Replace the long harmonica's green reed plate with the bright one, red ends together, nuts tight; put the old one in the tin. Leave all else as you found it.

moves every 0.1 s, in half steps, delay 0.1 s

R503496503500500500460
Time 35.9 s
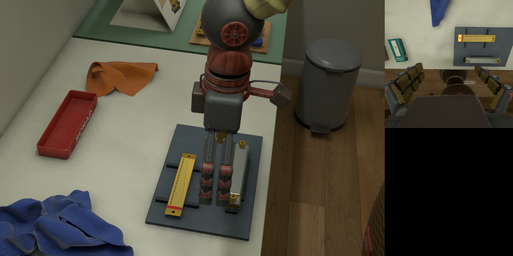C540 R517656410500600500513500599132e593514411

R507500517500518500460
R513504539499546501460
R520506565500574503500
R525508582501594501500
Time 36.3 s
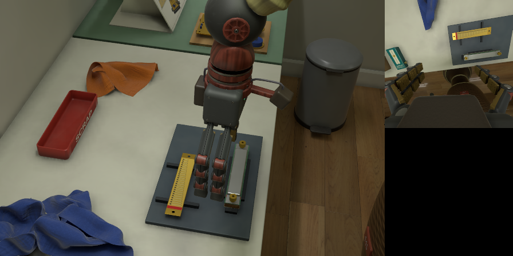C540 R519657416500600499536501593131e593514413

R529510590500604500460
R530512591500608500460
R530510591501608499460
R529510590501608499460
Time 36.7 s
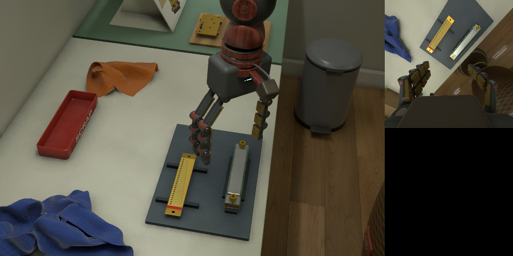C540 R524660432499600499587501550105e595514419

R529510590501608499460
R530512591501608499460
R529512592503608500460
R527510591503606500466
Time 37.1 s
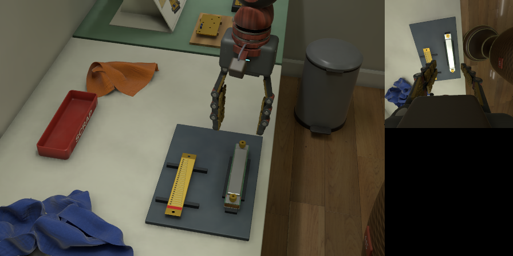C540 R530663454500600499592500462064e596515427

R525508579501596499500
R522506564501578499500
R515504541503550500500
R507500517503522500500
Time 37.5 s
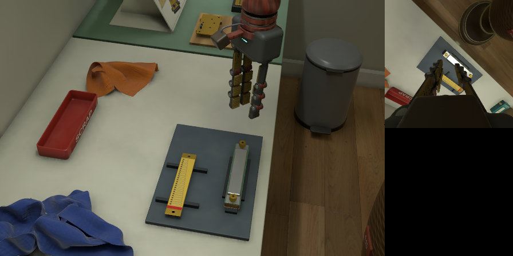C540 R535665469500600499551499414034e595517434

hold
hold
hold
hold
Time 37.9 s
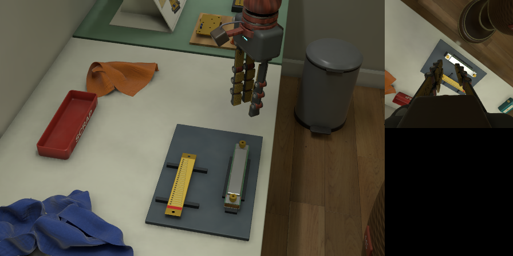C540 R535665471500600500546500411034e595517435

R501496499
R503494497
hold
hold
hold
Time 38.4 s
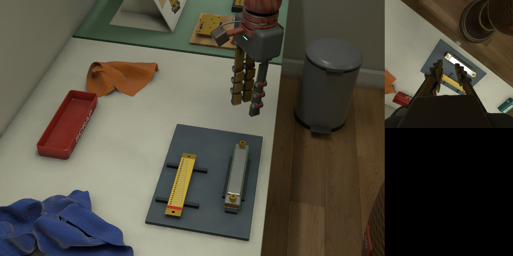C540 R536665470500600500546500411034e596517435

R501520501500524500500
R504544504499552501500
R504570507499578501500
R504580507500590500500
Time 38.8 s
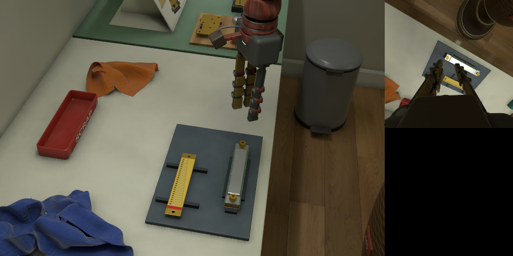C540 R536670471500600500529500404034e593519437

R504570504500580500500
R503548503501560501500
R504522502501532501500
R504506499
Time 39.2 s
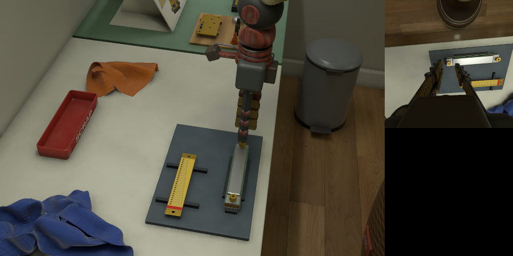C540 R536685472500600499473499404034e584527443

hold
hold
R501498499500500500492
R501500499
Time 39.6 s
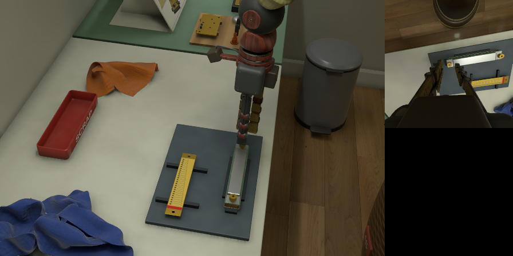C540 R536686472500600500469500405034e584527443

R501504499
R501506499
R500508497
R500506497
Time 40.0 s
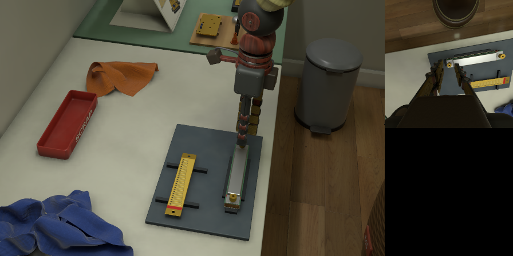C540 R536687472500600499468499405028e583528444

R501506499
R501508499
R501508499
R501506499
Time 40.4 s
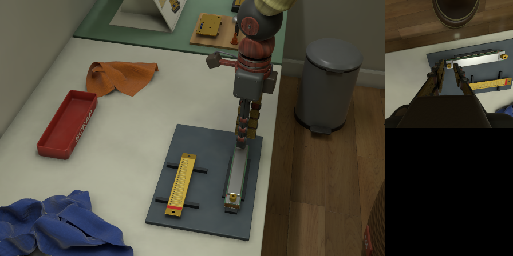C540 R536690472500600499468500405026e582530444

R501506499
R501508499
R501508499
R501496499
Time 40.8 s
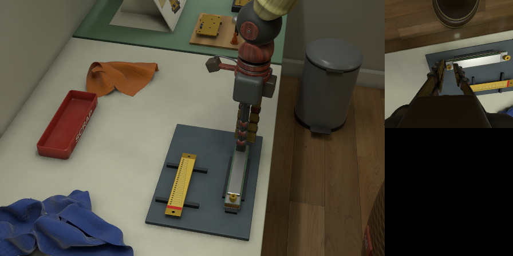C540 R536691472500600499469499405026e580531445

hold
hold
hold
hold
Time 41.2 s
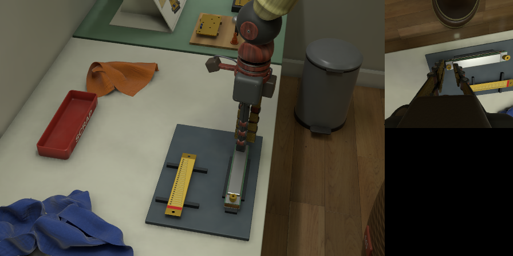C540 R536691472500600499468499405026e581531445

hold
hold
R501496499500500500474
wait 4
R501498499
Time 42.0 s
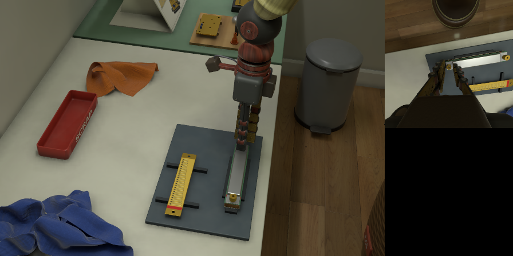C540 R536691472500600499468499405019e581531445

hold
hold
hold
hold
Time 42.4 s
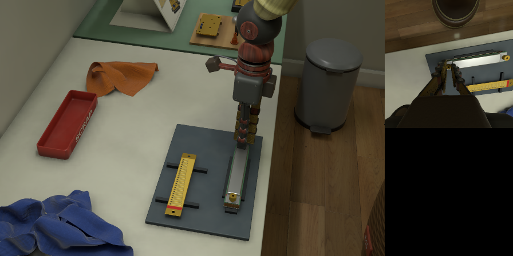C540 R536691472500600499469499405011e580531445

hold
hold
R501496499501450501500
R501496499501400501500
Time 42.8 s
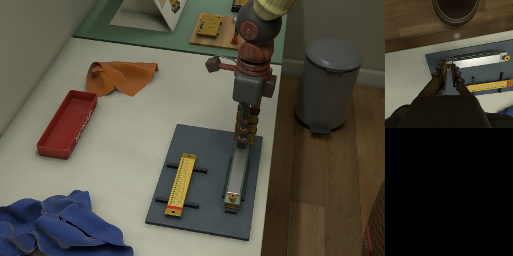C540 R536691472500600499469499405011e580531445

R501496499500382500500
R504496499501380499500
R504496499500380500500
R503496500500380500500
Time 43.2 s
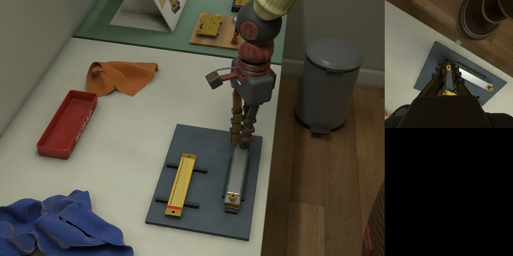C540 R536691472500600500547500411011e581531445

R501496499500378500500
R501496499501378501500
R503496500500380500500
R503498500500380500500
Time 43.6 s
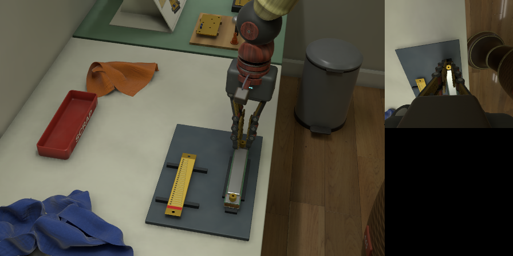C540 R536691472500600500598500481011e581531445

R500498500500380500500
R501496499500380500500
R501496499500378500500
R501496499500378500500
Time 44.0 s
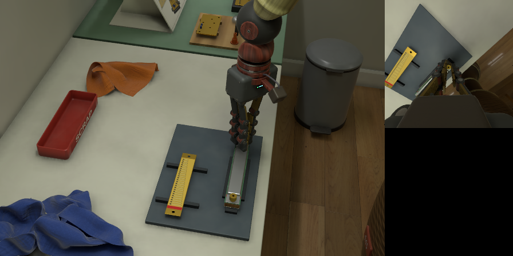C540 R536691472500600500576500565011e581531445

R501496499500380500500
R501496499500380500500
R501496499500380500500
R501496499500380500500
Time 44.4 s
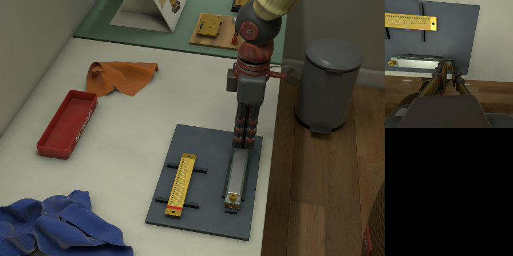C540 R536691472500600500508500600011e581531445

R501496499500378500500
R501496499500378500500
R500496497500380500500
R500496497500380500500
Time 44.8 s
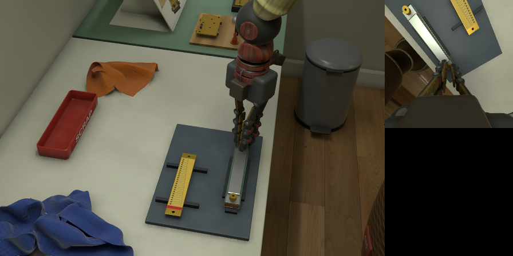C540 R536691472500600500420500560011e581531445

R501496499500380500500
R501496499500380500500
R501496499500378500500
R503496497500386500510
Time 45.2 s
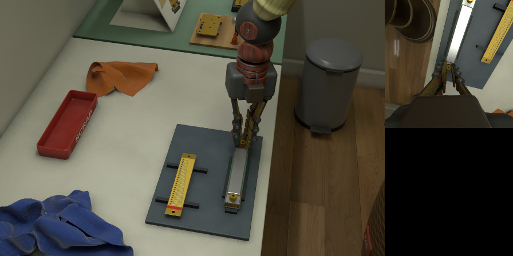C540 R536691472500600500401500486011e581531445

R503496497500430500509
R501496499500474500500
hold
hold
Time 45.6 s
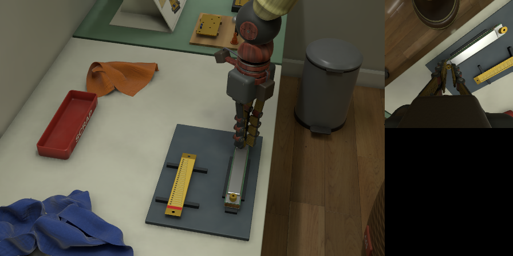C540 R536691472500600500430500428015e581531445

hold
hold
hold
R501498499500550500500
R501498499500600500500
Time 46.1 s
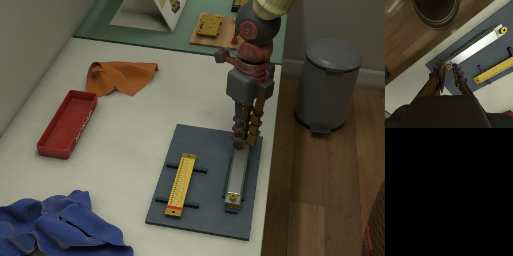C540 R536691472500600500427500431020e581531445

R501496499500620500500
R503496500501620501500
R503496500501620501500
R503498500500620500500
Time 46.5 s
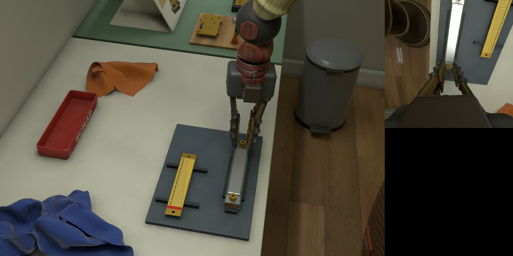C540 R536691472500600500400500501020e581531445

R501498499499620501500
R501498499499622501500
R503496500500622500500
R503496500500620500500
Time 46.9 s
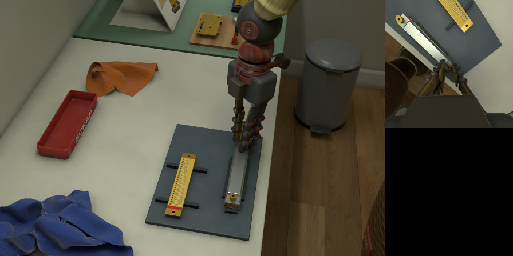C540 R536691472500600500448500585020e581531445

R503496497500620500500
R503496497500620500500
R501496499500620500500
R501498499499620501500
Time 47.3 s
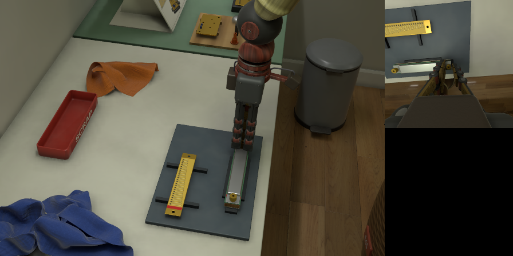C540 R536691472500600500533500594020e581531444

R503498497499622501500
R503496497500622500500
R503496497500620500500
R501496499499620501500
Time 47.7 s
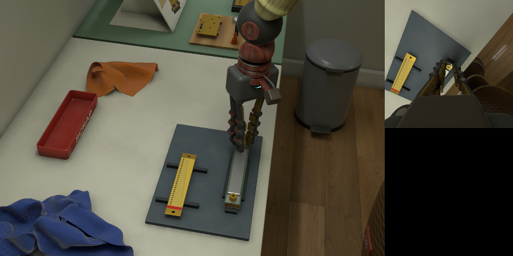C540 R536691472500600500595500532020e581531444

R501498499499620501500
R501498499500620500500
R500498497500620500500
R500496497500622500500
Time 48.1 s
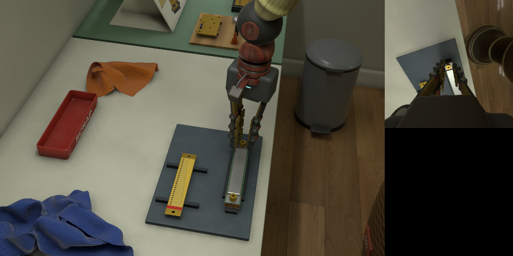C540 R536691472500600500585500447020e581531444

R501496499500622500500
R501496499500620500500
R501496499499620501500
R501496499499612501490
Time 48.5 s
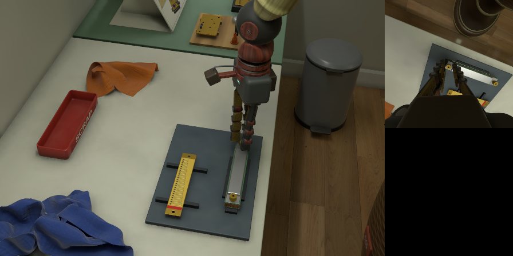C540 R536691472500600500511500401020e581531444

R501498499500570500500
R501498499500526500500
hold
hold
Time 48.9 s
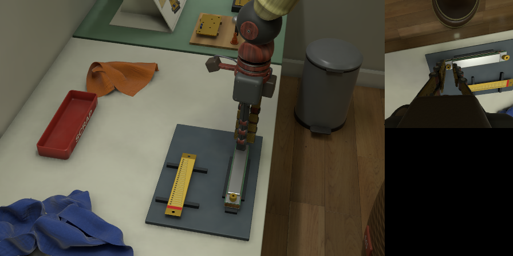C540 R536691472500600499468499405020e581531445

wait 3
R501496499500500500497
hold
hold
R501496499503450500500
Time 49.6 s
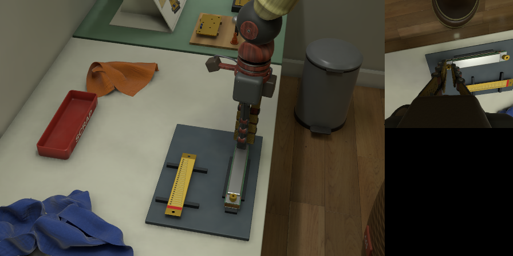C540 R536691472500600499468499405012e581531445

R501496499503400500500
R503496497500380500500
R504496499500380500500
R503496500500380500500
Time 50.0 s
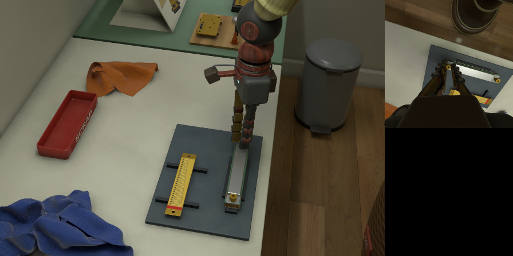C540 R536691472500600500515500401012e581531444

R503496500500380500500
R503496500500380500500
R503496500500378500500
R501496499500378500500
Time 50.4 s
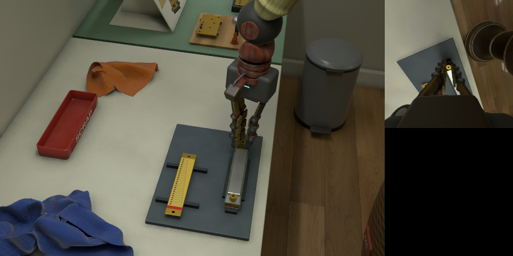C540 R536691472500600499591500459012e582531444

R500496500501380501500
R503496500501380501500
R503496500500380500500
R500496500500380500500
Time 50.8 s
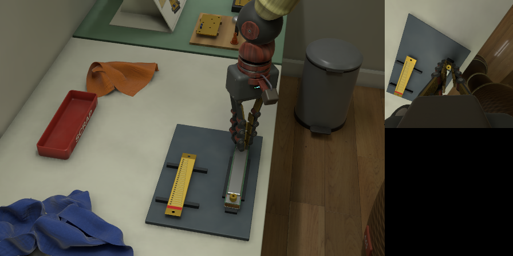C540 R536691472500600500589500546012e582531444

R500496500500378500500
R500496500501378501500
R501496499501380501500
R501496499500380500500
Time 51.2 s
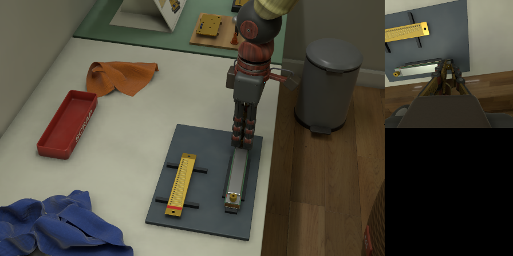C540 R536691472500600499519501598012e582531445

R501496499501380499500
R499496499501378501500
R500496497501378501500
R503496497500380500500
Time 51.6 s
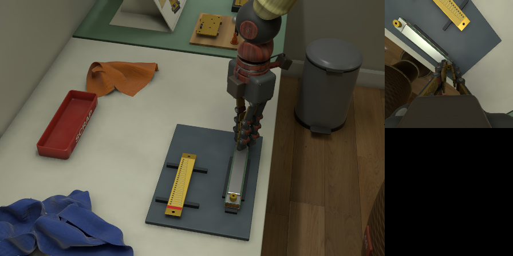C540 R536691472500600500435500576012e582531444

R503496497500380500500
R501496499500380500500
R500496497501380501500
R500496497501378501500
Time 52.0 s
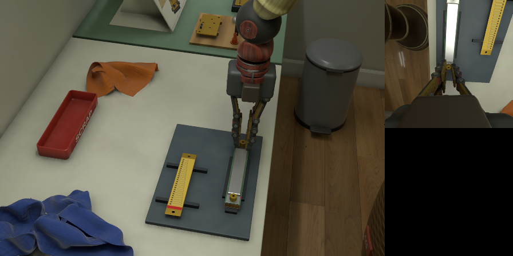C540 R536691472500600499400500497012e582531444

R503496497500386500508
R503496497500430500500
R503498497500474500500
hold
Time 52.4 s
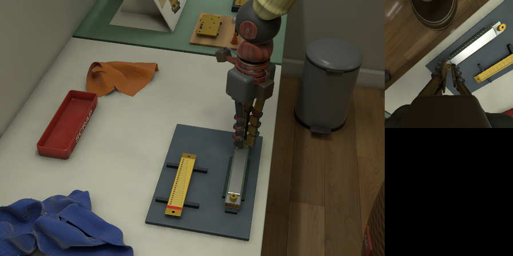C540 R536691472500600499429500430012e582531444

hold
R501496499
hold
hold
hold
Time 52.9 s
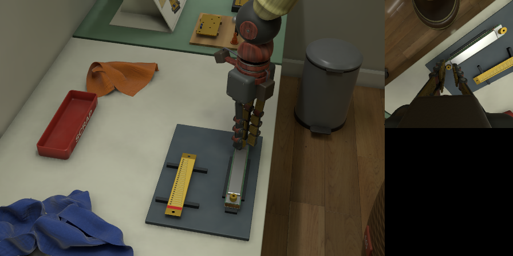C540 R536691472500600499430500428020e582531444

R501496499501550501500
R500496500501600501500
R501496499500620500500
R503498500500620500500
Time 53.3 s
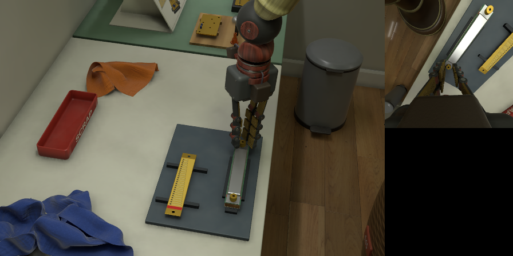C540 R536691472500600500405500468020e582531444

R501498501500620500500
R503498500499620501500
R501496499499622501500
R503496500500622500500
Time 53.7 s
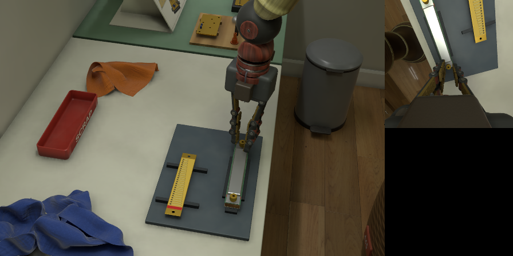C540 R536691472500600500416500554020e582531444

R503496500500620500500
R503498497500620500500
R503498497500620500500
R501498499500620500500
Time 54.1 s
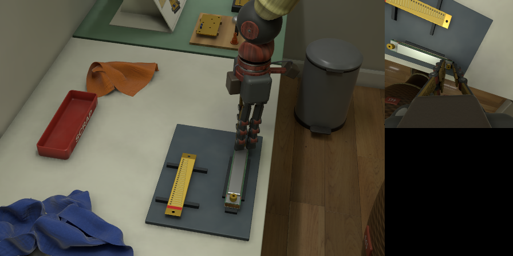C540 R536691472500600500489500599020e582531444

R503496500499622501500
R504496499499622501500
R503496497499620501500
R503498497500620500500
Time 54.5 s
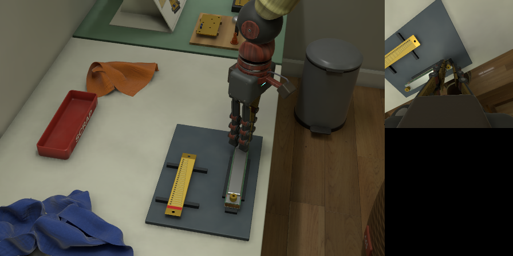C540 R536691472500600500571500570020e582531444

R503498497499620499500
R501498499500620500500
R501496499500620500500
R502496496499620501500
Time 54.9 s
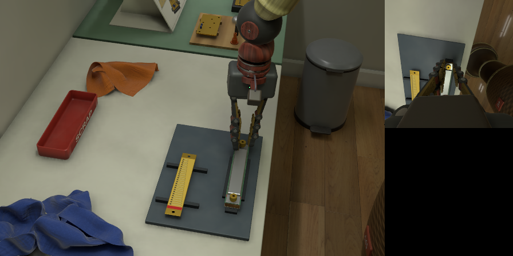C540 R536691472500600500599500489020e582531444

R500496497499622501500
R501496499500622500500
R501498499500620500500
R500498497500620500500
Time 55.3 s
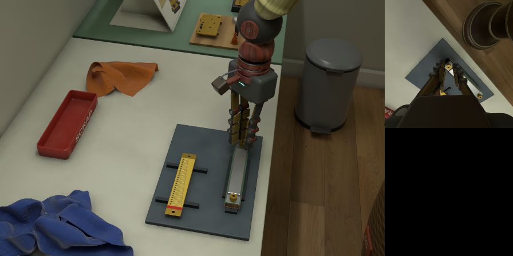C540 R536691472500600500553500415020e582531444

R501496499500620500500
R501496499500612500489
R501496499500572500500
hold
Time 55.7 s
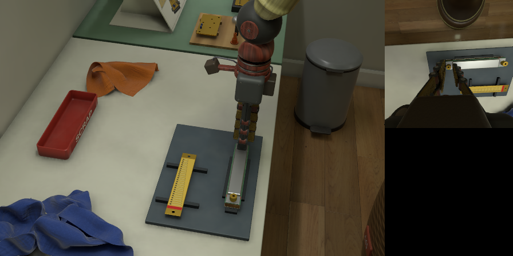C540 R536691472500600499473500404020e582531444

hold
R501498499
hold
hold
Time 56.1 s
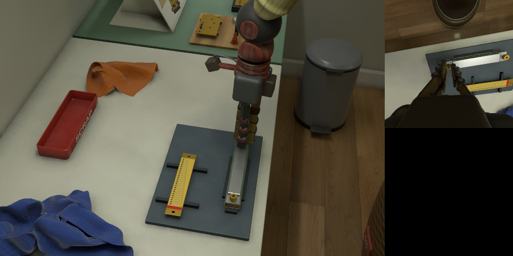C540 R536691472500600500469500405012e582531444

hold
R501498499500450500500
R501498499500402500500
R503498497501382501500
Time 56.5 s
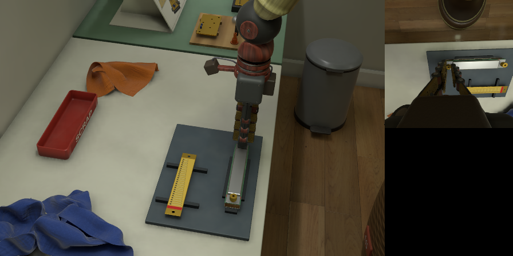C540 R536691472500600500493500400012e582531444

R503498497501380501500
R503498500500378500500
R503498500500378500500
R503498500500380500500
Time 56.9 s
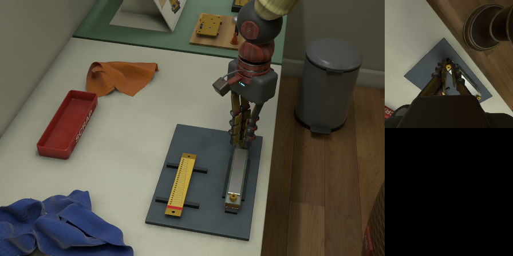C540 R536691472500600500573500432011e582531444

R503498500500380500500
R503498500500380500500
R503498500501378501500
R501498499503378500500
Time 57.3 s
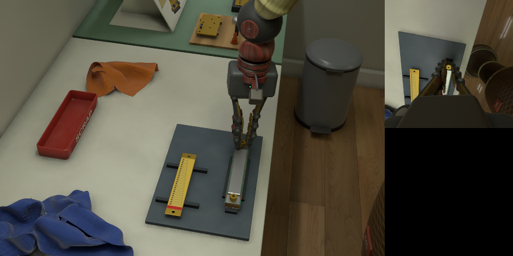C540 R536691472500600499599500514011e582531444

R501498499501380499500
R501498499501380499500
R501498499500380500500
R501498499500380500500
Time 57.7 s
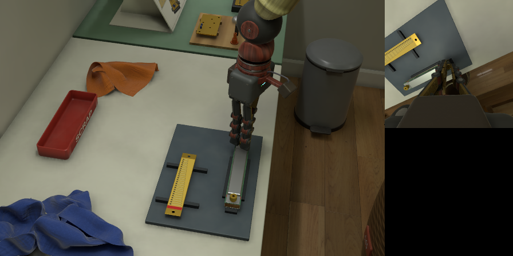C540 R536691472500600500550500586011e582531444

R501498499500378500500
R501498499500378500500
R501498499501380499500
R501498499503380500500
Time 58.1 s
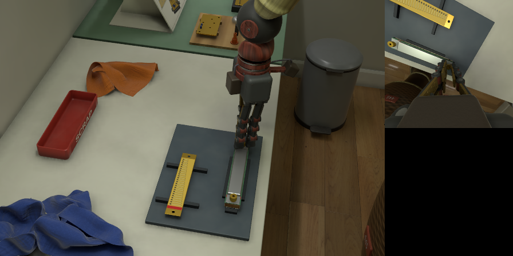C540 R536691472500600499464501593011e582531444

R501498499500380500500
R501496499500380500500
R501496499500378500500
R501498499501378501500
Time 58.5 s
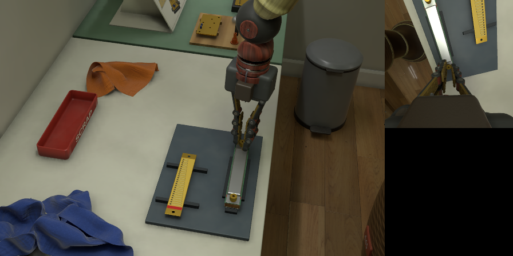C540 R536691472500600499405500530011e582531444

R501498499501380501500
R501496499501380501500
R501496499500388500508
R501498499500428500500
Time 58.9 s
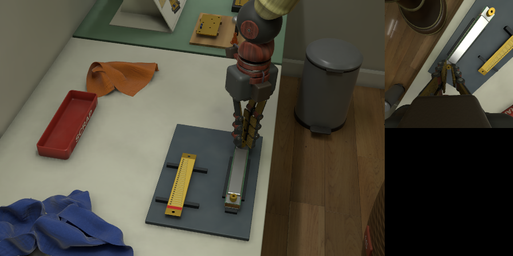C540 R536691472500600499417499445011e582531444

hold
R501496499501496501500
hold
hold
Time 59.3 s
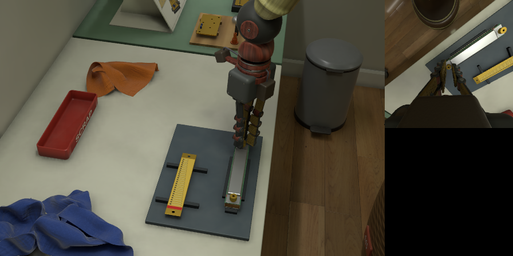C540 R536691472500600500430500428019e582531444

Re481498509
hold
hold
hold
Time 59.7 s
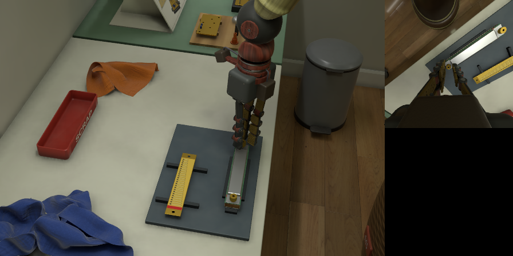C540 R536691472500600500430500428020e582531444

hold
R501498499500550500500
R501498499500600500500
R501498499500618500500
R501496499500620500500
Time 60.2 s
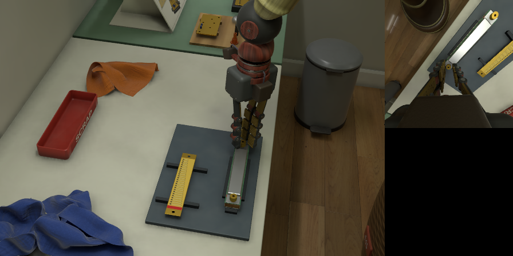C540 R536691472500600500409500458020e582531444

R503496500500622500500
R501496501500620500500
R503498500499620501500
R501498499499620501500
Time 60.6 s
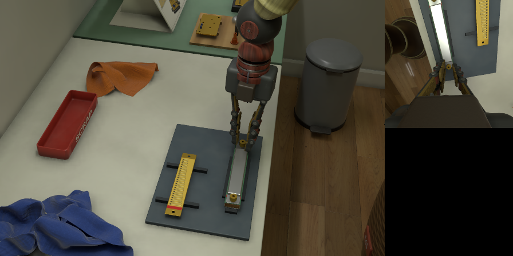C540 R536691472500600500410500544020e582531444

R503496500500622500500
R503496500500622500500
R503496497500620500500
R503498497500620500500
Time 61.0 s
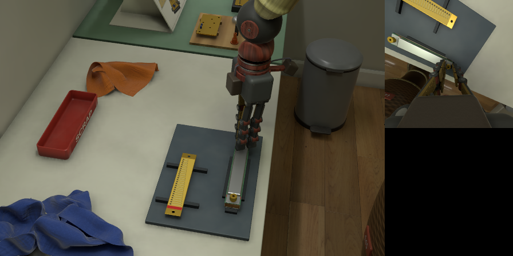C540 R536691472500600500479500598020e582531444

R501496499500620500500
R501496499499620501500
R501496499499620501500
R504498499500622500500
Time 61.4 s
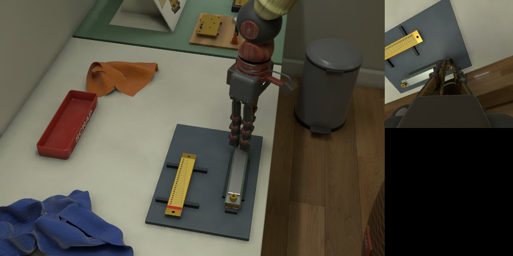C540 R536691472500600500563500578020e582531444

R503498497500622500500
R502498496499620501500
R501496499499620501500
R501496499500620500500
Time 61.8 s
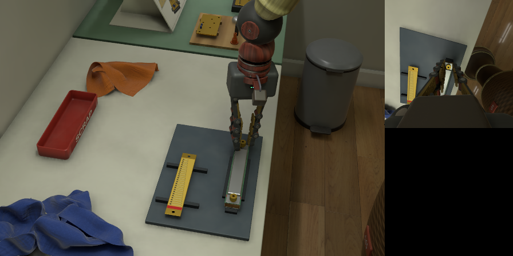C540 R536691472500600500599500510020e582531444

R501496499500620500500
R500498497500620500500
R500496497500622500500
R501496499500622500500
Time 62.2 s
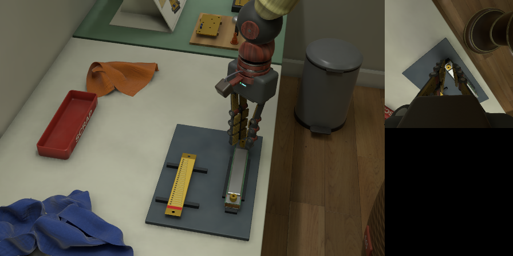C540 R536691472500600500571500429020e582531444

R501496499500620500500
R501498499500612500490
R501498499500570500500
R501496499500526500500
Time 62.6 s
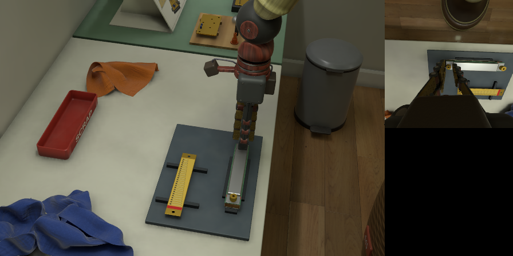C540 R536691472500600500489500401020e582531444

R501496499
hold
hold
hold
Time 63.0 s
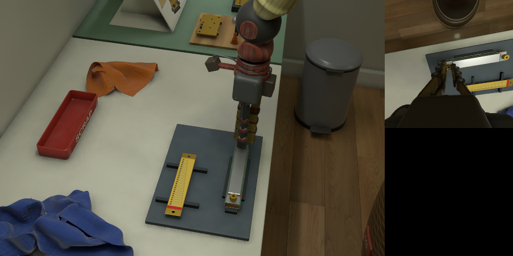C540 R536691472500600500468500405012e582531444

hold
R501496499501450501500
R501496499501400501500
R501496499500380500500
R504496499500380500500
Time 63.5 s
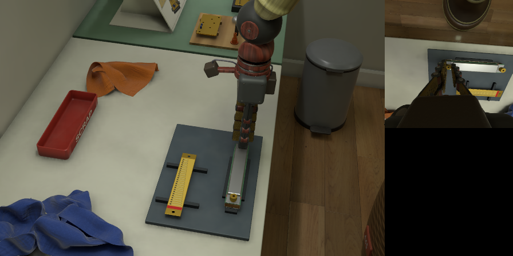C540 R536691472500600500493500400012e582531444

R504496499500380500500
R503496500500380500500
R501496499500380500500
R501496499500378500500
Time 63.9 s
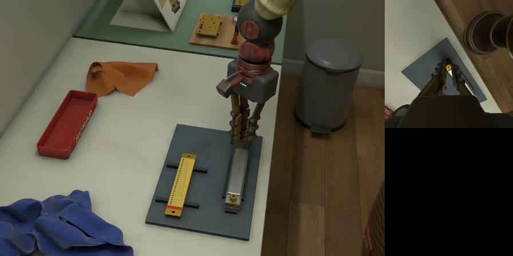C540 R536691472500600500580500440012e582531444

R501496499500378500500
R501496499500380500500
R501498499500380500500
R501498499500380500500
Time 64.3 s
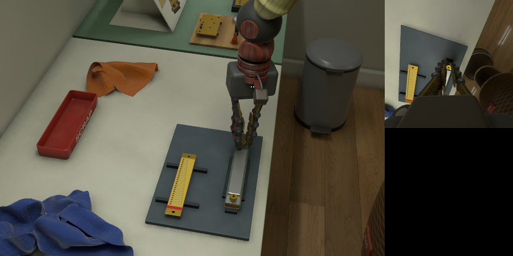C540 R536691472500600500599500515012e582531444

R501496499500380500500
R501496499501378501500
R501496499501378501500
R501496499500380500500
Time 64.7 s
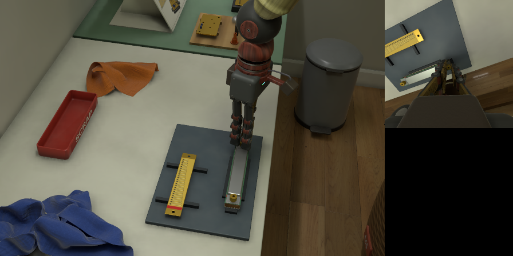C540 R536691472500600500540500591012e582531444

R500496500500380500500
R500496500500380500500
R501496499500378500500
R501496499500378500500
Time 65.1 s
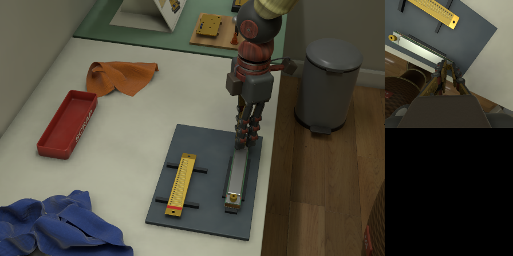C540 R536691472500600499454500589012e582531444

R501496499501380501500
R501496499501380501500
R503496497503380500500
R503496497501378499500
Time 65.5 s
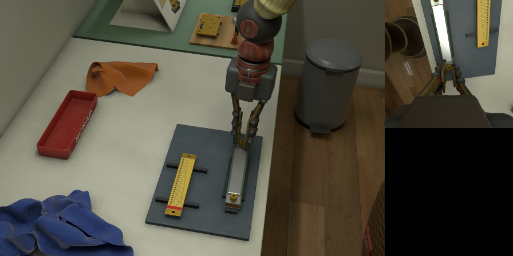C540 R536691472500600499402500519012e582531444

R503496497500378500500
R501498499500388500508
R501498499500430500500
R501496499500474500500
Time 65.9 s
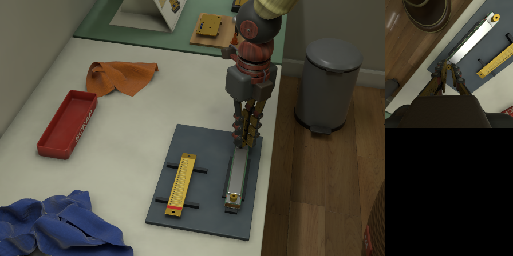C540 R536691472500600500422500437012e582531444

hold
hold
hold
hold
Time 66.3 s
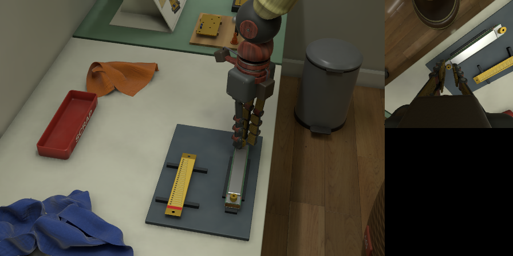C540 R536691472500600500430500429020e582531444

hold
R501498499500546500500
R501498499500594500500
R501496499500612500500
R501496499501614501500
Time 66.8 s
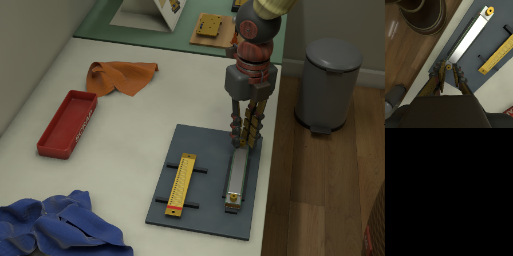C540 R536691472500600499406500465020e582531444

R503496500501614501500
R503498500500614500500
R503498500500614500500
R501498499500614500500
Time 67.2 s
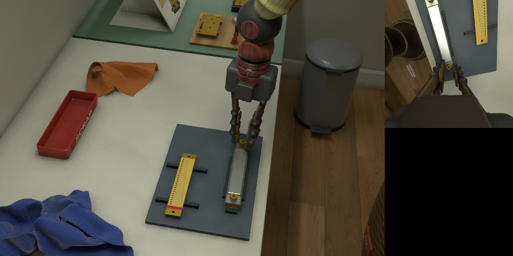C540 R536691472500600500407500538020e582531444

R501496499499614501500
R501496499499614501500
R504496499500614500500
R504498499500612500500
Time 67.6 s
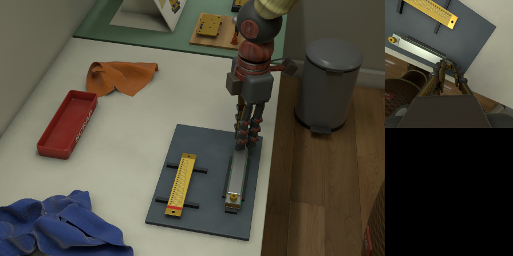C540 R536691472500600500477500597020e582531444

R501496499500614500500
R501496499499614501500
R501496499499614501500
R504498499500606500489
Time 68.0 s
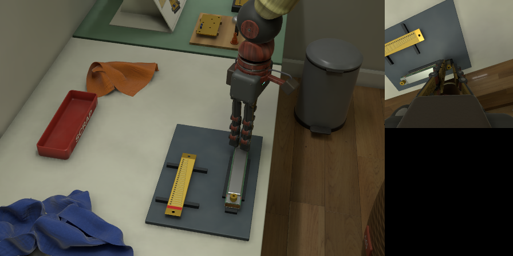C540 R536691472500600500558500582020e582531444

R503498497500566500500
R501498499500524500500
R501496499
hold
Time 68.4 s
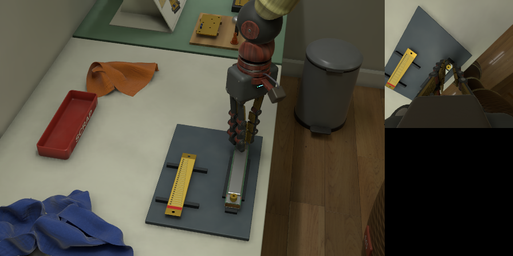C540 R536691472500600500585500553020e582531444

hold
hold
hold
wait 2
R501496499500454500500
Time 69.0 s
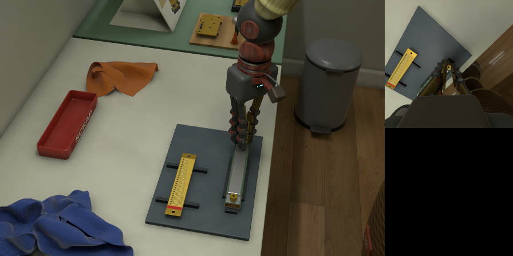C540 R536691472500600500585500553012e582531444

R501496499500406500500
R501496499500388500500
R501496499500386500500
R500496497500386500500
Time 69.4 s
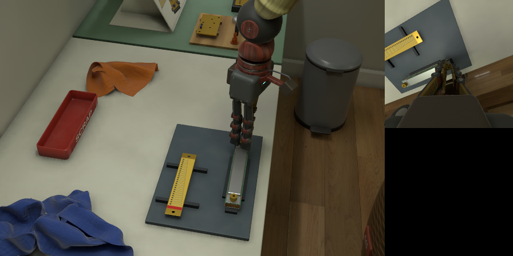C540 R536691472500600500545500589012e582531444

R500498497500386500500
R501498499501386501500
R501496499501386501500
R501496499500386500500
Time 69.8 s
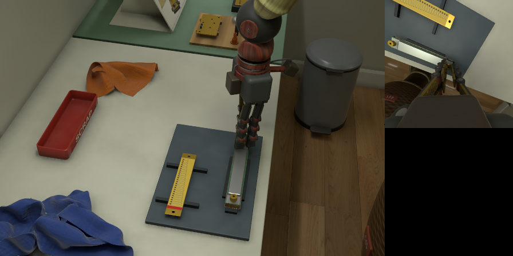C540 R536691472500600500473500596012e582531444

R501496499501386499500
R501496499501386499500
R501496499500386500500
R501498499500386500500
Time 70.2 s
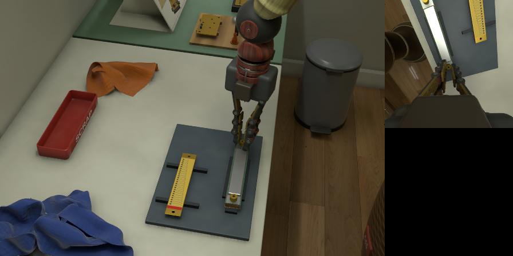C540 R536691472500600500406500534012e582531444

R501498499501386501500
R501496499501386501500
R503496497500394500500
R501494499500434500500
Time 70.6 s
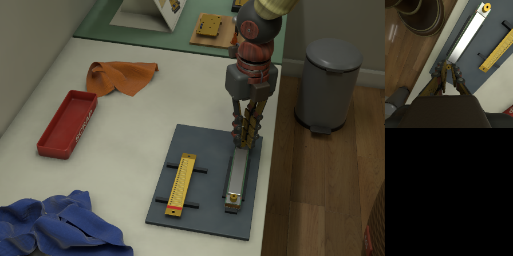C540 R536691472500600500412500452012e582531444

R501492499500476500500
R501488499
R501486499
hold
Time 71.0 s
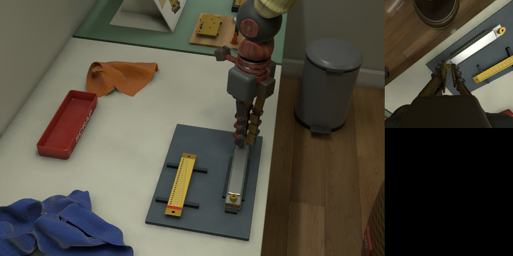C540 R536690472500600500430500428012e583531443

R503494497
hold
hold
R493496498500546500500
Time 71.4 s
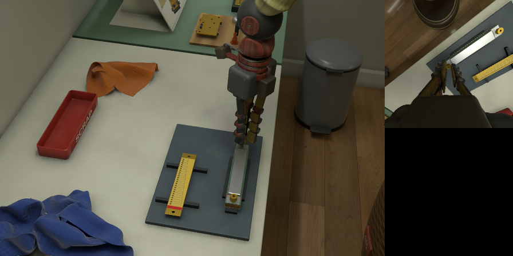C540 R536689472500600500430500428012e584530443

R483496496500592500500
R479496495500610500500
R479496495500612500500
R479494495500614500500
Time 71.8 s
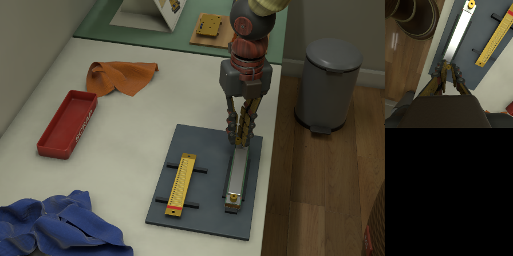C540 R532688471500600500401500484013e582531443

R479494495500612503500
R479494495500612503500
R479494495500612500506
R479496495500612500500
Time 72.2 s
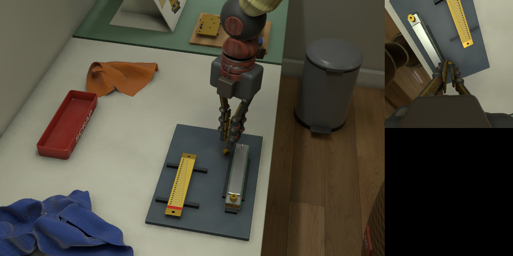C540 R527688470500600500422500563009e580531442

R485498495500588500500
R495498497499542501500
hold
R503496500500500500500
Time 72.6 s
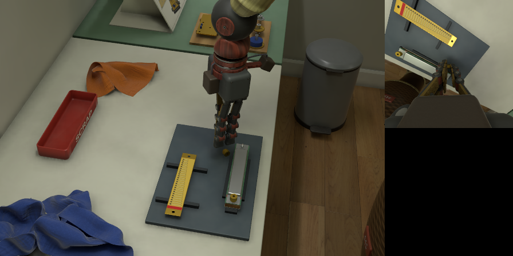C540 R524688470500600500462500592009e578532442

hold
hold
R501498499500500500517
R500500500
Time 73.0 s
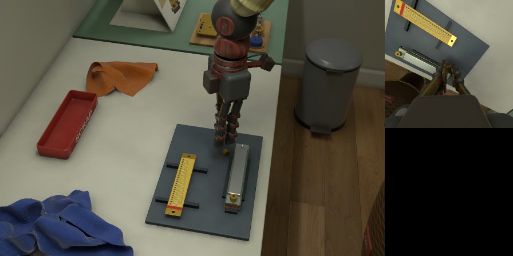C540 R524688470500600500462500592010e578532442

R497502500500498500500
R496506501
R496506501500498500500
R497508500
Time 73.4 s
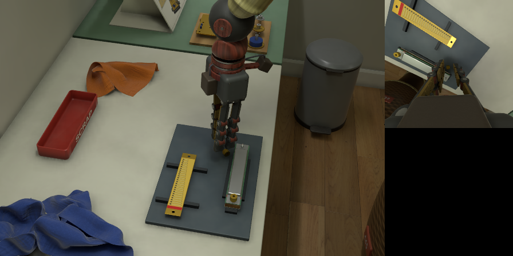C540 R523689470500600500461500592026e577533442

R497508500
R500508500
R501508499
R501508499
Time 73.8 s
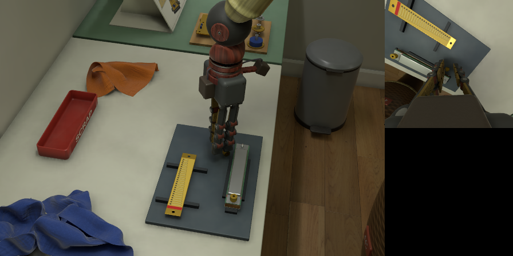C540 R523692470501600500461501592026e575535443

R501508499
R501508499
R503508497
R501508499
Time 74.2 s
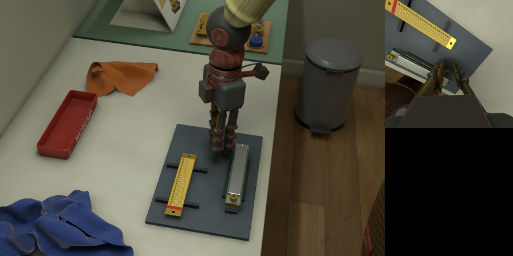C540 R523694470501600500461501592026e574537444

R501508499
hold
hold
hold
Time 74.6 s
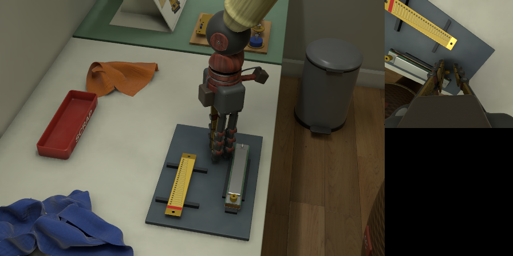C540 R523696470501600500461500592026e573538444

hold
R503498503
R504498504
R501496504
R500494503
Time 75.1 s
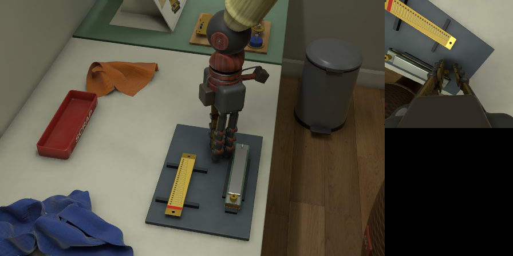C540 R523696471500600500461501592026e573538444

R500494503
R500494503
R500492506
R498492507
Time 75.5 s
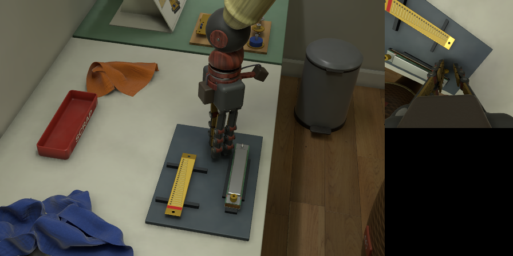C540 R522695472501600500461501592026e573538445

R498494507
R500496506
R500496506
R500496506
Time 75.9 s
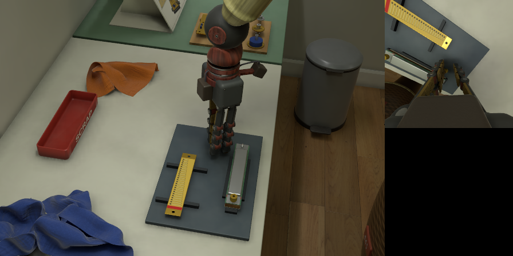C540 R522695473500600500461500592026e573538445

R498496504
R500496503
R501488501
R501480499
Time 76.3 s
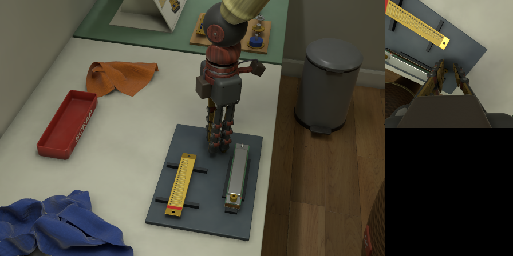C540 R521694475500600500461501592026e573538446

R503474497
R503476497
R501484499
hold
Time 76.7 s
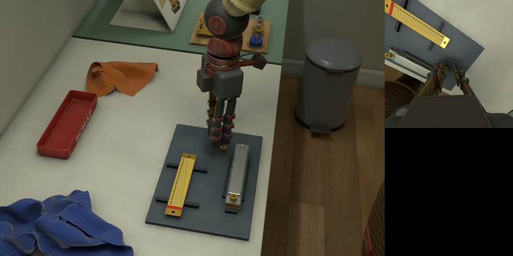C540 R521690474500600500461500592026e575535445

hold
R502484487500528500500
R506474473500560500500
R509478462501586501500
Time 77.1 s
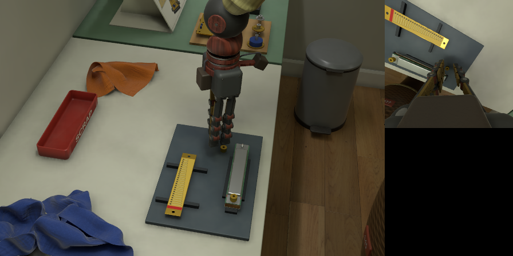C540 R521689474501600500468501595026e576535444

R511490455500602500500
R508496452499610501500
R508498455499612501500
R510500454499612501500
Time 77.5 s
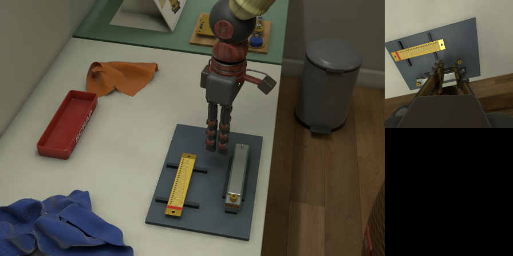C540 R523687464500600500547500588026e578531439

R510498454499610499500
R510498454499610499500
R510498454499612501500
R510498454499612501500
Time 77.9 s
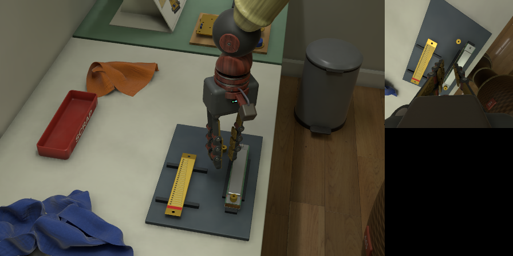C540 R524687455501600500594499535026e578530434

R510496454499610501500
R513498454497610500500
R511498455499612501500
R510498457500612500500
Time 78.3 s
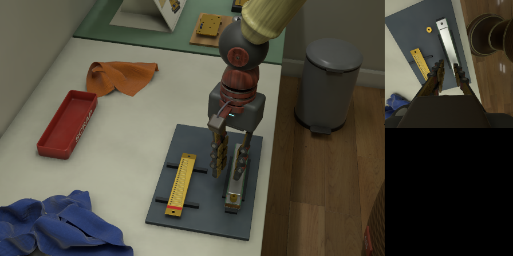C540 R526687444500600500584500446026e580529429

R508498455499610499500
R508498458497606500500
R509498462499594501500
R507496478500558500500
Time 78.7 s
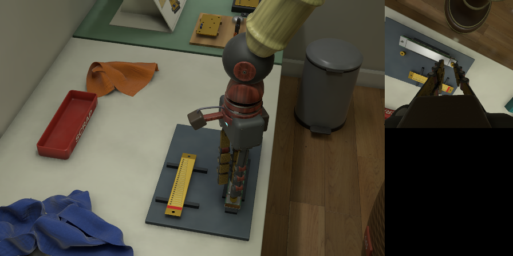C540 R528687435500600500520500402026e580528424

R503496492500522500500
hold
hold
hold
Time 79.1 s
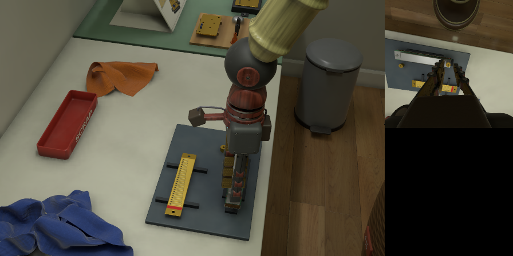C540 R528687432500600500503500400026e581527422

hold
R503496503
hold
hold
hold
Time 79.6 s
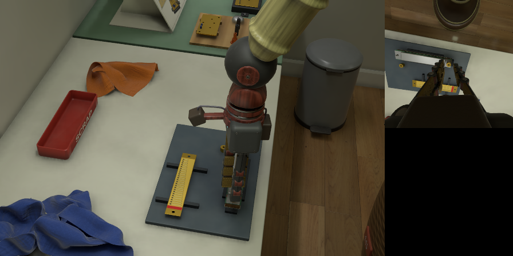C540 R528687433500600500503500400026e581527422

R504506502
R506514500
R506516500
R503514500
R503508500
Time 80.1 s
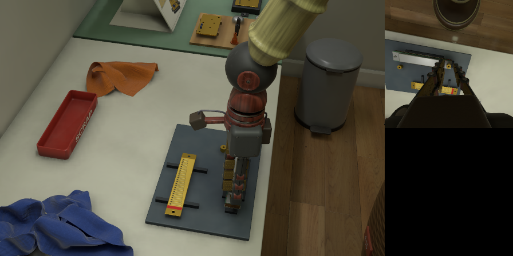C540 R529689433500600500503500400026e579529423

hold
hold
R503496500499500501474
hold
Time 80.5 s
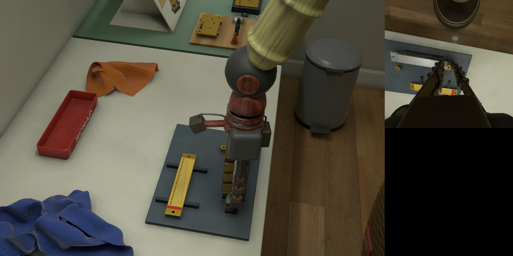C540 R529691433500600500503500400026e578529423

hold
hold
R501498501
hold
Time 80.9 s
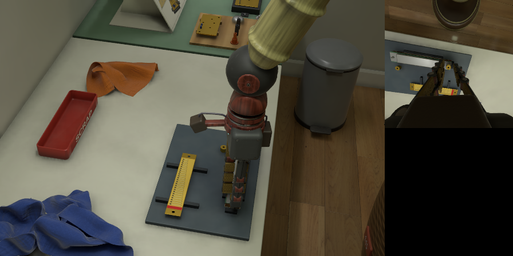C540 R529691433500600499503499400024e578529423

hold
hold
hold
hold
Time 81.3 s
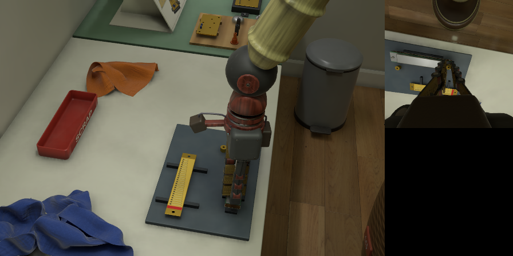C540 R529691433500600499503499400012e578529423

hold
hold
hold
hold
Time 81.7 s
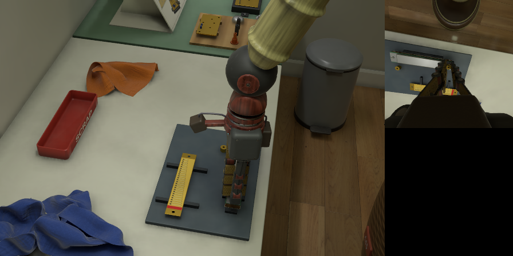C540 R529691433500600499503499400011e578529423

R503496503500450500500
R503496503500400500500
R501496501501380501500
R503496500501380501500
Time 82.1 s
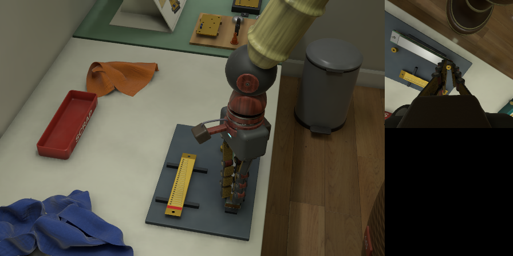C540 R529691433500600499548499412011e578529423

R503496500501380501500
R501496501500378500500
R501496501500378500500
R501496501500380500500
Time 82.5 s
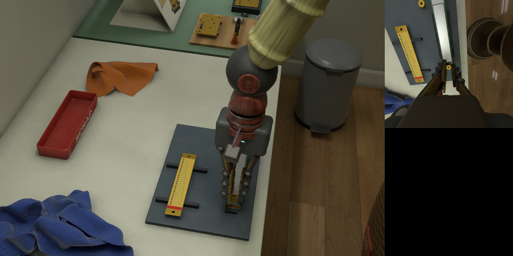C540 R529691433500600500599500483011e579529423

R501496501500380500500
R501496501500380500500
R501498501501380501500
R503498500501378501500
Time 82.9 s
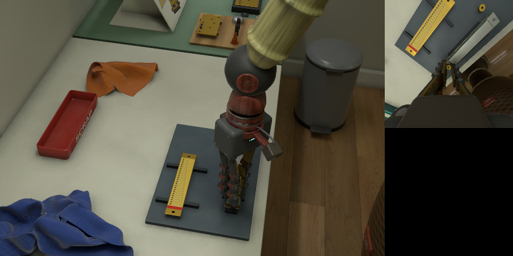C540 R529691433500600500575500566011e578530423

R503496500500378500500
R501496501500380500500
R501496501500380500500
R503498500500380500500
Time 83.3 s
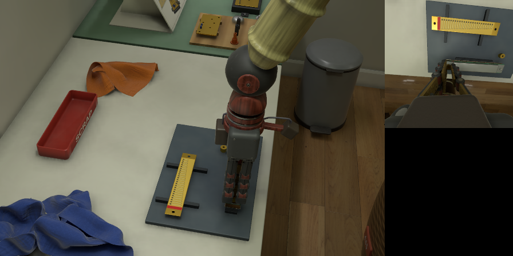C540 R529691433500600500495500600011e579530423

R503498500500380500500
R503498500500378500500
R503496500500378500500
R503496500500380500500
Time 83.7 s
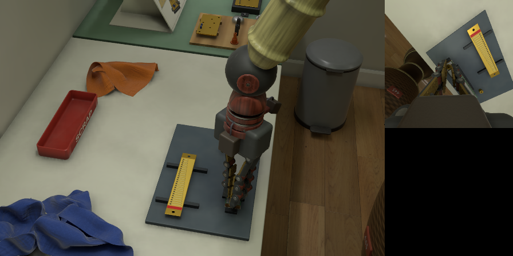C540 R529691433500600500419500558011e579530423

R503496500500380500500
R504496502500380500500
R504496502500380500500
R504496502500378500500
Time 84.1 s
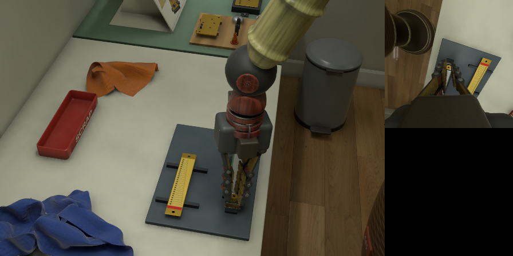C540 R529691433500600499401500484011e579530423

R504498502500378500500
R504498502501388501510
R504498502500430500509
R503496500500474500500
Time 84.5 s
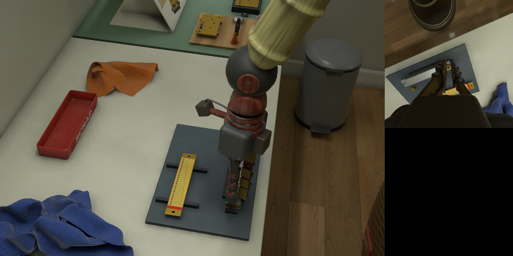C540 R529691433500600500455500411011e579530423

hold
R501496501500500500500
hold
R501498501
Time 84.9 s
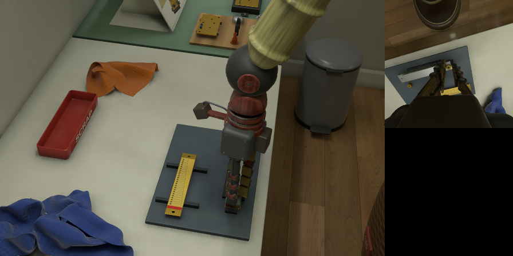C540 R529691433500600500459500409020e579530423

hold
hold
hold
R501496501500550500500
R501496501500600500500
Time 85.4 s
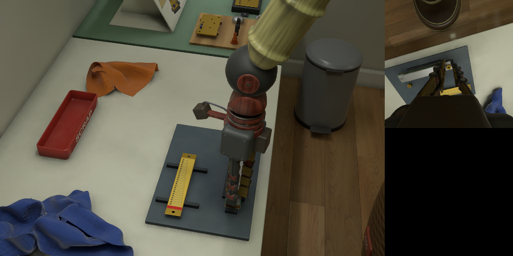C540 R529691433500600500459500409020e579530423

R501498501500620500500
R503498500500620500500
R501498501500620500500
R501496501500620500500
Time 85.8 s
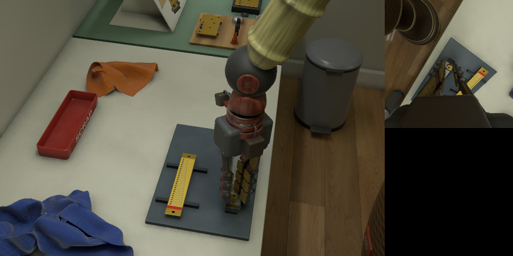C540 R529691433500600500406500466020e579530423

R501496501499620501500
R501496501499620501500
R504498502500622500500
R503498500500622500500
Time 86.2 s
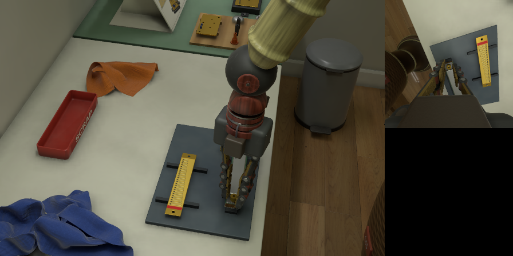C540 R529691433500600500409500542020e579530423

R503498500500620500500
R501496501497620500500
R501496501499620501500
R503498503500620500500
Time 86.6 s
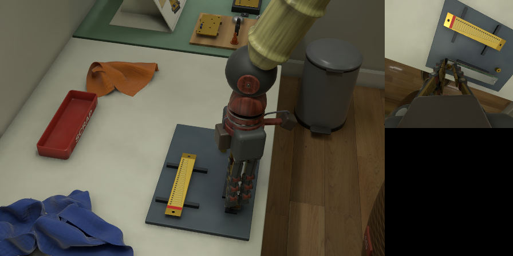C540 R529691433500600500488500599020e579530423

R504498502500620500500
R503496500500622500500
R503496500499622501500
R503498500499620501500
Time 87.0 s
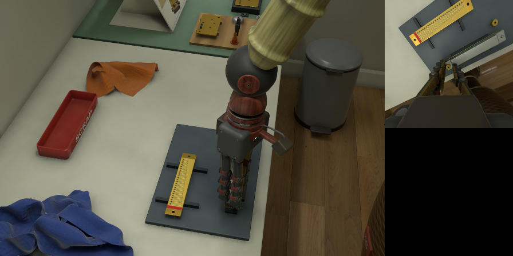C540 R529691433500600500570500571020e579530423

R503498500499620499500
R501498499499620499500
R500496500500620500500
R503496500501620501500
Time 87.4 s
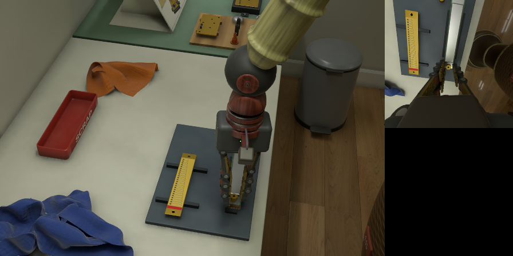C540 R529691433501600500600499490020e579530423

R503496500500622500500
R503498500499622501500
R501498501499620501500
R501498501500612500489
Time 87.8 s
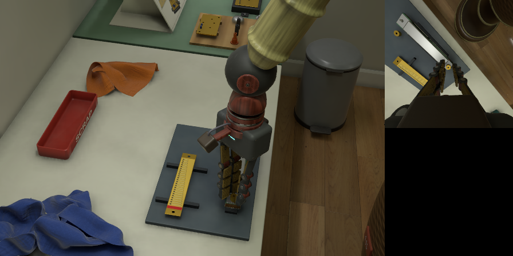C540 R529691433500600500554500416020e579530423

R501496501500570500500
R501496501500526500500
hold
hold
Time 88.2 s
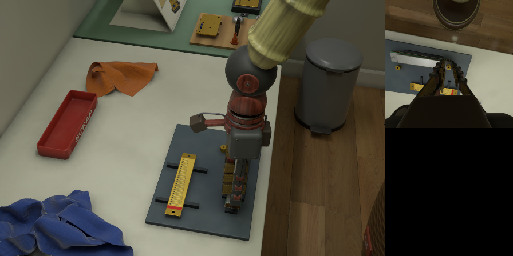C540 R529691433500600500503500400019e579530423

hold
hold
hold
hold
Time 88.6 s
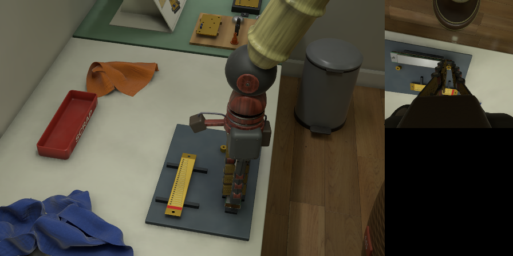C540 R529691433500600500503500400012e579530423

hold
R503498500500450500500
R503498500500400500500
R503498500500382500500
R503498500500380500500
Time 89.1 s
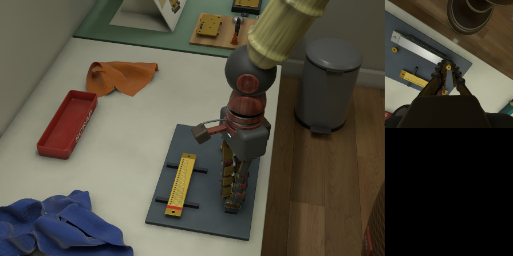C540 R529691433500600500548500412012e579530423

R503498500500380500500
R503498500500380500500
R503498500500378500500
R503498500500378500500
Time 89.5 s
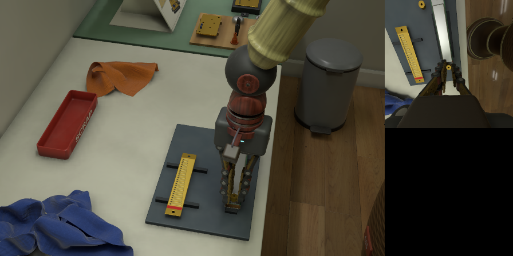C540 R529691433500600500598500482012e579530423

R503498500500380500500
R503498500500380500500
R503498500500380500500
R503498500500380500500
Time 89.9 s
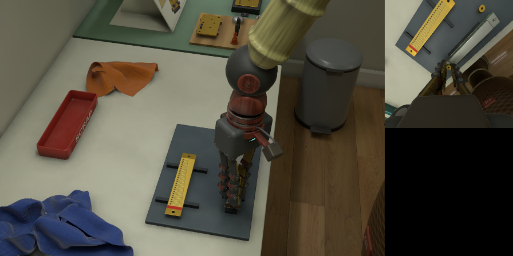C540 R529691433500600500582500557012e579530423

R503498500500380500500
R503498500501378499500
R503498500501378499500
R503498500500380500500
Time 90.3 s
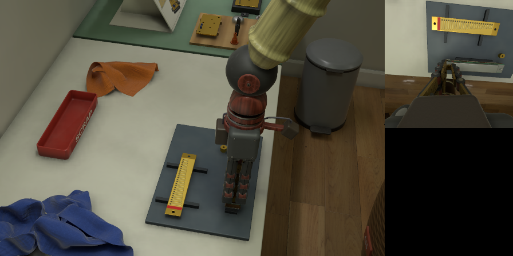C540 R529691433499600500506500600012e579530423

R503498500499380499500
R503498500501378499500
R503498500501378499500
R504498502500380500500
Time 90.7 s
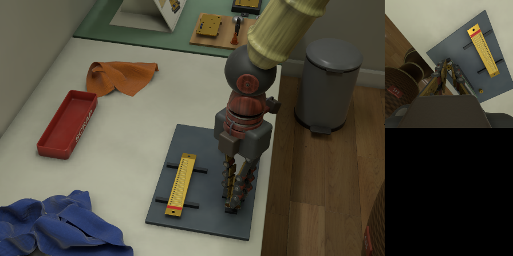C540 R529691433500600500419500558012e579530423

R504498502500380500500
R504498502500380500500
R503498500500380500500
R501498501500380500500
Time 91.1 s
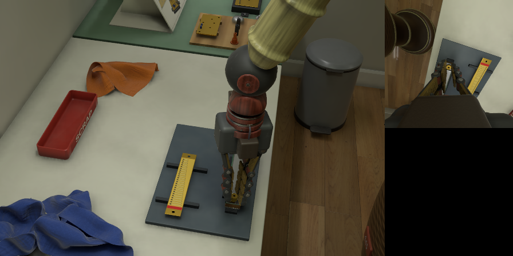C540 R529691433500600500401500484012e579530423

R501498501500378500500
R503498500500386500510
R503496500501428501508
hold
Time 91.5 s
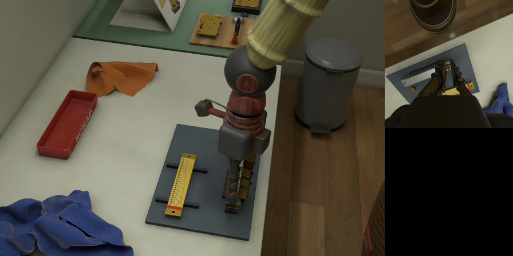C540 R529691433501600500449500414012e579530423

hold
R501498501
R501498501
hold
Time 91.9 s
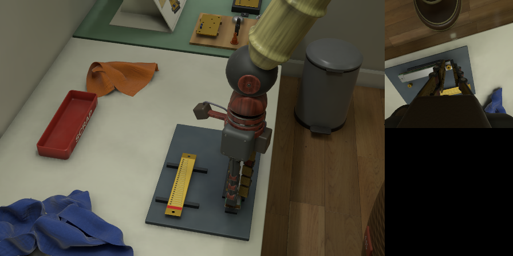C540 R529691433500600500459500409020e579530423

hold
R501496501500550500500
R501496501500600500500
R501496501499618501500
R501498501499620501500
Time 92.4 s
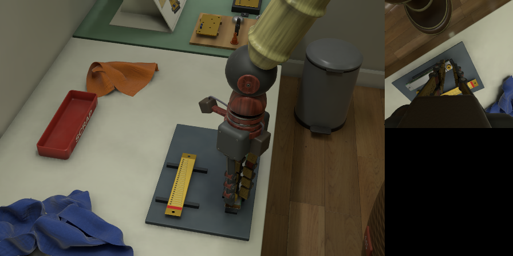C540 R529691433500600500429500429020e579530423

R501498501499620499500
R501498501499620499500
R501496501500620500500
R501496501500620500500
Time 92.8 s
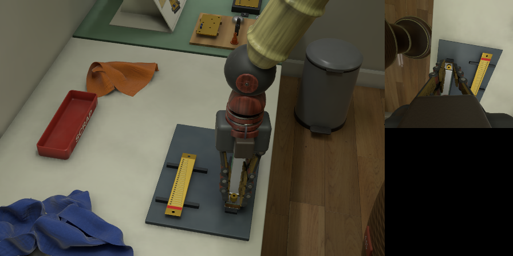C540 R529691433500600500401501510020e579530423

R501496501500622500500
R501498501500622500500
R503498500500620500500
R503498500500620500500
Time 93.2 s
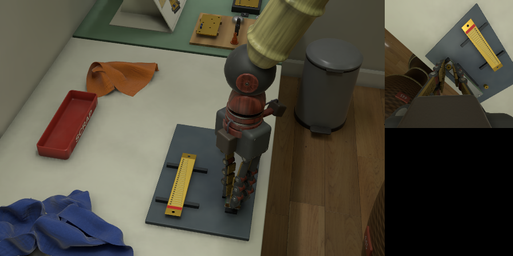C540 R529691433500600500446500584020e579530423

R504496502500620500500
R504496502499620501500
R501496501499620501500
R501498501500622500500
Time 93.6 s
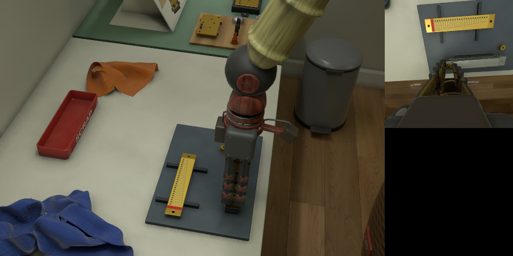C540 R529691433500600500521500598020e579530423

R503498500500622500500
R503498500500620500500
R503496500500620500500
R503496500499620501500
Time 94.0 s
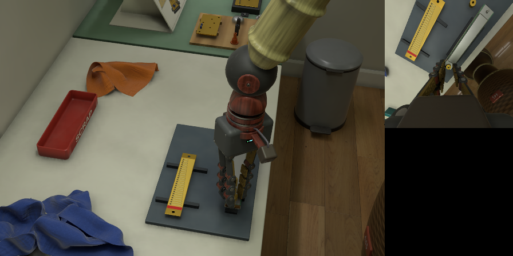C540 R529691433500600500594500534020e579530423

R503496500499620501500
R503498500500620500500
R501498501500622500500
R501498501499622501500
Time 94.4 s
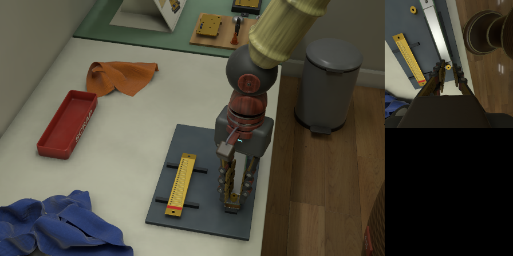C540 R529691433500600500591500458020e579530423

R503496500499620501500
R503496500500612500489
R500496500500570500500
R500498500500526500500
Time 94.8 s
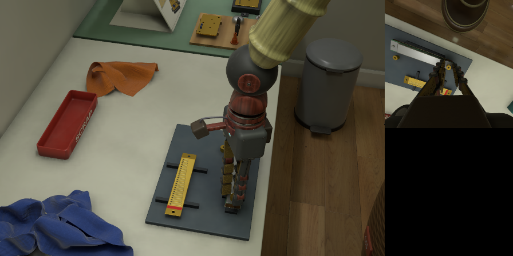C540 R529691433500600500515500401020e579529423

hold
hold
hold
hold
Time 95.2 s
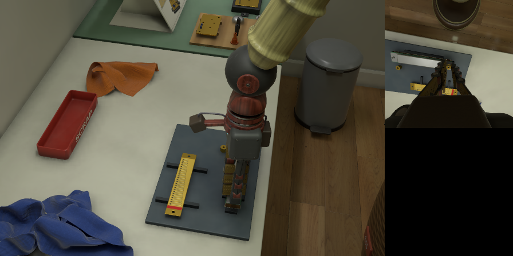C540 R529691433500600500503500400012e579530423

hold
R503496500500450500500
R504496502500400500500
R504496502500380500500
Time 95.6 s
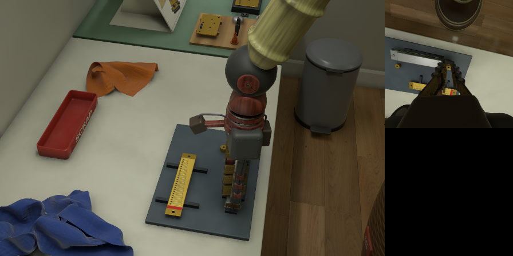C540 R529691433500600500517500401012e579530423

R503498503500380500500
R503498503500380500500
R501496501500380500500
R501496501500380500500
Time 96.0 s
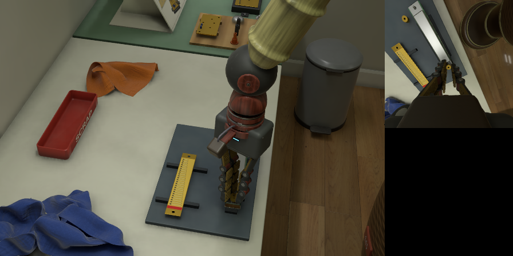C540 R529691433500600500587500451012e579529423

R501496501500378500500
R501496501500378500500
R501496501500380500500
R503496500500380500500
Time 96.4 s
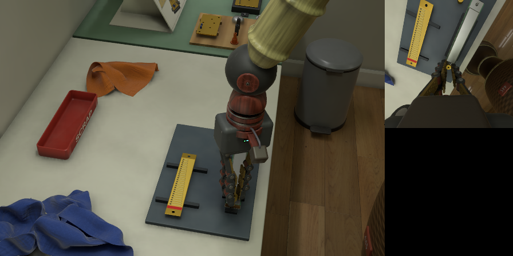C540 R529691433500600500596500527012e579530423

R503498500500380500500
R503498500500378500500
R503496500500378500500
R503496500500380500500
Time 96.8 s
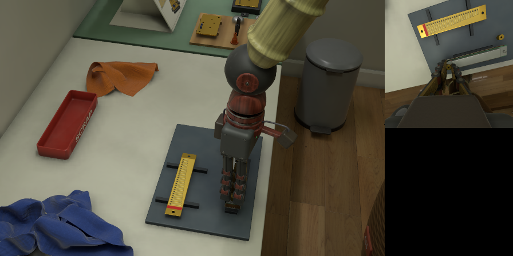C540 R529691433500600500539500592012e579530423

R503498500500380500500
R503498500500380500500
R503498500500380500500
R503498500500378500500
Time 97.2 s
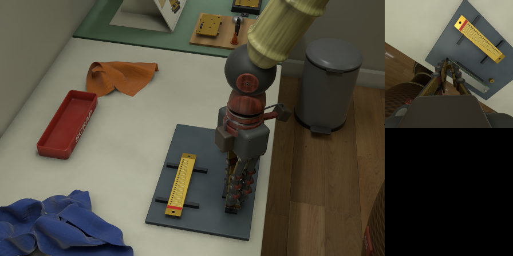C540 R529691433500600500443500582012e579530423

R503498500500378500500
R503498500500380500500
R503498500500380500500
R503498500500380500500
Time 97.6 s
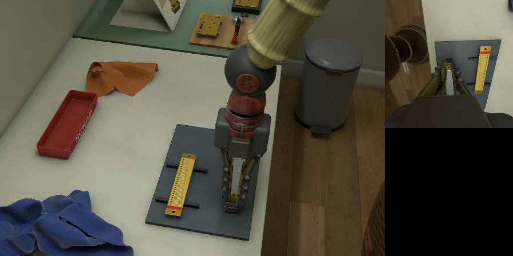C540 R529691433500600500400500507012e579530423

R504498502500378500500
R504498502500378500500
R504498502500388500508
R504498502500430500500
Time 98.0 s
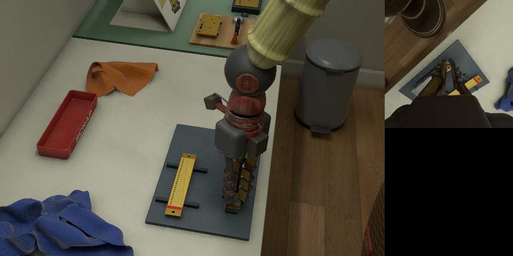C540 R529691433500600500433500426012e579530423

R504498502500474500500
hold
hold
hold
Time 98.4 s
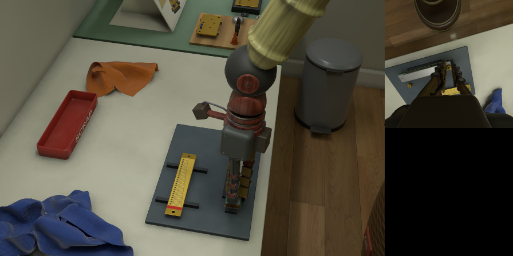C540 R529691433501600500460500409014e579530423

R499496501
hold
hold
hold
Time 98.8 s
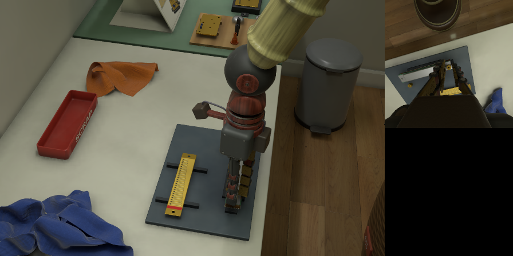C540 R529691433501600500459500409020e579530423

R503496500499550501500
R503496500499600501500
R501498501500618500500
R501498501500620500500
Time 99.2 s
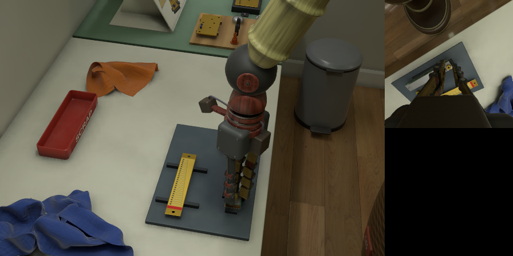C540 R529691433500600499430500429020e579530423

R501498501500620500500
R501496501500620500500
R501496501500622500500
R501496501500622500500
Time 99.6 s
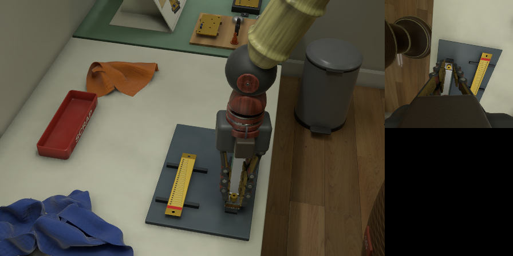C540 R529691433500600500401500510020e579530423

R501498501500620500500
R503498500500620500500
R504498502499620501500
R503496503499620501500
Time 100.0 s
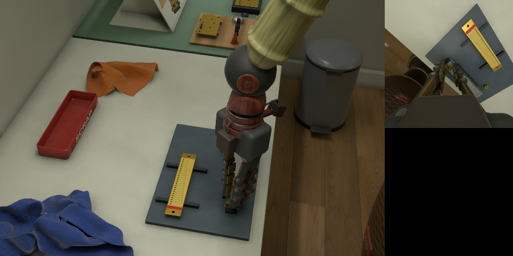C540 R529691433500600500446500584020e579530423

R503496503499622499500
R503496500499622499500
R503498500500620500500
R501498501500620500500
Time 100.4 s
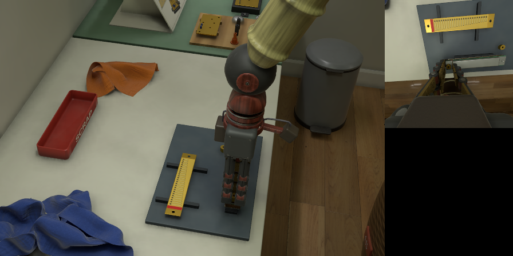C540 R529691433500600500532500595020e579530423

R503498500499620501500
R503496500499620501500
R503496500500620500500
R503496500500620500500
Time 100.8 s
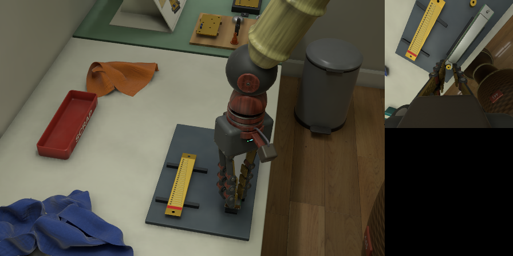C540 R529691433500600499594500534020e579529423

R503498500500622500500
R503498500500622500500
R501498501500620500500
R501496501499620501500
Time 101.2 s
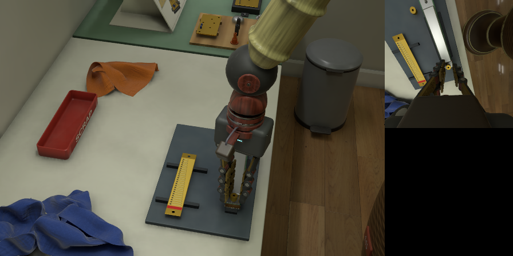C540 R529691433500600500590500457020e579529423

R503496500499620501500
R503496500500612500489
R501498499500572500500
R500498500
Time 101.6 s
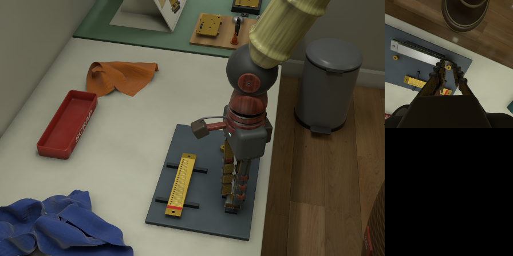C540 R529691433500600500515500401020e579529423

hold
hold
R503496500500500500500
hold
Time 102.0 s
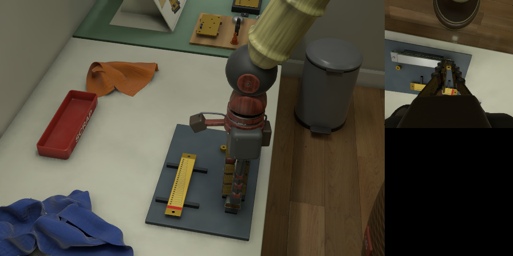C540 R529691433500600500503500400013e579529423

hold
hold
R504496502500450500500
R504496502500400500500
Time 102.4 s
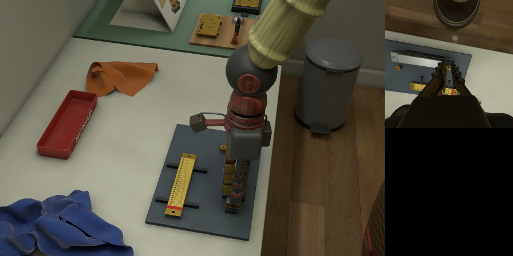C540 R529691433500600500503500400011e579529423

R503496503500382500500
R501498501500380500500
R501498501500378500500
R501496501500378500500
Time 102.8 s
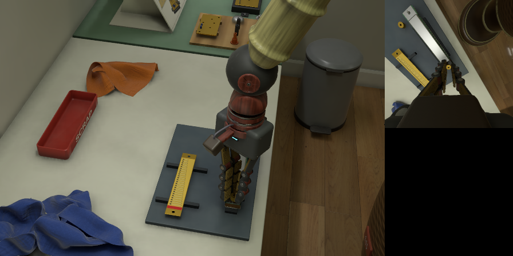C540 R529691433500600500581500442011e579529423

R501496501500380500500
R501496501500380500500
R501496501500380500500
R501496501500380500500
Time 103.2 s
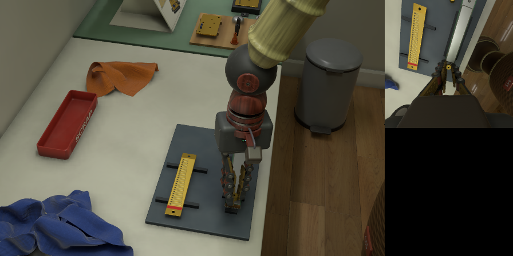C540 R529691433500600500596500527011e579529423

R501498501500380500500
R501498501500378500500
R501496501499378501500
R503496500499380501500
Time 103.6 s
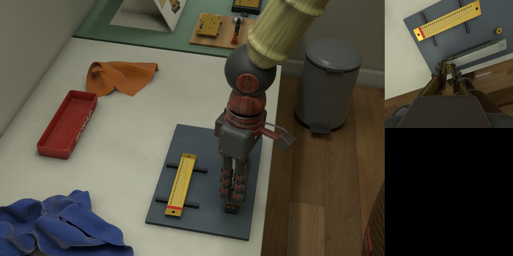C540 R529691433500600500539500592011e579530423

R503496500501380501500
R503496500501378501500
R501498499500378500500
R503498500500380500500
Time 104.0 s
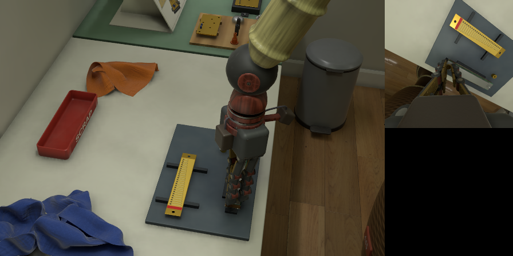C540 R529691433500600500462500593011e579529423

R503496500500380500500
R503496500500380500500
R503496500501380499500
R503496500501378501500
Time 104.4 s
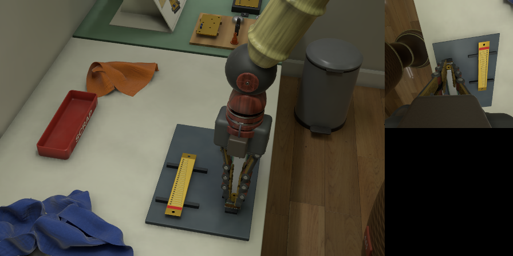C540 R529691433500600499402500518011e579530423

R503496500500378500500
R503496500500380500500
R504498502500380500500
R504498502500388500509
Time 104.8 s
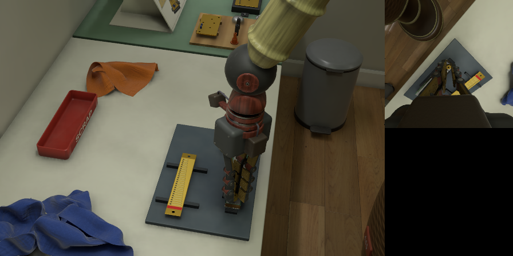C540 R529691433500600500425500434011e579530423

R504498502500428500500
hold
hold
hold
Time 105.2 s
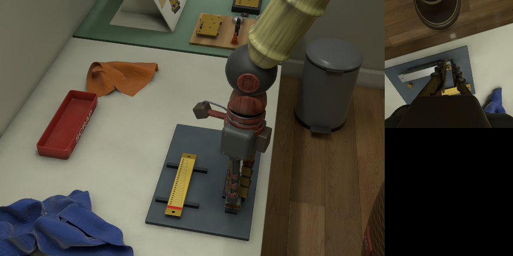C540 R529691433500600500459500409014e579530423

R500496500
hold
hold
hold
R501496501500546500500
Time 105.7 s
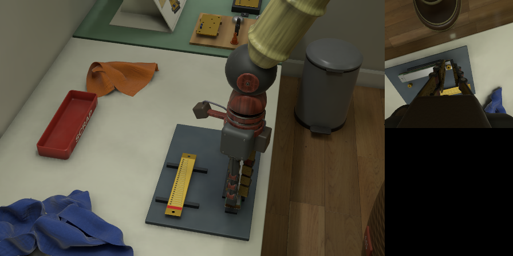C540 R529691433500600500459500409021e579530423

R501496501500594500500
R501498501500612500500
R501498501500612500500
R501498501500614500500
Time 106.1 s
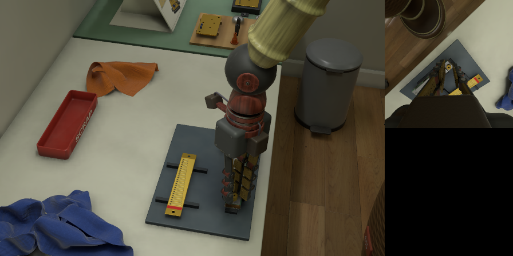C540 R529691433500600500418500443020e579530423

R501496501500614500500
R503496500500614500500
R503496500500614500500
R501498501500614500500
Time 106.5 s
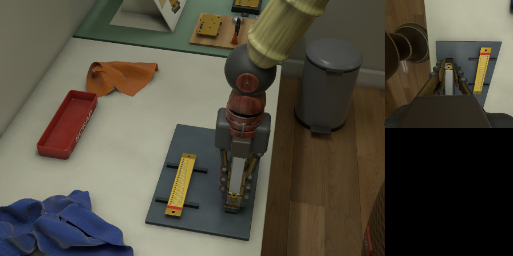C540 R529691433500600500403500524020e579530423

R501498501499614501500
R503498503499614501500
R503496503500614500500
R501496501500614500500
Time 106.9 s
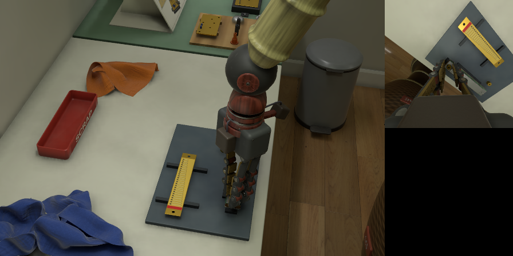C540 R529691433500600500454500589020e579530423

R503498500500614500500
R503498500500614500500
R503496500499606501489
R503496500499566501500
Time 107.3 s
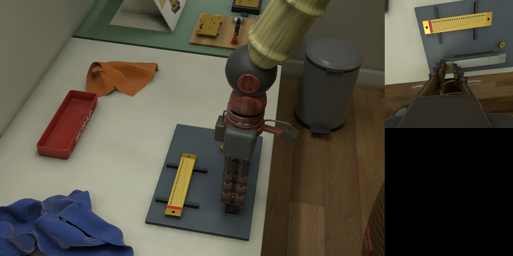C540 R529691433500600500536500593020e579530423

R504498502499524499500
hold
R501496501500500500500
R501496501
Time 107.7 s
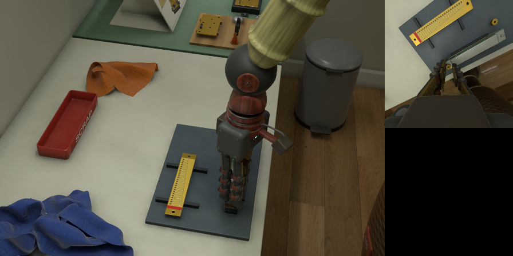C540 R529691433501600500562500579015e579530423

hold
hold
R501496501500454500500
R501496501500406500500
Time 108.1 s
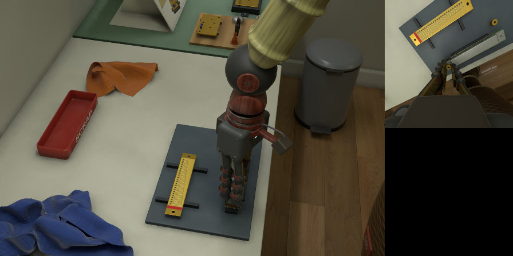C540 R529691433500600500562500579012e579530423

R501496501500386500500
R500496500500386500500
R501496499500386500500
R503496500500386500500
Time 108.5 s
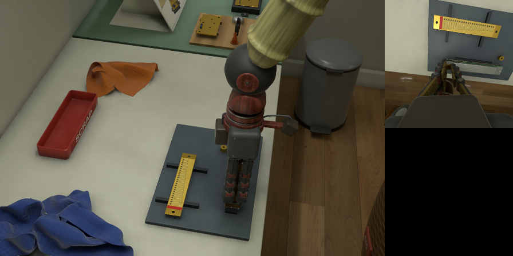C540 R529691433500600500491500600012e579530423

R503496500500386500500
R503498500500386500500
R503498500500386500500
R503496500500386500500
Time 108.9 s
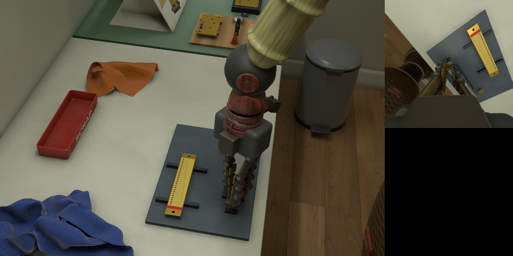C540 R529691433500600500419500559012e579529423

R503496500500386500500
R503496500500386500500
R503498500500386500500
R503498500500386500500
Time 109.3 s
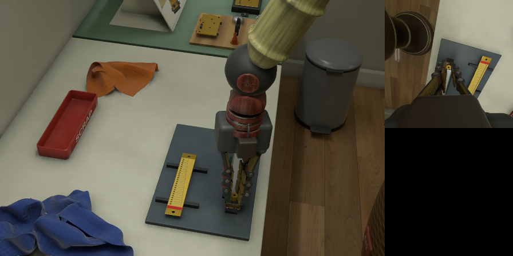C540 R529691433500600500401500489012e579529423

R504498502500388500500
R504496502500394500500
R504494502500432500500
R504490502
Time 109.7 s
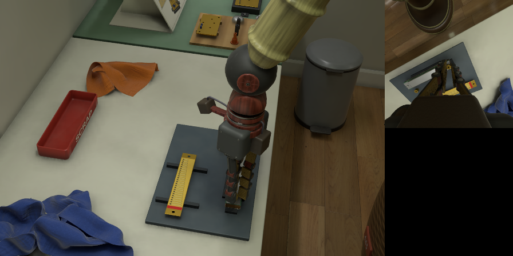C540 R529691433500600500450500414012e579529423

R501488501
R501486501
hold
hold
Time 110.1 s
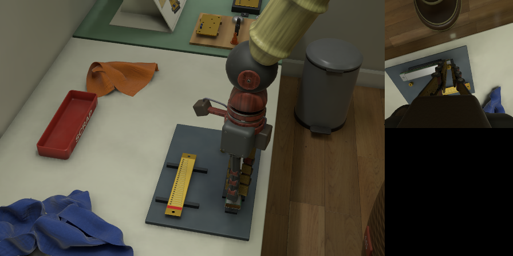C540 R529689433500600500459500409012e580528423

hold
hold
R494496508500544500500
R486494515500588500500
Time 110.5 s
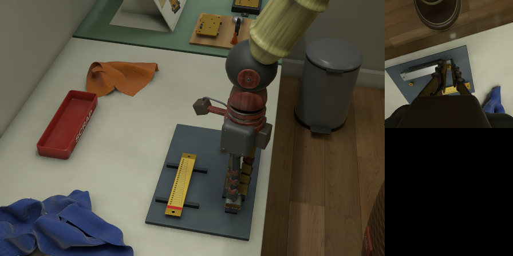C540 R529689433500600500459500409012e580528423

R482496519500606500500
R482496519500608500500
R485496519500610500500
R485494519499610501500
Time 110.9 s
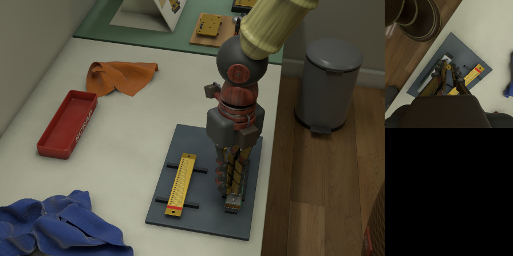C540 R525688436501600500409500458012e579529424

R483494517501608501500
R483496517500608500500
R483496517500608500500
R483498517500608500500
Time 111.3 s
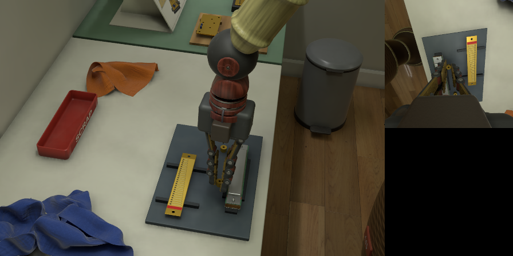C540 R521688440500600500407500537012e577530426

R483504517500608500500
R485514516500602500500
R491530511501568501500
R497538505501530501500
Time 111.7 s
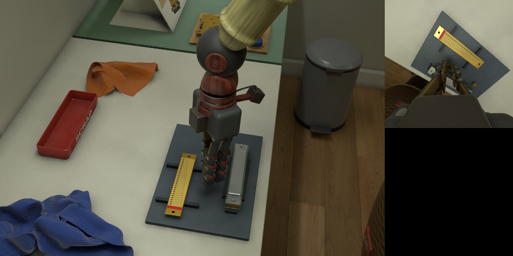C540 R517690443501600500461501592012e573533428

R501530501
R501514499499502501500
R503504500
R503498500500500500511
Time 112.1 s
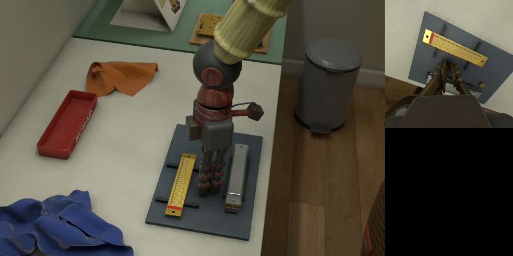C540 R516696444500600500474500597012e570537430

hold
hold
hold
hold
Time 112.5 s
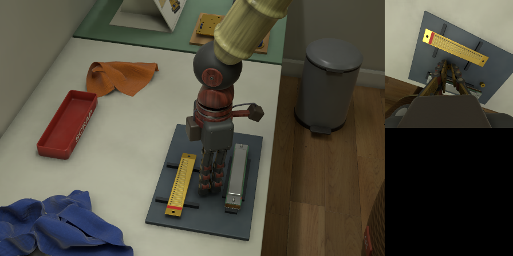C540 R517697444500600500474500597012e569537430

hold
hold
hold
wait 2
R503474500
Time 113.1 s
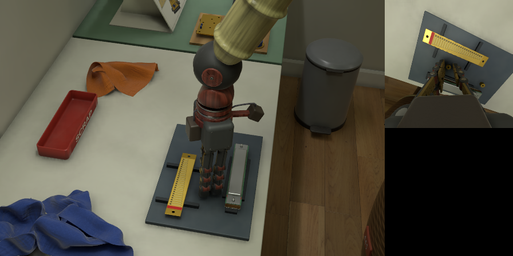C540 R517697444500600500474500597023e569537430

R504452502500510500515
R515450508500548500500
R528468513500586500500
R532484517500604500500
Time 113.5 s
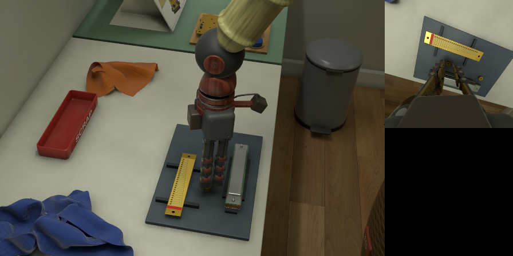C540 R518690444500600500489500599023e574533429

R532494517500608500500
R529498517500610500500
R532498517500610500500
R532498517500610500500
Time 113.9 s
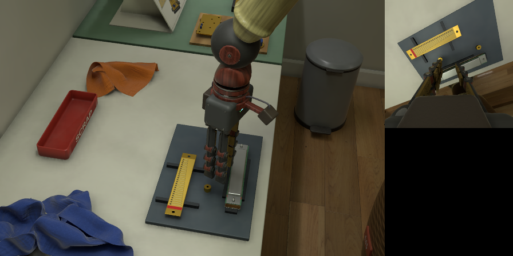C540 R524688448500600500563500578038e578530430

R530496516500608500500
R532498515500604500500
R528498513500594500500
R518498508500558500500
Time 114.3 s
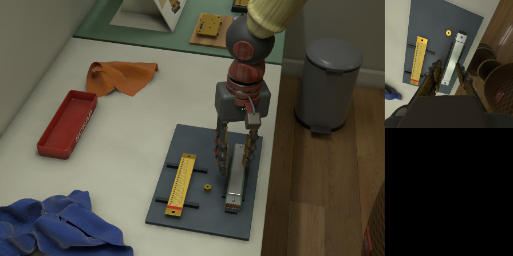C540 R530688451500600500600500509038e582529432

R508496503500522500500
hold
hold
hold
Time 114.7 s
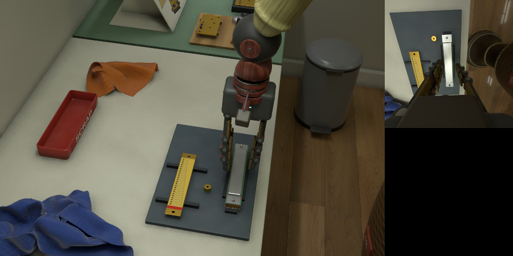C540 R533688453500600500598500482038e583528432

hold
R500508500
R500520500
R501522499
R501516499
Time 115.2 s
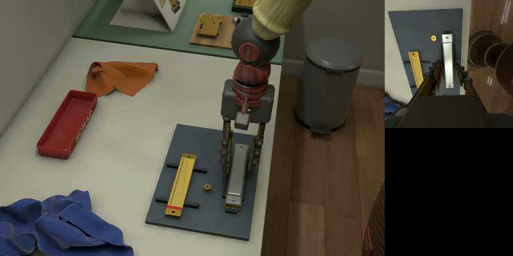C540 R532690452500600500598500482038e581530433

R503506500
R503500500
hold
R503498500500500500486
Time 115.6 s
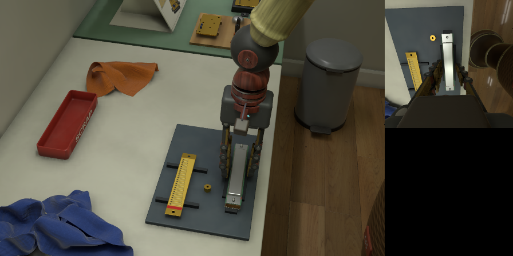C540 R532693452500600500598500482038e580531434

hold
hold
hold
R501496499
hold
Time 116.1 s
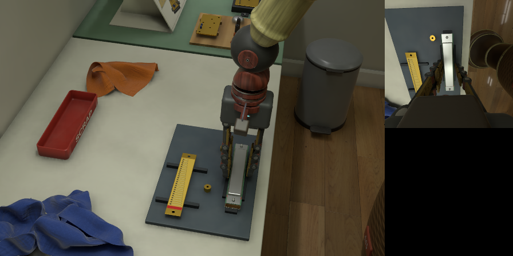C540 R532693452500600500598500482031e580531434

hold
hold
R503494500
R503488500
R503480500
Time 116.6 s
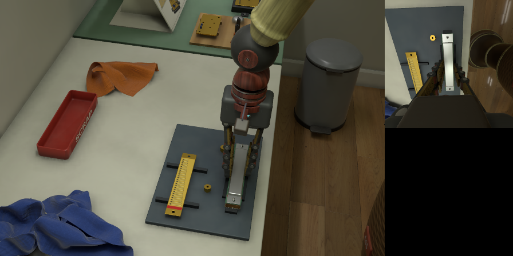C540 R532692452500600500598500482026e580531434

R503476500
R503482500
R500492500
hold
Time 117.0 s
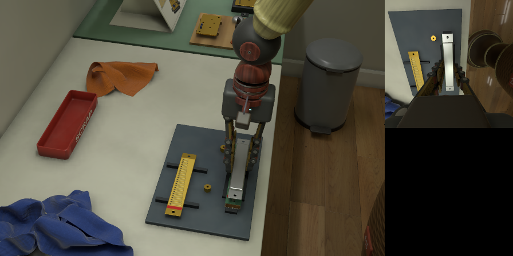C540 R533689452500600500598500482026e582529433

hold
hold
hold
R496496525500466500500
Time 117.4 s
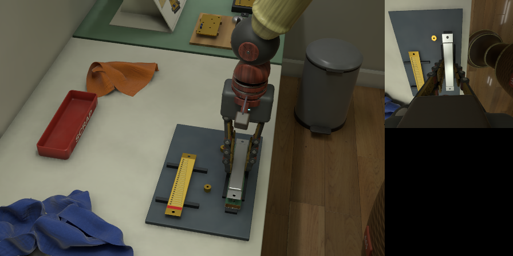C540 R532689452500600500598500482026e582529433

R486494550500432500500
R480494568500410500500
R479496575500398500500
R480494580500392500500
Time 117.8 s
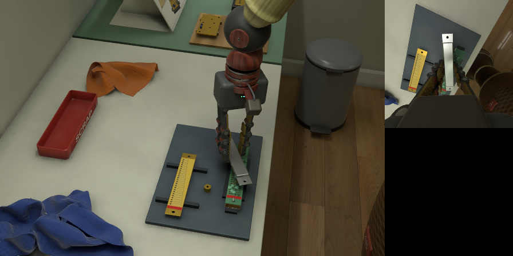C540 R529689461500600500597500524026e581531437

R477494579501390501500
R478502578501390501500
R479510575503394500500
R486526553503426500500
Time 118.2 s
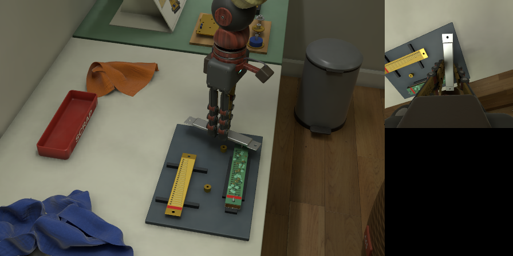C540 R524689481500600499541501591026e578535447

R495542521503466500500
R501538501
R502520496
R502504496
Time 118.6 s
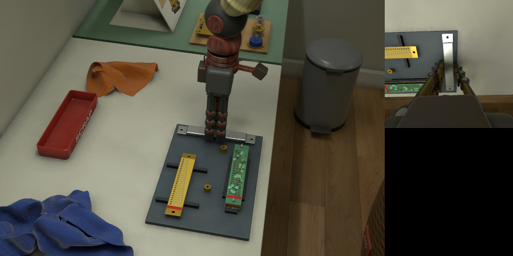C540 R522697486501600500517500598026e573541452

R503498497500500500509
hold
hold
hold
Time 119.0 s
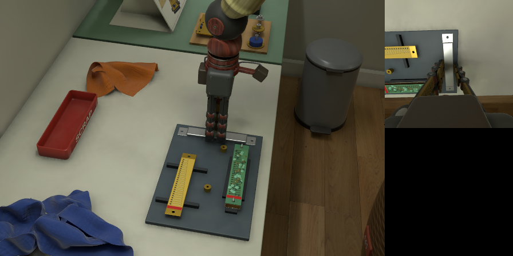C540 R523698486501600500517500598027e573542453

hold
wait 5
R502498496
R500496494
hold
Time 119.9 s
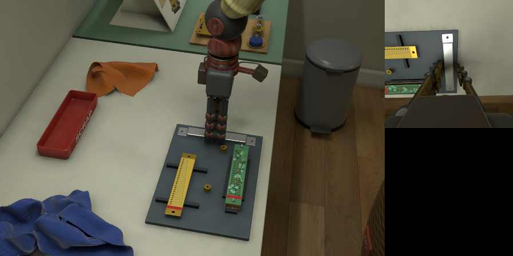C540 R522698486501600500517500598036e573542453

hold
hold
R501476499
R503456495501506501506
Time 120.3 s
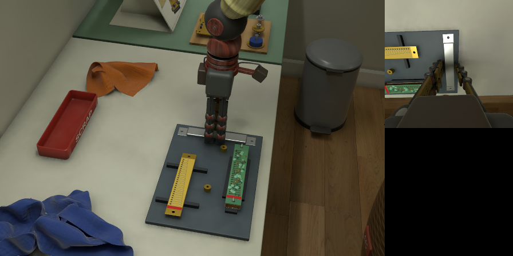C540 R522698485501600500517500598036e573542452

R508448476501530501500
R517458453500558500500
R519474437500580500500
R523490429497594500500
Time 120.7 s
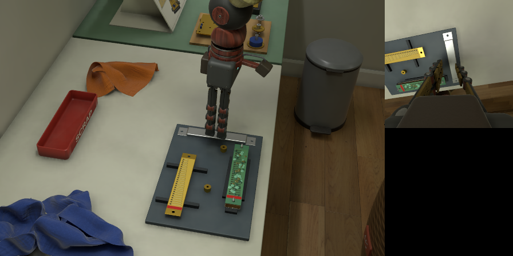C540 R524689481500600500539500592038e578535447

R523498426497600500500
R523498426500600500500
R526498426500600500500
R524498431499596501500
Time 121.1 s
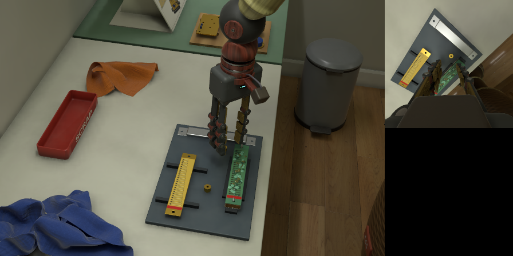C540 R528688465500600501590500544041e580531439

R519500443497578500500
R514502458497558500500
R508502479497532500500
hold
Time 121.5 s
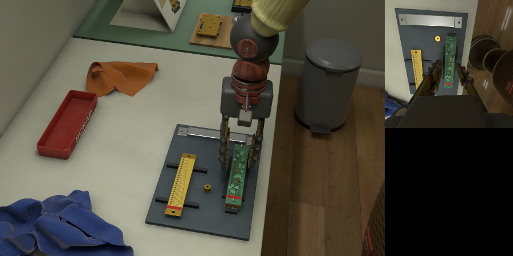C540 R532688453500600500599500487042e582529433

hold
hold
R501496499
R501504499
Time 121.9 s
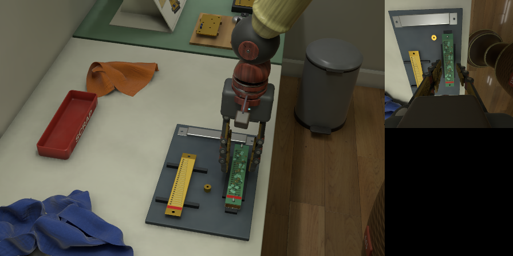C540 R532689452500600500598500482042e582529433

R500518500
R501526501
R501522501
R503512500501500501500
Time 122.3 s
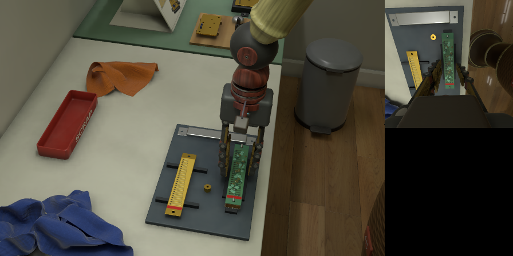C540 R532692452500600499598499483042e580531434

hold
hold
hold
R500498500500500500486
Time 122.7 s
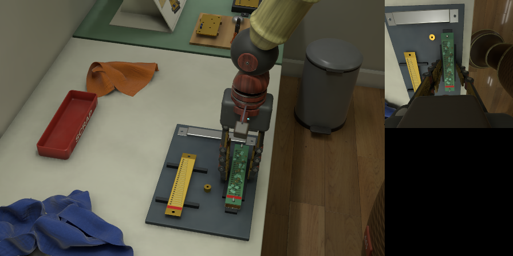C540 R532694452500600500599500483042e579532434

hold
hold
hold
hold
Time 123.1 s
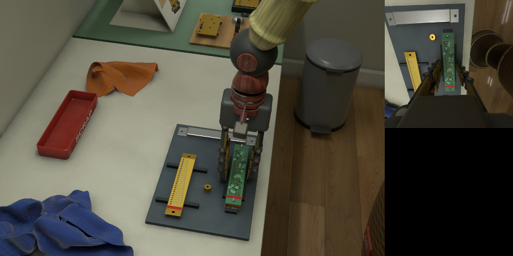C540 R532694452500600500599500483040e579532434

hold
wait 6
R501498501
hold
hold
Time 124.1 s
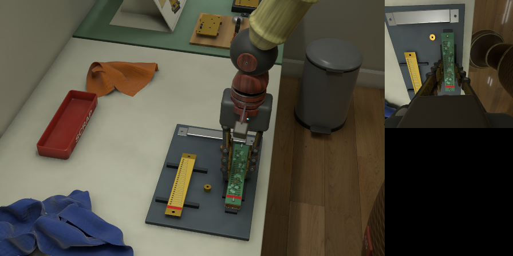C540 R532694452500600500598500483030e579532434

hold
R503494500
R503490500
R503484500
R503482500
R501480501
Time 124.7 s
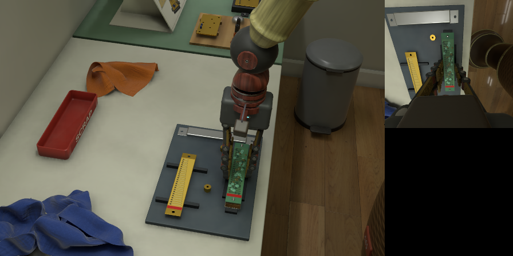C540 R532693452500600500598500483030e580532434

R503482500
R501488499
hold
hold
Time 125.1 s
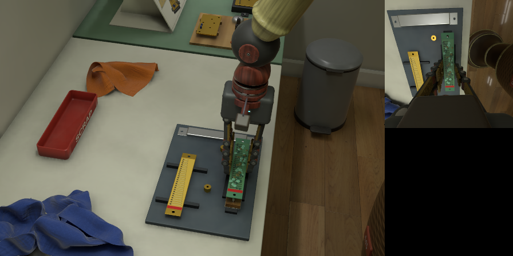C540 R532690452500600500598500483030e581530433

hold
R485478508
R465460518
R437458529500500503500
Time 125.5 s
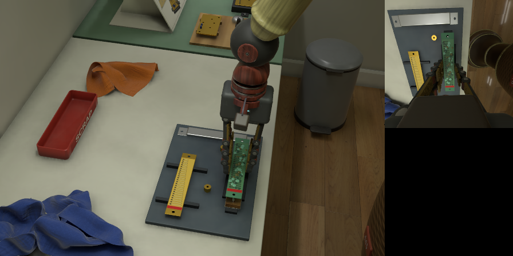C540 R532690452500600500599500483030e581529433

R420470536501502504500
R407482543502502506500
R402490544504500507500
R402496544504500507500
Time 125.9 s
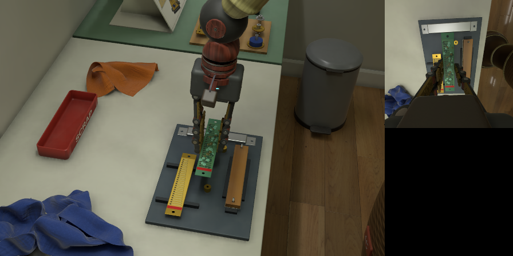C540 R514683460498600501598502482030e577531435

R404494542502502509500
R404496542504502510500
R402494544504502510500
R404496542504500510500
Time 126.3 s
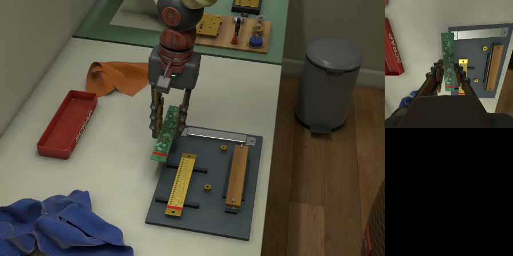C540 R493683470493600503598508481030e567538440

R402496544504500510500
R404496542505502509500
R404494542505502509500
R404494542504500510500
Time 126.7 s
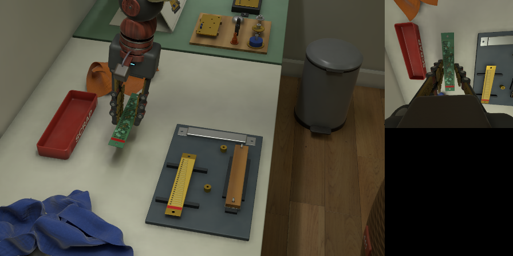C540 R474683479488599504597513481030e557548444

R408496541504500510500
R430500533502502509500
R453504520502502506500
R478502509
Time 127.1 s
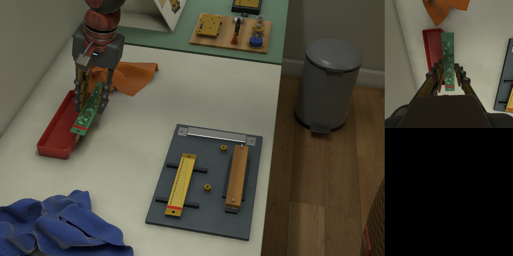C540 R452683488483598507596518480030e548560448

R496498501
hold
hold
R501496499500500503500
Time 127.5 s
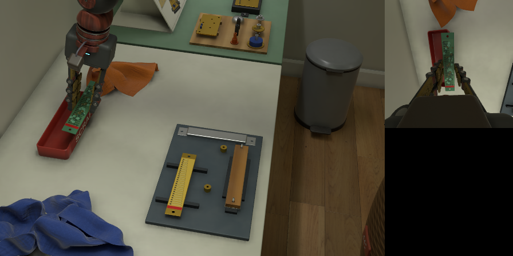C540 R449684490482598507596520480030e547562449

hold
R493498501500500497500
R476500503498498491500
R461506505495498488500
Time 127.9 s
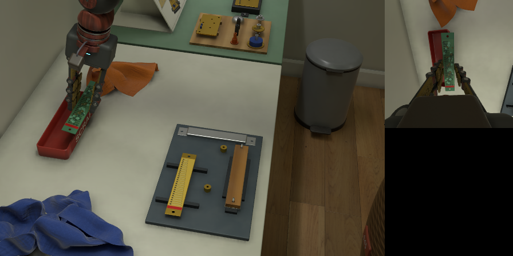C540 R449684490481598507596520480030e546563449

R456512507495498488500
R466518506496498490500
R486526502
R500528497
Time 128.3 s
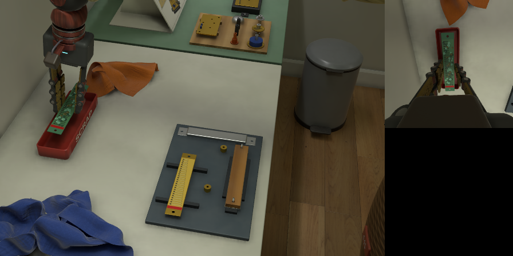C540 R440687492490599503598510481030e538579452

R503518497
R503510497
R501512499
R501512499500500500504
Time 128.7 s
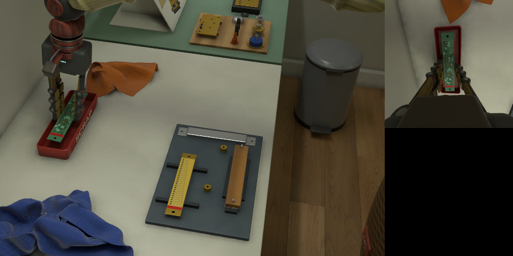C540 R439693492490599503598510481030e537583452

hold
R503496497
hold
hold
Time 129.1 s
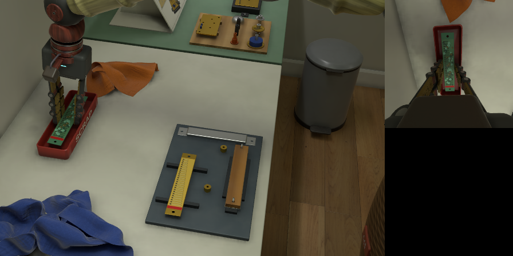C540 R439695492491600503598510481030e536584452

hold
hold
hold
hold
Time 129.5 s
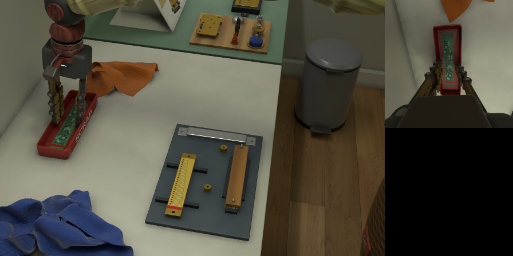C540 R439695492491600503598510481034e536584452

hold
hold
hold
R504494496
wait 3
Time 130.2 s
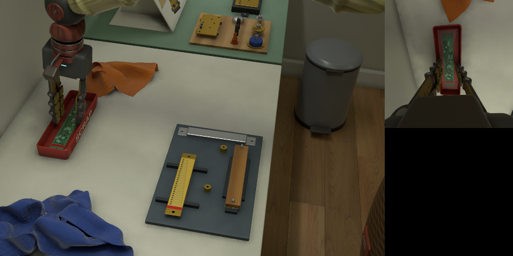C540 R439695492491599503598510481034e537584452

hold
R503480497
R503462497
R503452497
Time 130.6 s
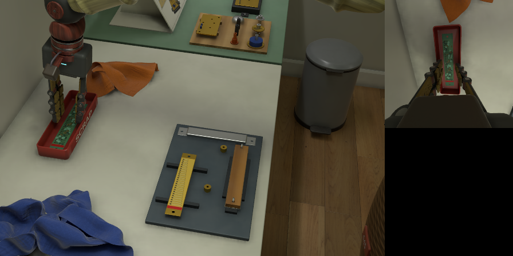C540 R439692492491599503598510481034e537583452

R503460497
R503476497
hold
hold
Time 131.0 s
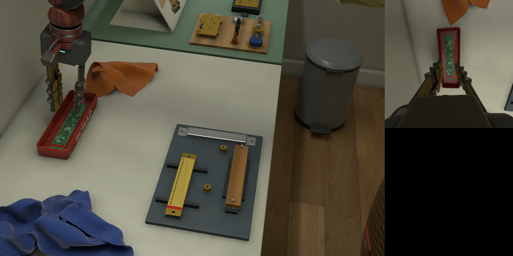C540 R439686492490599503598510481034e538579452

hold
hold
R525494483500500500510
R549496465500500497500
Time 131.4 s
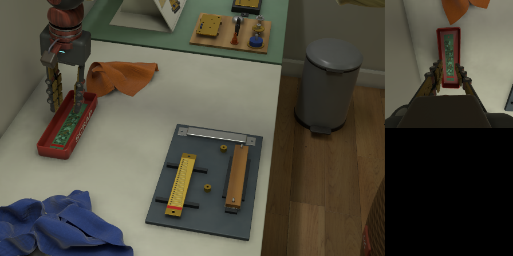C540 R440686492491599503598510481034e538579452

R572494449
R584496441499500496500
R589496437
R589498437498500494500
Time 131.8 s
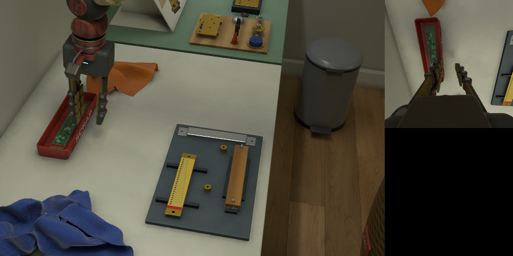C540 R455686481492600503598508481038e545564447

R589498437
R589498437498500494500
R590498439498500494500
R589498440498500494500
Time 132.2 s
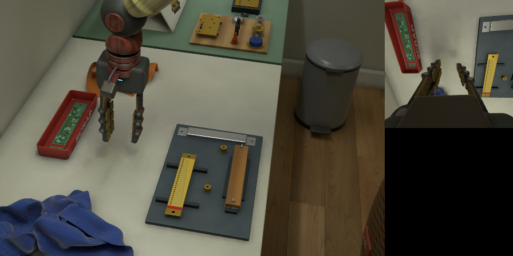C540 R472686469494600502598506481044e554550440

R589498437498500494500
R589498437498498494500
R589498440498500494500
R583500443
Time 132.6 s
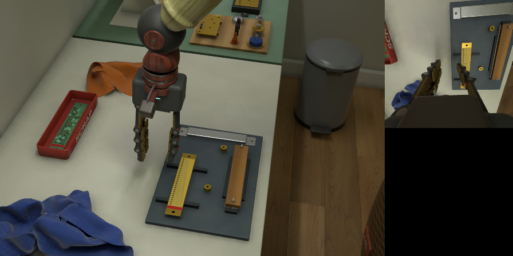C540 R493686454498600501598502482044e563541433

R559514461497500497500
R532526479
R510520494
hold
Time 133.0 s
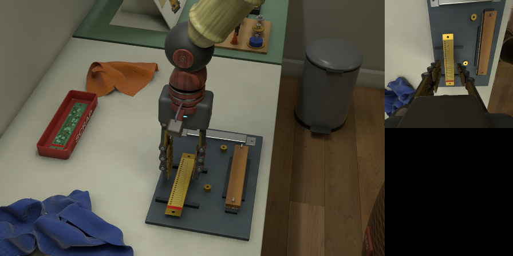C540 R504690446499600500598501481044e567537430

R501496501499500499500
hold
hold
hold
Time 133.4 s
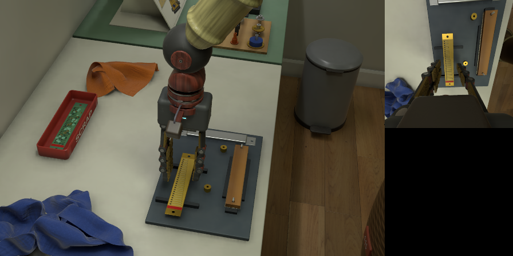C540 R504690446500600500598500481044e567538430

hold
R501498501
R501500501
R501498501
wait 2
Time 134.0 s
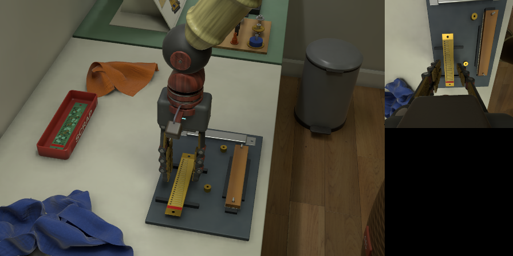C540 R503691446500600500598500481044e566538430

R503512500
R501528501
R501530501
R499518501
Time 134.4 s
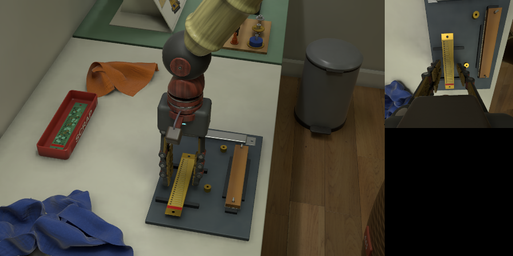C540 R503695446500600500598499481044e565540430

R503506500
hold
hold
R500496500500500500483
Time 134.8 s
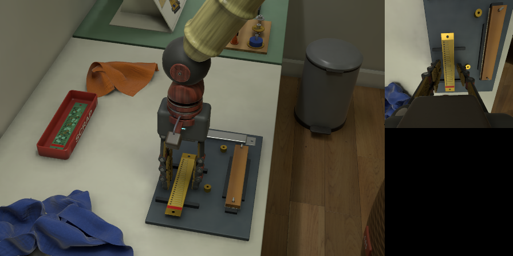C540 R504697446500600500598500481044e563542431

hold
hold
hold
hold
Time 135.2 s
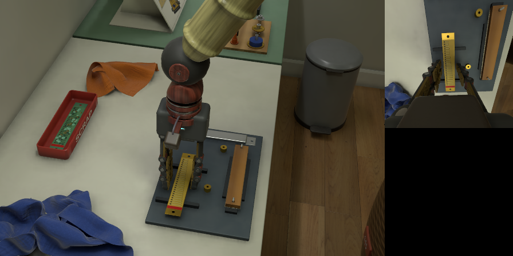C540 R503697446500600500598500481038e563542431

hold
hold
hold
R503476500
R510456502
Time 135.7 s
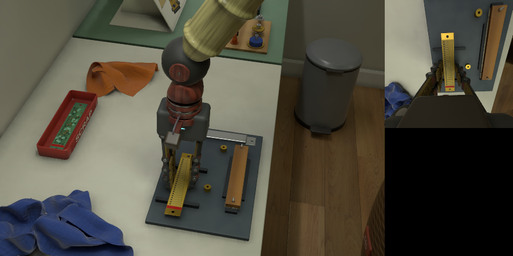C540 R503697446500600500598500481030e563542431

R538456509
R573472516500498500500
R592488520
R594494521
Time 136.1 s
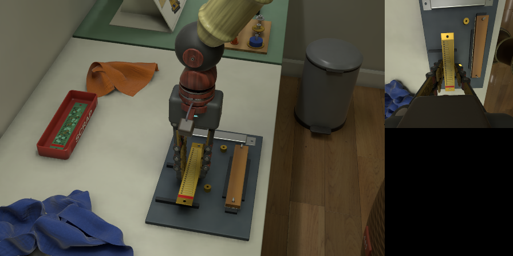C540 R511690448500600500598500482030e571535431

R587498519
R573498516
R549506510
R524512506
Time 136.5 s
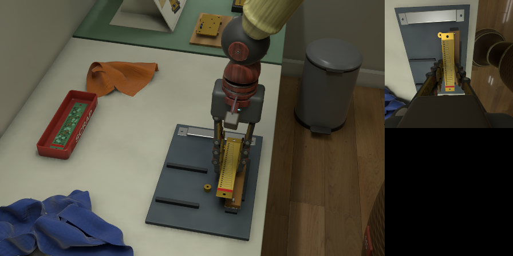C540 R527689452499600500598500482030e581530432

R507508502501498499500
hold
hold
hold
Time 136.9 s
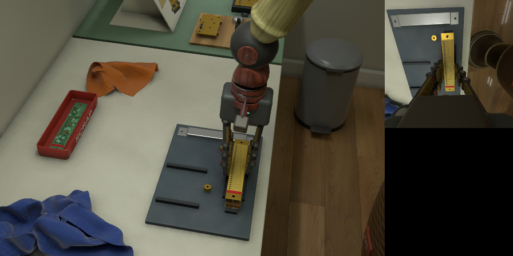C540 R532691452500600500599500483030e581531433

hold
hold
R501498499
R501500499
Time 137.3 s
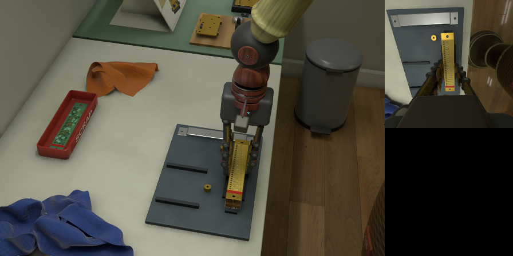C540 R532691452500600500599500483030e581530433

R503502500
R503504500
R503506500
R501508499
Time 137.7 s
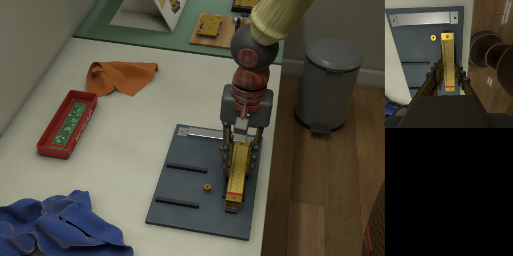C540 R532692452500600500599500483030e580531433

R501506499
R501506501
R501504501
hold
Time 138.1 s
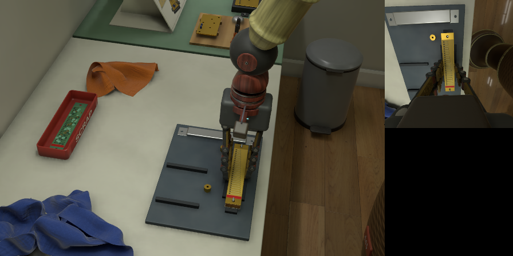C540 R532694452500600500599500483030e579532434

R503496500
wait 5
R501498499500500500510
hold
hold
hold
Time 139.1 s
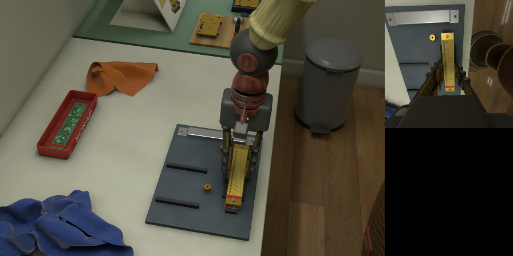C540 R532694452500600500599500483030e579533434

hold
hold
hold
hold
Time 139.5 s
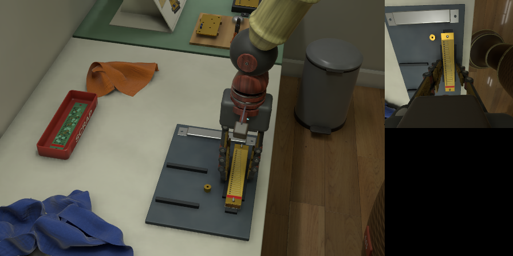C540 R532694452500600500599500483040e579533434

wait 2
R500472506500492500500
R496452517500478500497
R490460543500444500500
R485484564500412500500
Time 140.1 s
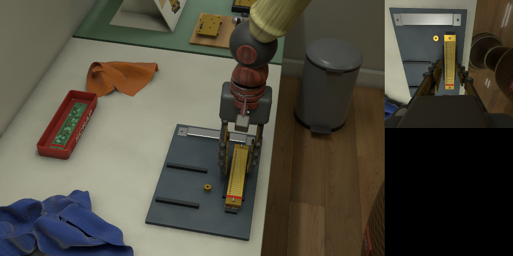C540 R531690454500600500600500490040e582530433

R477496579500396500500
R477498582500390500500
R480498582500390500500
R483496580503390500500
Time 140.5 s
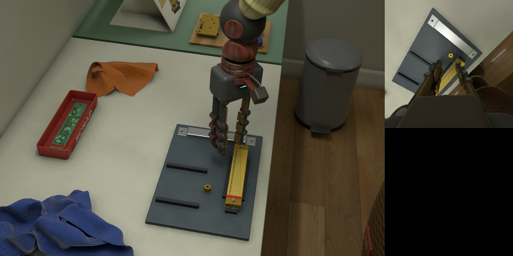C540 R527688469500600499581501558037e580532441

R483500568503404500500
R486508550503426500500
R494510529503454500500
hold
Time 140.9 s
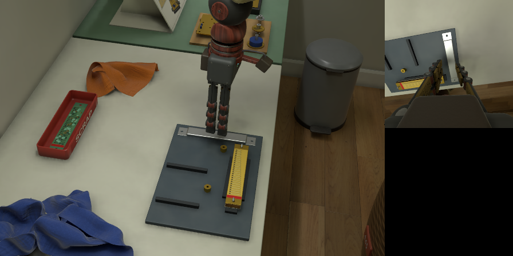C540 R523689484500600499525501597037e577536449

R500496500501496501500
hold
hold
hold
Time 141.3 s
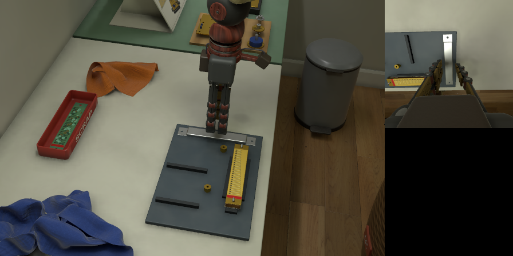C540 R523690486500600500516500599037e577537450

hold
R503496497
R503496495
hold
hold
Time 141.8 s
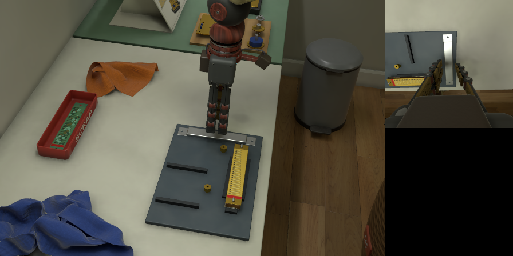C540 R523690486500600500517500599037e577537450

hold
R501506499
R501518499
R501524499
R501522499
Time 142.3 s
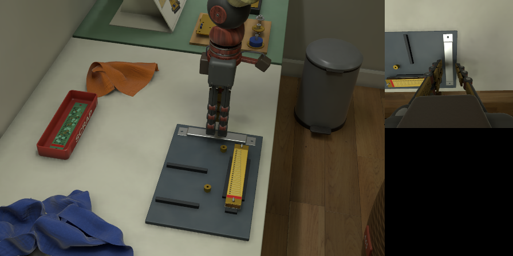C540 R523692486500600500517500599037e576538451

R503518497
R503514497
R500508497
hold
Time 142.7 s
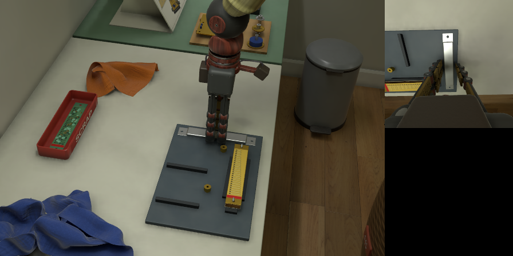C540 R523697486500600500517500599037e574541452

hold
R503496497500502500486
hold
hold
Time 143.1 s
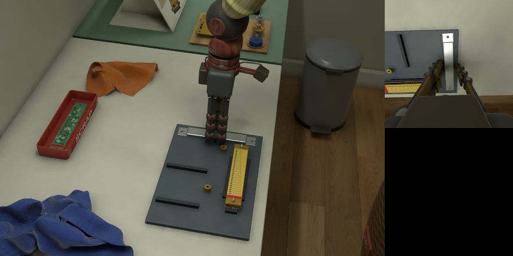C540 R523698485500600500517500598037e573542452

R501496499
hold
hold
hold
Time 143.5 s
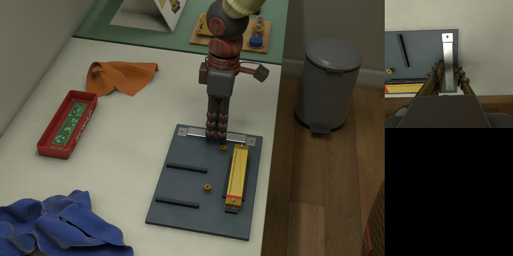C540 R523698485500600500517500598027e573542452

hold
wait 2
R501472499
R503450495500506500500
R510446472500536500500
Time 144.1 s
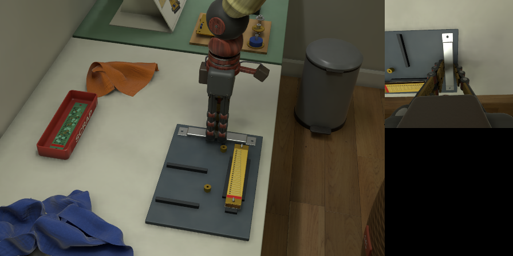C540 R523696485500600500517500598026e574541452

R517460444500568500500
R520476429500592500500
R522490422500604500500
R523498421497608500500
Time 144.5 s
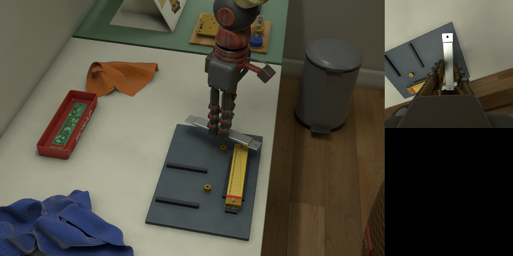C540 R525688476500600500558500581026e579533444

R523498421497608500500
R524498422497606500500
R523498429499596501500
R516504451499566501500
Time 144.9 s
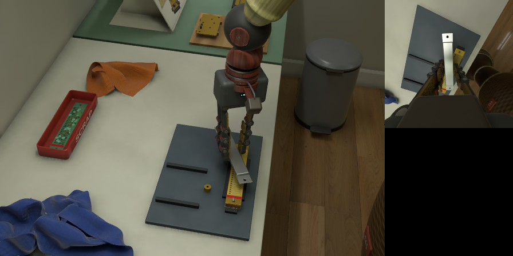C540 R530688459500600500599500516026e582530436

R508510476499536501500
R505508493499514499500
hold
hold
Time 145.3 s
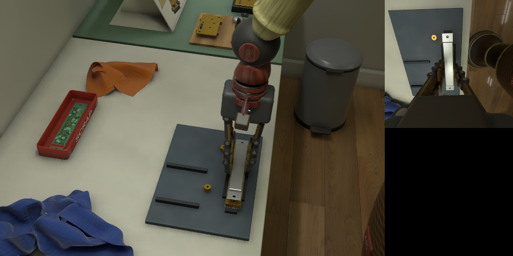C540 R532690452500600500598500483026e582530433

hold
hold
hold
R500498500
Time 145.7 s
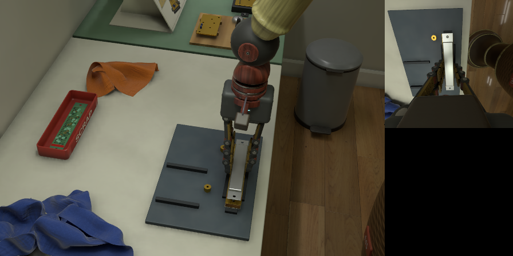C540 R532689452500600500598500483026e582529433

R501498501
hold
hold
hold
R501498499
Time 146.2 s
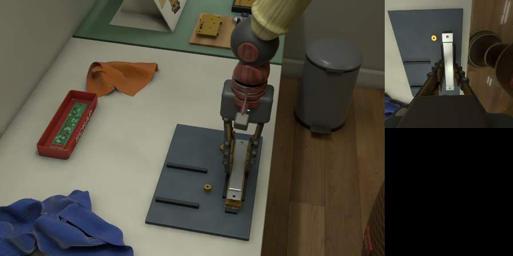C540 R532690452500600500598500483026e582530433

R501500499
R501502499
R501504501
R501504501
R503506500
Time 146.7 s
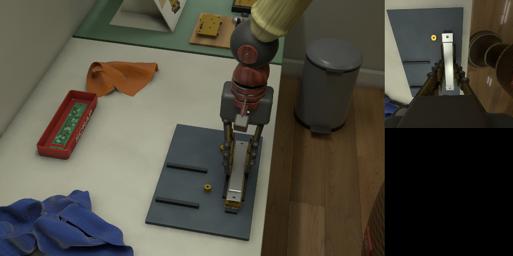C540 R532691452501600500599499483026e581530433

R501506499
R501506499
hold
R503500500
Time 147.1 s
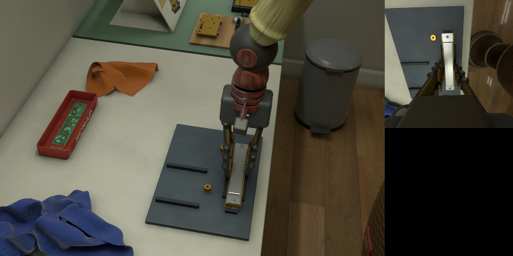C540 R532693452501600500599499483026e580531434

R503498500
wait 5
R501498501500500500510
hold
hold
hold
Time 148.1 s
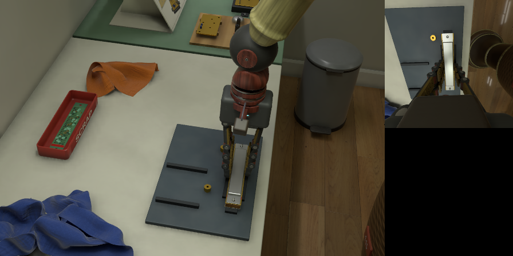C540 R532693452501600500598499483027e580531434

R501496499
hold
hold
hold
R495480497500488500500
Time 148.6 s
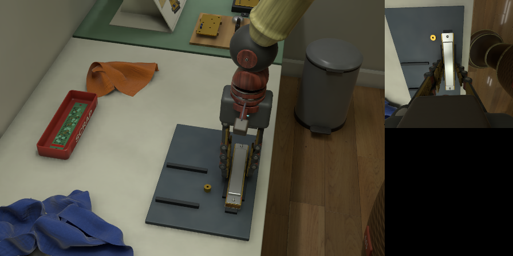C540 R532693452501600500599499483036e580531434

R486466491500472500489
R471470483500442503500
R459488475500416500500
R449498470500404500500
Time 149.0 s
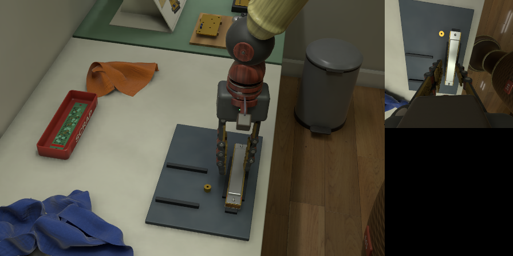C540 R529688450500600500600500506036e581529431

R449500470500406500500
R462504478500424500500
R475508484499446501500
R491508492499472501500
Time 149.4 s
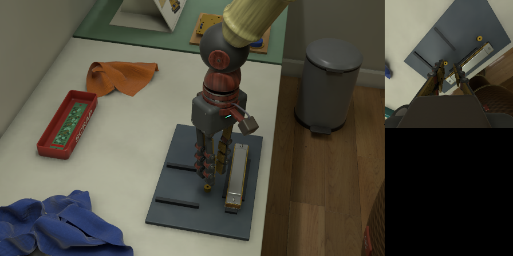C540 R519689445500600500579499561025e575532429

R499500499
hold
hold
R501508501
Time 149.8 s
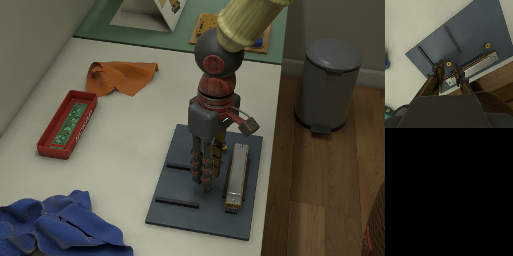C540 R517690444500600500567500575025e573533428

R501518501500500500500
R503522500
R503520500
R503518500
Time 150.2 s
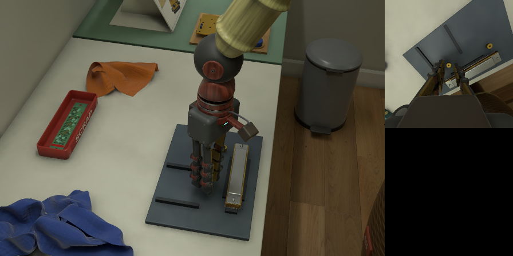C540 R517694444500600500567500574025e571535429

R503514500
hold
R501500501
R501498501500500500484
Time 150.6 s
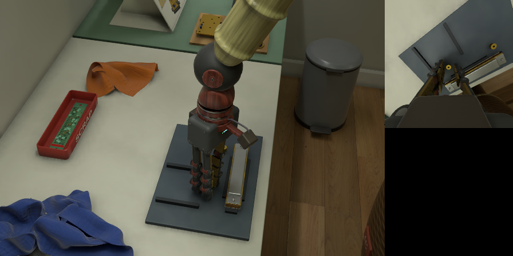C540 R517697444500600500567500574025e569537430

hold
hold
R501496499
hold
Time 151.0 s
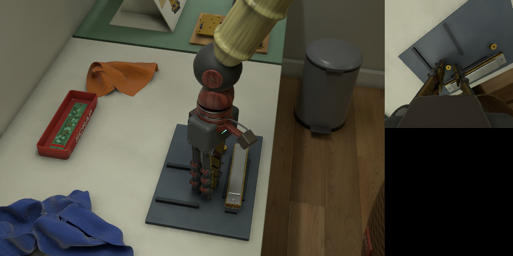C540 R517697444500600500567500574025e569538430

hold
hold
hold
hold
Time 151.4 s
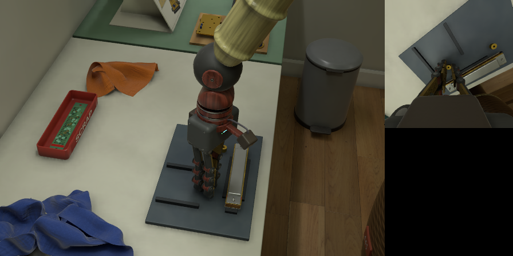C540 R517697444500600500567500574012e569538429

hold
R503472500
R503450500500492500500
R507448496501454501500
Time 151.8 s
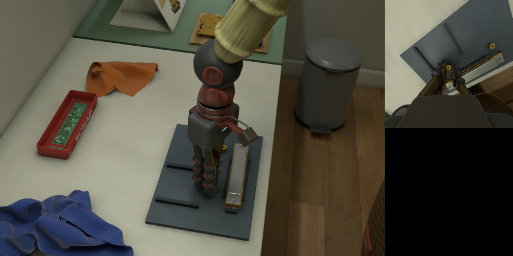C540 R517694444500600500566500575012e570536429

R513462491500414500500
R513476488500396500500
R513488488500392500500
R515496490500390500500
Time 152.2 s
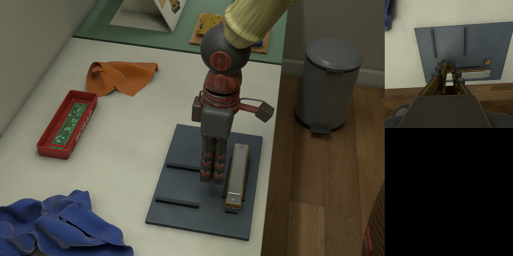C540 R519687442500600500510500599012e576531427

R515496490500390500500
R516496488501390499500
R516496488500390500500
R515498490500392500500
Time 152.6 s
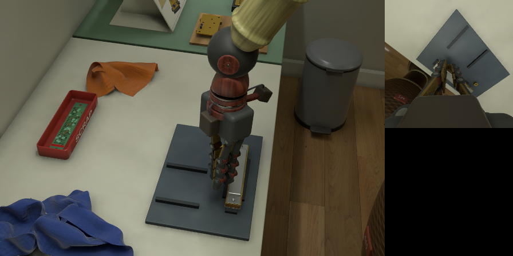C540 R522687439500600500434500575012e578530426

R515498490500392500500
R516498488500390500500
R516498488500390500500
R516498488500390500500
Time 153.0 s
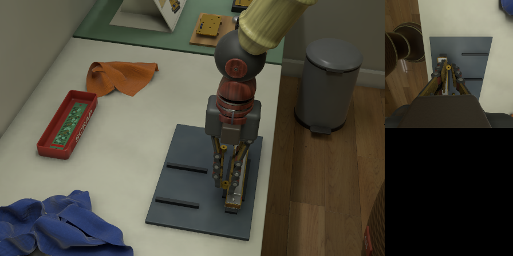C540 R525687436500600500400500504012e579529424

R513496488500390500500
R513496488500390500500
R515498490500396500500
R512506492500416500500
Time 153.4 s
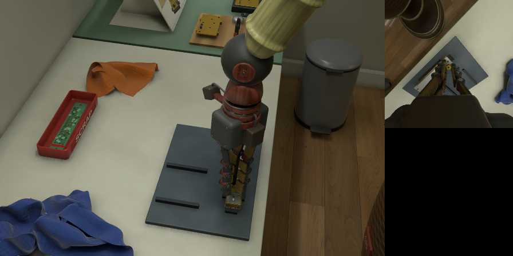C540 R527687434500600500428500430012e581528423

R509510495500440500500
R506508498500468500500
hold
hold
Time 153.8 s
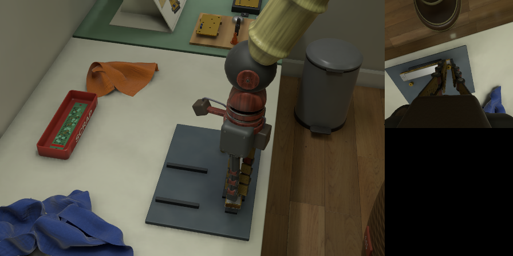C540 R529689433500600500458500409012e580529422

hold
R501498501
R501500501
R501504501
R501506501
R501506501
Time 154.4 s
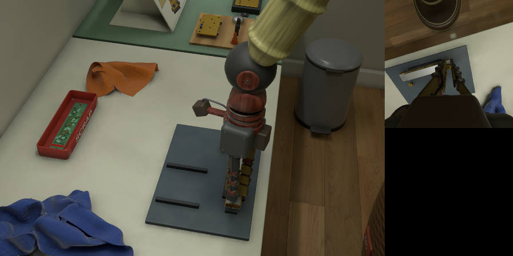C540 R529690433500600500458500409012e580529423

R500504500
hold
hold
R501498501
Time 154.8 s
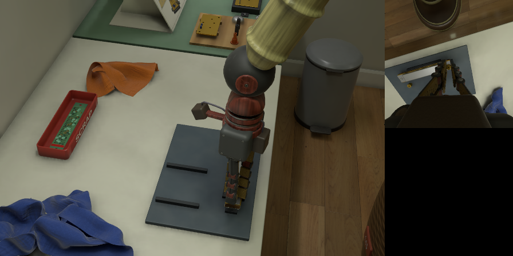C540 R528691433500600500458500409012e579530423

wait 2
R503498500500548500500
R503496500500598500500
R503496500499618501500
R501498501499620501500
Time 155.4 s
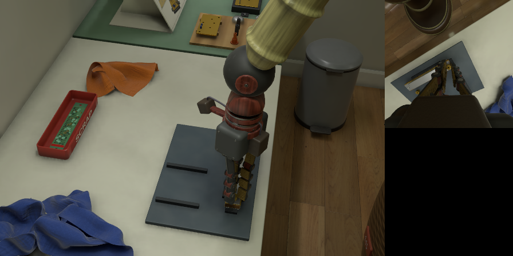C540 R528691433500600500430500429012e579530423

R501496501500622500500
R501496501500622500500
R501498501500620500500
R503498500500620500500
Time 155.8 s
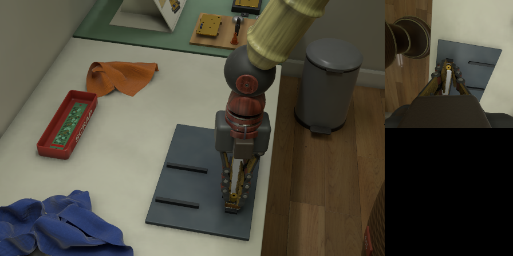C540 R528691433500600500401500511012e579530423

R503496500500620500500
R503496500499620501500
R503498500499620501500
R503498500499622501500
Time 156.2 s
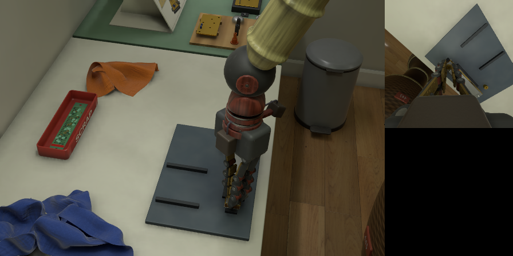C540 R528691433500600500446500584012e579530423

R501496501499622499500
R501496501499620499500
R503498500499620501500
R504498502499620501500
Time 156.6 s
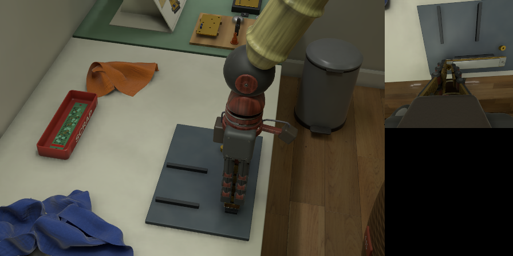C540 R528691433501600500521500598012e578530423

R504496502500620500500
R503498500500620500500
R501498499500622500500
R503496500499622501500
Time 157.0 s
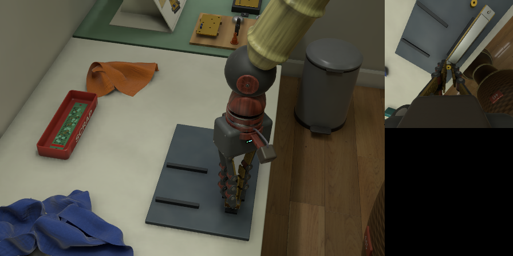C540 R529691433500600500594500535012e579530423

R503496500499620501500
R503498500500620500500
R500498500500620500500
R500496500499620501500
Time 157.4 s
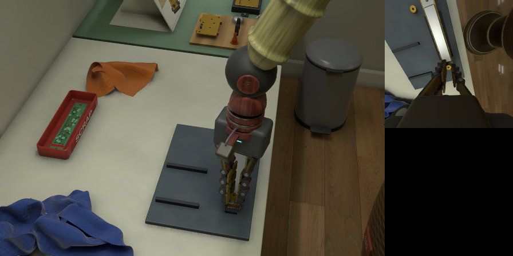C540 R529691433500600500585500448012e579530423

R500496500499622501500
R501498501500614500508
R501498501500572500500
hold
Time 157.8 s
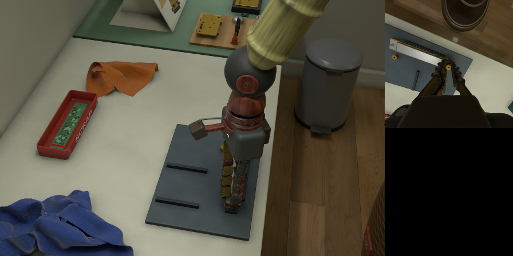C540 R528691433500600500515500401012e578530423

R503496500500504500500
hold
hold
hold
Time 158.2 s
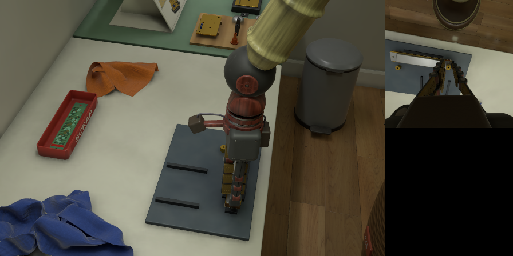C540 R529691433500600500503500400020e579530423

hold
R501496501500450500500
R501494501500400500500
R503494500500382500500
R504496502500380500500
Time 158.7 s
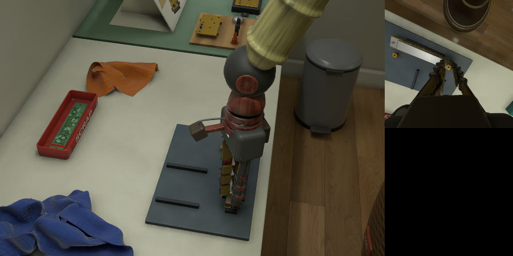C540 R528691433500600500528500404020e579530423

R503496503500378500500
R503496503500380500500
R501496501500380500500
R501498501500380500500
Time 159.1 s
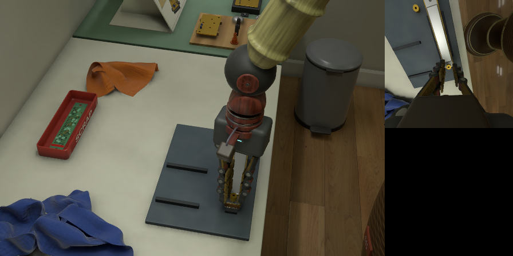C540 R529691433500600500596500471020e579529423

R501498501500378500500
R503498500500378500500
R503496500500380500500
R501496501500380500500
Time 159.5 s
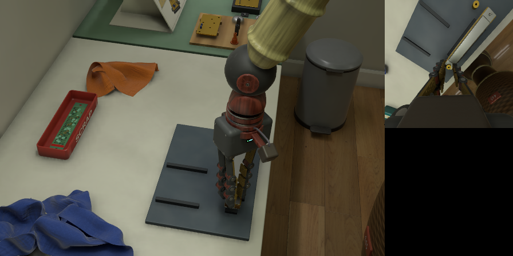C540 R529691433500600500582500558020e579530423

R501496501500380500500
R501498501500380500500
R501498501500380500500
R501498501500378500500
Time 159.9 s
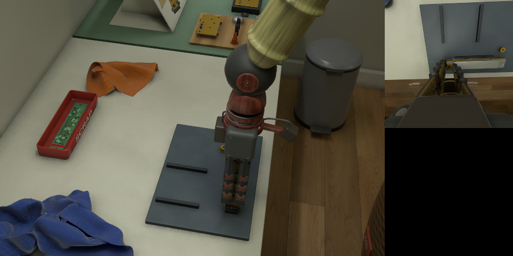C540 R529691433500600500507500600020e579529423

R501496501500378500500
R501496501501380501500
R500496500501380501500
R501498499500380500500
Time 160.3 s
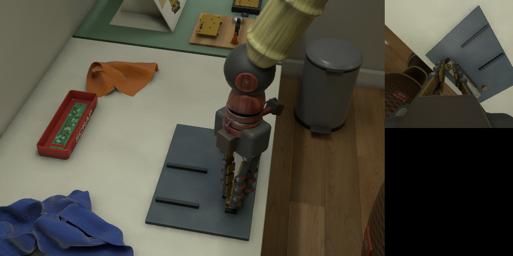C540 R528691433500600500426500567020e579530423

R503498500500380500500
R503498500500380500500
R503496500500378500500
R501496501500378500500
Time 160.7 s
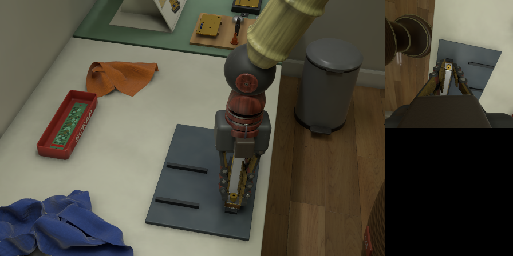C540 R528691433500600500400500496020e579530423

R501496501501380501500
R503498500501388501489
R503498500500430500500
R503498500500474500500
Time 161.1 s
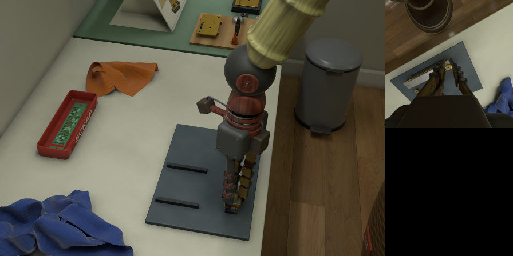C540 R528691433500600500441500419020e579530423

hold
hold
R501496501
hold
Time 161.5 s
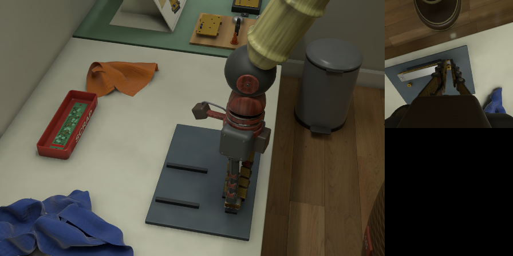C540 R528691433500600500459500409012e579530423

hold
hold
hold
R503496503
hold
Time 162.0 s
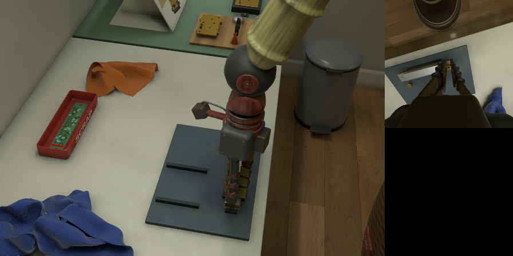C540 R528691433500600500459500409011e579530423

hold
hold
R501496501500550500500
R501496501500600500500
R501496501499618501500
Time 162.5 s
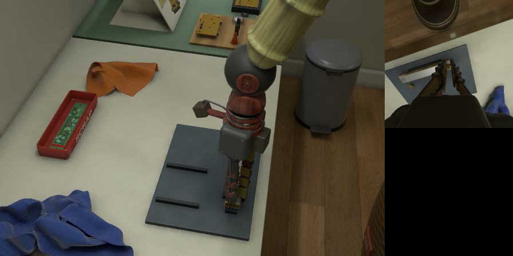C540 R528691433500600500455500411011e579530423

R501496501499620501500
R501496501500622500500
R501498501500620500500
R503498500500620500500
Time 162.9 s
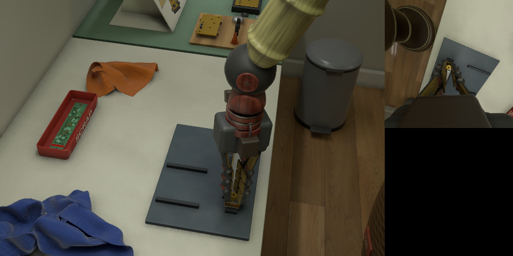C540 R528691433500600500401500488011e579530423

R504496502500620500500
R504496502499622501500
R501496501499622501500
R501496501499620499500
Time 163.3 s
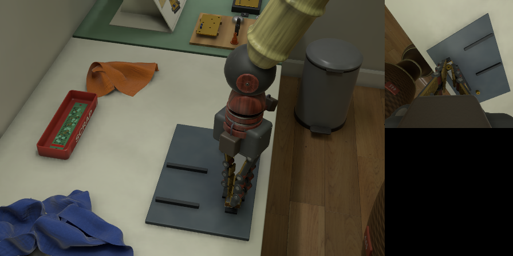C540 R528691433500600500429500570011e579530423

R501496501499620499500
R503498500500620500500
R503498500500620500500
R503496500499622501500
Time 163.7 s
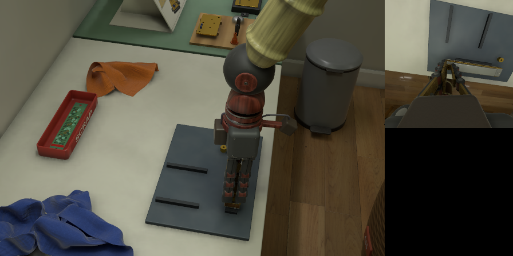C540 R528691433500600500510500599011e579530423

R503496500499622501500
R503496500500620500500
R503496500500620500500
R503496500500622500500
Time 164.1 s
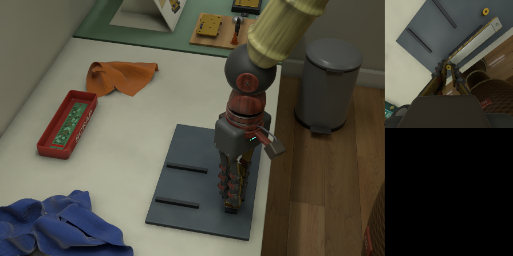C540 R529691433500600500584500554011e579530423

R503496500500622500500
R501496501500620500500
R501496501499620501500
R501498501499620501500
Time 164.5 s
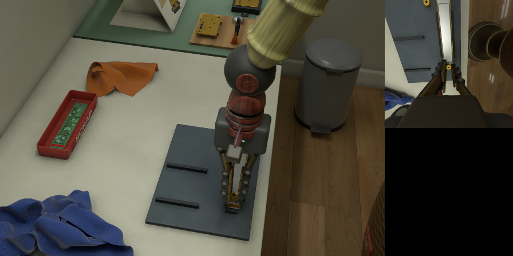C540 R529691433501600500595499468011e579530423

R503498500500620500500
R503496500500620500500
R501496501500612500508
R501496501500572500500
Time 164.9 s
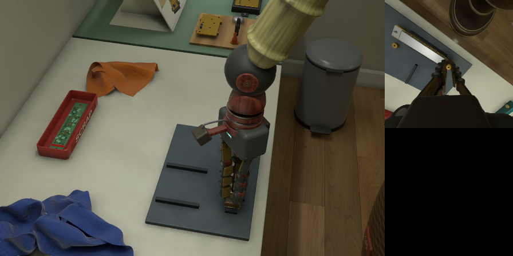C540 R529691433500600499534499406011e579530423

hold
hold
hold
R503496500500500500500
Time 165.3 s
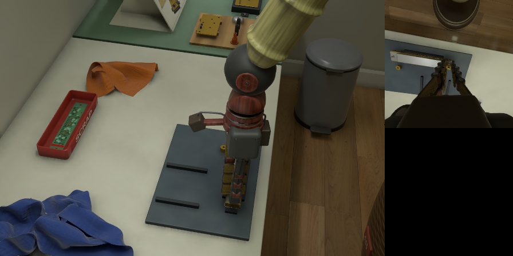C540 R529691433500600499503499400015e579530423

hold
hold
R501498501501450501500
R501498501501400501500
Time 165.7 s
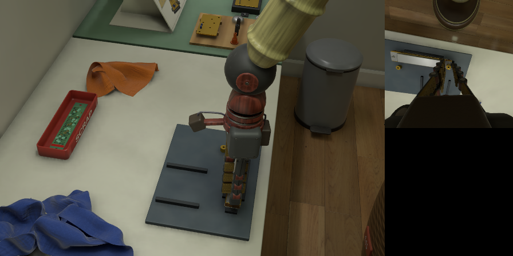C540 R529691433500600500503500400020e579529423

R503498500500382500500
R503496500500380500500
R501496501500380500500
R503498503500380500500
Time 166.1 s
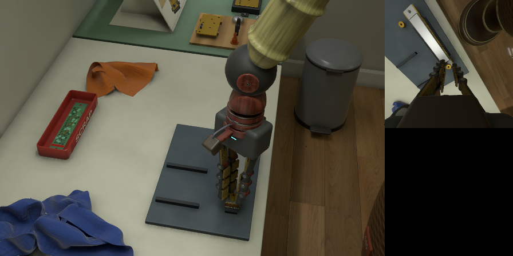C540 R529691433500600500581500442019e579529423

R503498503500378500500
R501498501500378500500
R501496501500380500500
R503496500500380500500
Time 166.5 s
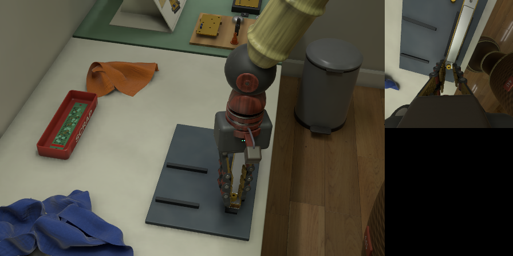C540 R529691433500600500596500527019e579530423

R501496501500380500500
R501498501500380500500
R501498501501380501500
R501498501501378501500
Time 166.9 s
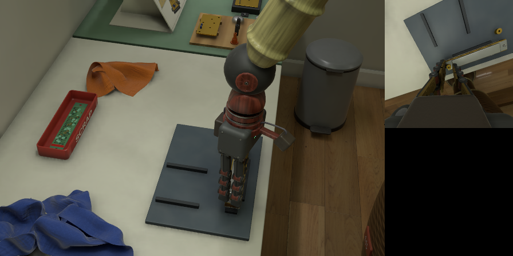C540 R529691433500600500539500592019e579530423

R501496501500378500500
R501496501500380500500
R501498501500380500500
R503498500500380500500
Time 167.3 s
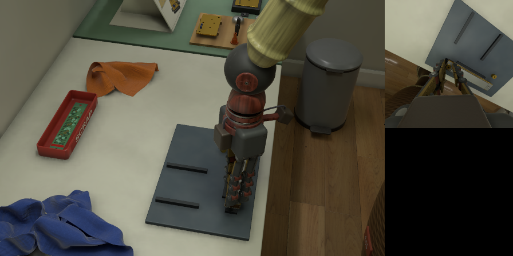C540 R528691433500600500453500588019e579530423

R501496499500380500500
R501496499501380501500
R501496501501378501500
R503498500500378500500
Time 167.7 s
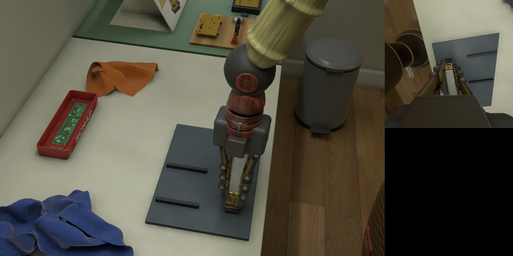C540 R528691433500600500402500518020e579530423

R503498500500380500500
R503498500500380500500
R501496501500380500500
R501496501500388500490
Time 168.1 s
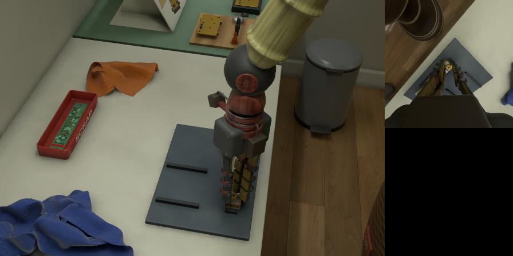C540 R529691433500600500425500434019e579530423

R503498500500428500500
R503498500
hold
hold
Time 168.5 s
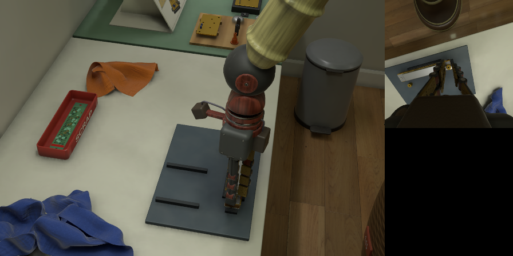C540 R529691433501600500459500409019e579530423

hold
hold
hold
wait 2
R501496501500548500500
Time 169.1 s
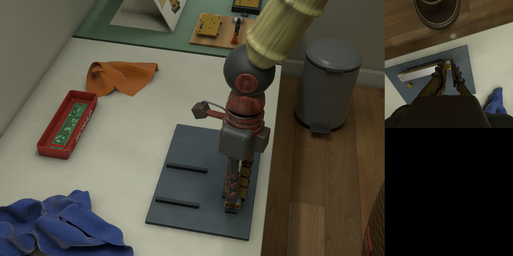C540 R529691433501600500459500409012e579530423

R501496501500598500500
R501496501501620501500
R501496501501622501500
R503496500499620501500
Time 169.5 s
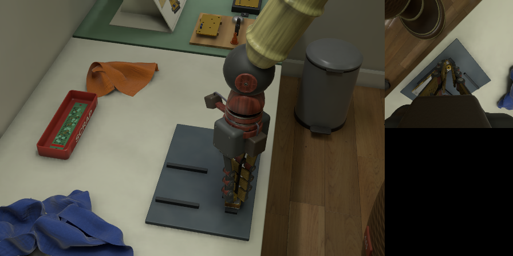C540 R528691433500600500416500446012e579530423

R501496501499620501500
R501498501500622500500
R501498501500622500500
R504496502500620500500
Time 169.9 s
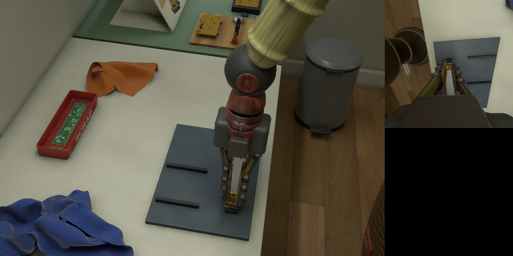C540 R528691433500600500405500532012e579530423

R504496502499620501500
R503496500499620501500
R503498500499620499500
R503498500499620499500
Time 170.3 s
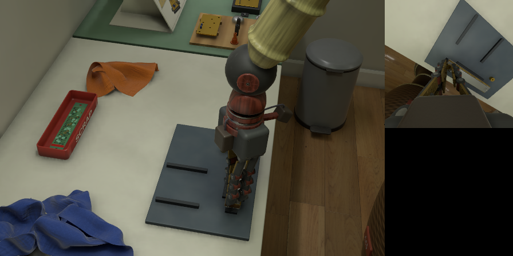C540 R529691433500600500466500594012e579530423

R501496501500622500500
R501496501499622501500
R503496500499620501500
R503498500500620500500
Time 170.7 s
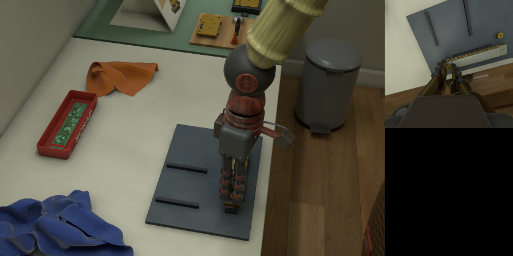C540 R528691433500600500553500585012e579530423

R503498500500620500500
R503496500500622500500
R503496500500622500500
R501496501499620501500
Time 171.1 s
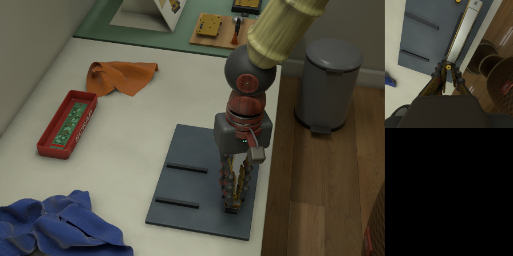C540 R529691433500600500599500512012e579530423

R501496501499620501500
R503498500500620500500
R503498500500620500500
R500496500500622500500
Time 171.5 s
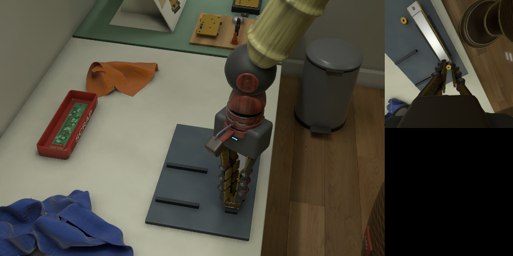C540 R529691433500600500572500430012e579530423

R501496501500614500508
R501496501500570500500
R503496500500526500500
hold
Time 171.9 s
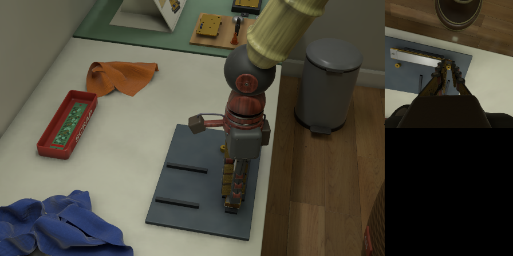C540 R529691433500600500505500400013e579530423

R501498501
hold
hold
hold
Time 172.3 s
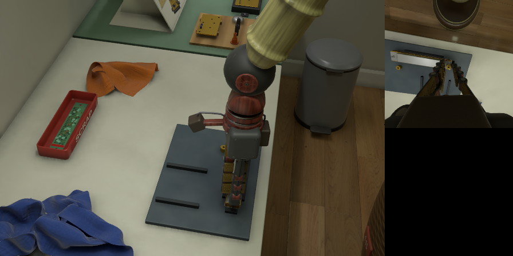C540 R529691433500600500503500400020e579530423

R503496500500450500500
R503496500500400500500
R503498500500380500500
R503498500499380501500
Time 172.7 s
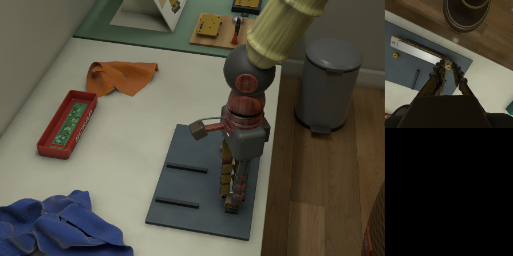C540 R529691433501600500538500407020e579530423

R503498503499380501500
R503496503500380500500
R503496503501378501500
R501496501501378501500
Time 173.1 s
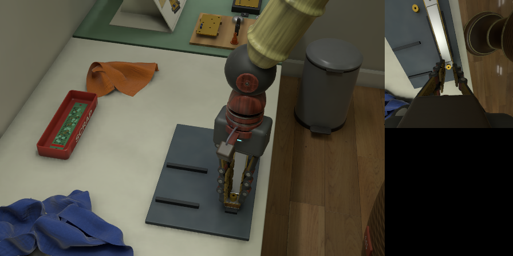C540 R529691433500600500596500471020e579530423

R503498500500380500500
R501498501500380500500
R501498501500380500500
R501496501500380500500
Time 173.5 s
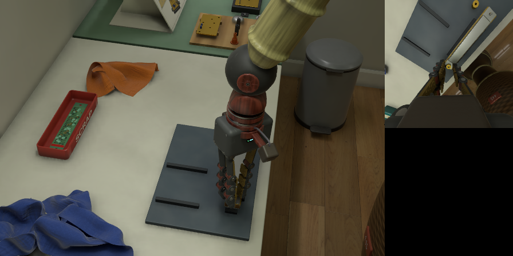C540 R529691433500600500582500557020e579530423

R501496501500380500500
R501496501500378500500
R501498501501378501500
R501498501501380501500
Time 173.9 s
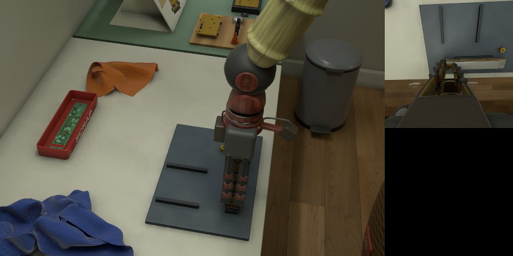C540 R529691433500600499518501598020e579530423

R503498500500380500500
R503496500500380500500
R501496501501380501500
R500498500501380501500
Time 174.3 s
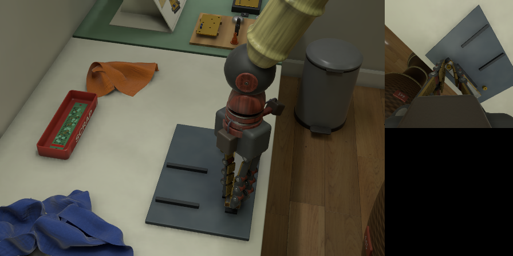C540 R529691433500600499426501567020e579530423

R501498499500378500500
R503498500500378500500
R503496500501380501500
R503496500501380501500
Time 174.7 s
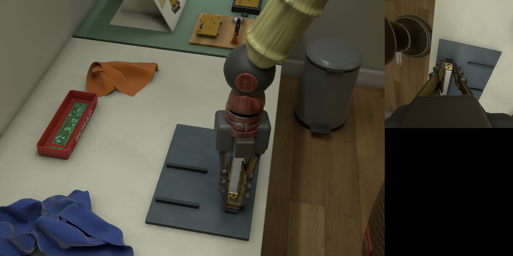C540 R528691433500600499401500484020e579530423

R503496500500380500500
R503498500500388500489
R501498501500428500500
hold
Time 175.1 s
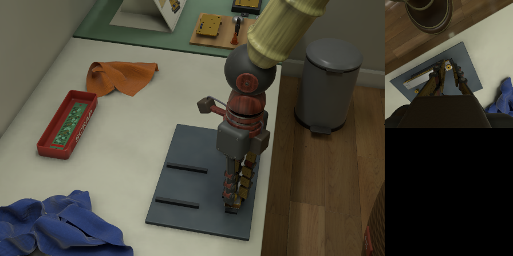C540 R529691433500600500449500414020e579530423

hold
hold
hold
hold
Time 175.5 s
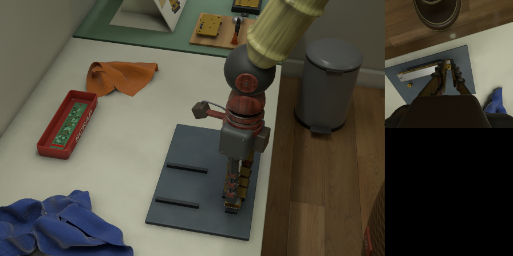C540 R528691433500600500459500409012e579530423

hold
hold
hold
R503496500500550500500
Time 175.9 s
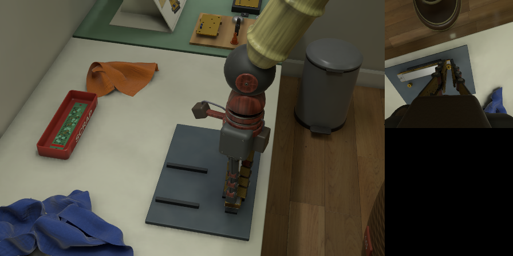C540 R528691433500600500459500409012e579530423

R501496501500598500500
R501496501500618500500
R501498501500620500500
R501498501500622500500
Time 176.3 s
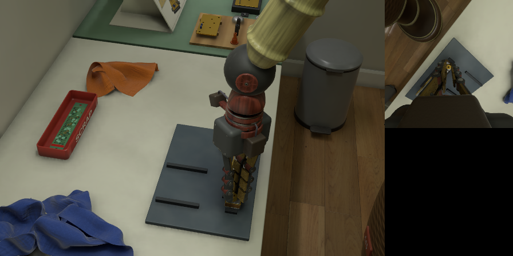C540 R528691433500600500416500446012e579530423

R501496501500622500500
R501496501500620500500
R503498500500620500500
R503498500499620501500
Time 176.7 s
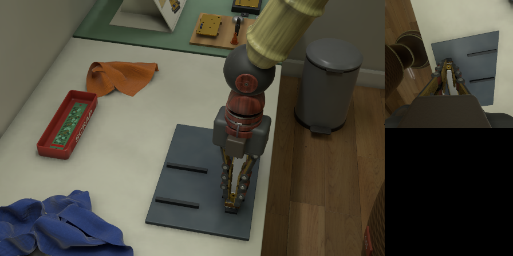C540 R528691433500600500409500542012e579530423

R503496500499622501500
R503496500500622500500
R503498500500620500500
R501498501499620501500
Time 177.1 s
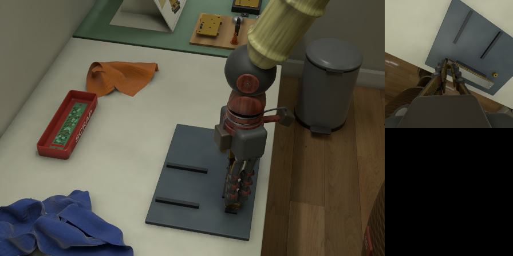C540 R529691433500600500477500597012e579530423

R501496501497620500500
R503496500499622499500
R503498500500622500500
R503498500500620500500
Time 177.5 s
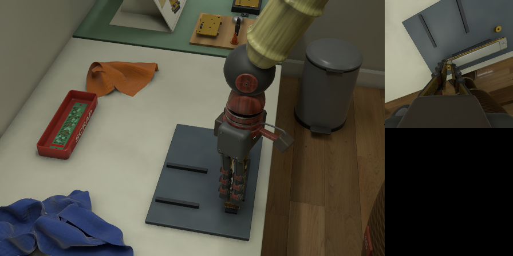C540 R529691433501600500562500579012e579530423

R503496500499620501500
R503496500499620501500
R501496501500620500500
R501498501500622500500
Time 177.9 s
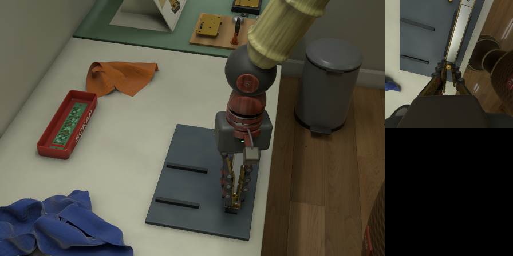C540 R529691433500600500600500501012e579530423

R501498501500622500500
R503496500500620500500
R503496500500620500500
R503496500499620501500
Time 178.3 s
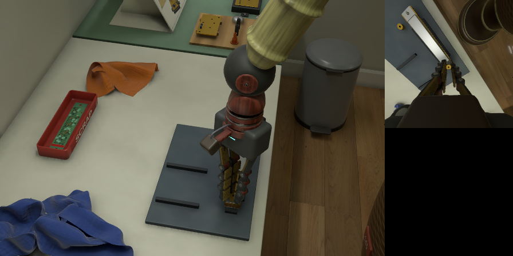C540 R529691433501600500563500423012e579530423

R501498501499612501508
R501498501500572500500
hold
hold
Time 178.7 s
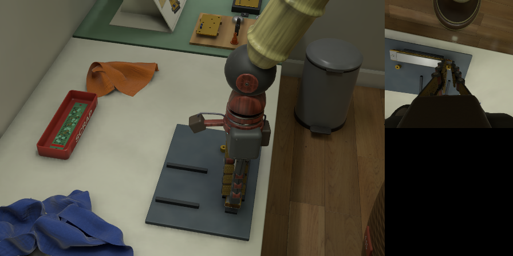C540 R529691433500600499505499400012e579530423

hold
R503496500500500500500
hold
hold
R501498501
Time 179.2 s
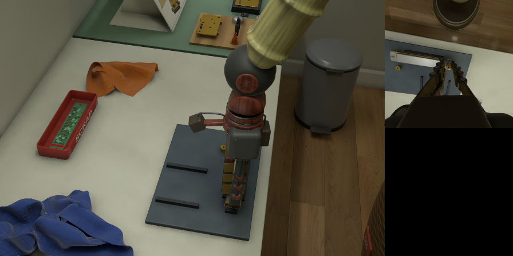C540 R529691433500600500503500400020e579530423

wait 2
R503496500500454500500
R503496500501406501500
R501496501501388501500
R501498501500388500500
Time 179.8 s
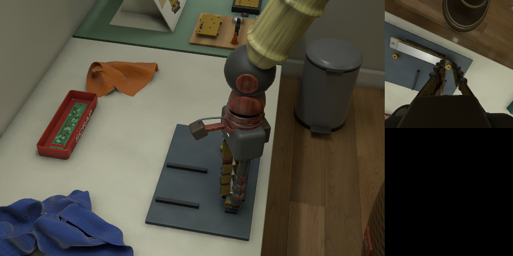C540 R529691433500600500536500407020e579530423

R501498501500386500500
R504498502500386500500
R504496502500388500500
R501496501500388500500
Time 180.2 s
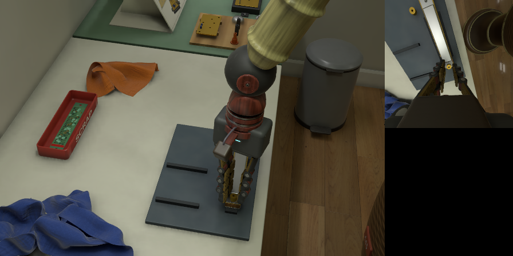C540 R529691433500600500594500465020e579530423

R501496501500386500500
R501498501500386500500
R501498501500388500500
R501498501500388500500
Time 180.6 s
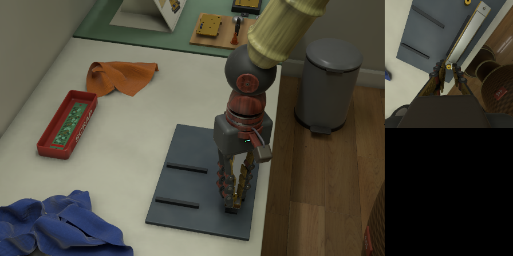C540 R529691433500600500589500546020e579530423

R501496501500386500500
R501496501500386500500
R501498501501386501500
R503498500501388501500
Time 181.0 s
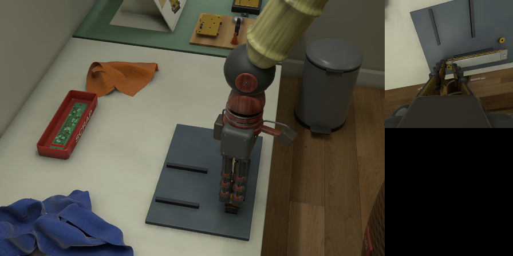C540 R528691433500600499525500597020e579530423

R503496500500388500500
R501496501500394500480
R501498501500432500500
hold
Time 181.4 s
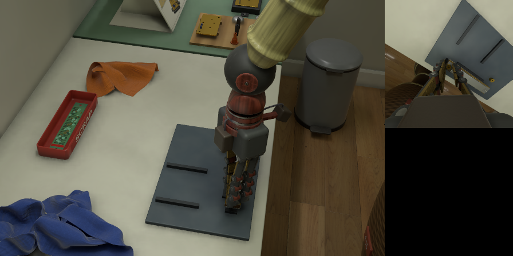C540 R528691433500600500446500584020e579530423

hold
hold
hold
hold
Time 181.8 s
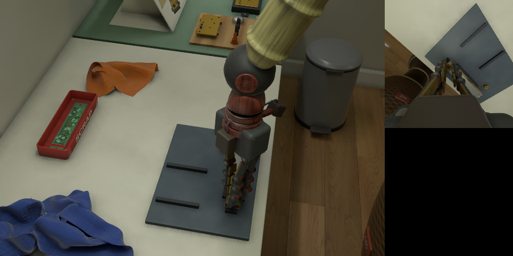C540 R528691433500600500437500578013e579530423

hold
hold
hold
R501496501500542500500
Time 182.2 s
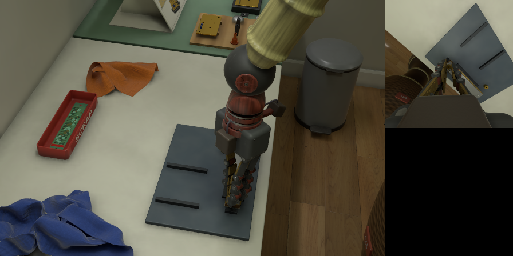C540 R528691433500600500438500578012e579530423

R501496501500584500500
R503496500500600500500
R503496500500602500500
R503496500500602500500
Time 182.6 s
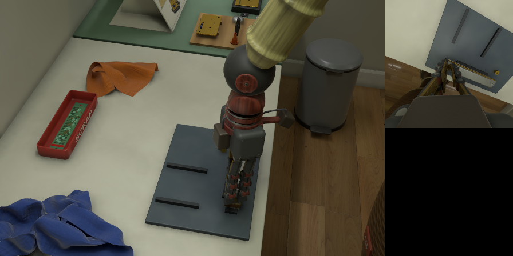C540 R528691433500600500482500598011e579530423

R503496500500602500500
R503496500500602500500
R503496500500598500500
R501496501500580500500
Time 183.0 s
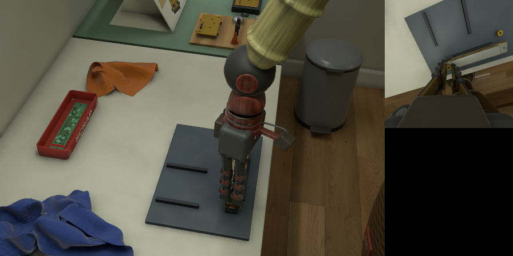C540 R529691433500600500554500584011e579530423

R501496501500558500500
R503498500500548500500
R503498500500544500500
R503496500500534500500
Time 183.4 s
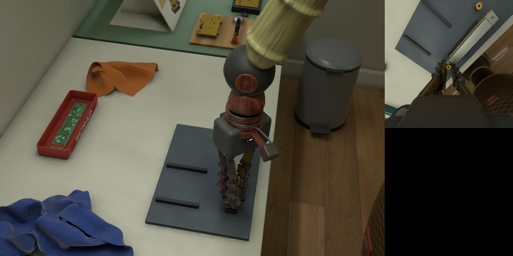C540 R529691433500600500588500548011e579530423

R503496500499524501500
R503496500499518501500
R504498502500516500500
R501498501500516500500
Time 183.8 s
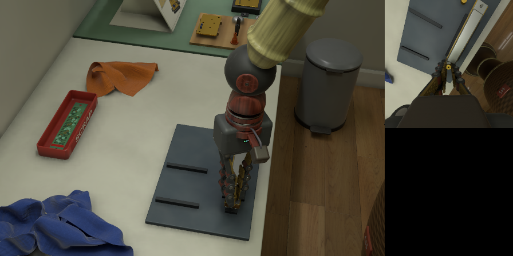C540 R529691433500600500595500530011e579530423

R501496501500516500500
R501496501500494500500
hold
hold
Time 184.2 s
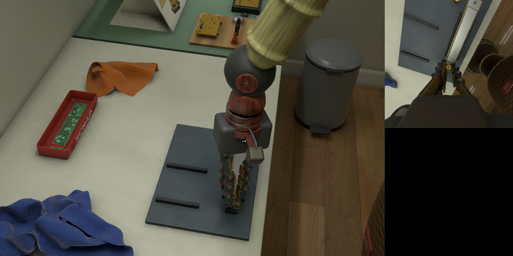C540 R529691433500600500597500524011e579530423

hold
hold
R503498500499518501500
R501498499500538503500
R504498499500548500500
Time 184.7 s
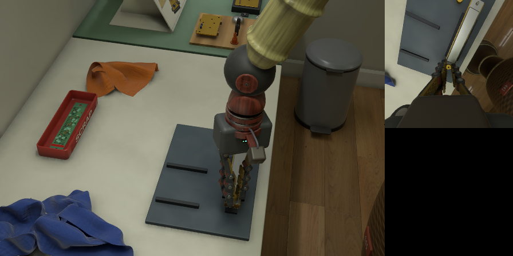C540 R528691433500600500598500522011e579530423

R503498500500546500500
R503498500500528500500
R503498500500510500500
hold
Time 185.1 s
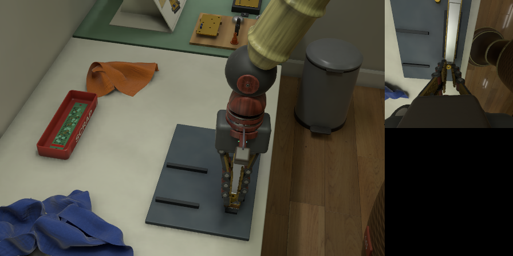C540 R529691433500600500600500493011e579530423

hold
R503498500500502500513
hold
hold
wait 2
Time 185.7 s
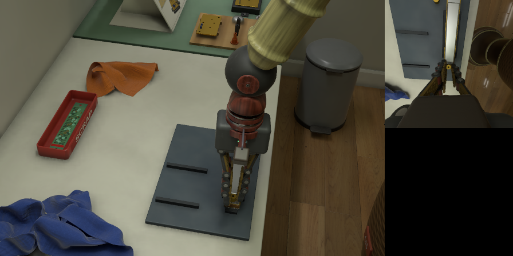C540 R529691433500600500600500492011e579530423

hold
hold
hold
hold
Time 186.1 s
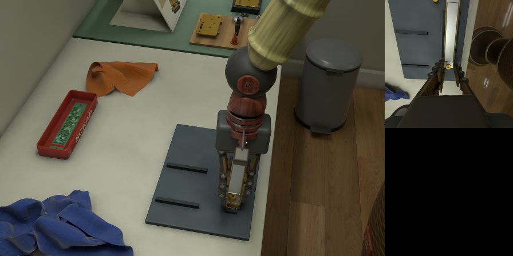C540 R529691433500600500600500492024e579530423

hold
R502484517500488500500
R499474538500476500500
R496478568500458500500
R496490592500442500500
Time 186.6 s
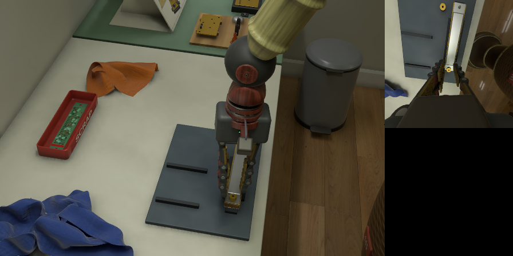C540 R528688438500600500600500504024e580529424

R495498603500434500500
R495498606500432500500
R495498603503432500500
R496498597503436500500
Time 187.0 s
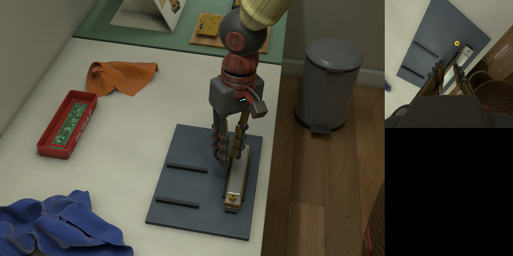C540 R527688460500600499586501550024e580530435

R498504574503452500500
R500510545503470500500
R500508518503484500500
R501502504
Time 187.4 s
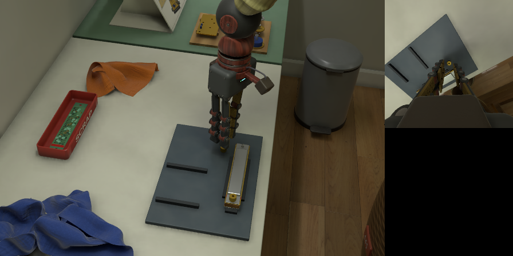C540 R526690474500600499567501575024e579534444

hold
hold
hold
hold
R502498496
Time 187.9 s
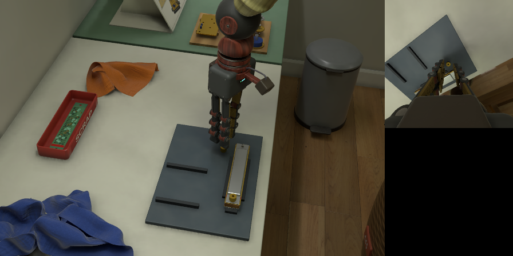C540 R526690474500600500566500575024e578534444

R500498494
hold
R501496499
hold
R501498499
R501506499
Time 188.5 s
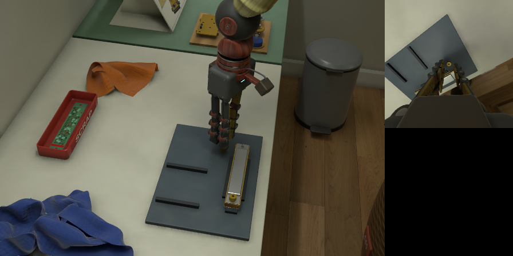C540 R526690474500600500566500575024e578534444

R501516499
R503522500
R503520500
R503516497
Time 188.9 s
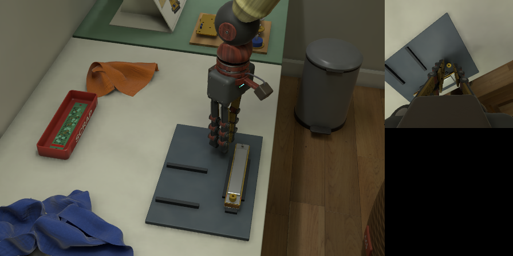C540 R526693474500600500566500575024e576536445

R503512497
R501506499
hold
hold
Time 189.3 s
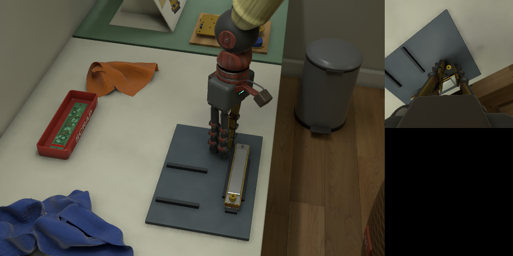C540 R526697473500600500566500575024e575538446

R501496499500500500485
hold
R501498499
hold
hold
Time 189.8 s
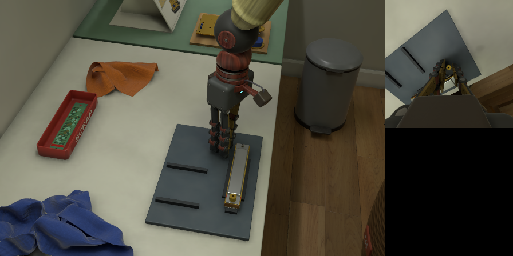C540 R526697474500600500566500575016e575538446

hold
hold
hold
R501472499500498500500
R503450497500490500500
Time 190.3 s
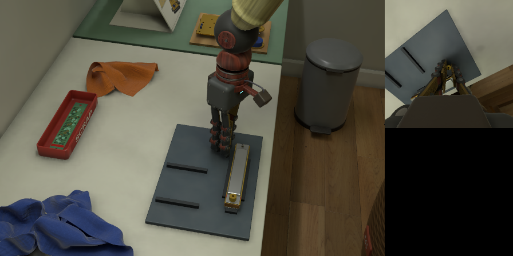C540 R526697474500600500566500575012e575538446

R509448498500452500500
R513466497500414500500
R513480497500394500500
R513488497500390500500
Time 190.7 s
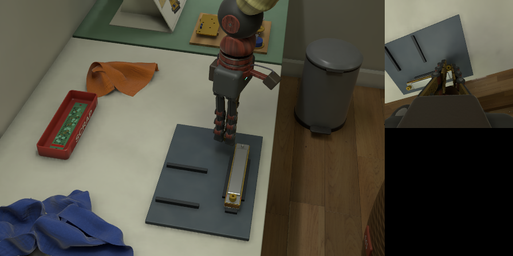C540 R527689473500600500546500589012e580533444

R514492498500390500500
R514494498501390499500
R514496498501390499500
R513496497500390500500
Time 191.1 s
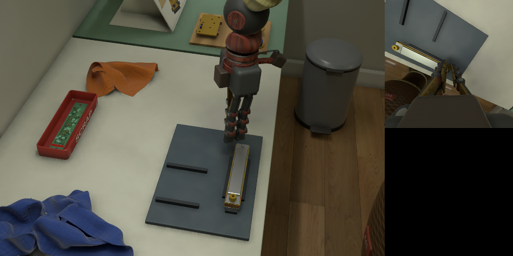C540 R530687473500600499458501591012e582531443

R514498495500390500500
R514498495500390500500
R513496497500390500500
R513496497501390501500
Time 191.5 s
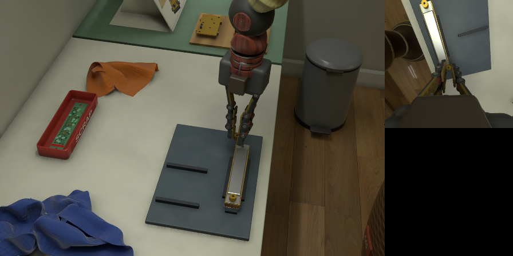C540 R533687472500600499405501531012e583531443

R513498497501390501500
R513498497500394500500
R511504498500412500500
R509510498500438500500
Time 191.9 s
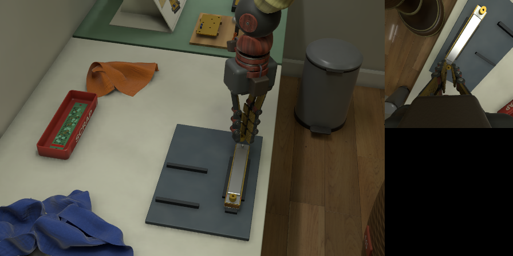C540 R535687472500600500412500453012e584530442

R506508498500466500500
hold
hold
hold
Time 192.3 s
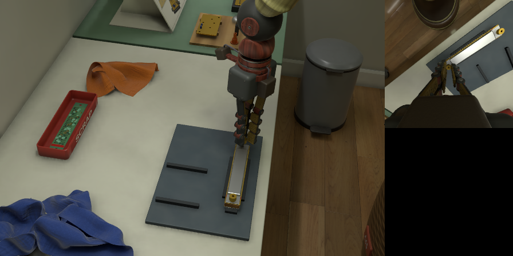C540 R536689472500600500430500428012e584531443

R501498499
R501500499
R501502499
R501504499
R501506499
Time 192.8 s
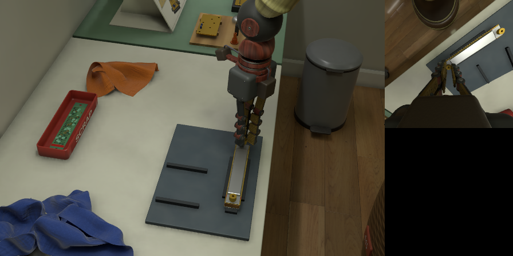C540 R536690472500600500430500429012e584531443

R500506500
R500502500
hold
R501498499
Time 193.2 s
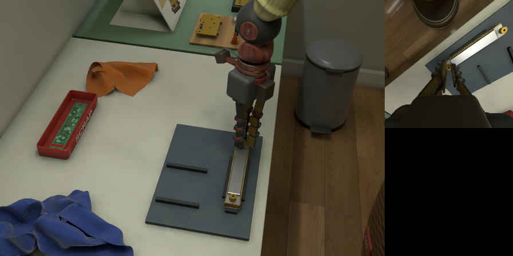C540 R536691472500600500430500429012e583532444

hold
hold
R501498499500548500500
R501496499500598500500
R503496500500620500500
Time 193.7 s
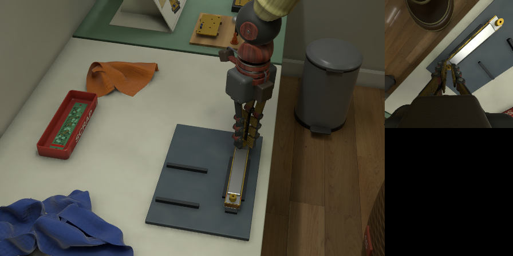C540 R536691472500600500415500448012e582532444

R503496500500620500500
R503496500500620500500
R501496499500620500500
R501496499500622500500
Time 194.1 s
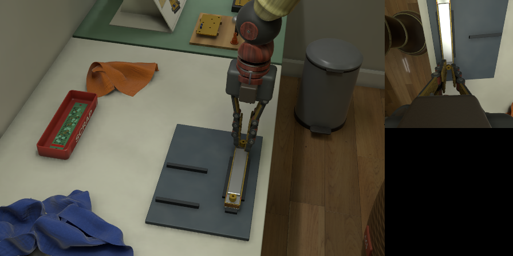C540 R536691472500600500406500533012e583532444

R501498499500622500500
R501498499500620500500
R501496499500620500500
R501496499500620500500
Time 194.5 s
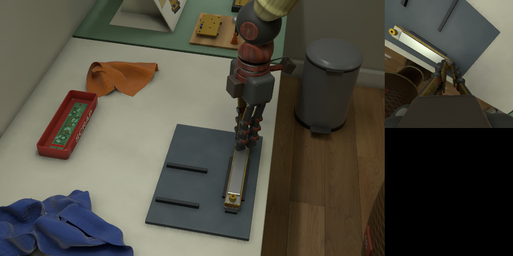C540 R536691472500600500467500594012e582532444

R501498499500620500500
R503498497499620501500
R503496497499622501500
R503496497500622500500
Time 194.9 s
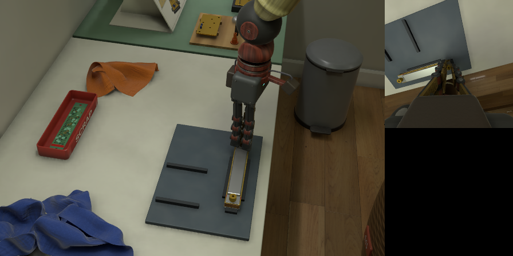C540 R536691472500600499553501585012e583532444

R501496499500620500500
R501496499500620500500
R501496499500620500500
R501496499500620500500
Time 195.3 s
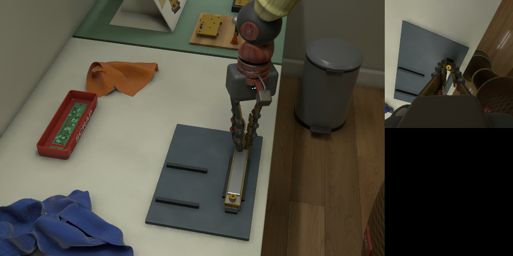C540 R536691472500600500599500511012e583532444

R501498499500622500500
R501496499500622500500
R501496499500620500500
R501498499500620500500
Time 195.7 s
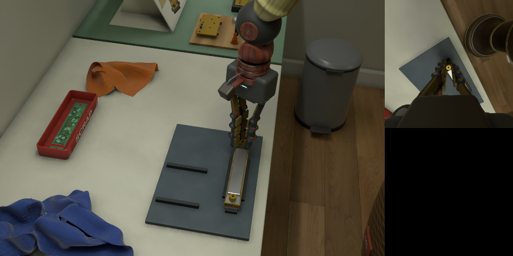C540 R536691472501600500571499429012e582532444

R501498499500620500500
R501496499501620501500
R501496499501614501508
R501496499500572500500
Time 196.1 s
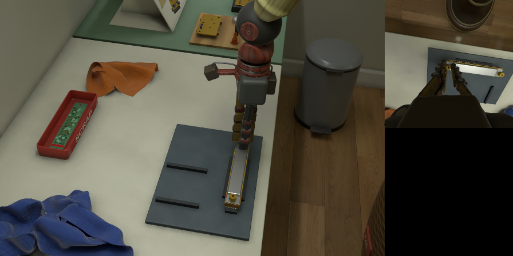C540 R536691472500600500490500401012e582532444

R501498499500526500500
R501498499500504500500
R501496499
hold
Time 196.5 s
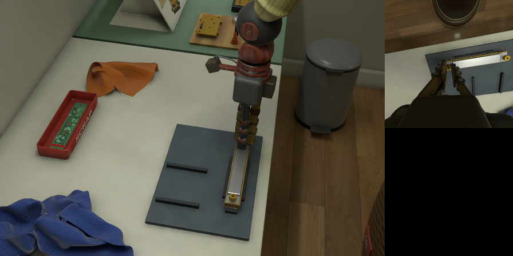C540 R536692472500600500468500405012e582532444

hold
hold
hold
hold
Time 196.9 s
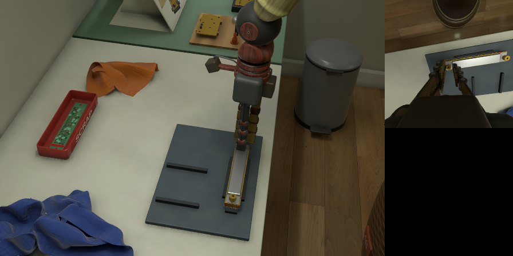C540 R536691472500600500469500405020e582532444

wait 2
R501494499500450500500
R501492499500400500500
R501492499500382500500
R504496499500380500500
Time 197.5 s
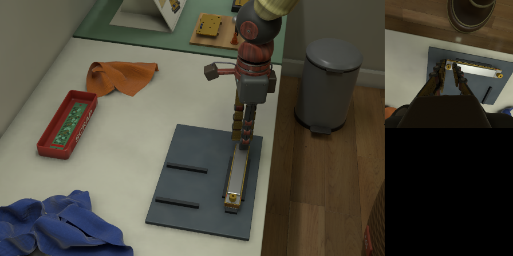C540 R536691472500600500504500400020e583532443

R503498500500380500500
R503498500500380500500
R501496499500380500500
R501496499500378500500
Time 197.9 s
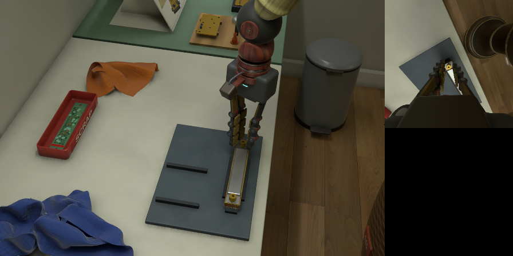C540 R536691472500600500586500450020e583532443

R501496499500378500500
R503496500500380500500
R503498500500380500500
R500498500500380500500
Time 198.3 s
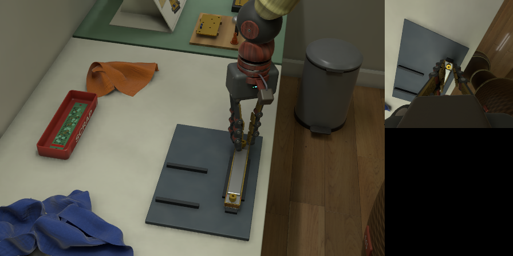C540 R536691472500600500597500526020e583532443

R500498500500380500500
R501496499500380500500
R501496499500380500500
R501496499500378500500
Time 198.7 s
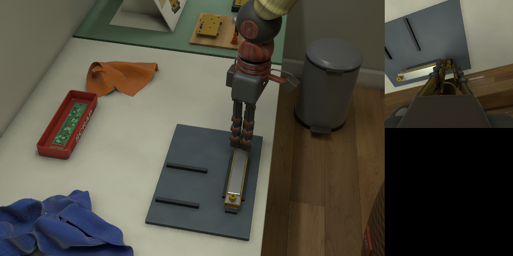C540 R536691472500600500541500591020e583532444

R501496499500378500500
R501498499501380501500
R501498499501380501500
R501496499500380500500
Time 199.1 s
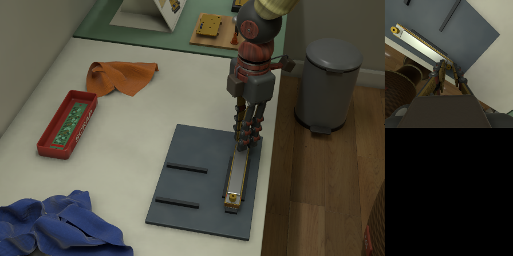C540 R536691472500600500454500589020e583532444

R501496499500380500500
R501498499500378500500
R501498499500378500500
R501496499501380501500
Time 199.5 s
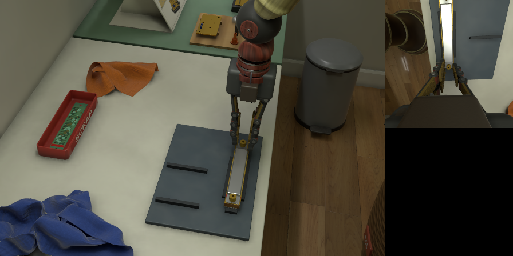C540 R536691472500600499402500519020e583532444

R503496497501380501500
R503496497500388500489
R501496499500430500500
R501498499500474500500
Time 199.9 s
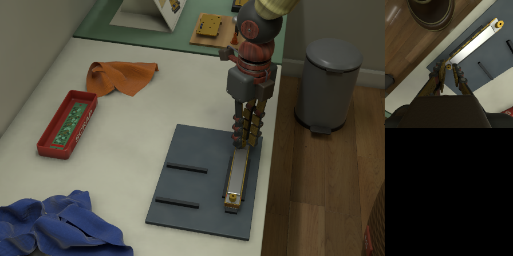C540 R536691472500600499427500432020e583532443

hold
hold
R501496499
hold
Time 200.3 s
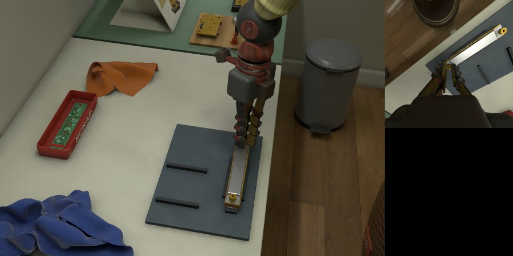C540 R536691472500600499430500429012e583532444

hold
R501496499500550500500
R501496499500600500500
R501496499500618500500
R501496499500620500500
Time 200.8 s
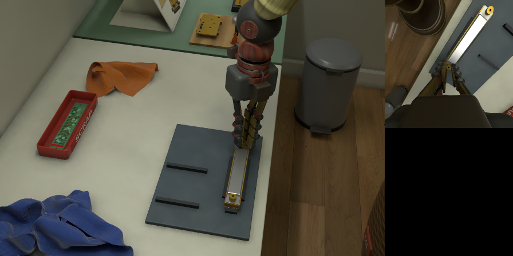C540 R536691472500600499405500468011e583532444

R501496499500622500500
R501496499500620500500
R501496499500620500500
R501496499500622500500
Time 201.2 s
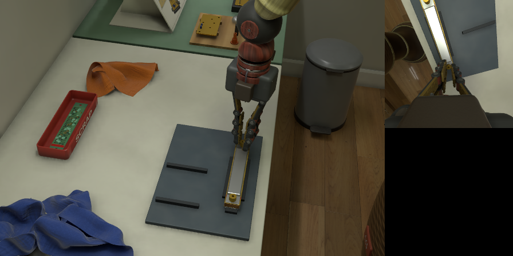C540 R536691472500600500416500553011e583532443

R501496499500622500500
R501496499500620500500
R501498499499620501500
R501498499499620501500
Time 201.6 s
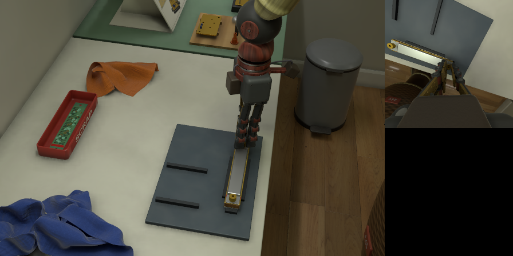C540 R536691472500600500478500598011e583532443

R504496499500620500500
R503496497500622500500
R501496499500622500500
R501496499499616501500
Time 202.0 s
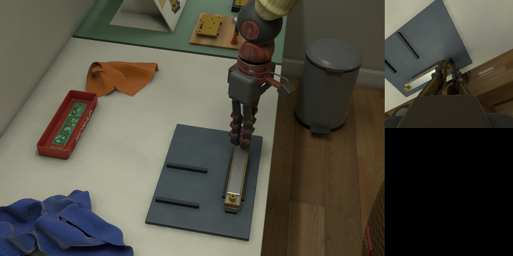C540 R536691472500600500571500570011e583532443

R501496499499586501500
R501496499500558500500
R501496499500544500500
R501496499500540500500
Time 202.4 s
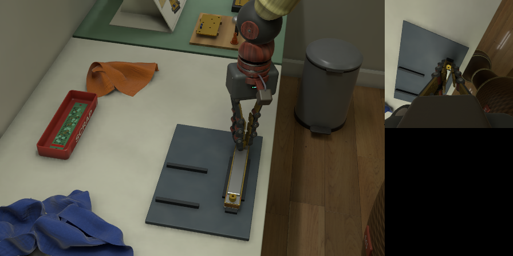C540 R536691472500600500597500523011e583532444

R501496499500538500500
R501496499500544500500
R501496499500572500500
R501496499500602500500
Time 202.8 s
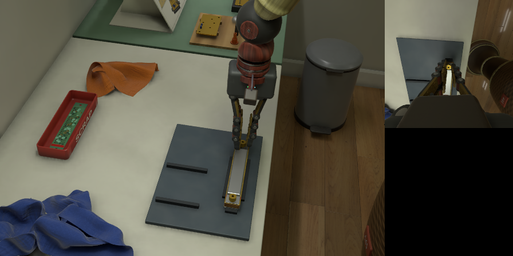C540 R536691472500600500600500492011e583532444

R501496499500618500500
R501496499501620501500
R501496499501620501500
R503496497500622500500
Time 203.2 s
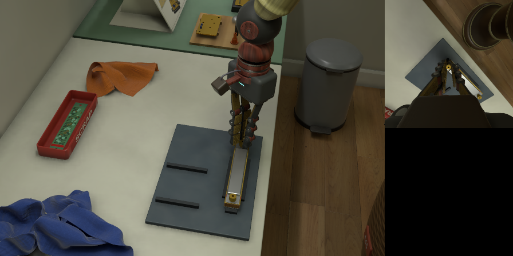C540 R536691472500600500553500415011e583532443

R501498499500622500500
R501498499500612500508
R501496499500570500500
R501496499500526500500
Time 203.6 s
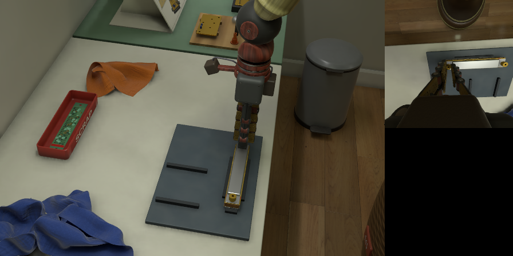C540 R536691472500600500473500404011e583532443

hold
hold
hold
hold
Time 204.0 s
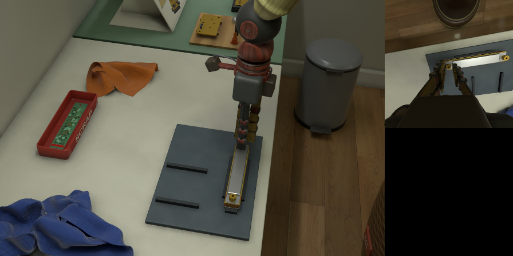C540 R536691472501600500469500405020e583532443

hold
R501498499500450500500
R501498499500400500500
R501496499500382500500
R504496499500380500500
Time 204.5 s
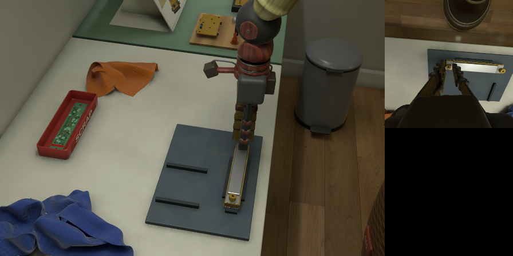C540 R536691472501600500504500400020e582532443

R504496499499380501500
R501498499499380501500
R500496500501380501500
R503496500501378501500
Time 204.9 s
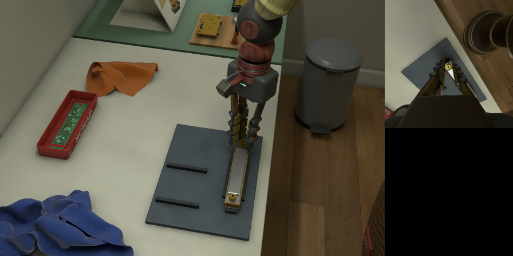C540 R536691472500600499580499440020e583532444

R503496500500378500500
R501498499500380500500
R501498499500380500500
R501498499501380499500
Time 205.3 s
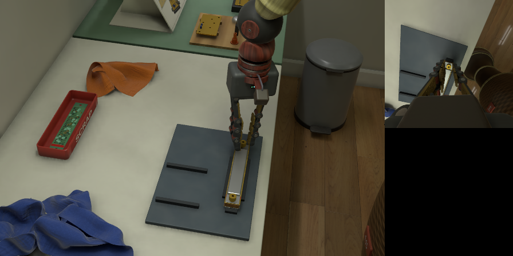C540 R536691472500600499597500525020e583532444

R503496500501380499500
R501496499500378500500
R501496499500378500500
R501498499500380500500
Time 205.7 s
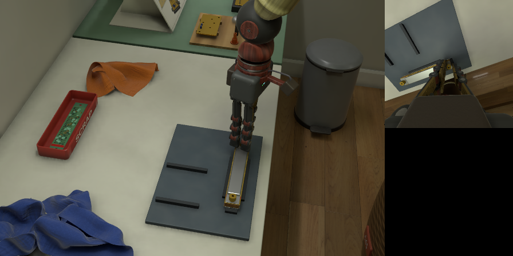C540 R536691472500600500540500592020e583532444

R501498499500380500500
R500496500500380500500
R500496500501380501500
R501498499501380501500
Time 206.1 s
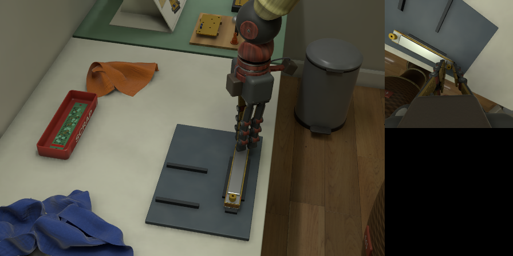C540 R536691472501600500454501589020e583532444

R503498497500380500500
R500496497500378500500
R501496499500378500500
R501496499500380500500
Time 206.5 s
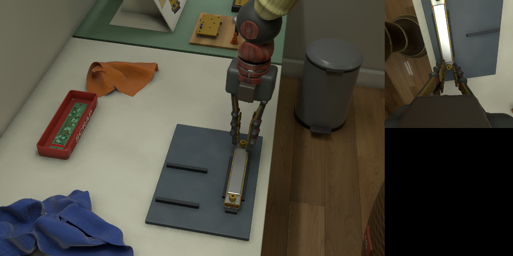C540 R536691472500600500405500530020e583532444

R501496499500380500500
R501498499501388501490
R503498497501428501500
R503496497500474500500
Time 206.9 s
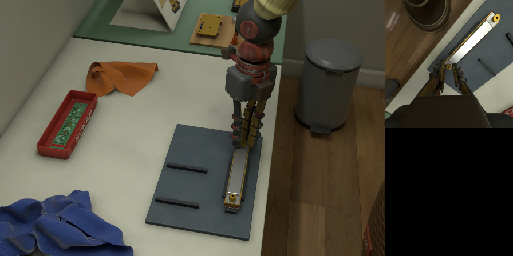C540 R536691472500600500422500437020e583532444

hold
hold
hold
hold
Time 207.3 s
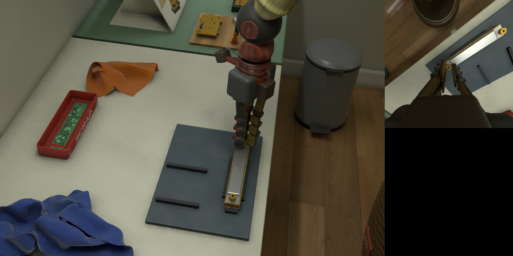C540 R536691472500600500430500429013e583532443

hold
hold
hold
R501498499500550500500
R501498499500600500500
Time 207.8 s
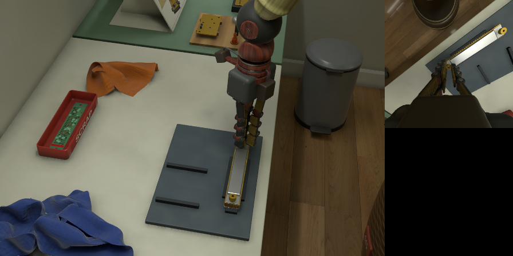C540 R536691472500600500427500432012e583532443

R501498499500618500500
R503498500500620500500
R503498500500620500500
R503498500500620500500
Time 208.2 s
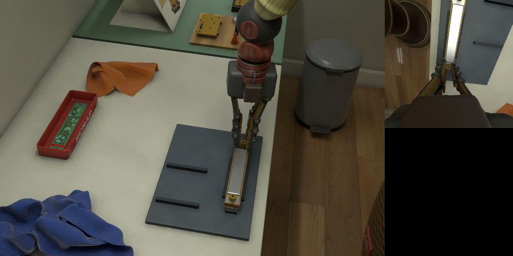C540 R536691472500600500401500512012e583532444

R503498500500622500500
R503498500500622500500
R501498499500620500500
R501498499500620500500
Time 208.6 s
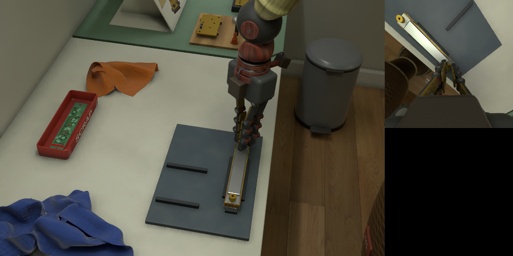C540 R536691472500600500447500585012e583532444

R503498497500620500500
R503498497499620501500
R503498497499622501500
R503498497500622500500
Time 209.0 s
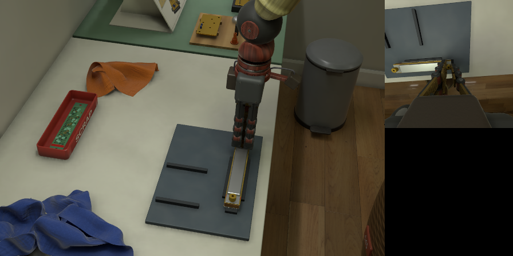C540 R536691472500600500533500594012e583532444

R501498499500620500500
R501498499499620501500
R501498499499622501500
R501498499500622500500
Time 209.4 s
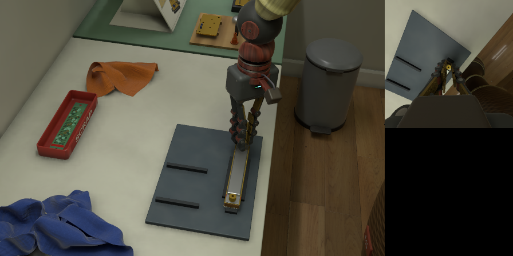C540 R536691472500600500590500543012e583532444

R500498497500620500500
R500498497500620500500
R501498499500620500500
R501498499501620501500
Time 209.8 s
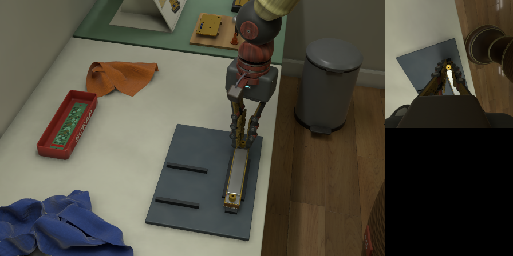C540 R536691472501600500584499446012e583532444

R501498499501622501500
R501498499499622501500
R501498499499620501500
R501498499500612500508
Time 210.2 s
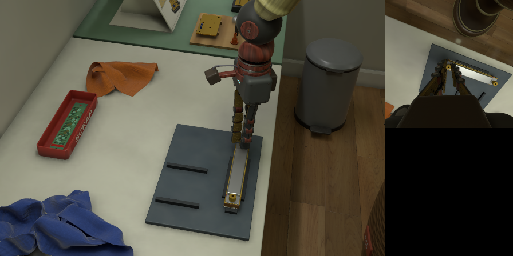C540 R536691472500600499511499401012e583532444

R501498499501570499500
R501498499500526500500
hold
hold
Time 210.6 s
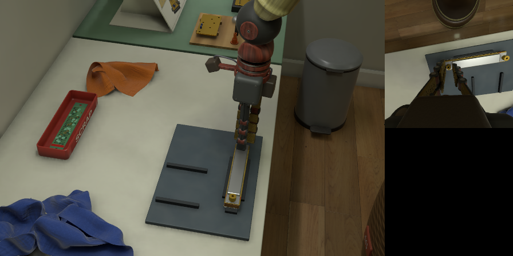C540 R536691472500600499468499405020e582532444

hold
R501496499501450501500
R501496499501400501500
R501496499501380499500
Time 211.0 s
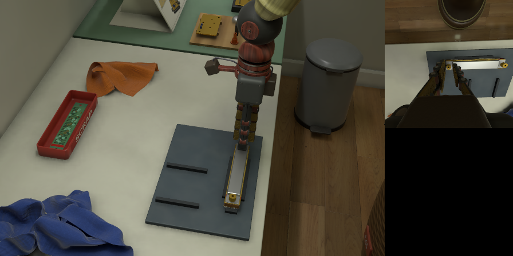C540 R536691472500600500493500400020e583532444

R503496500501380499500
R501498499500380500500
R501498499500380500500
R503496500500380500500
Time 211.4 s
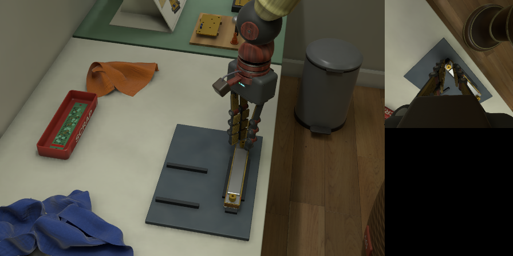C540 R536691472500600500573500432020e583532443

R503496500500380500500
R503496500500378500500
R501498499500378500500
R501498499500380500500
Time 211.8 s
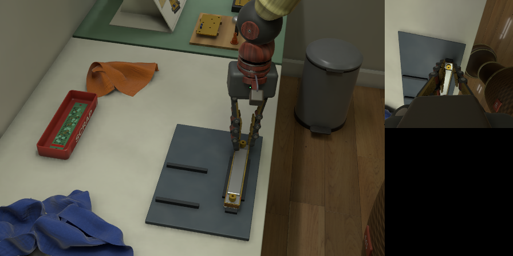C540 R536691472500600500600500504020e583532444

R501496499500380500500
R501496499500380500500
R501496499500380500500
R501498499500380500500
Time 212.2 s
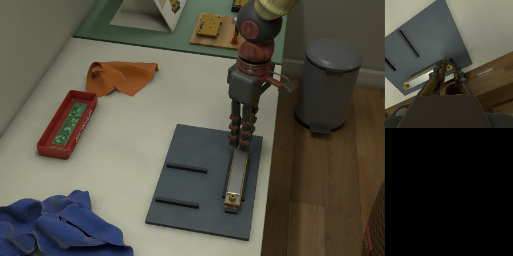C540 R536691472500600499551500586020e583532444

R500498500501378501500
R501498499501378501500
R501496499500380500500
R501496499501380499500
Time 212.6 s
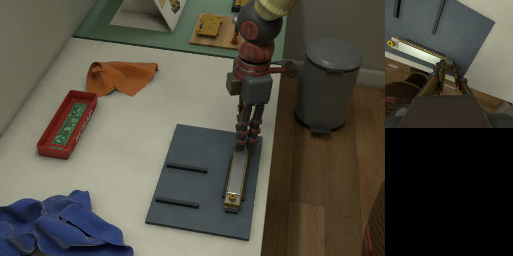C540 R536691472500600500464500593020e583532444

R501496499501380501500
R501498499500380500500
R501496499500380500500
R501496499500378500500
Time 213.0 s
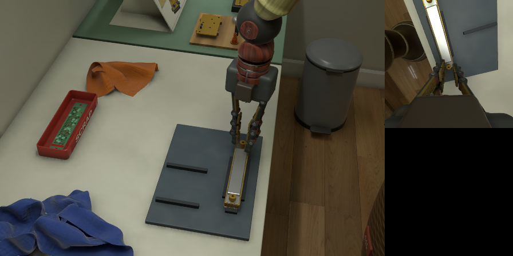C540 R536691472500600500405500530020e583532444

R503496497501378501500
R503498497501380501500
R501498499500388500489
R501498499500430500500
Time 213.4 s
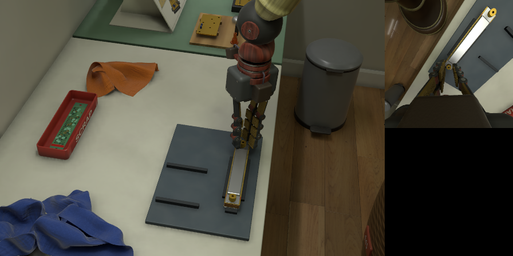C540 R536691472500600500417500445020e583532443

R501496499500474500500
hold
R501496499
hold
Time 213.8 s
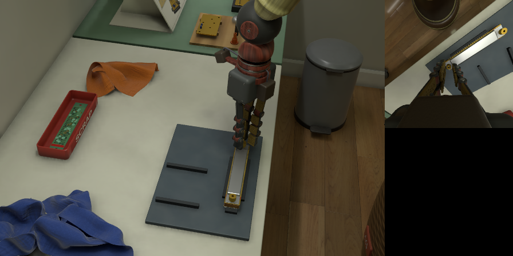C540 R536691472500600500430500428016e583532444

hold
hold
hold
hold
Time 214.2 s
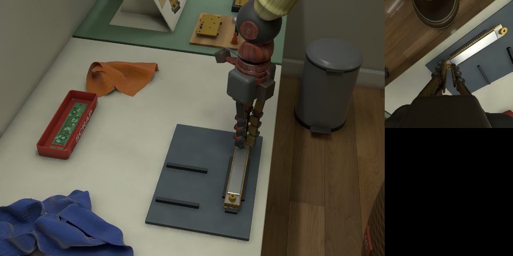C540 R536691472500600500430500429012e583532444

R501498499500550500500
R501498499500600500500
R501498499500618500500
R501498499500620500500
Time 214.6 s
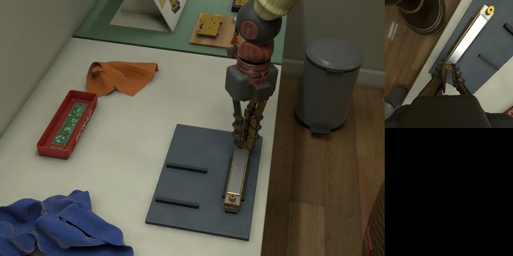C540 R536691472500600500405500468012e583532444

R501498499500622500500
R501496499500622500500
R501496499500620500500
R501498499500620500500
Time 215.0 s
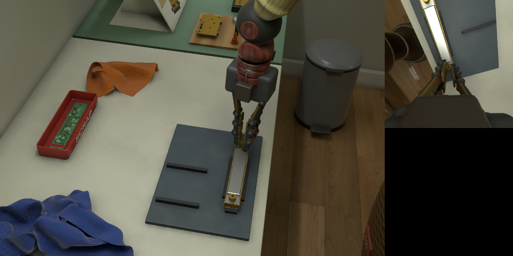C540 R536691472500600500416500554012e583532444

R501498499500620500500
R501496499500620500500
R501496499500622500500
R501498499499622501500
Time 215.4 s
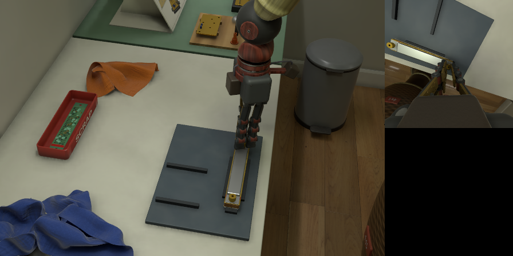C540 R536691472500600500489500599012e583532444

R503498497499620501500
R504496499500620500500
R503496497500620500500
R501498499500622500500
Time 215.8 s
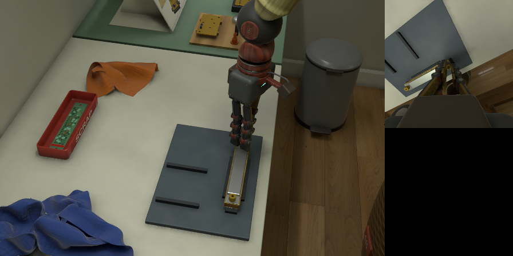C540 R536691472500600500571500570012e583532444

R501498499500622500500
R501496499500620500500
R501496499500620500500
R501498499500620500500
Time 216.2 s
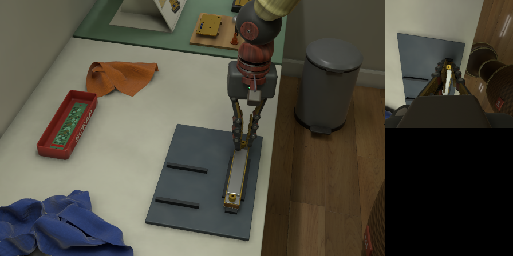C540 R536691472501600500599499488012e583532444

R501498499501620501500
R501496499501622501500
R501496499500622500500
R501498499499620501500
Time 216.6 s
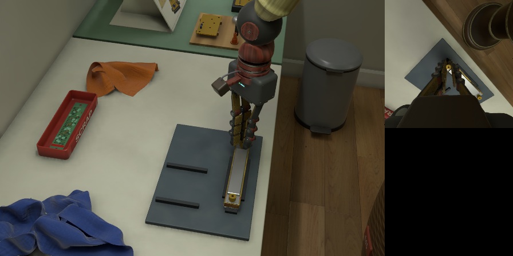C540 R536691472500600500553500415012e583532443

R500498500500620500500
R501496499500612500508
R501498499500570500500
R501498499501526501500
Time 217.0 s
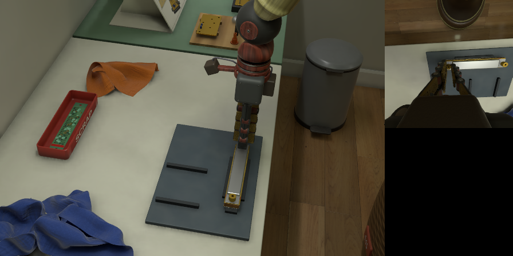C540 R536691472500600499473499404012e582532444

hold
R501496499500500500500
hold
hold
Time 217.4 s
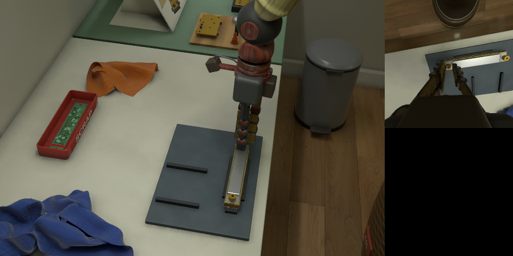C540 R536691472500600500468500405020e583532444

hold
R503498500500454500500
R503498500500406500500
R501498499500388500500
R503496497501386501500
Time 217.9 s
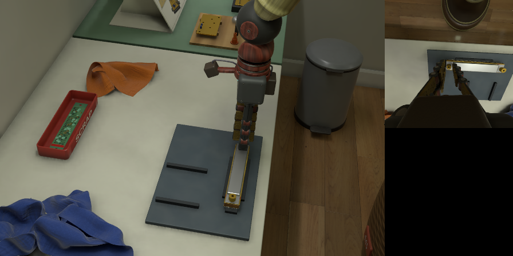C540 R536691472500600499501499400020e583532444

R503496497501386501500
R503496500500388500500
R503498500500388500500
R501498499500386500500
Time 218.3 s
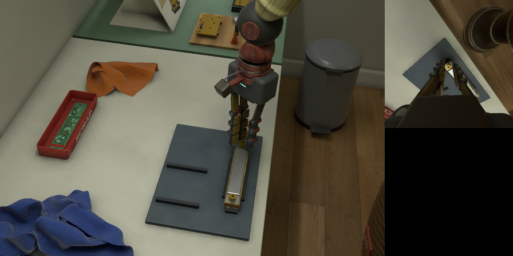C540 R536691472500600500575500434020e583532444

R501496499500386500500
R501496499500388500500
R503496500500388500500
R503498500500386500500
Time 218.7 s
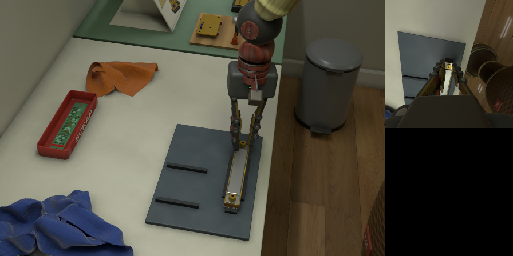C540 R536691472500600499599500512020e583532444

R500498500501386501500
R501498499501386501500
R501496499500388500500
R501496499501388499500
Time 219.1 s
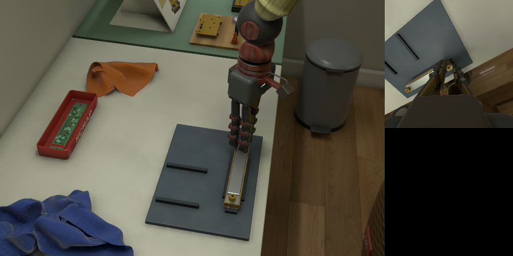C540 R536691472500600500565501576020e583532444

R500496500500386500500
R501496499500394500480
R501496499501434501500
R501498499501476501500
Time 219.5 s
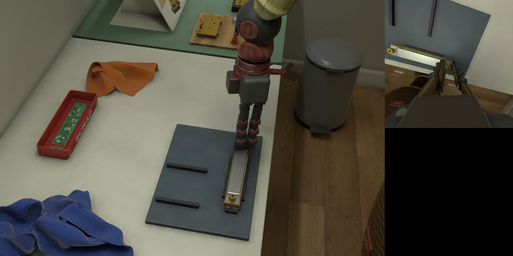C540 R536691472500600499478501598020e583532444

hold
hold
hold
hold
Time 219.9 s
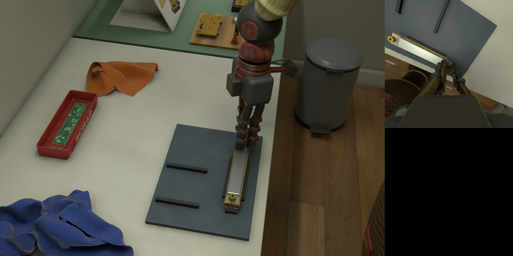C540 R536691472500600500468500595013e583532444

hold
hold
hold
hold
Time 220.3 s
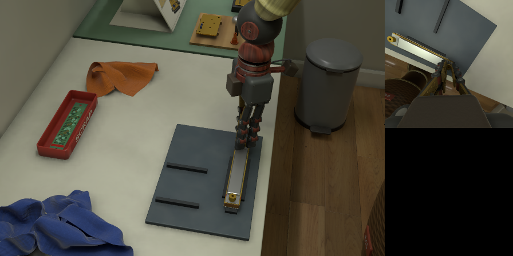C540 R536691472500600500468500595012e583532444

hold
R501496499500542500500
R503496497500584500500
R503496497500600500500
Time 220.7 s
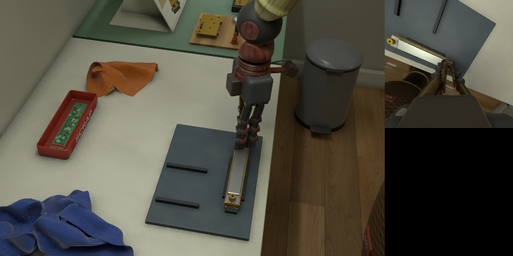C540 R536691472500600500480500598011e583532444

R503496497500602500500
R501496499499602501500
R501496499499602501500
R501496499499602501500
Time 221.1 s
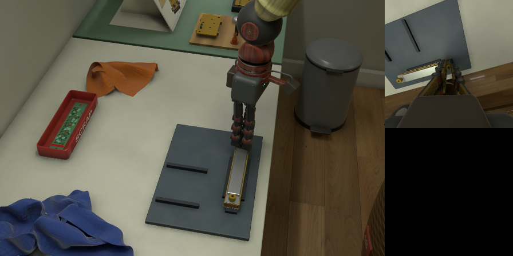C540 R536691472500600500552500585011e583532443

R501496499500598500500
R501496499500580500500
R501496499499560501500
R501496499499548501500
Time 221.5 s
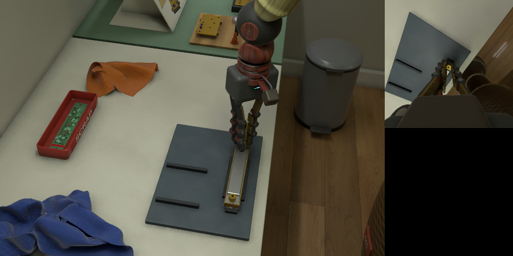C540 R536691472500600500594500533011e583532443

R501496499500544500500
R501496499500534500500
R501496499500522500500
R501496499500496500500
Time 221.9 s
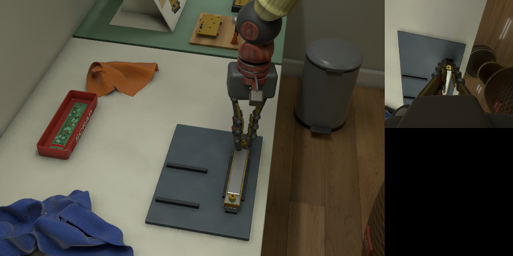C540 R536691472500600500600500502011e583532444

hold
hold
hold
hold
R503498497500522500500
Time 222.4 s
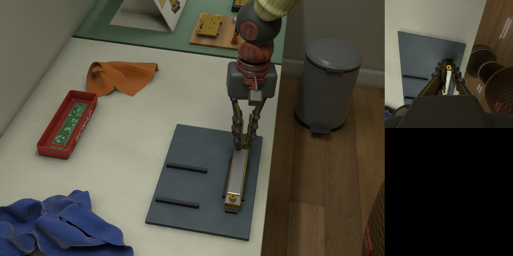C540 R536691472500600500600500503011e583532444

R503496497500542500500
R501496499500532500500
R501496499500512500500
hold
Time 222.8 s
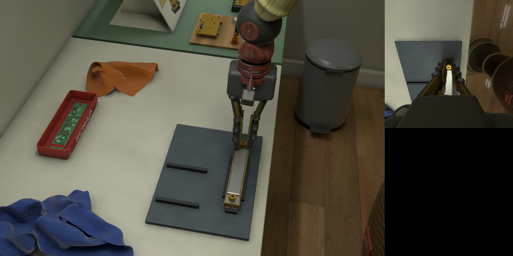C540 R536691472501600500599499484011e583532444

R501496499501502501500
hold
hold
R501496499500512500500
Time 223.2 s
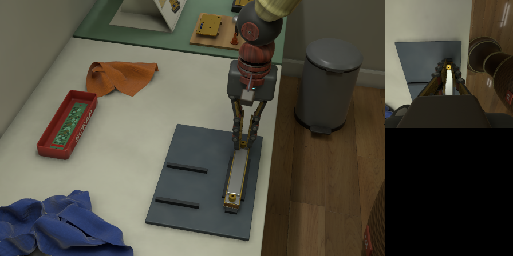C540 R536691472500600500599500483011e583532443

R501496499500524500500
R501496499500530500500
R501496499500528500500
R501496499500518500500
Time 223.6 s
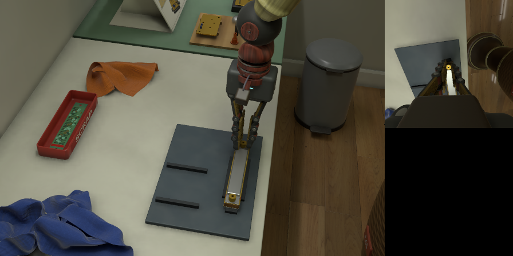C540 R536691472501600500596499472011e583532443

hold
hold
R501496499501502501513
hold
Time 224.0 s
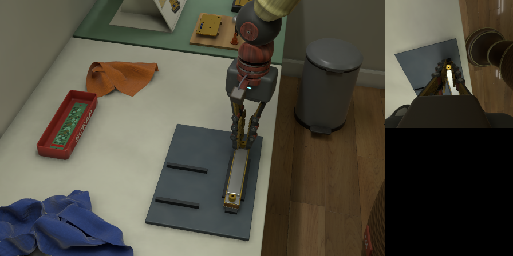C540 R536691472501600500593499462011e583532443

hold
hold
hold
R503498500
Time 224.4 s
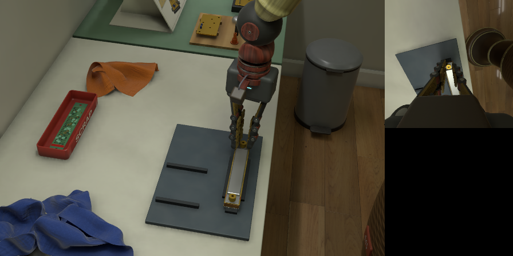C540 R536691472500600500592500462020e583532443

hold
hold
hold
R501478499
R502456496
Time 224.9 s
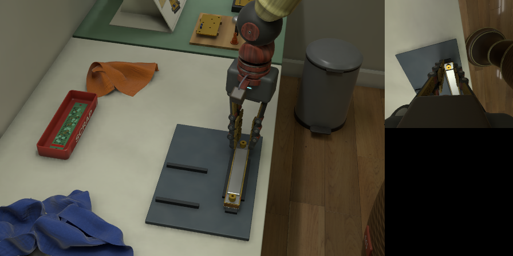C540 R536691472500600500592500462024e583532443

R499432487
R500422476500500500540
R496418466500500500540
R494426460499500499540
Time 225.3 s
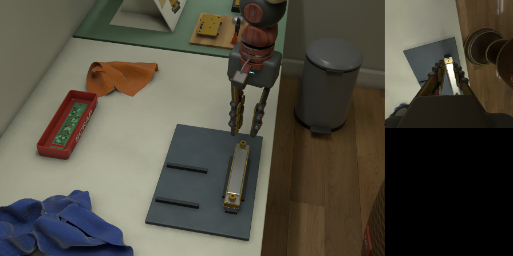C540 R536679470500600501592500462024e590525438

R492444464499500499540
R496462474499500499540
R499478487497500500540
R502490496499500501540
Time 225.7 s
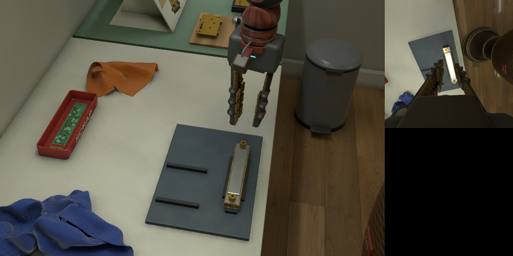C540 R534667462500600501592500462034e596519431

R503498500500500500538
hold
hold
hold
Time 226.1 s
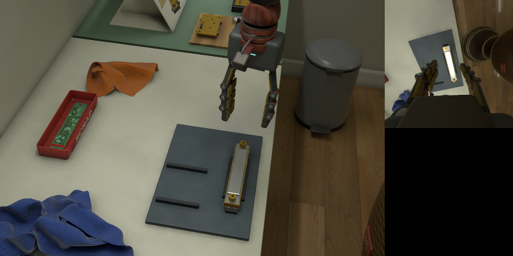C540 R534666462500600500592500462069e597518431

hold
hold
hold
hold
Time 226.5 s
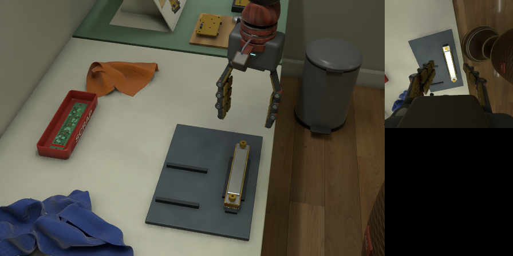C540 R534666462500600500592500462080e597518431

hold
hold
hold
hold
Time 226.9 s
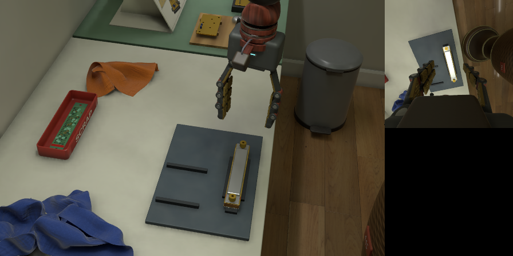C540 R534666462500600500592500462080e597518431

hold
hold
hold
hold
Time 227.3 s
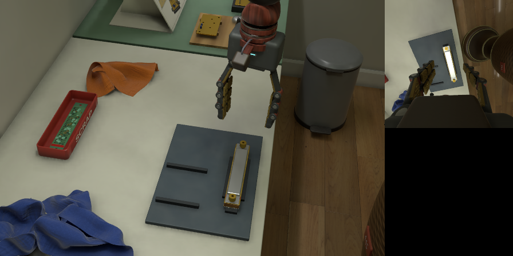C540 R534666462500600500592500462080e597518431

done
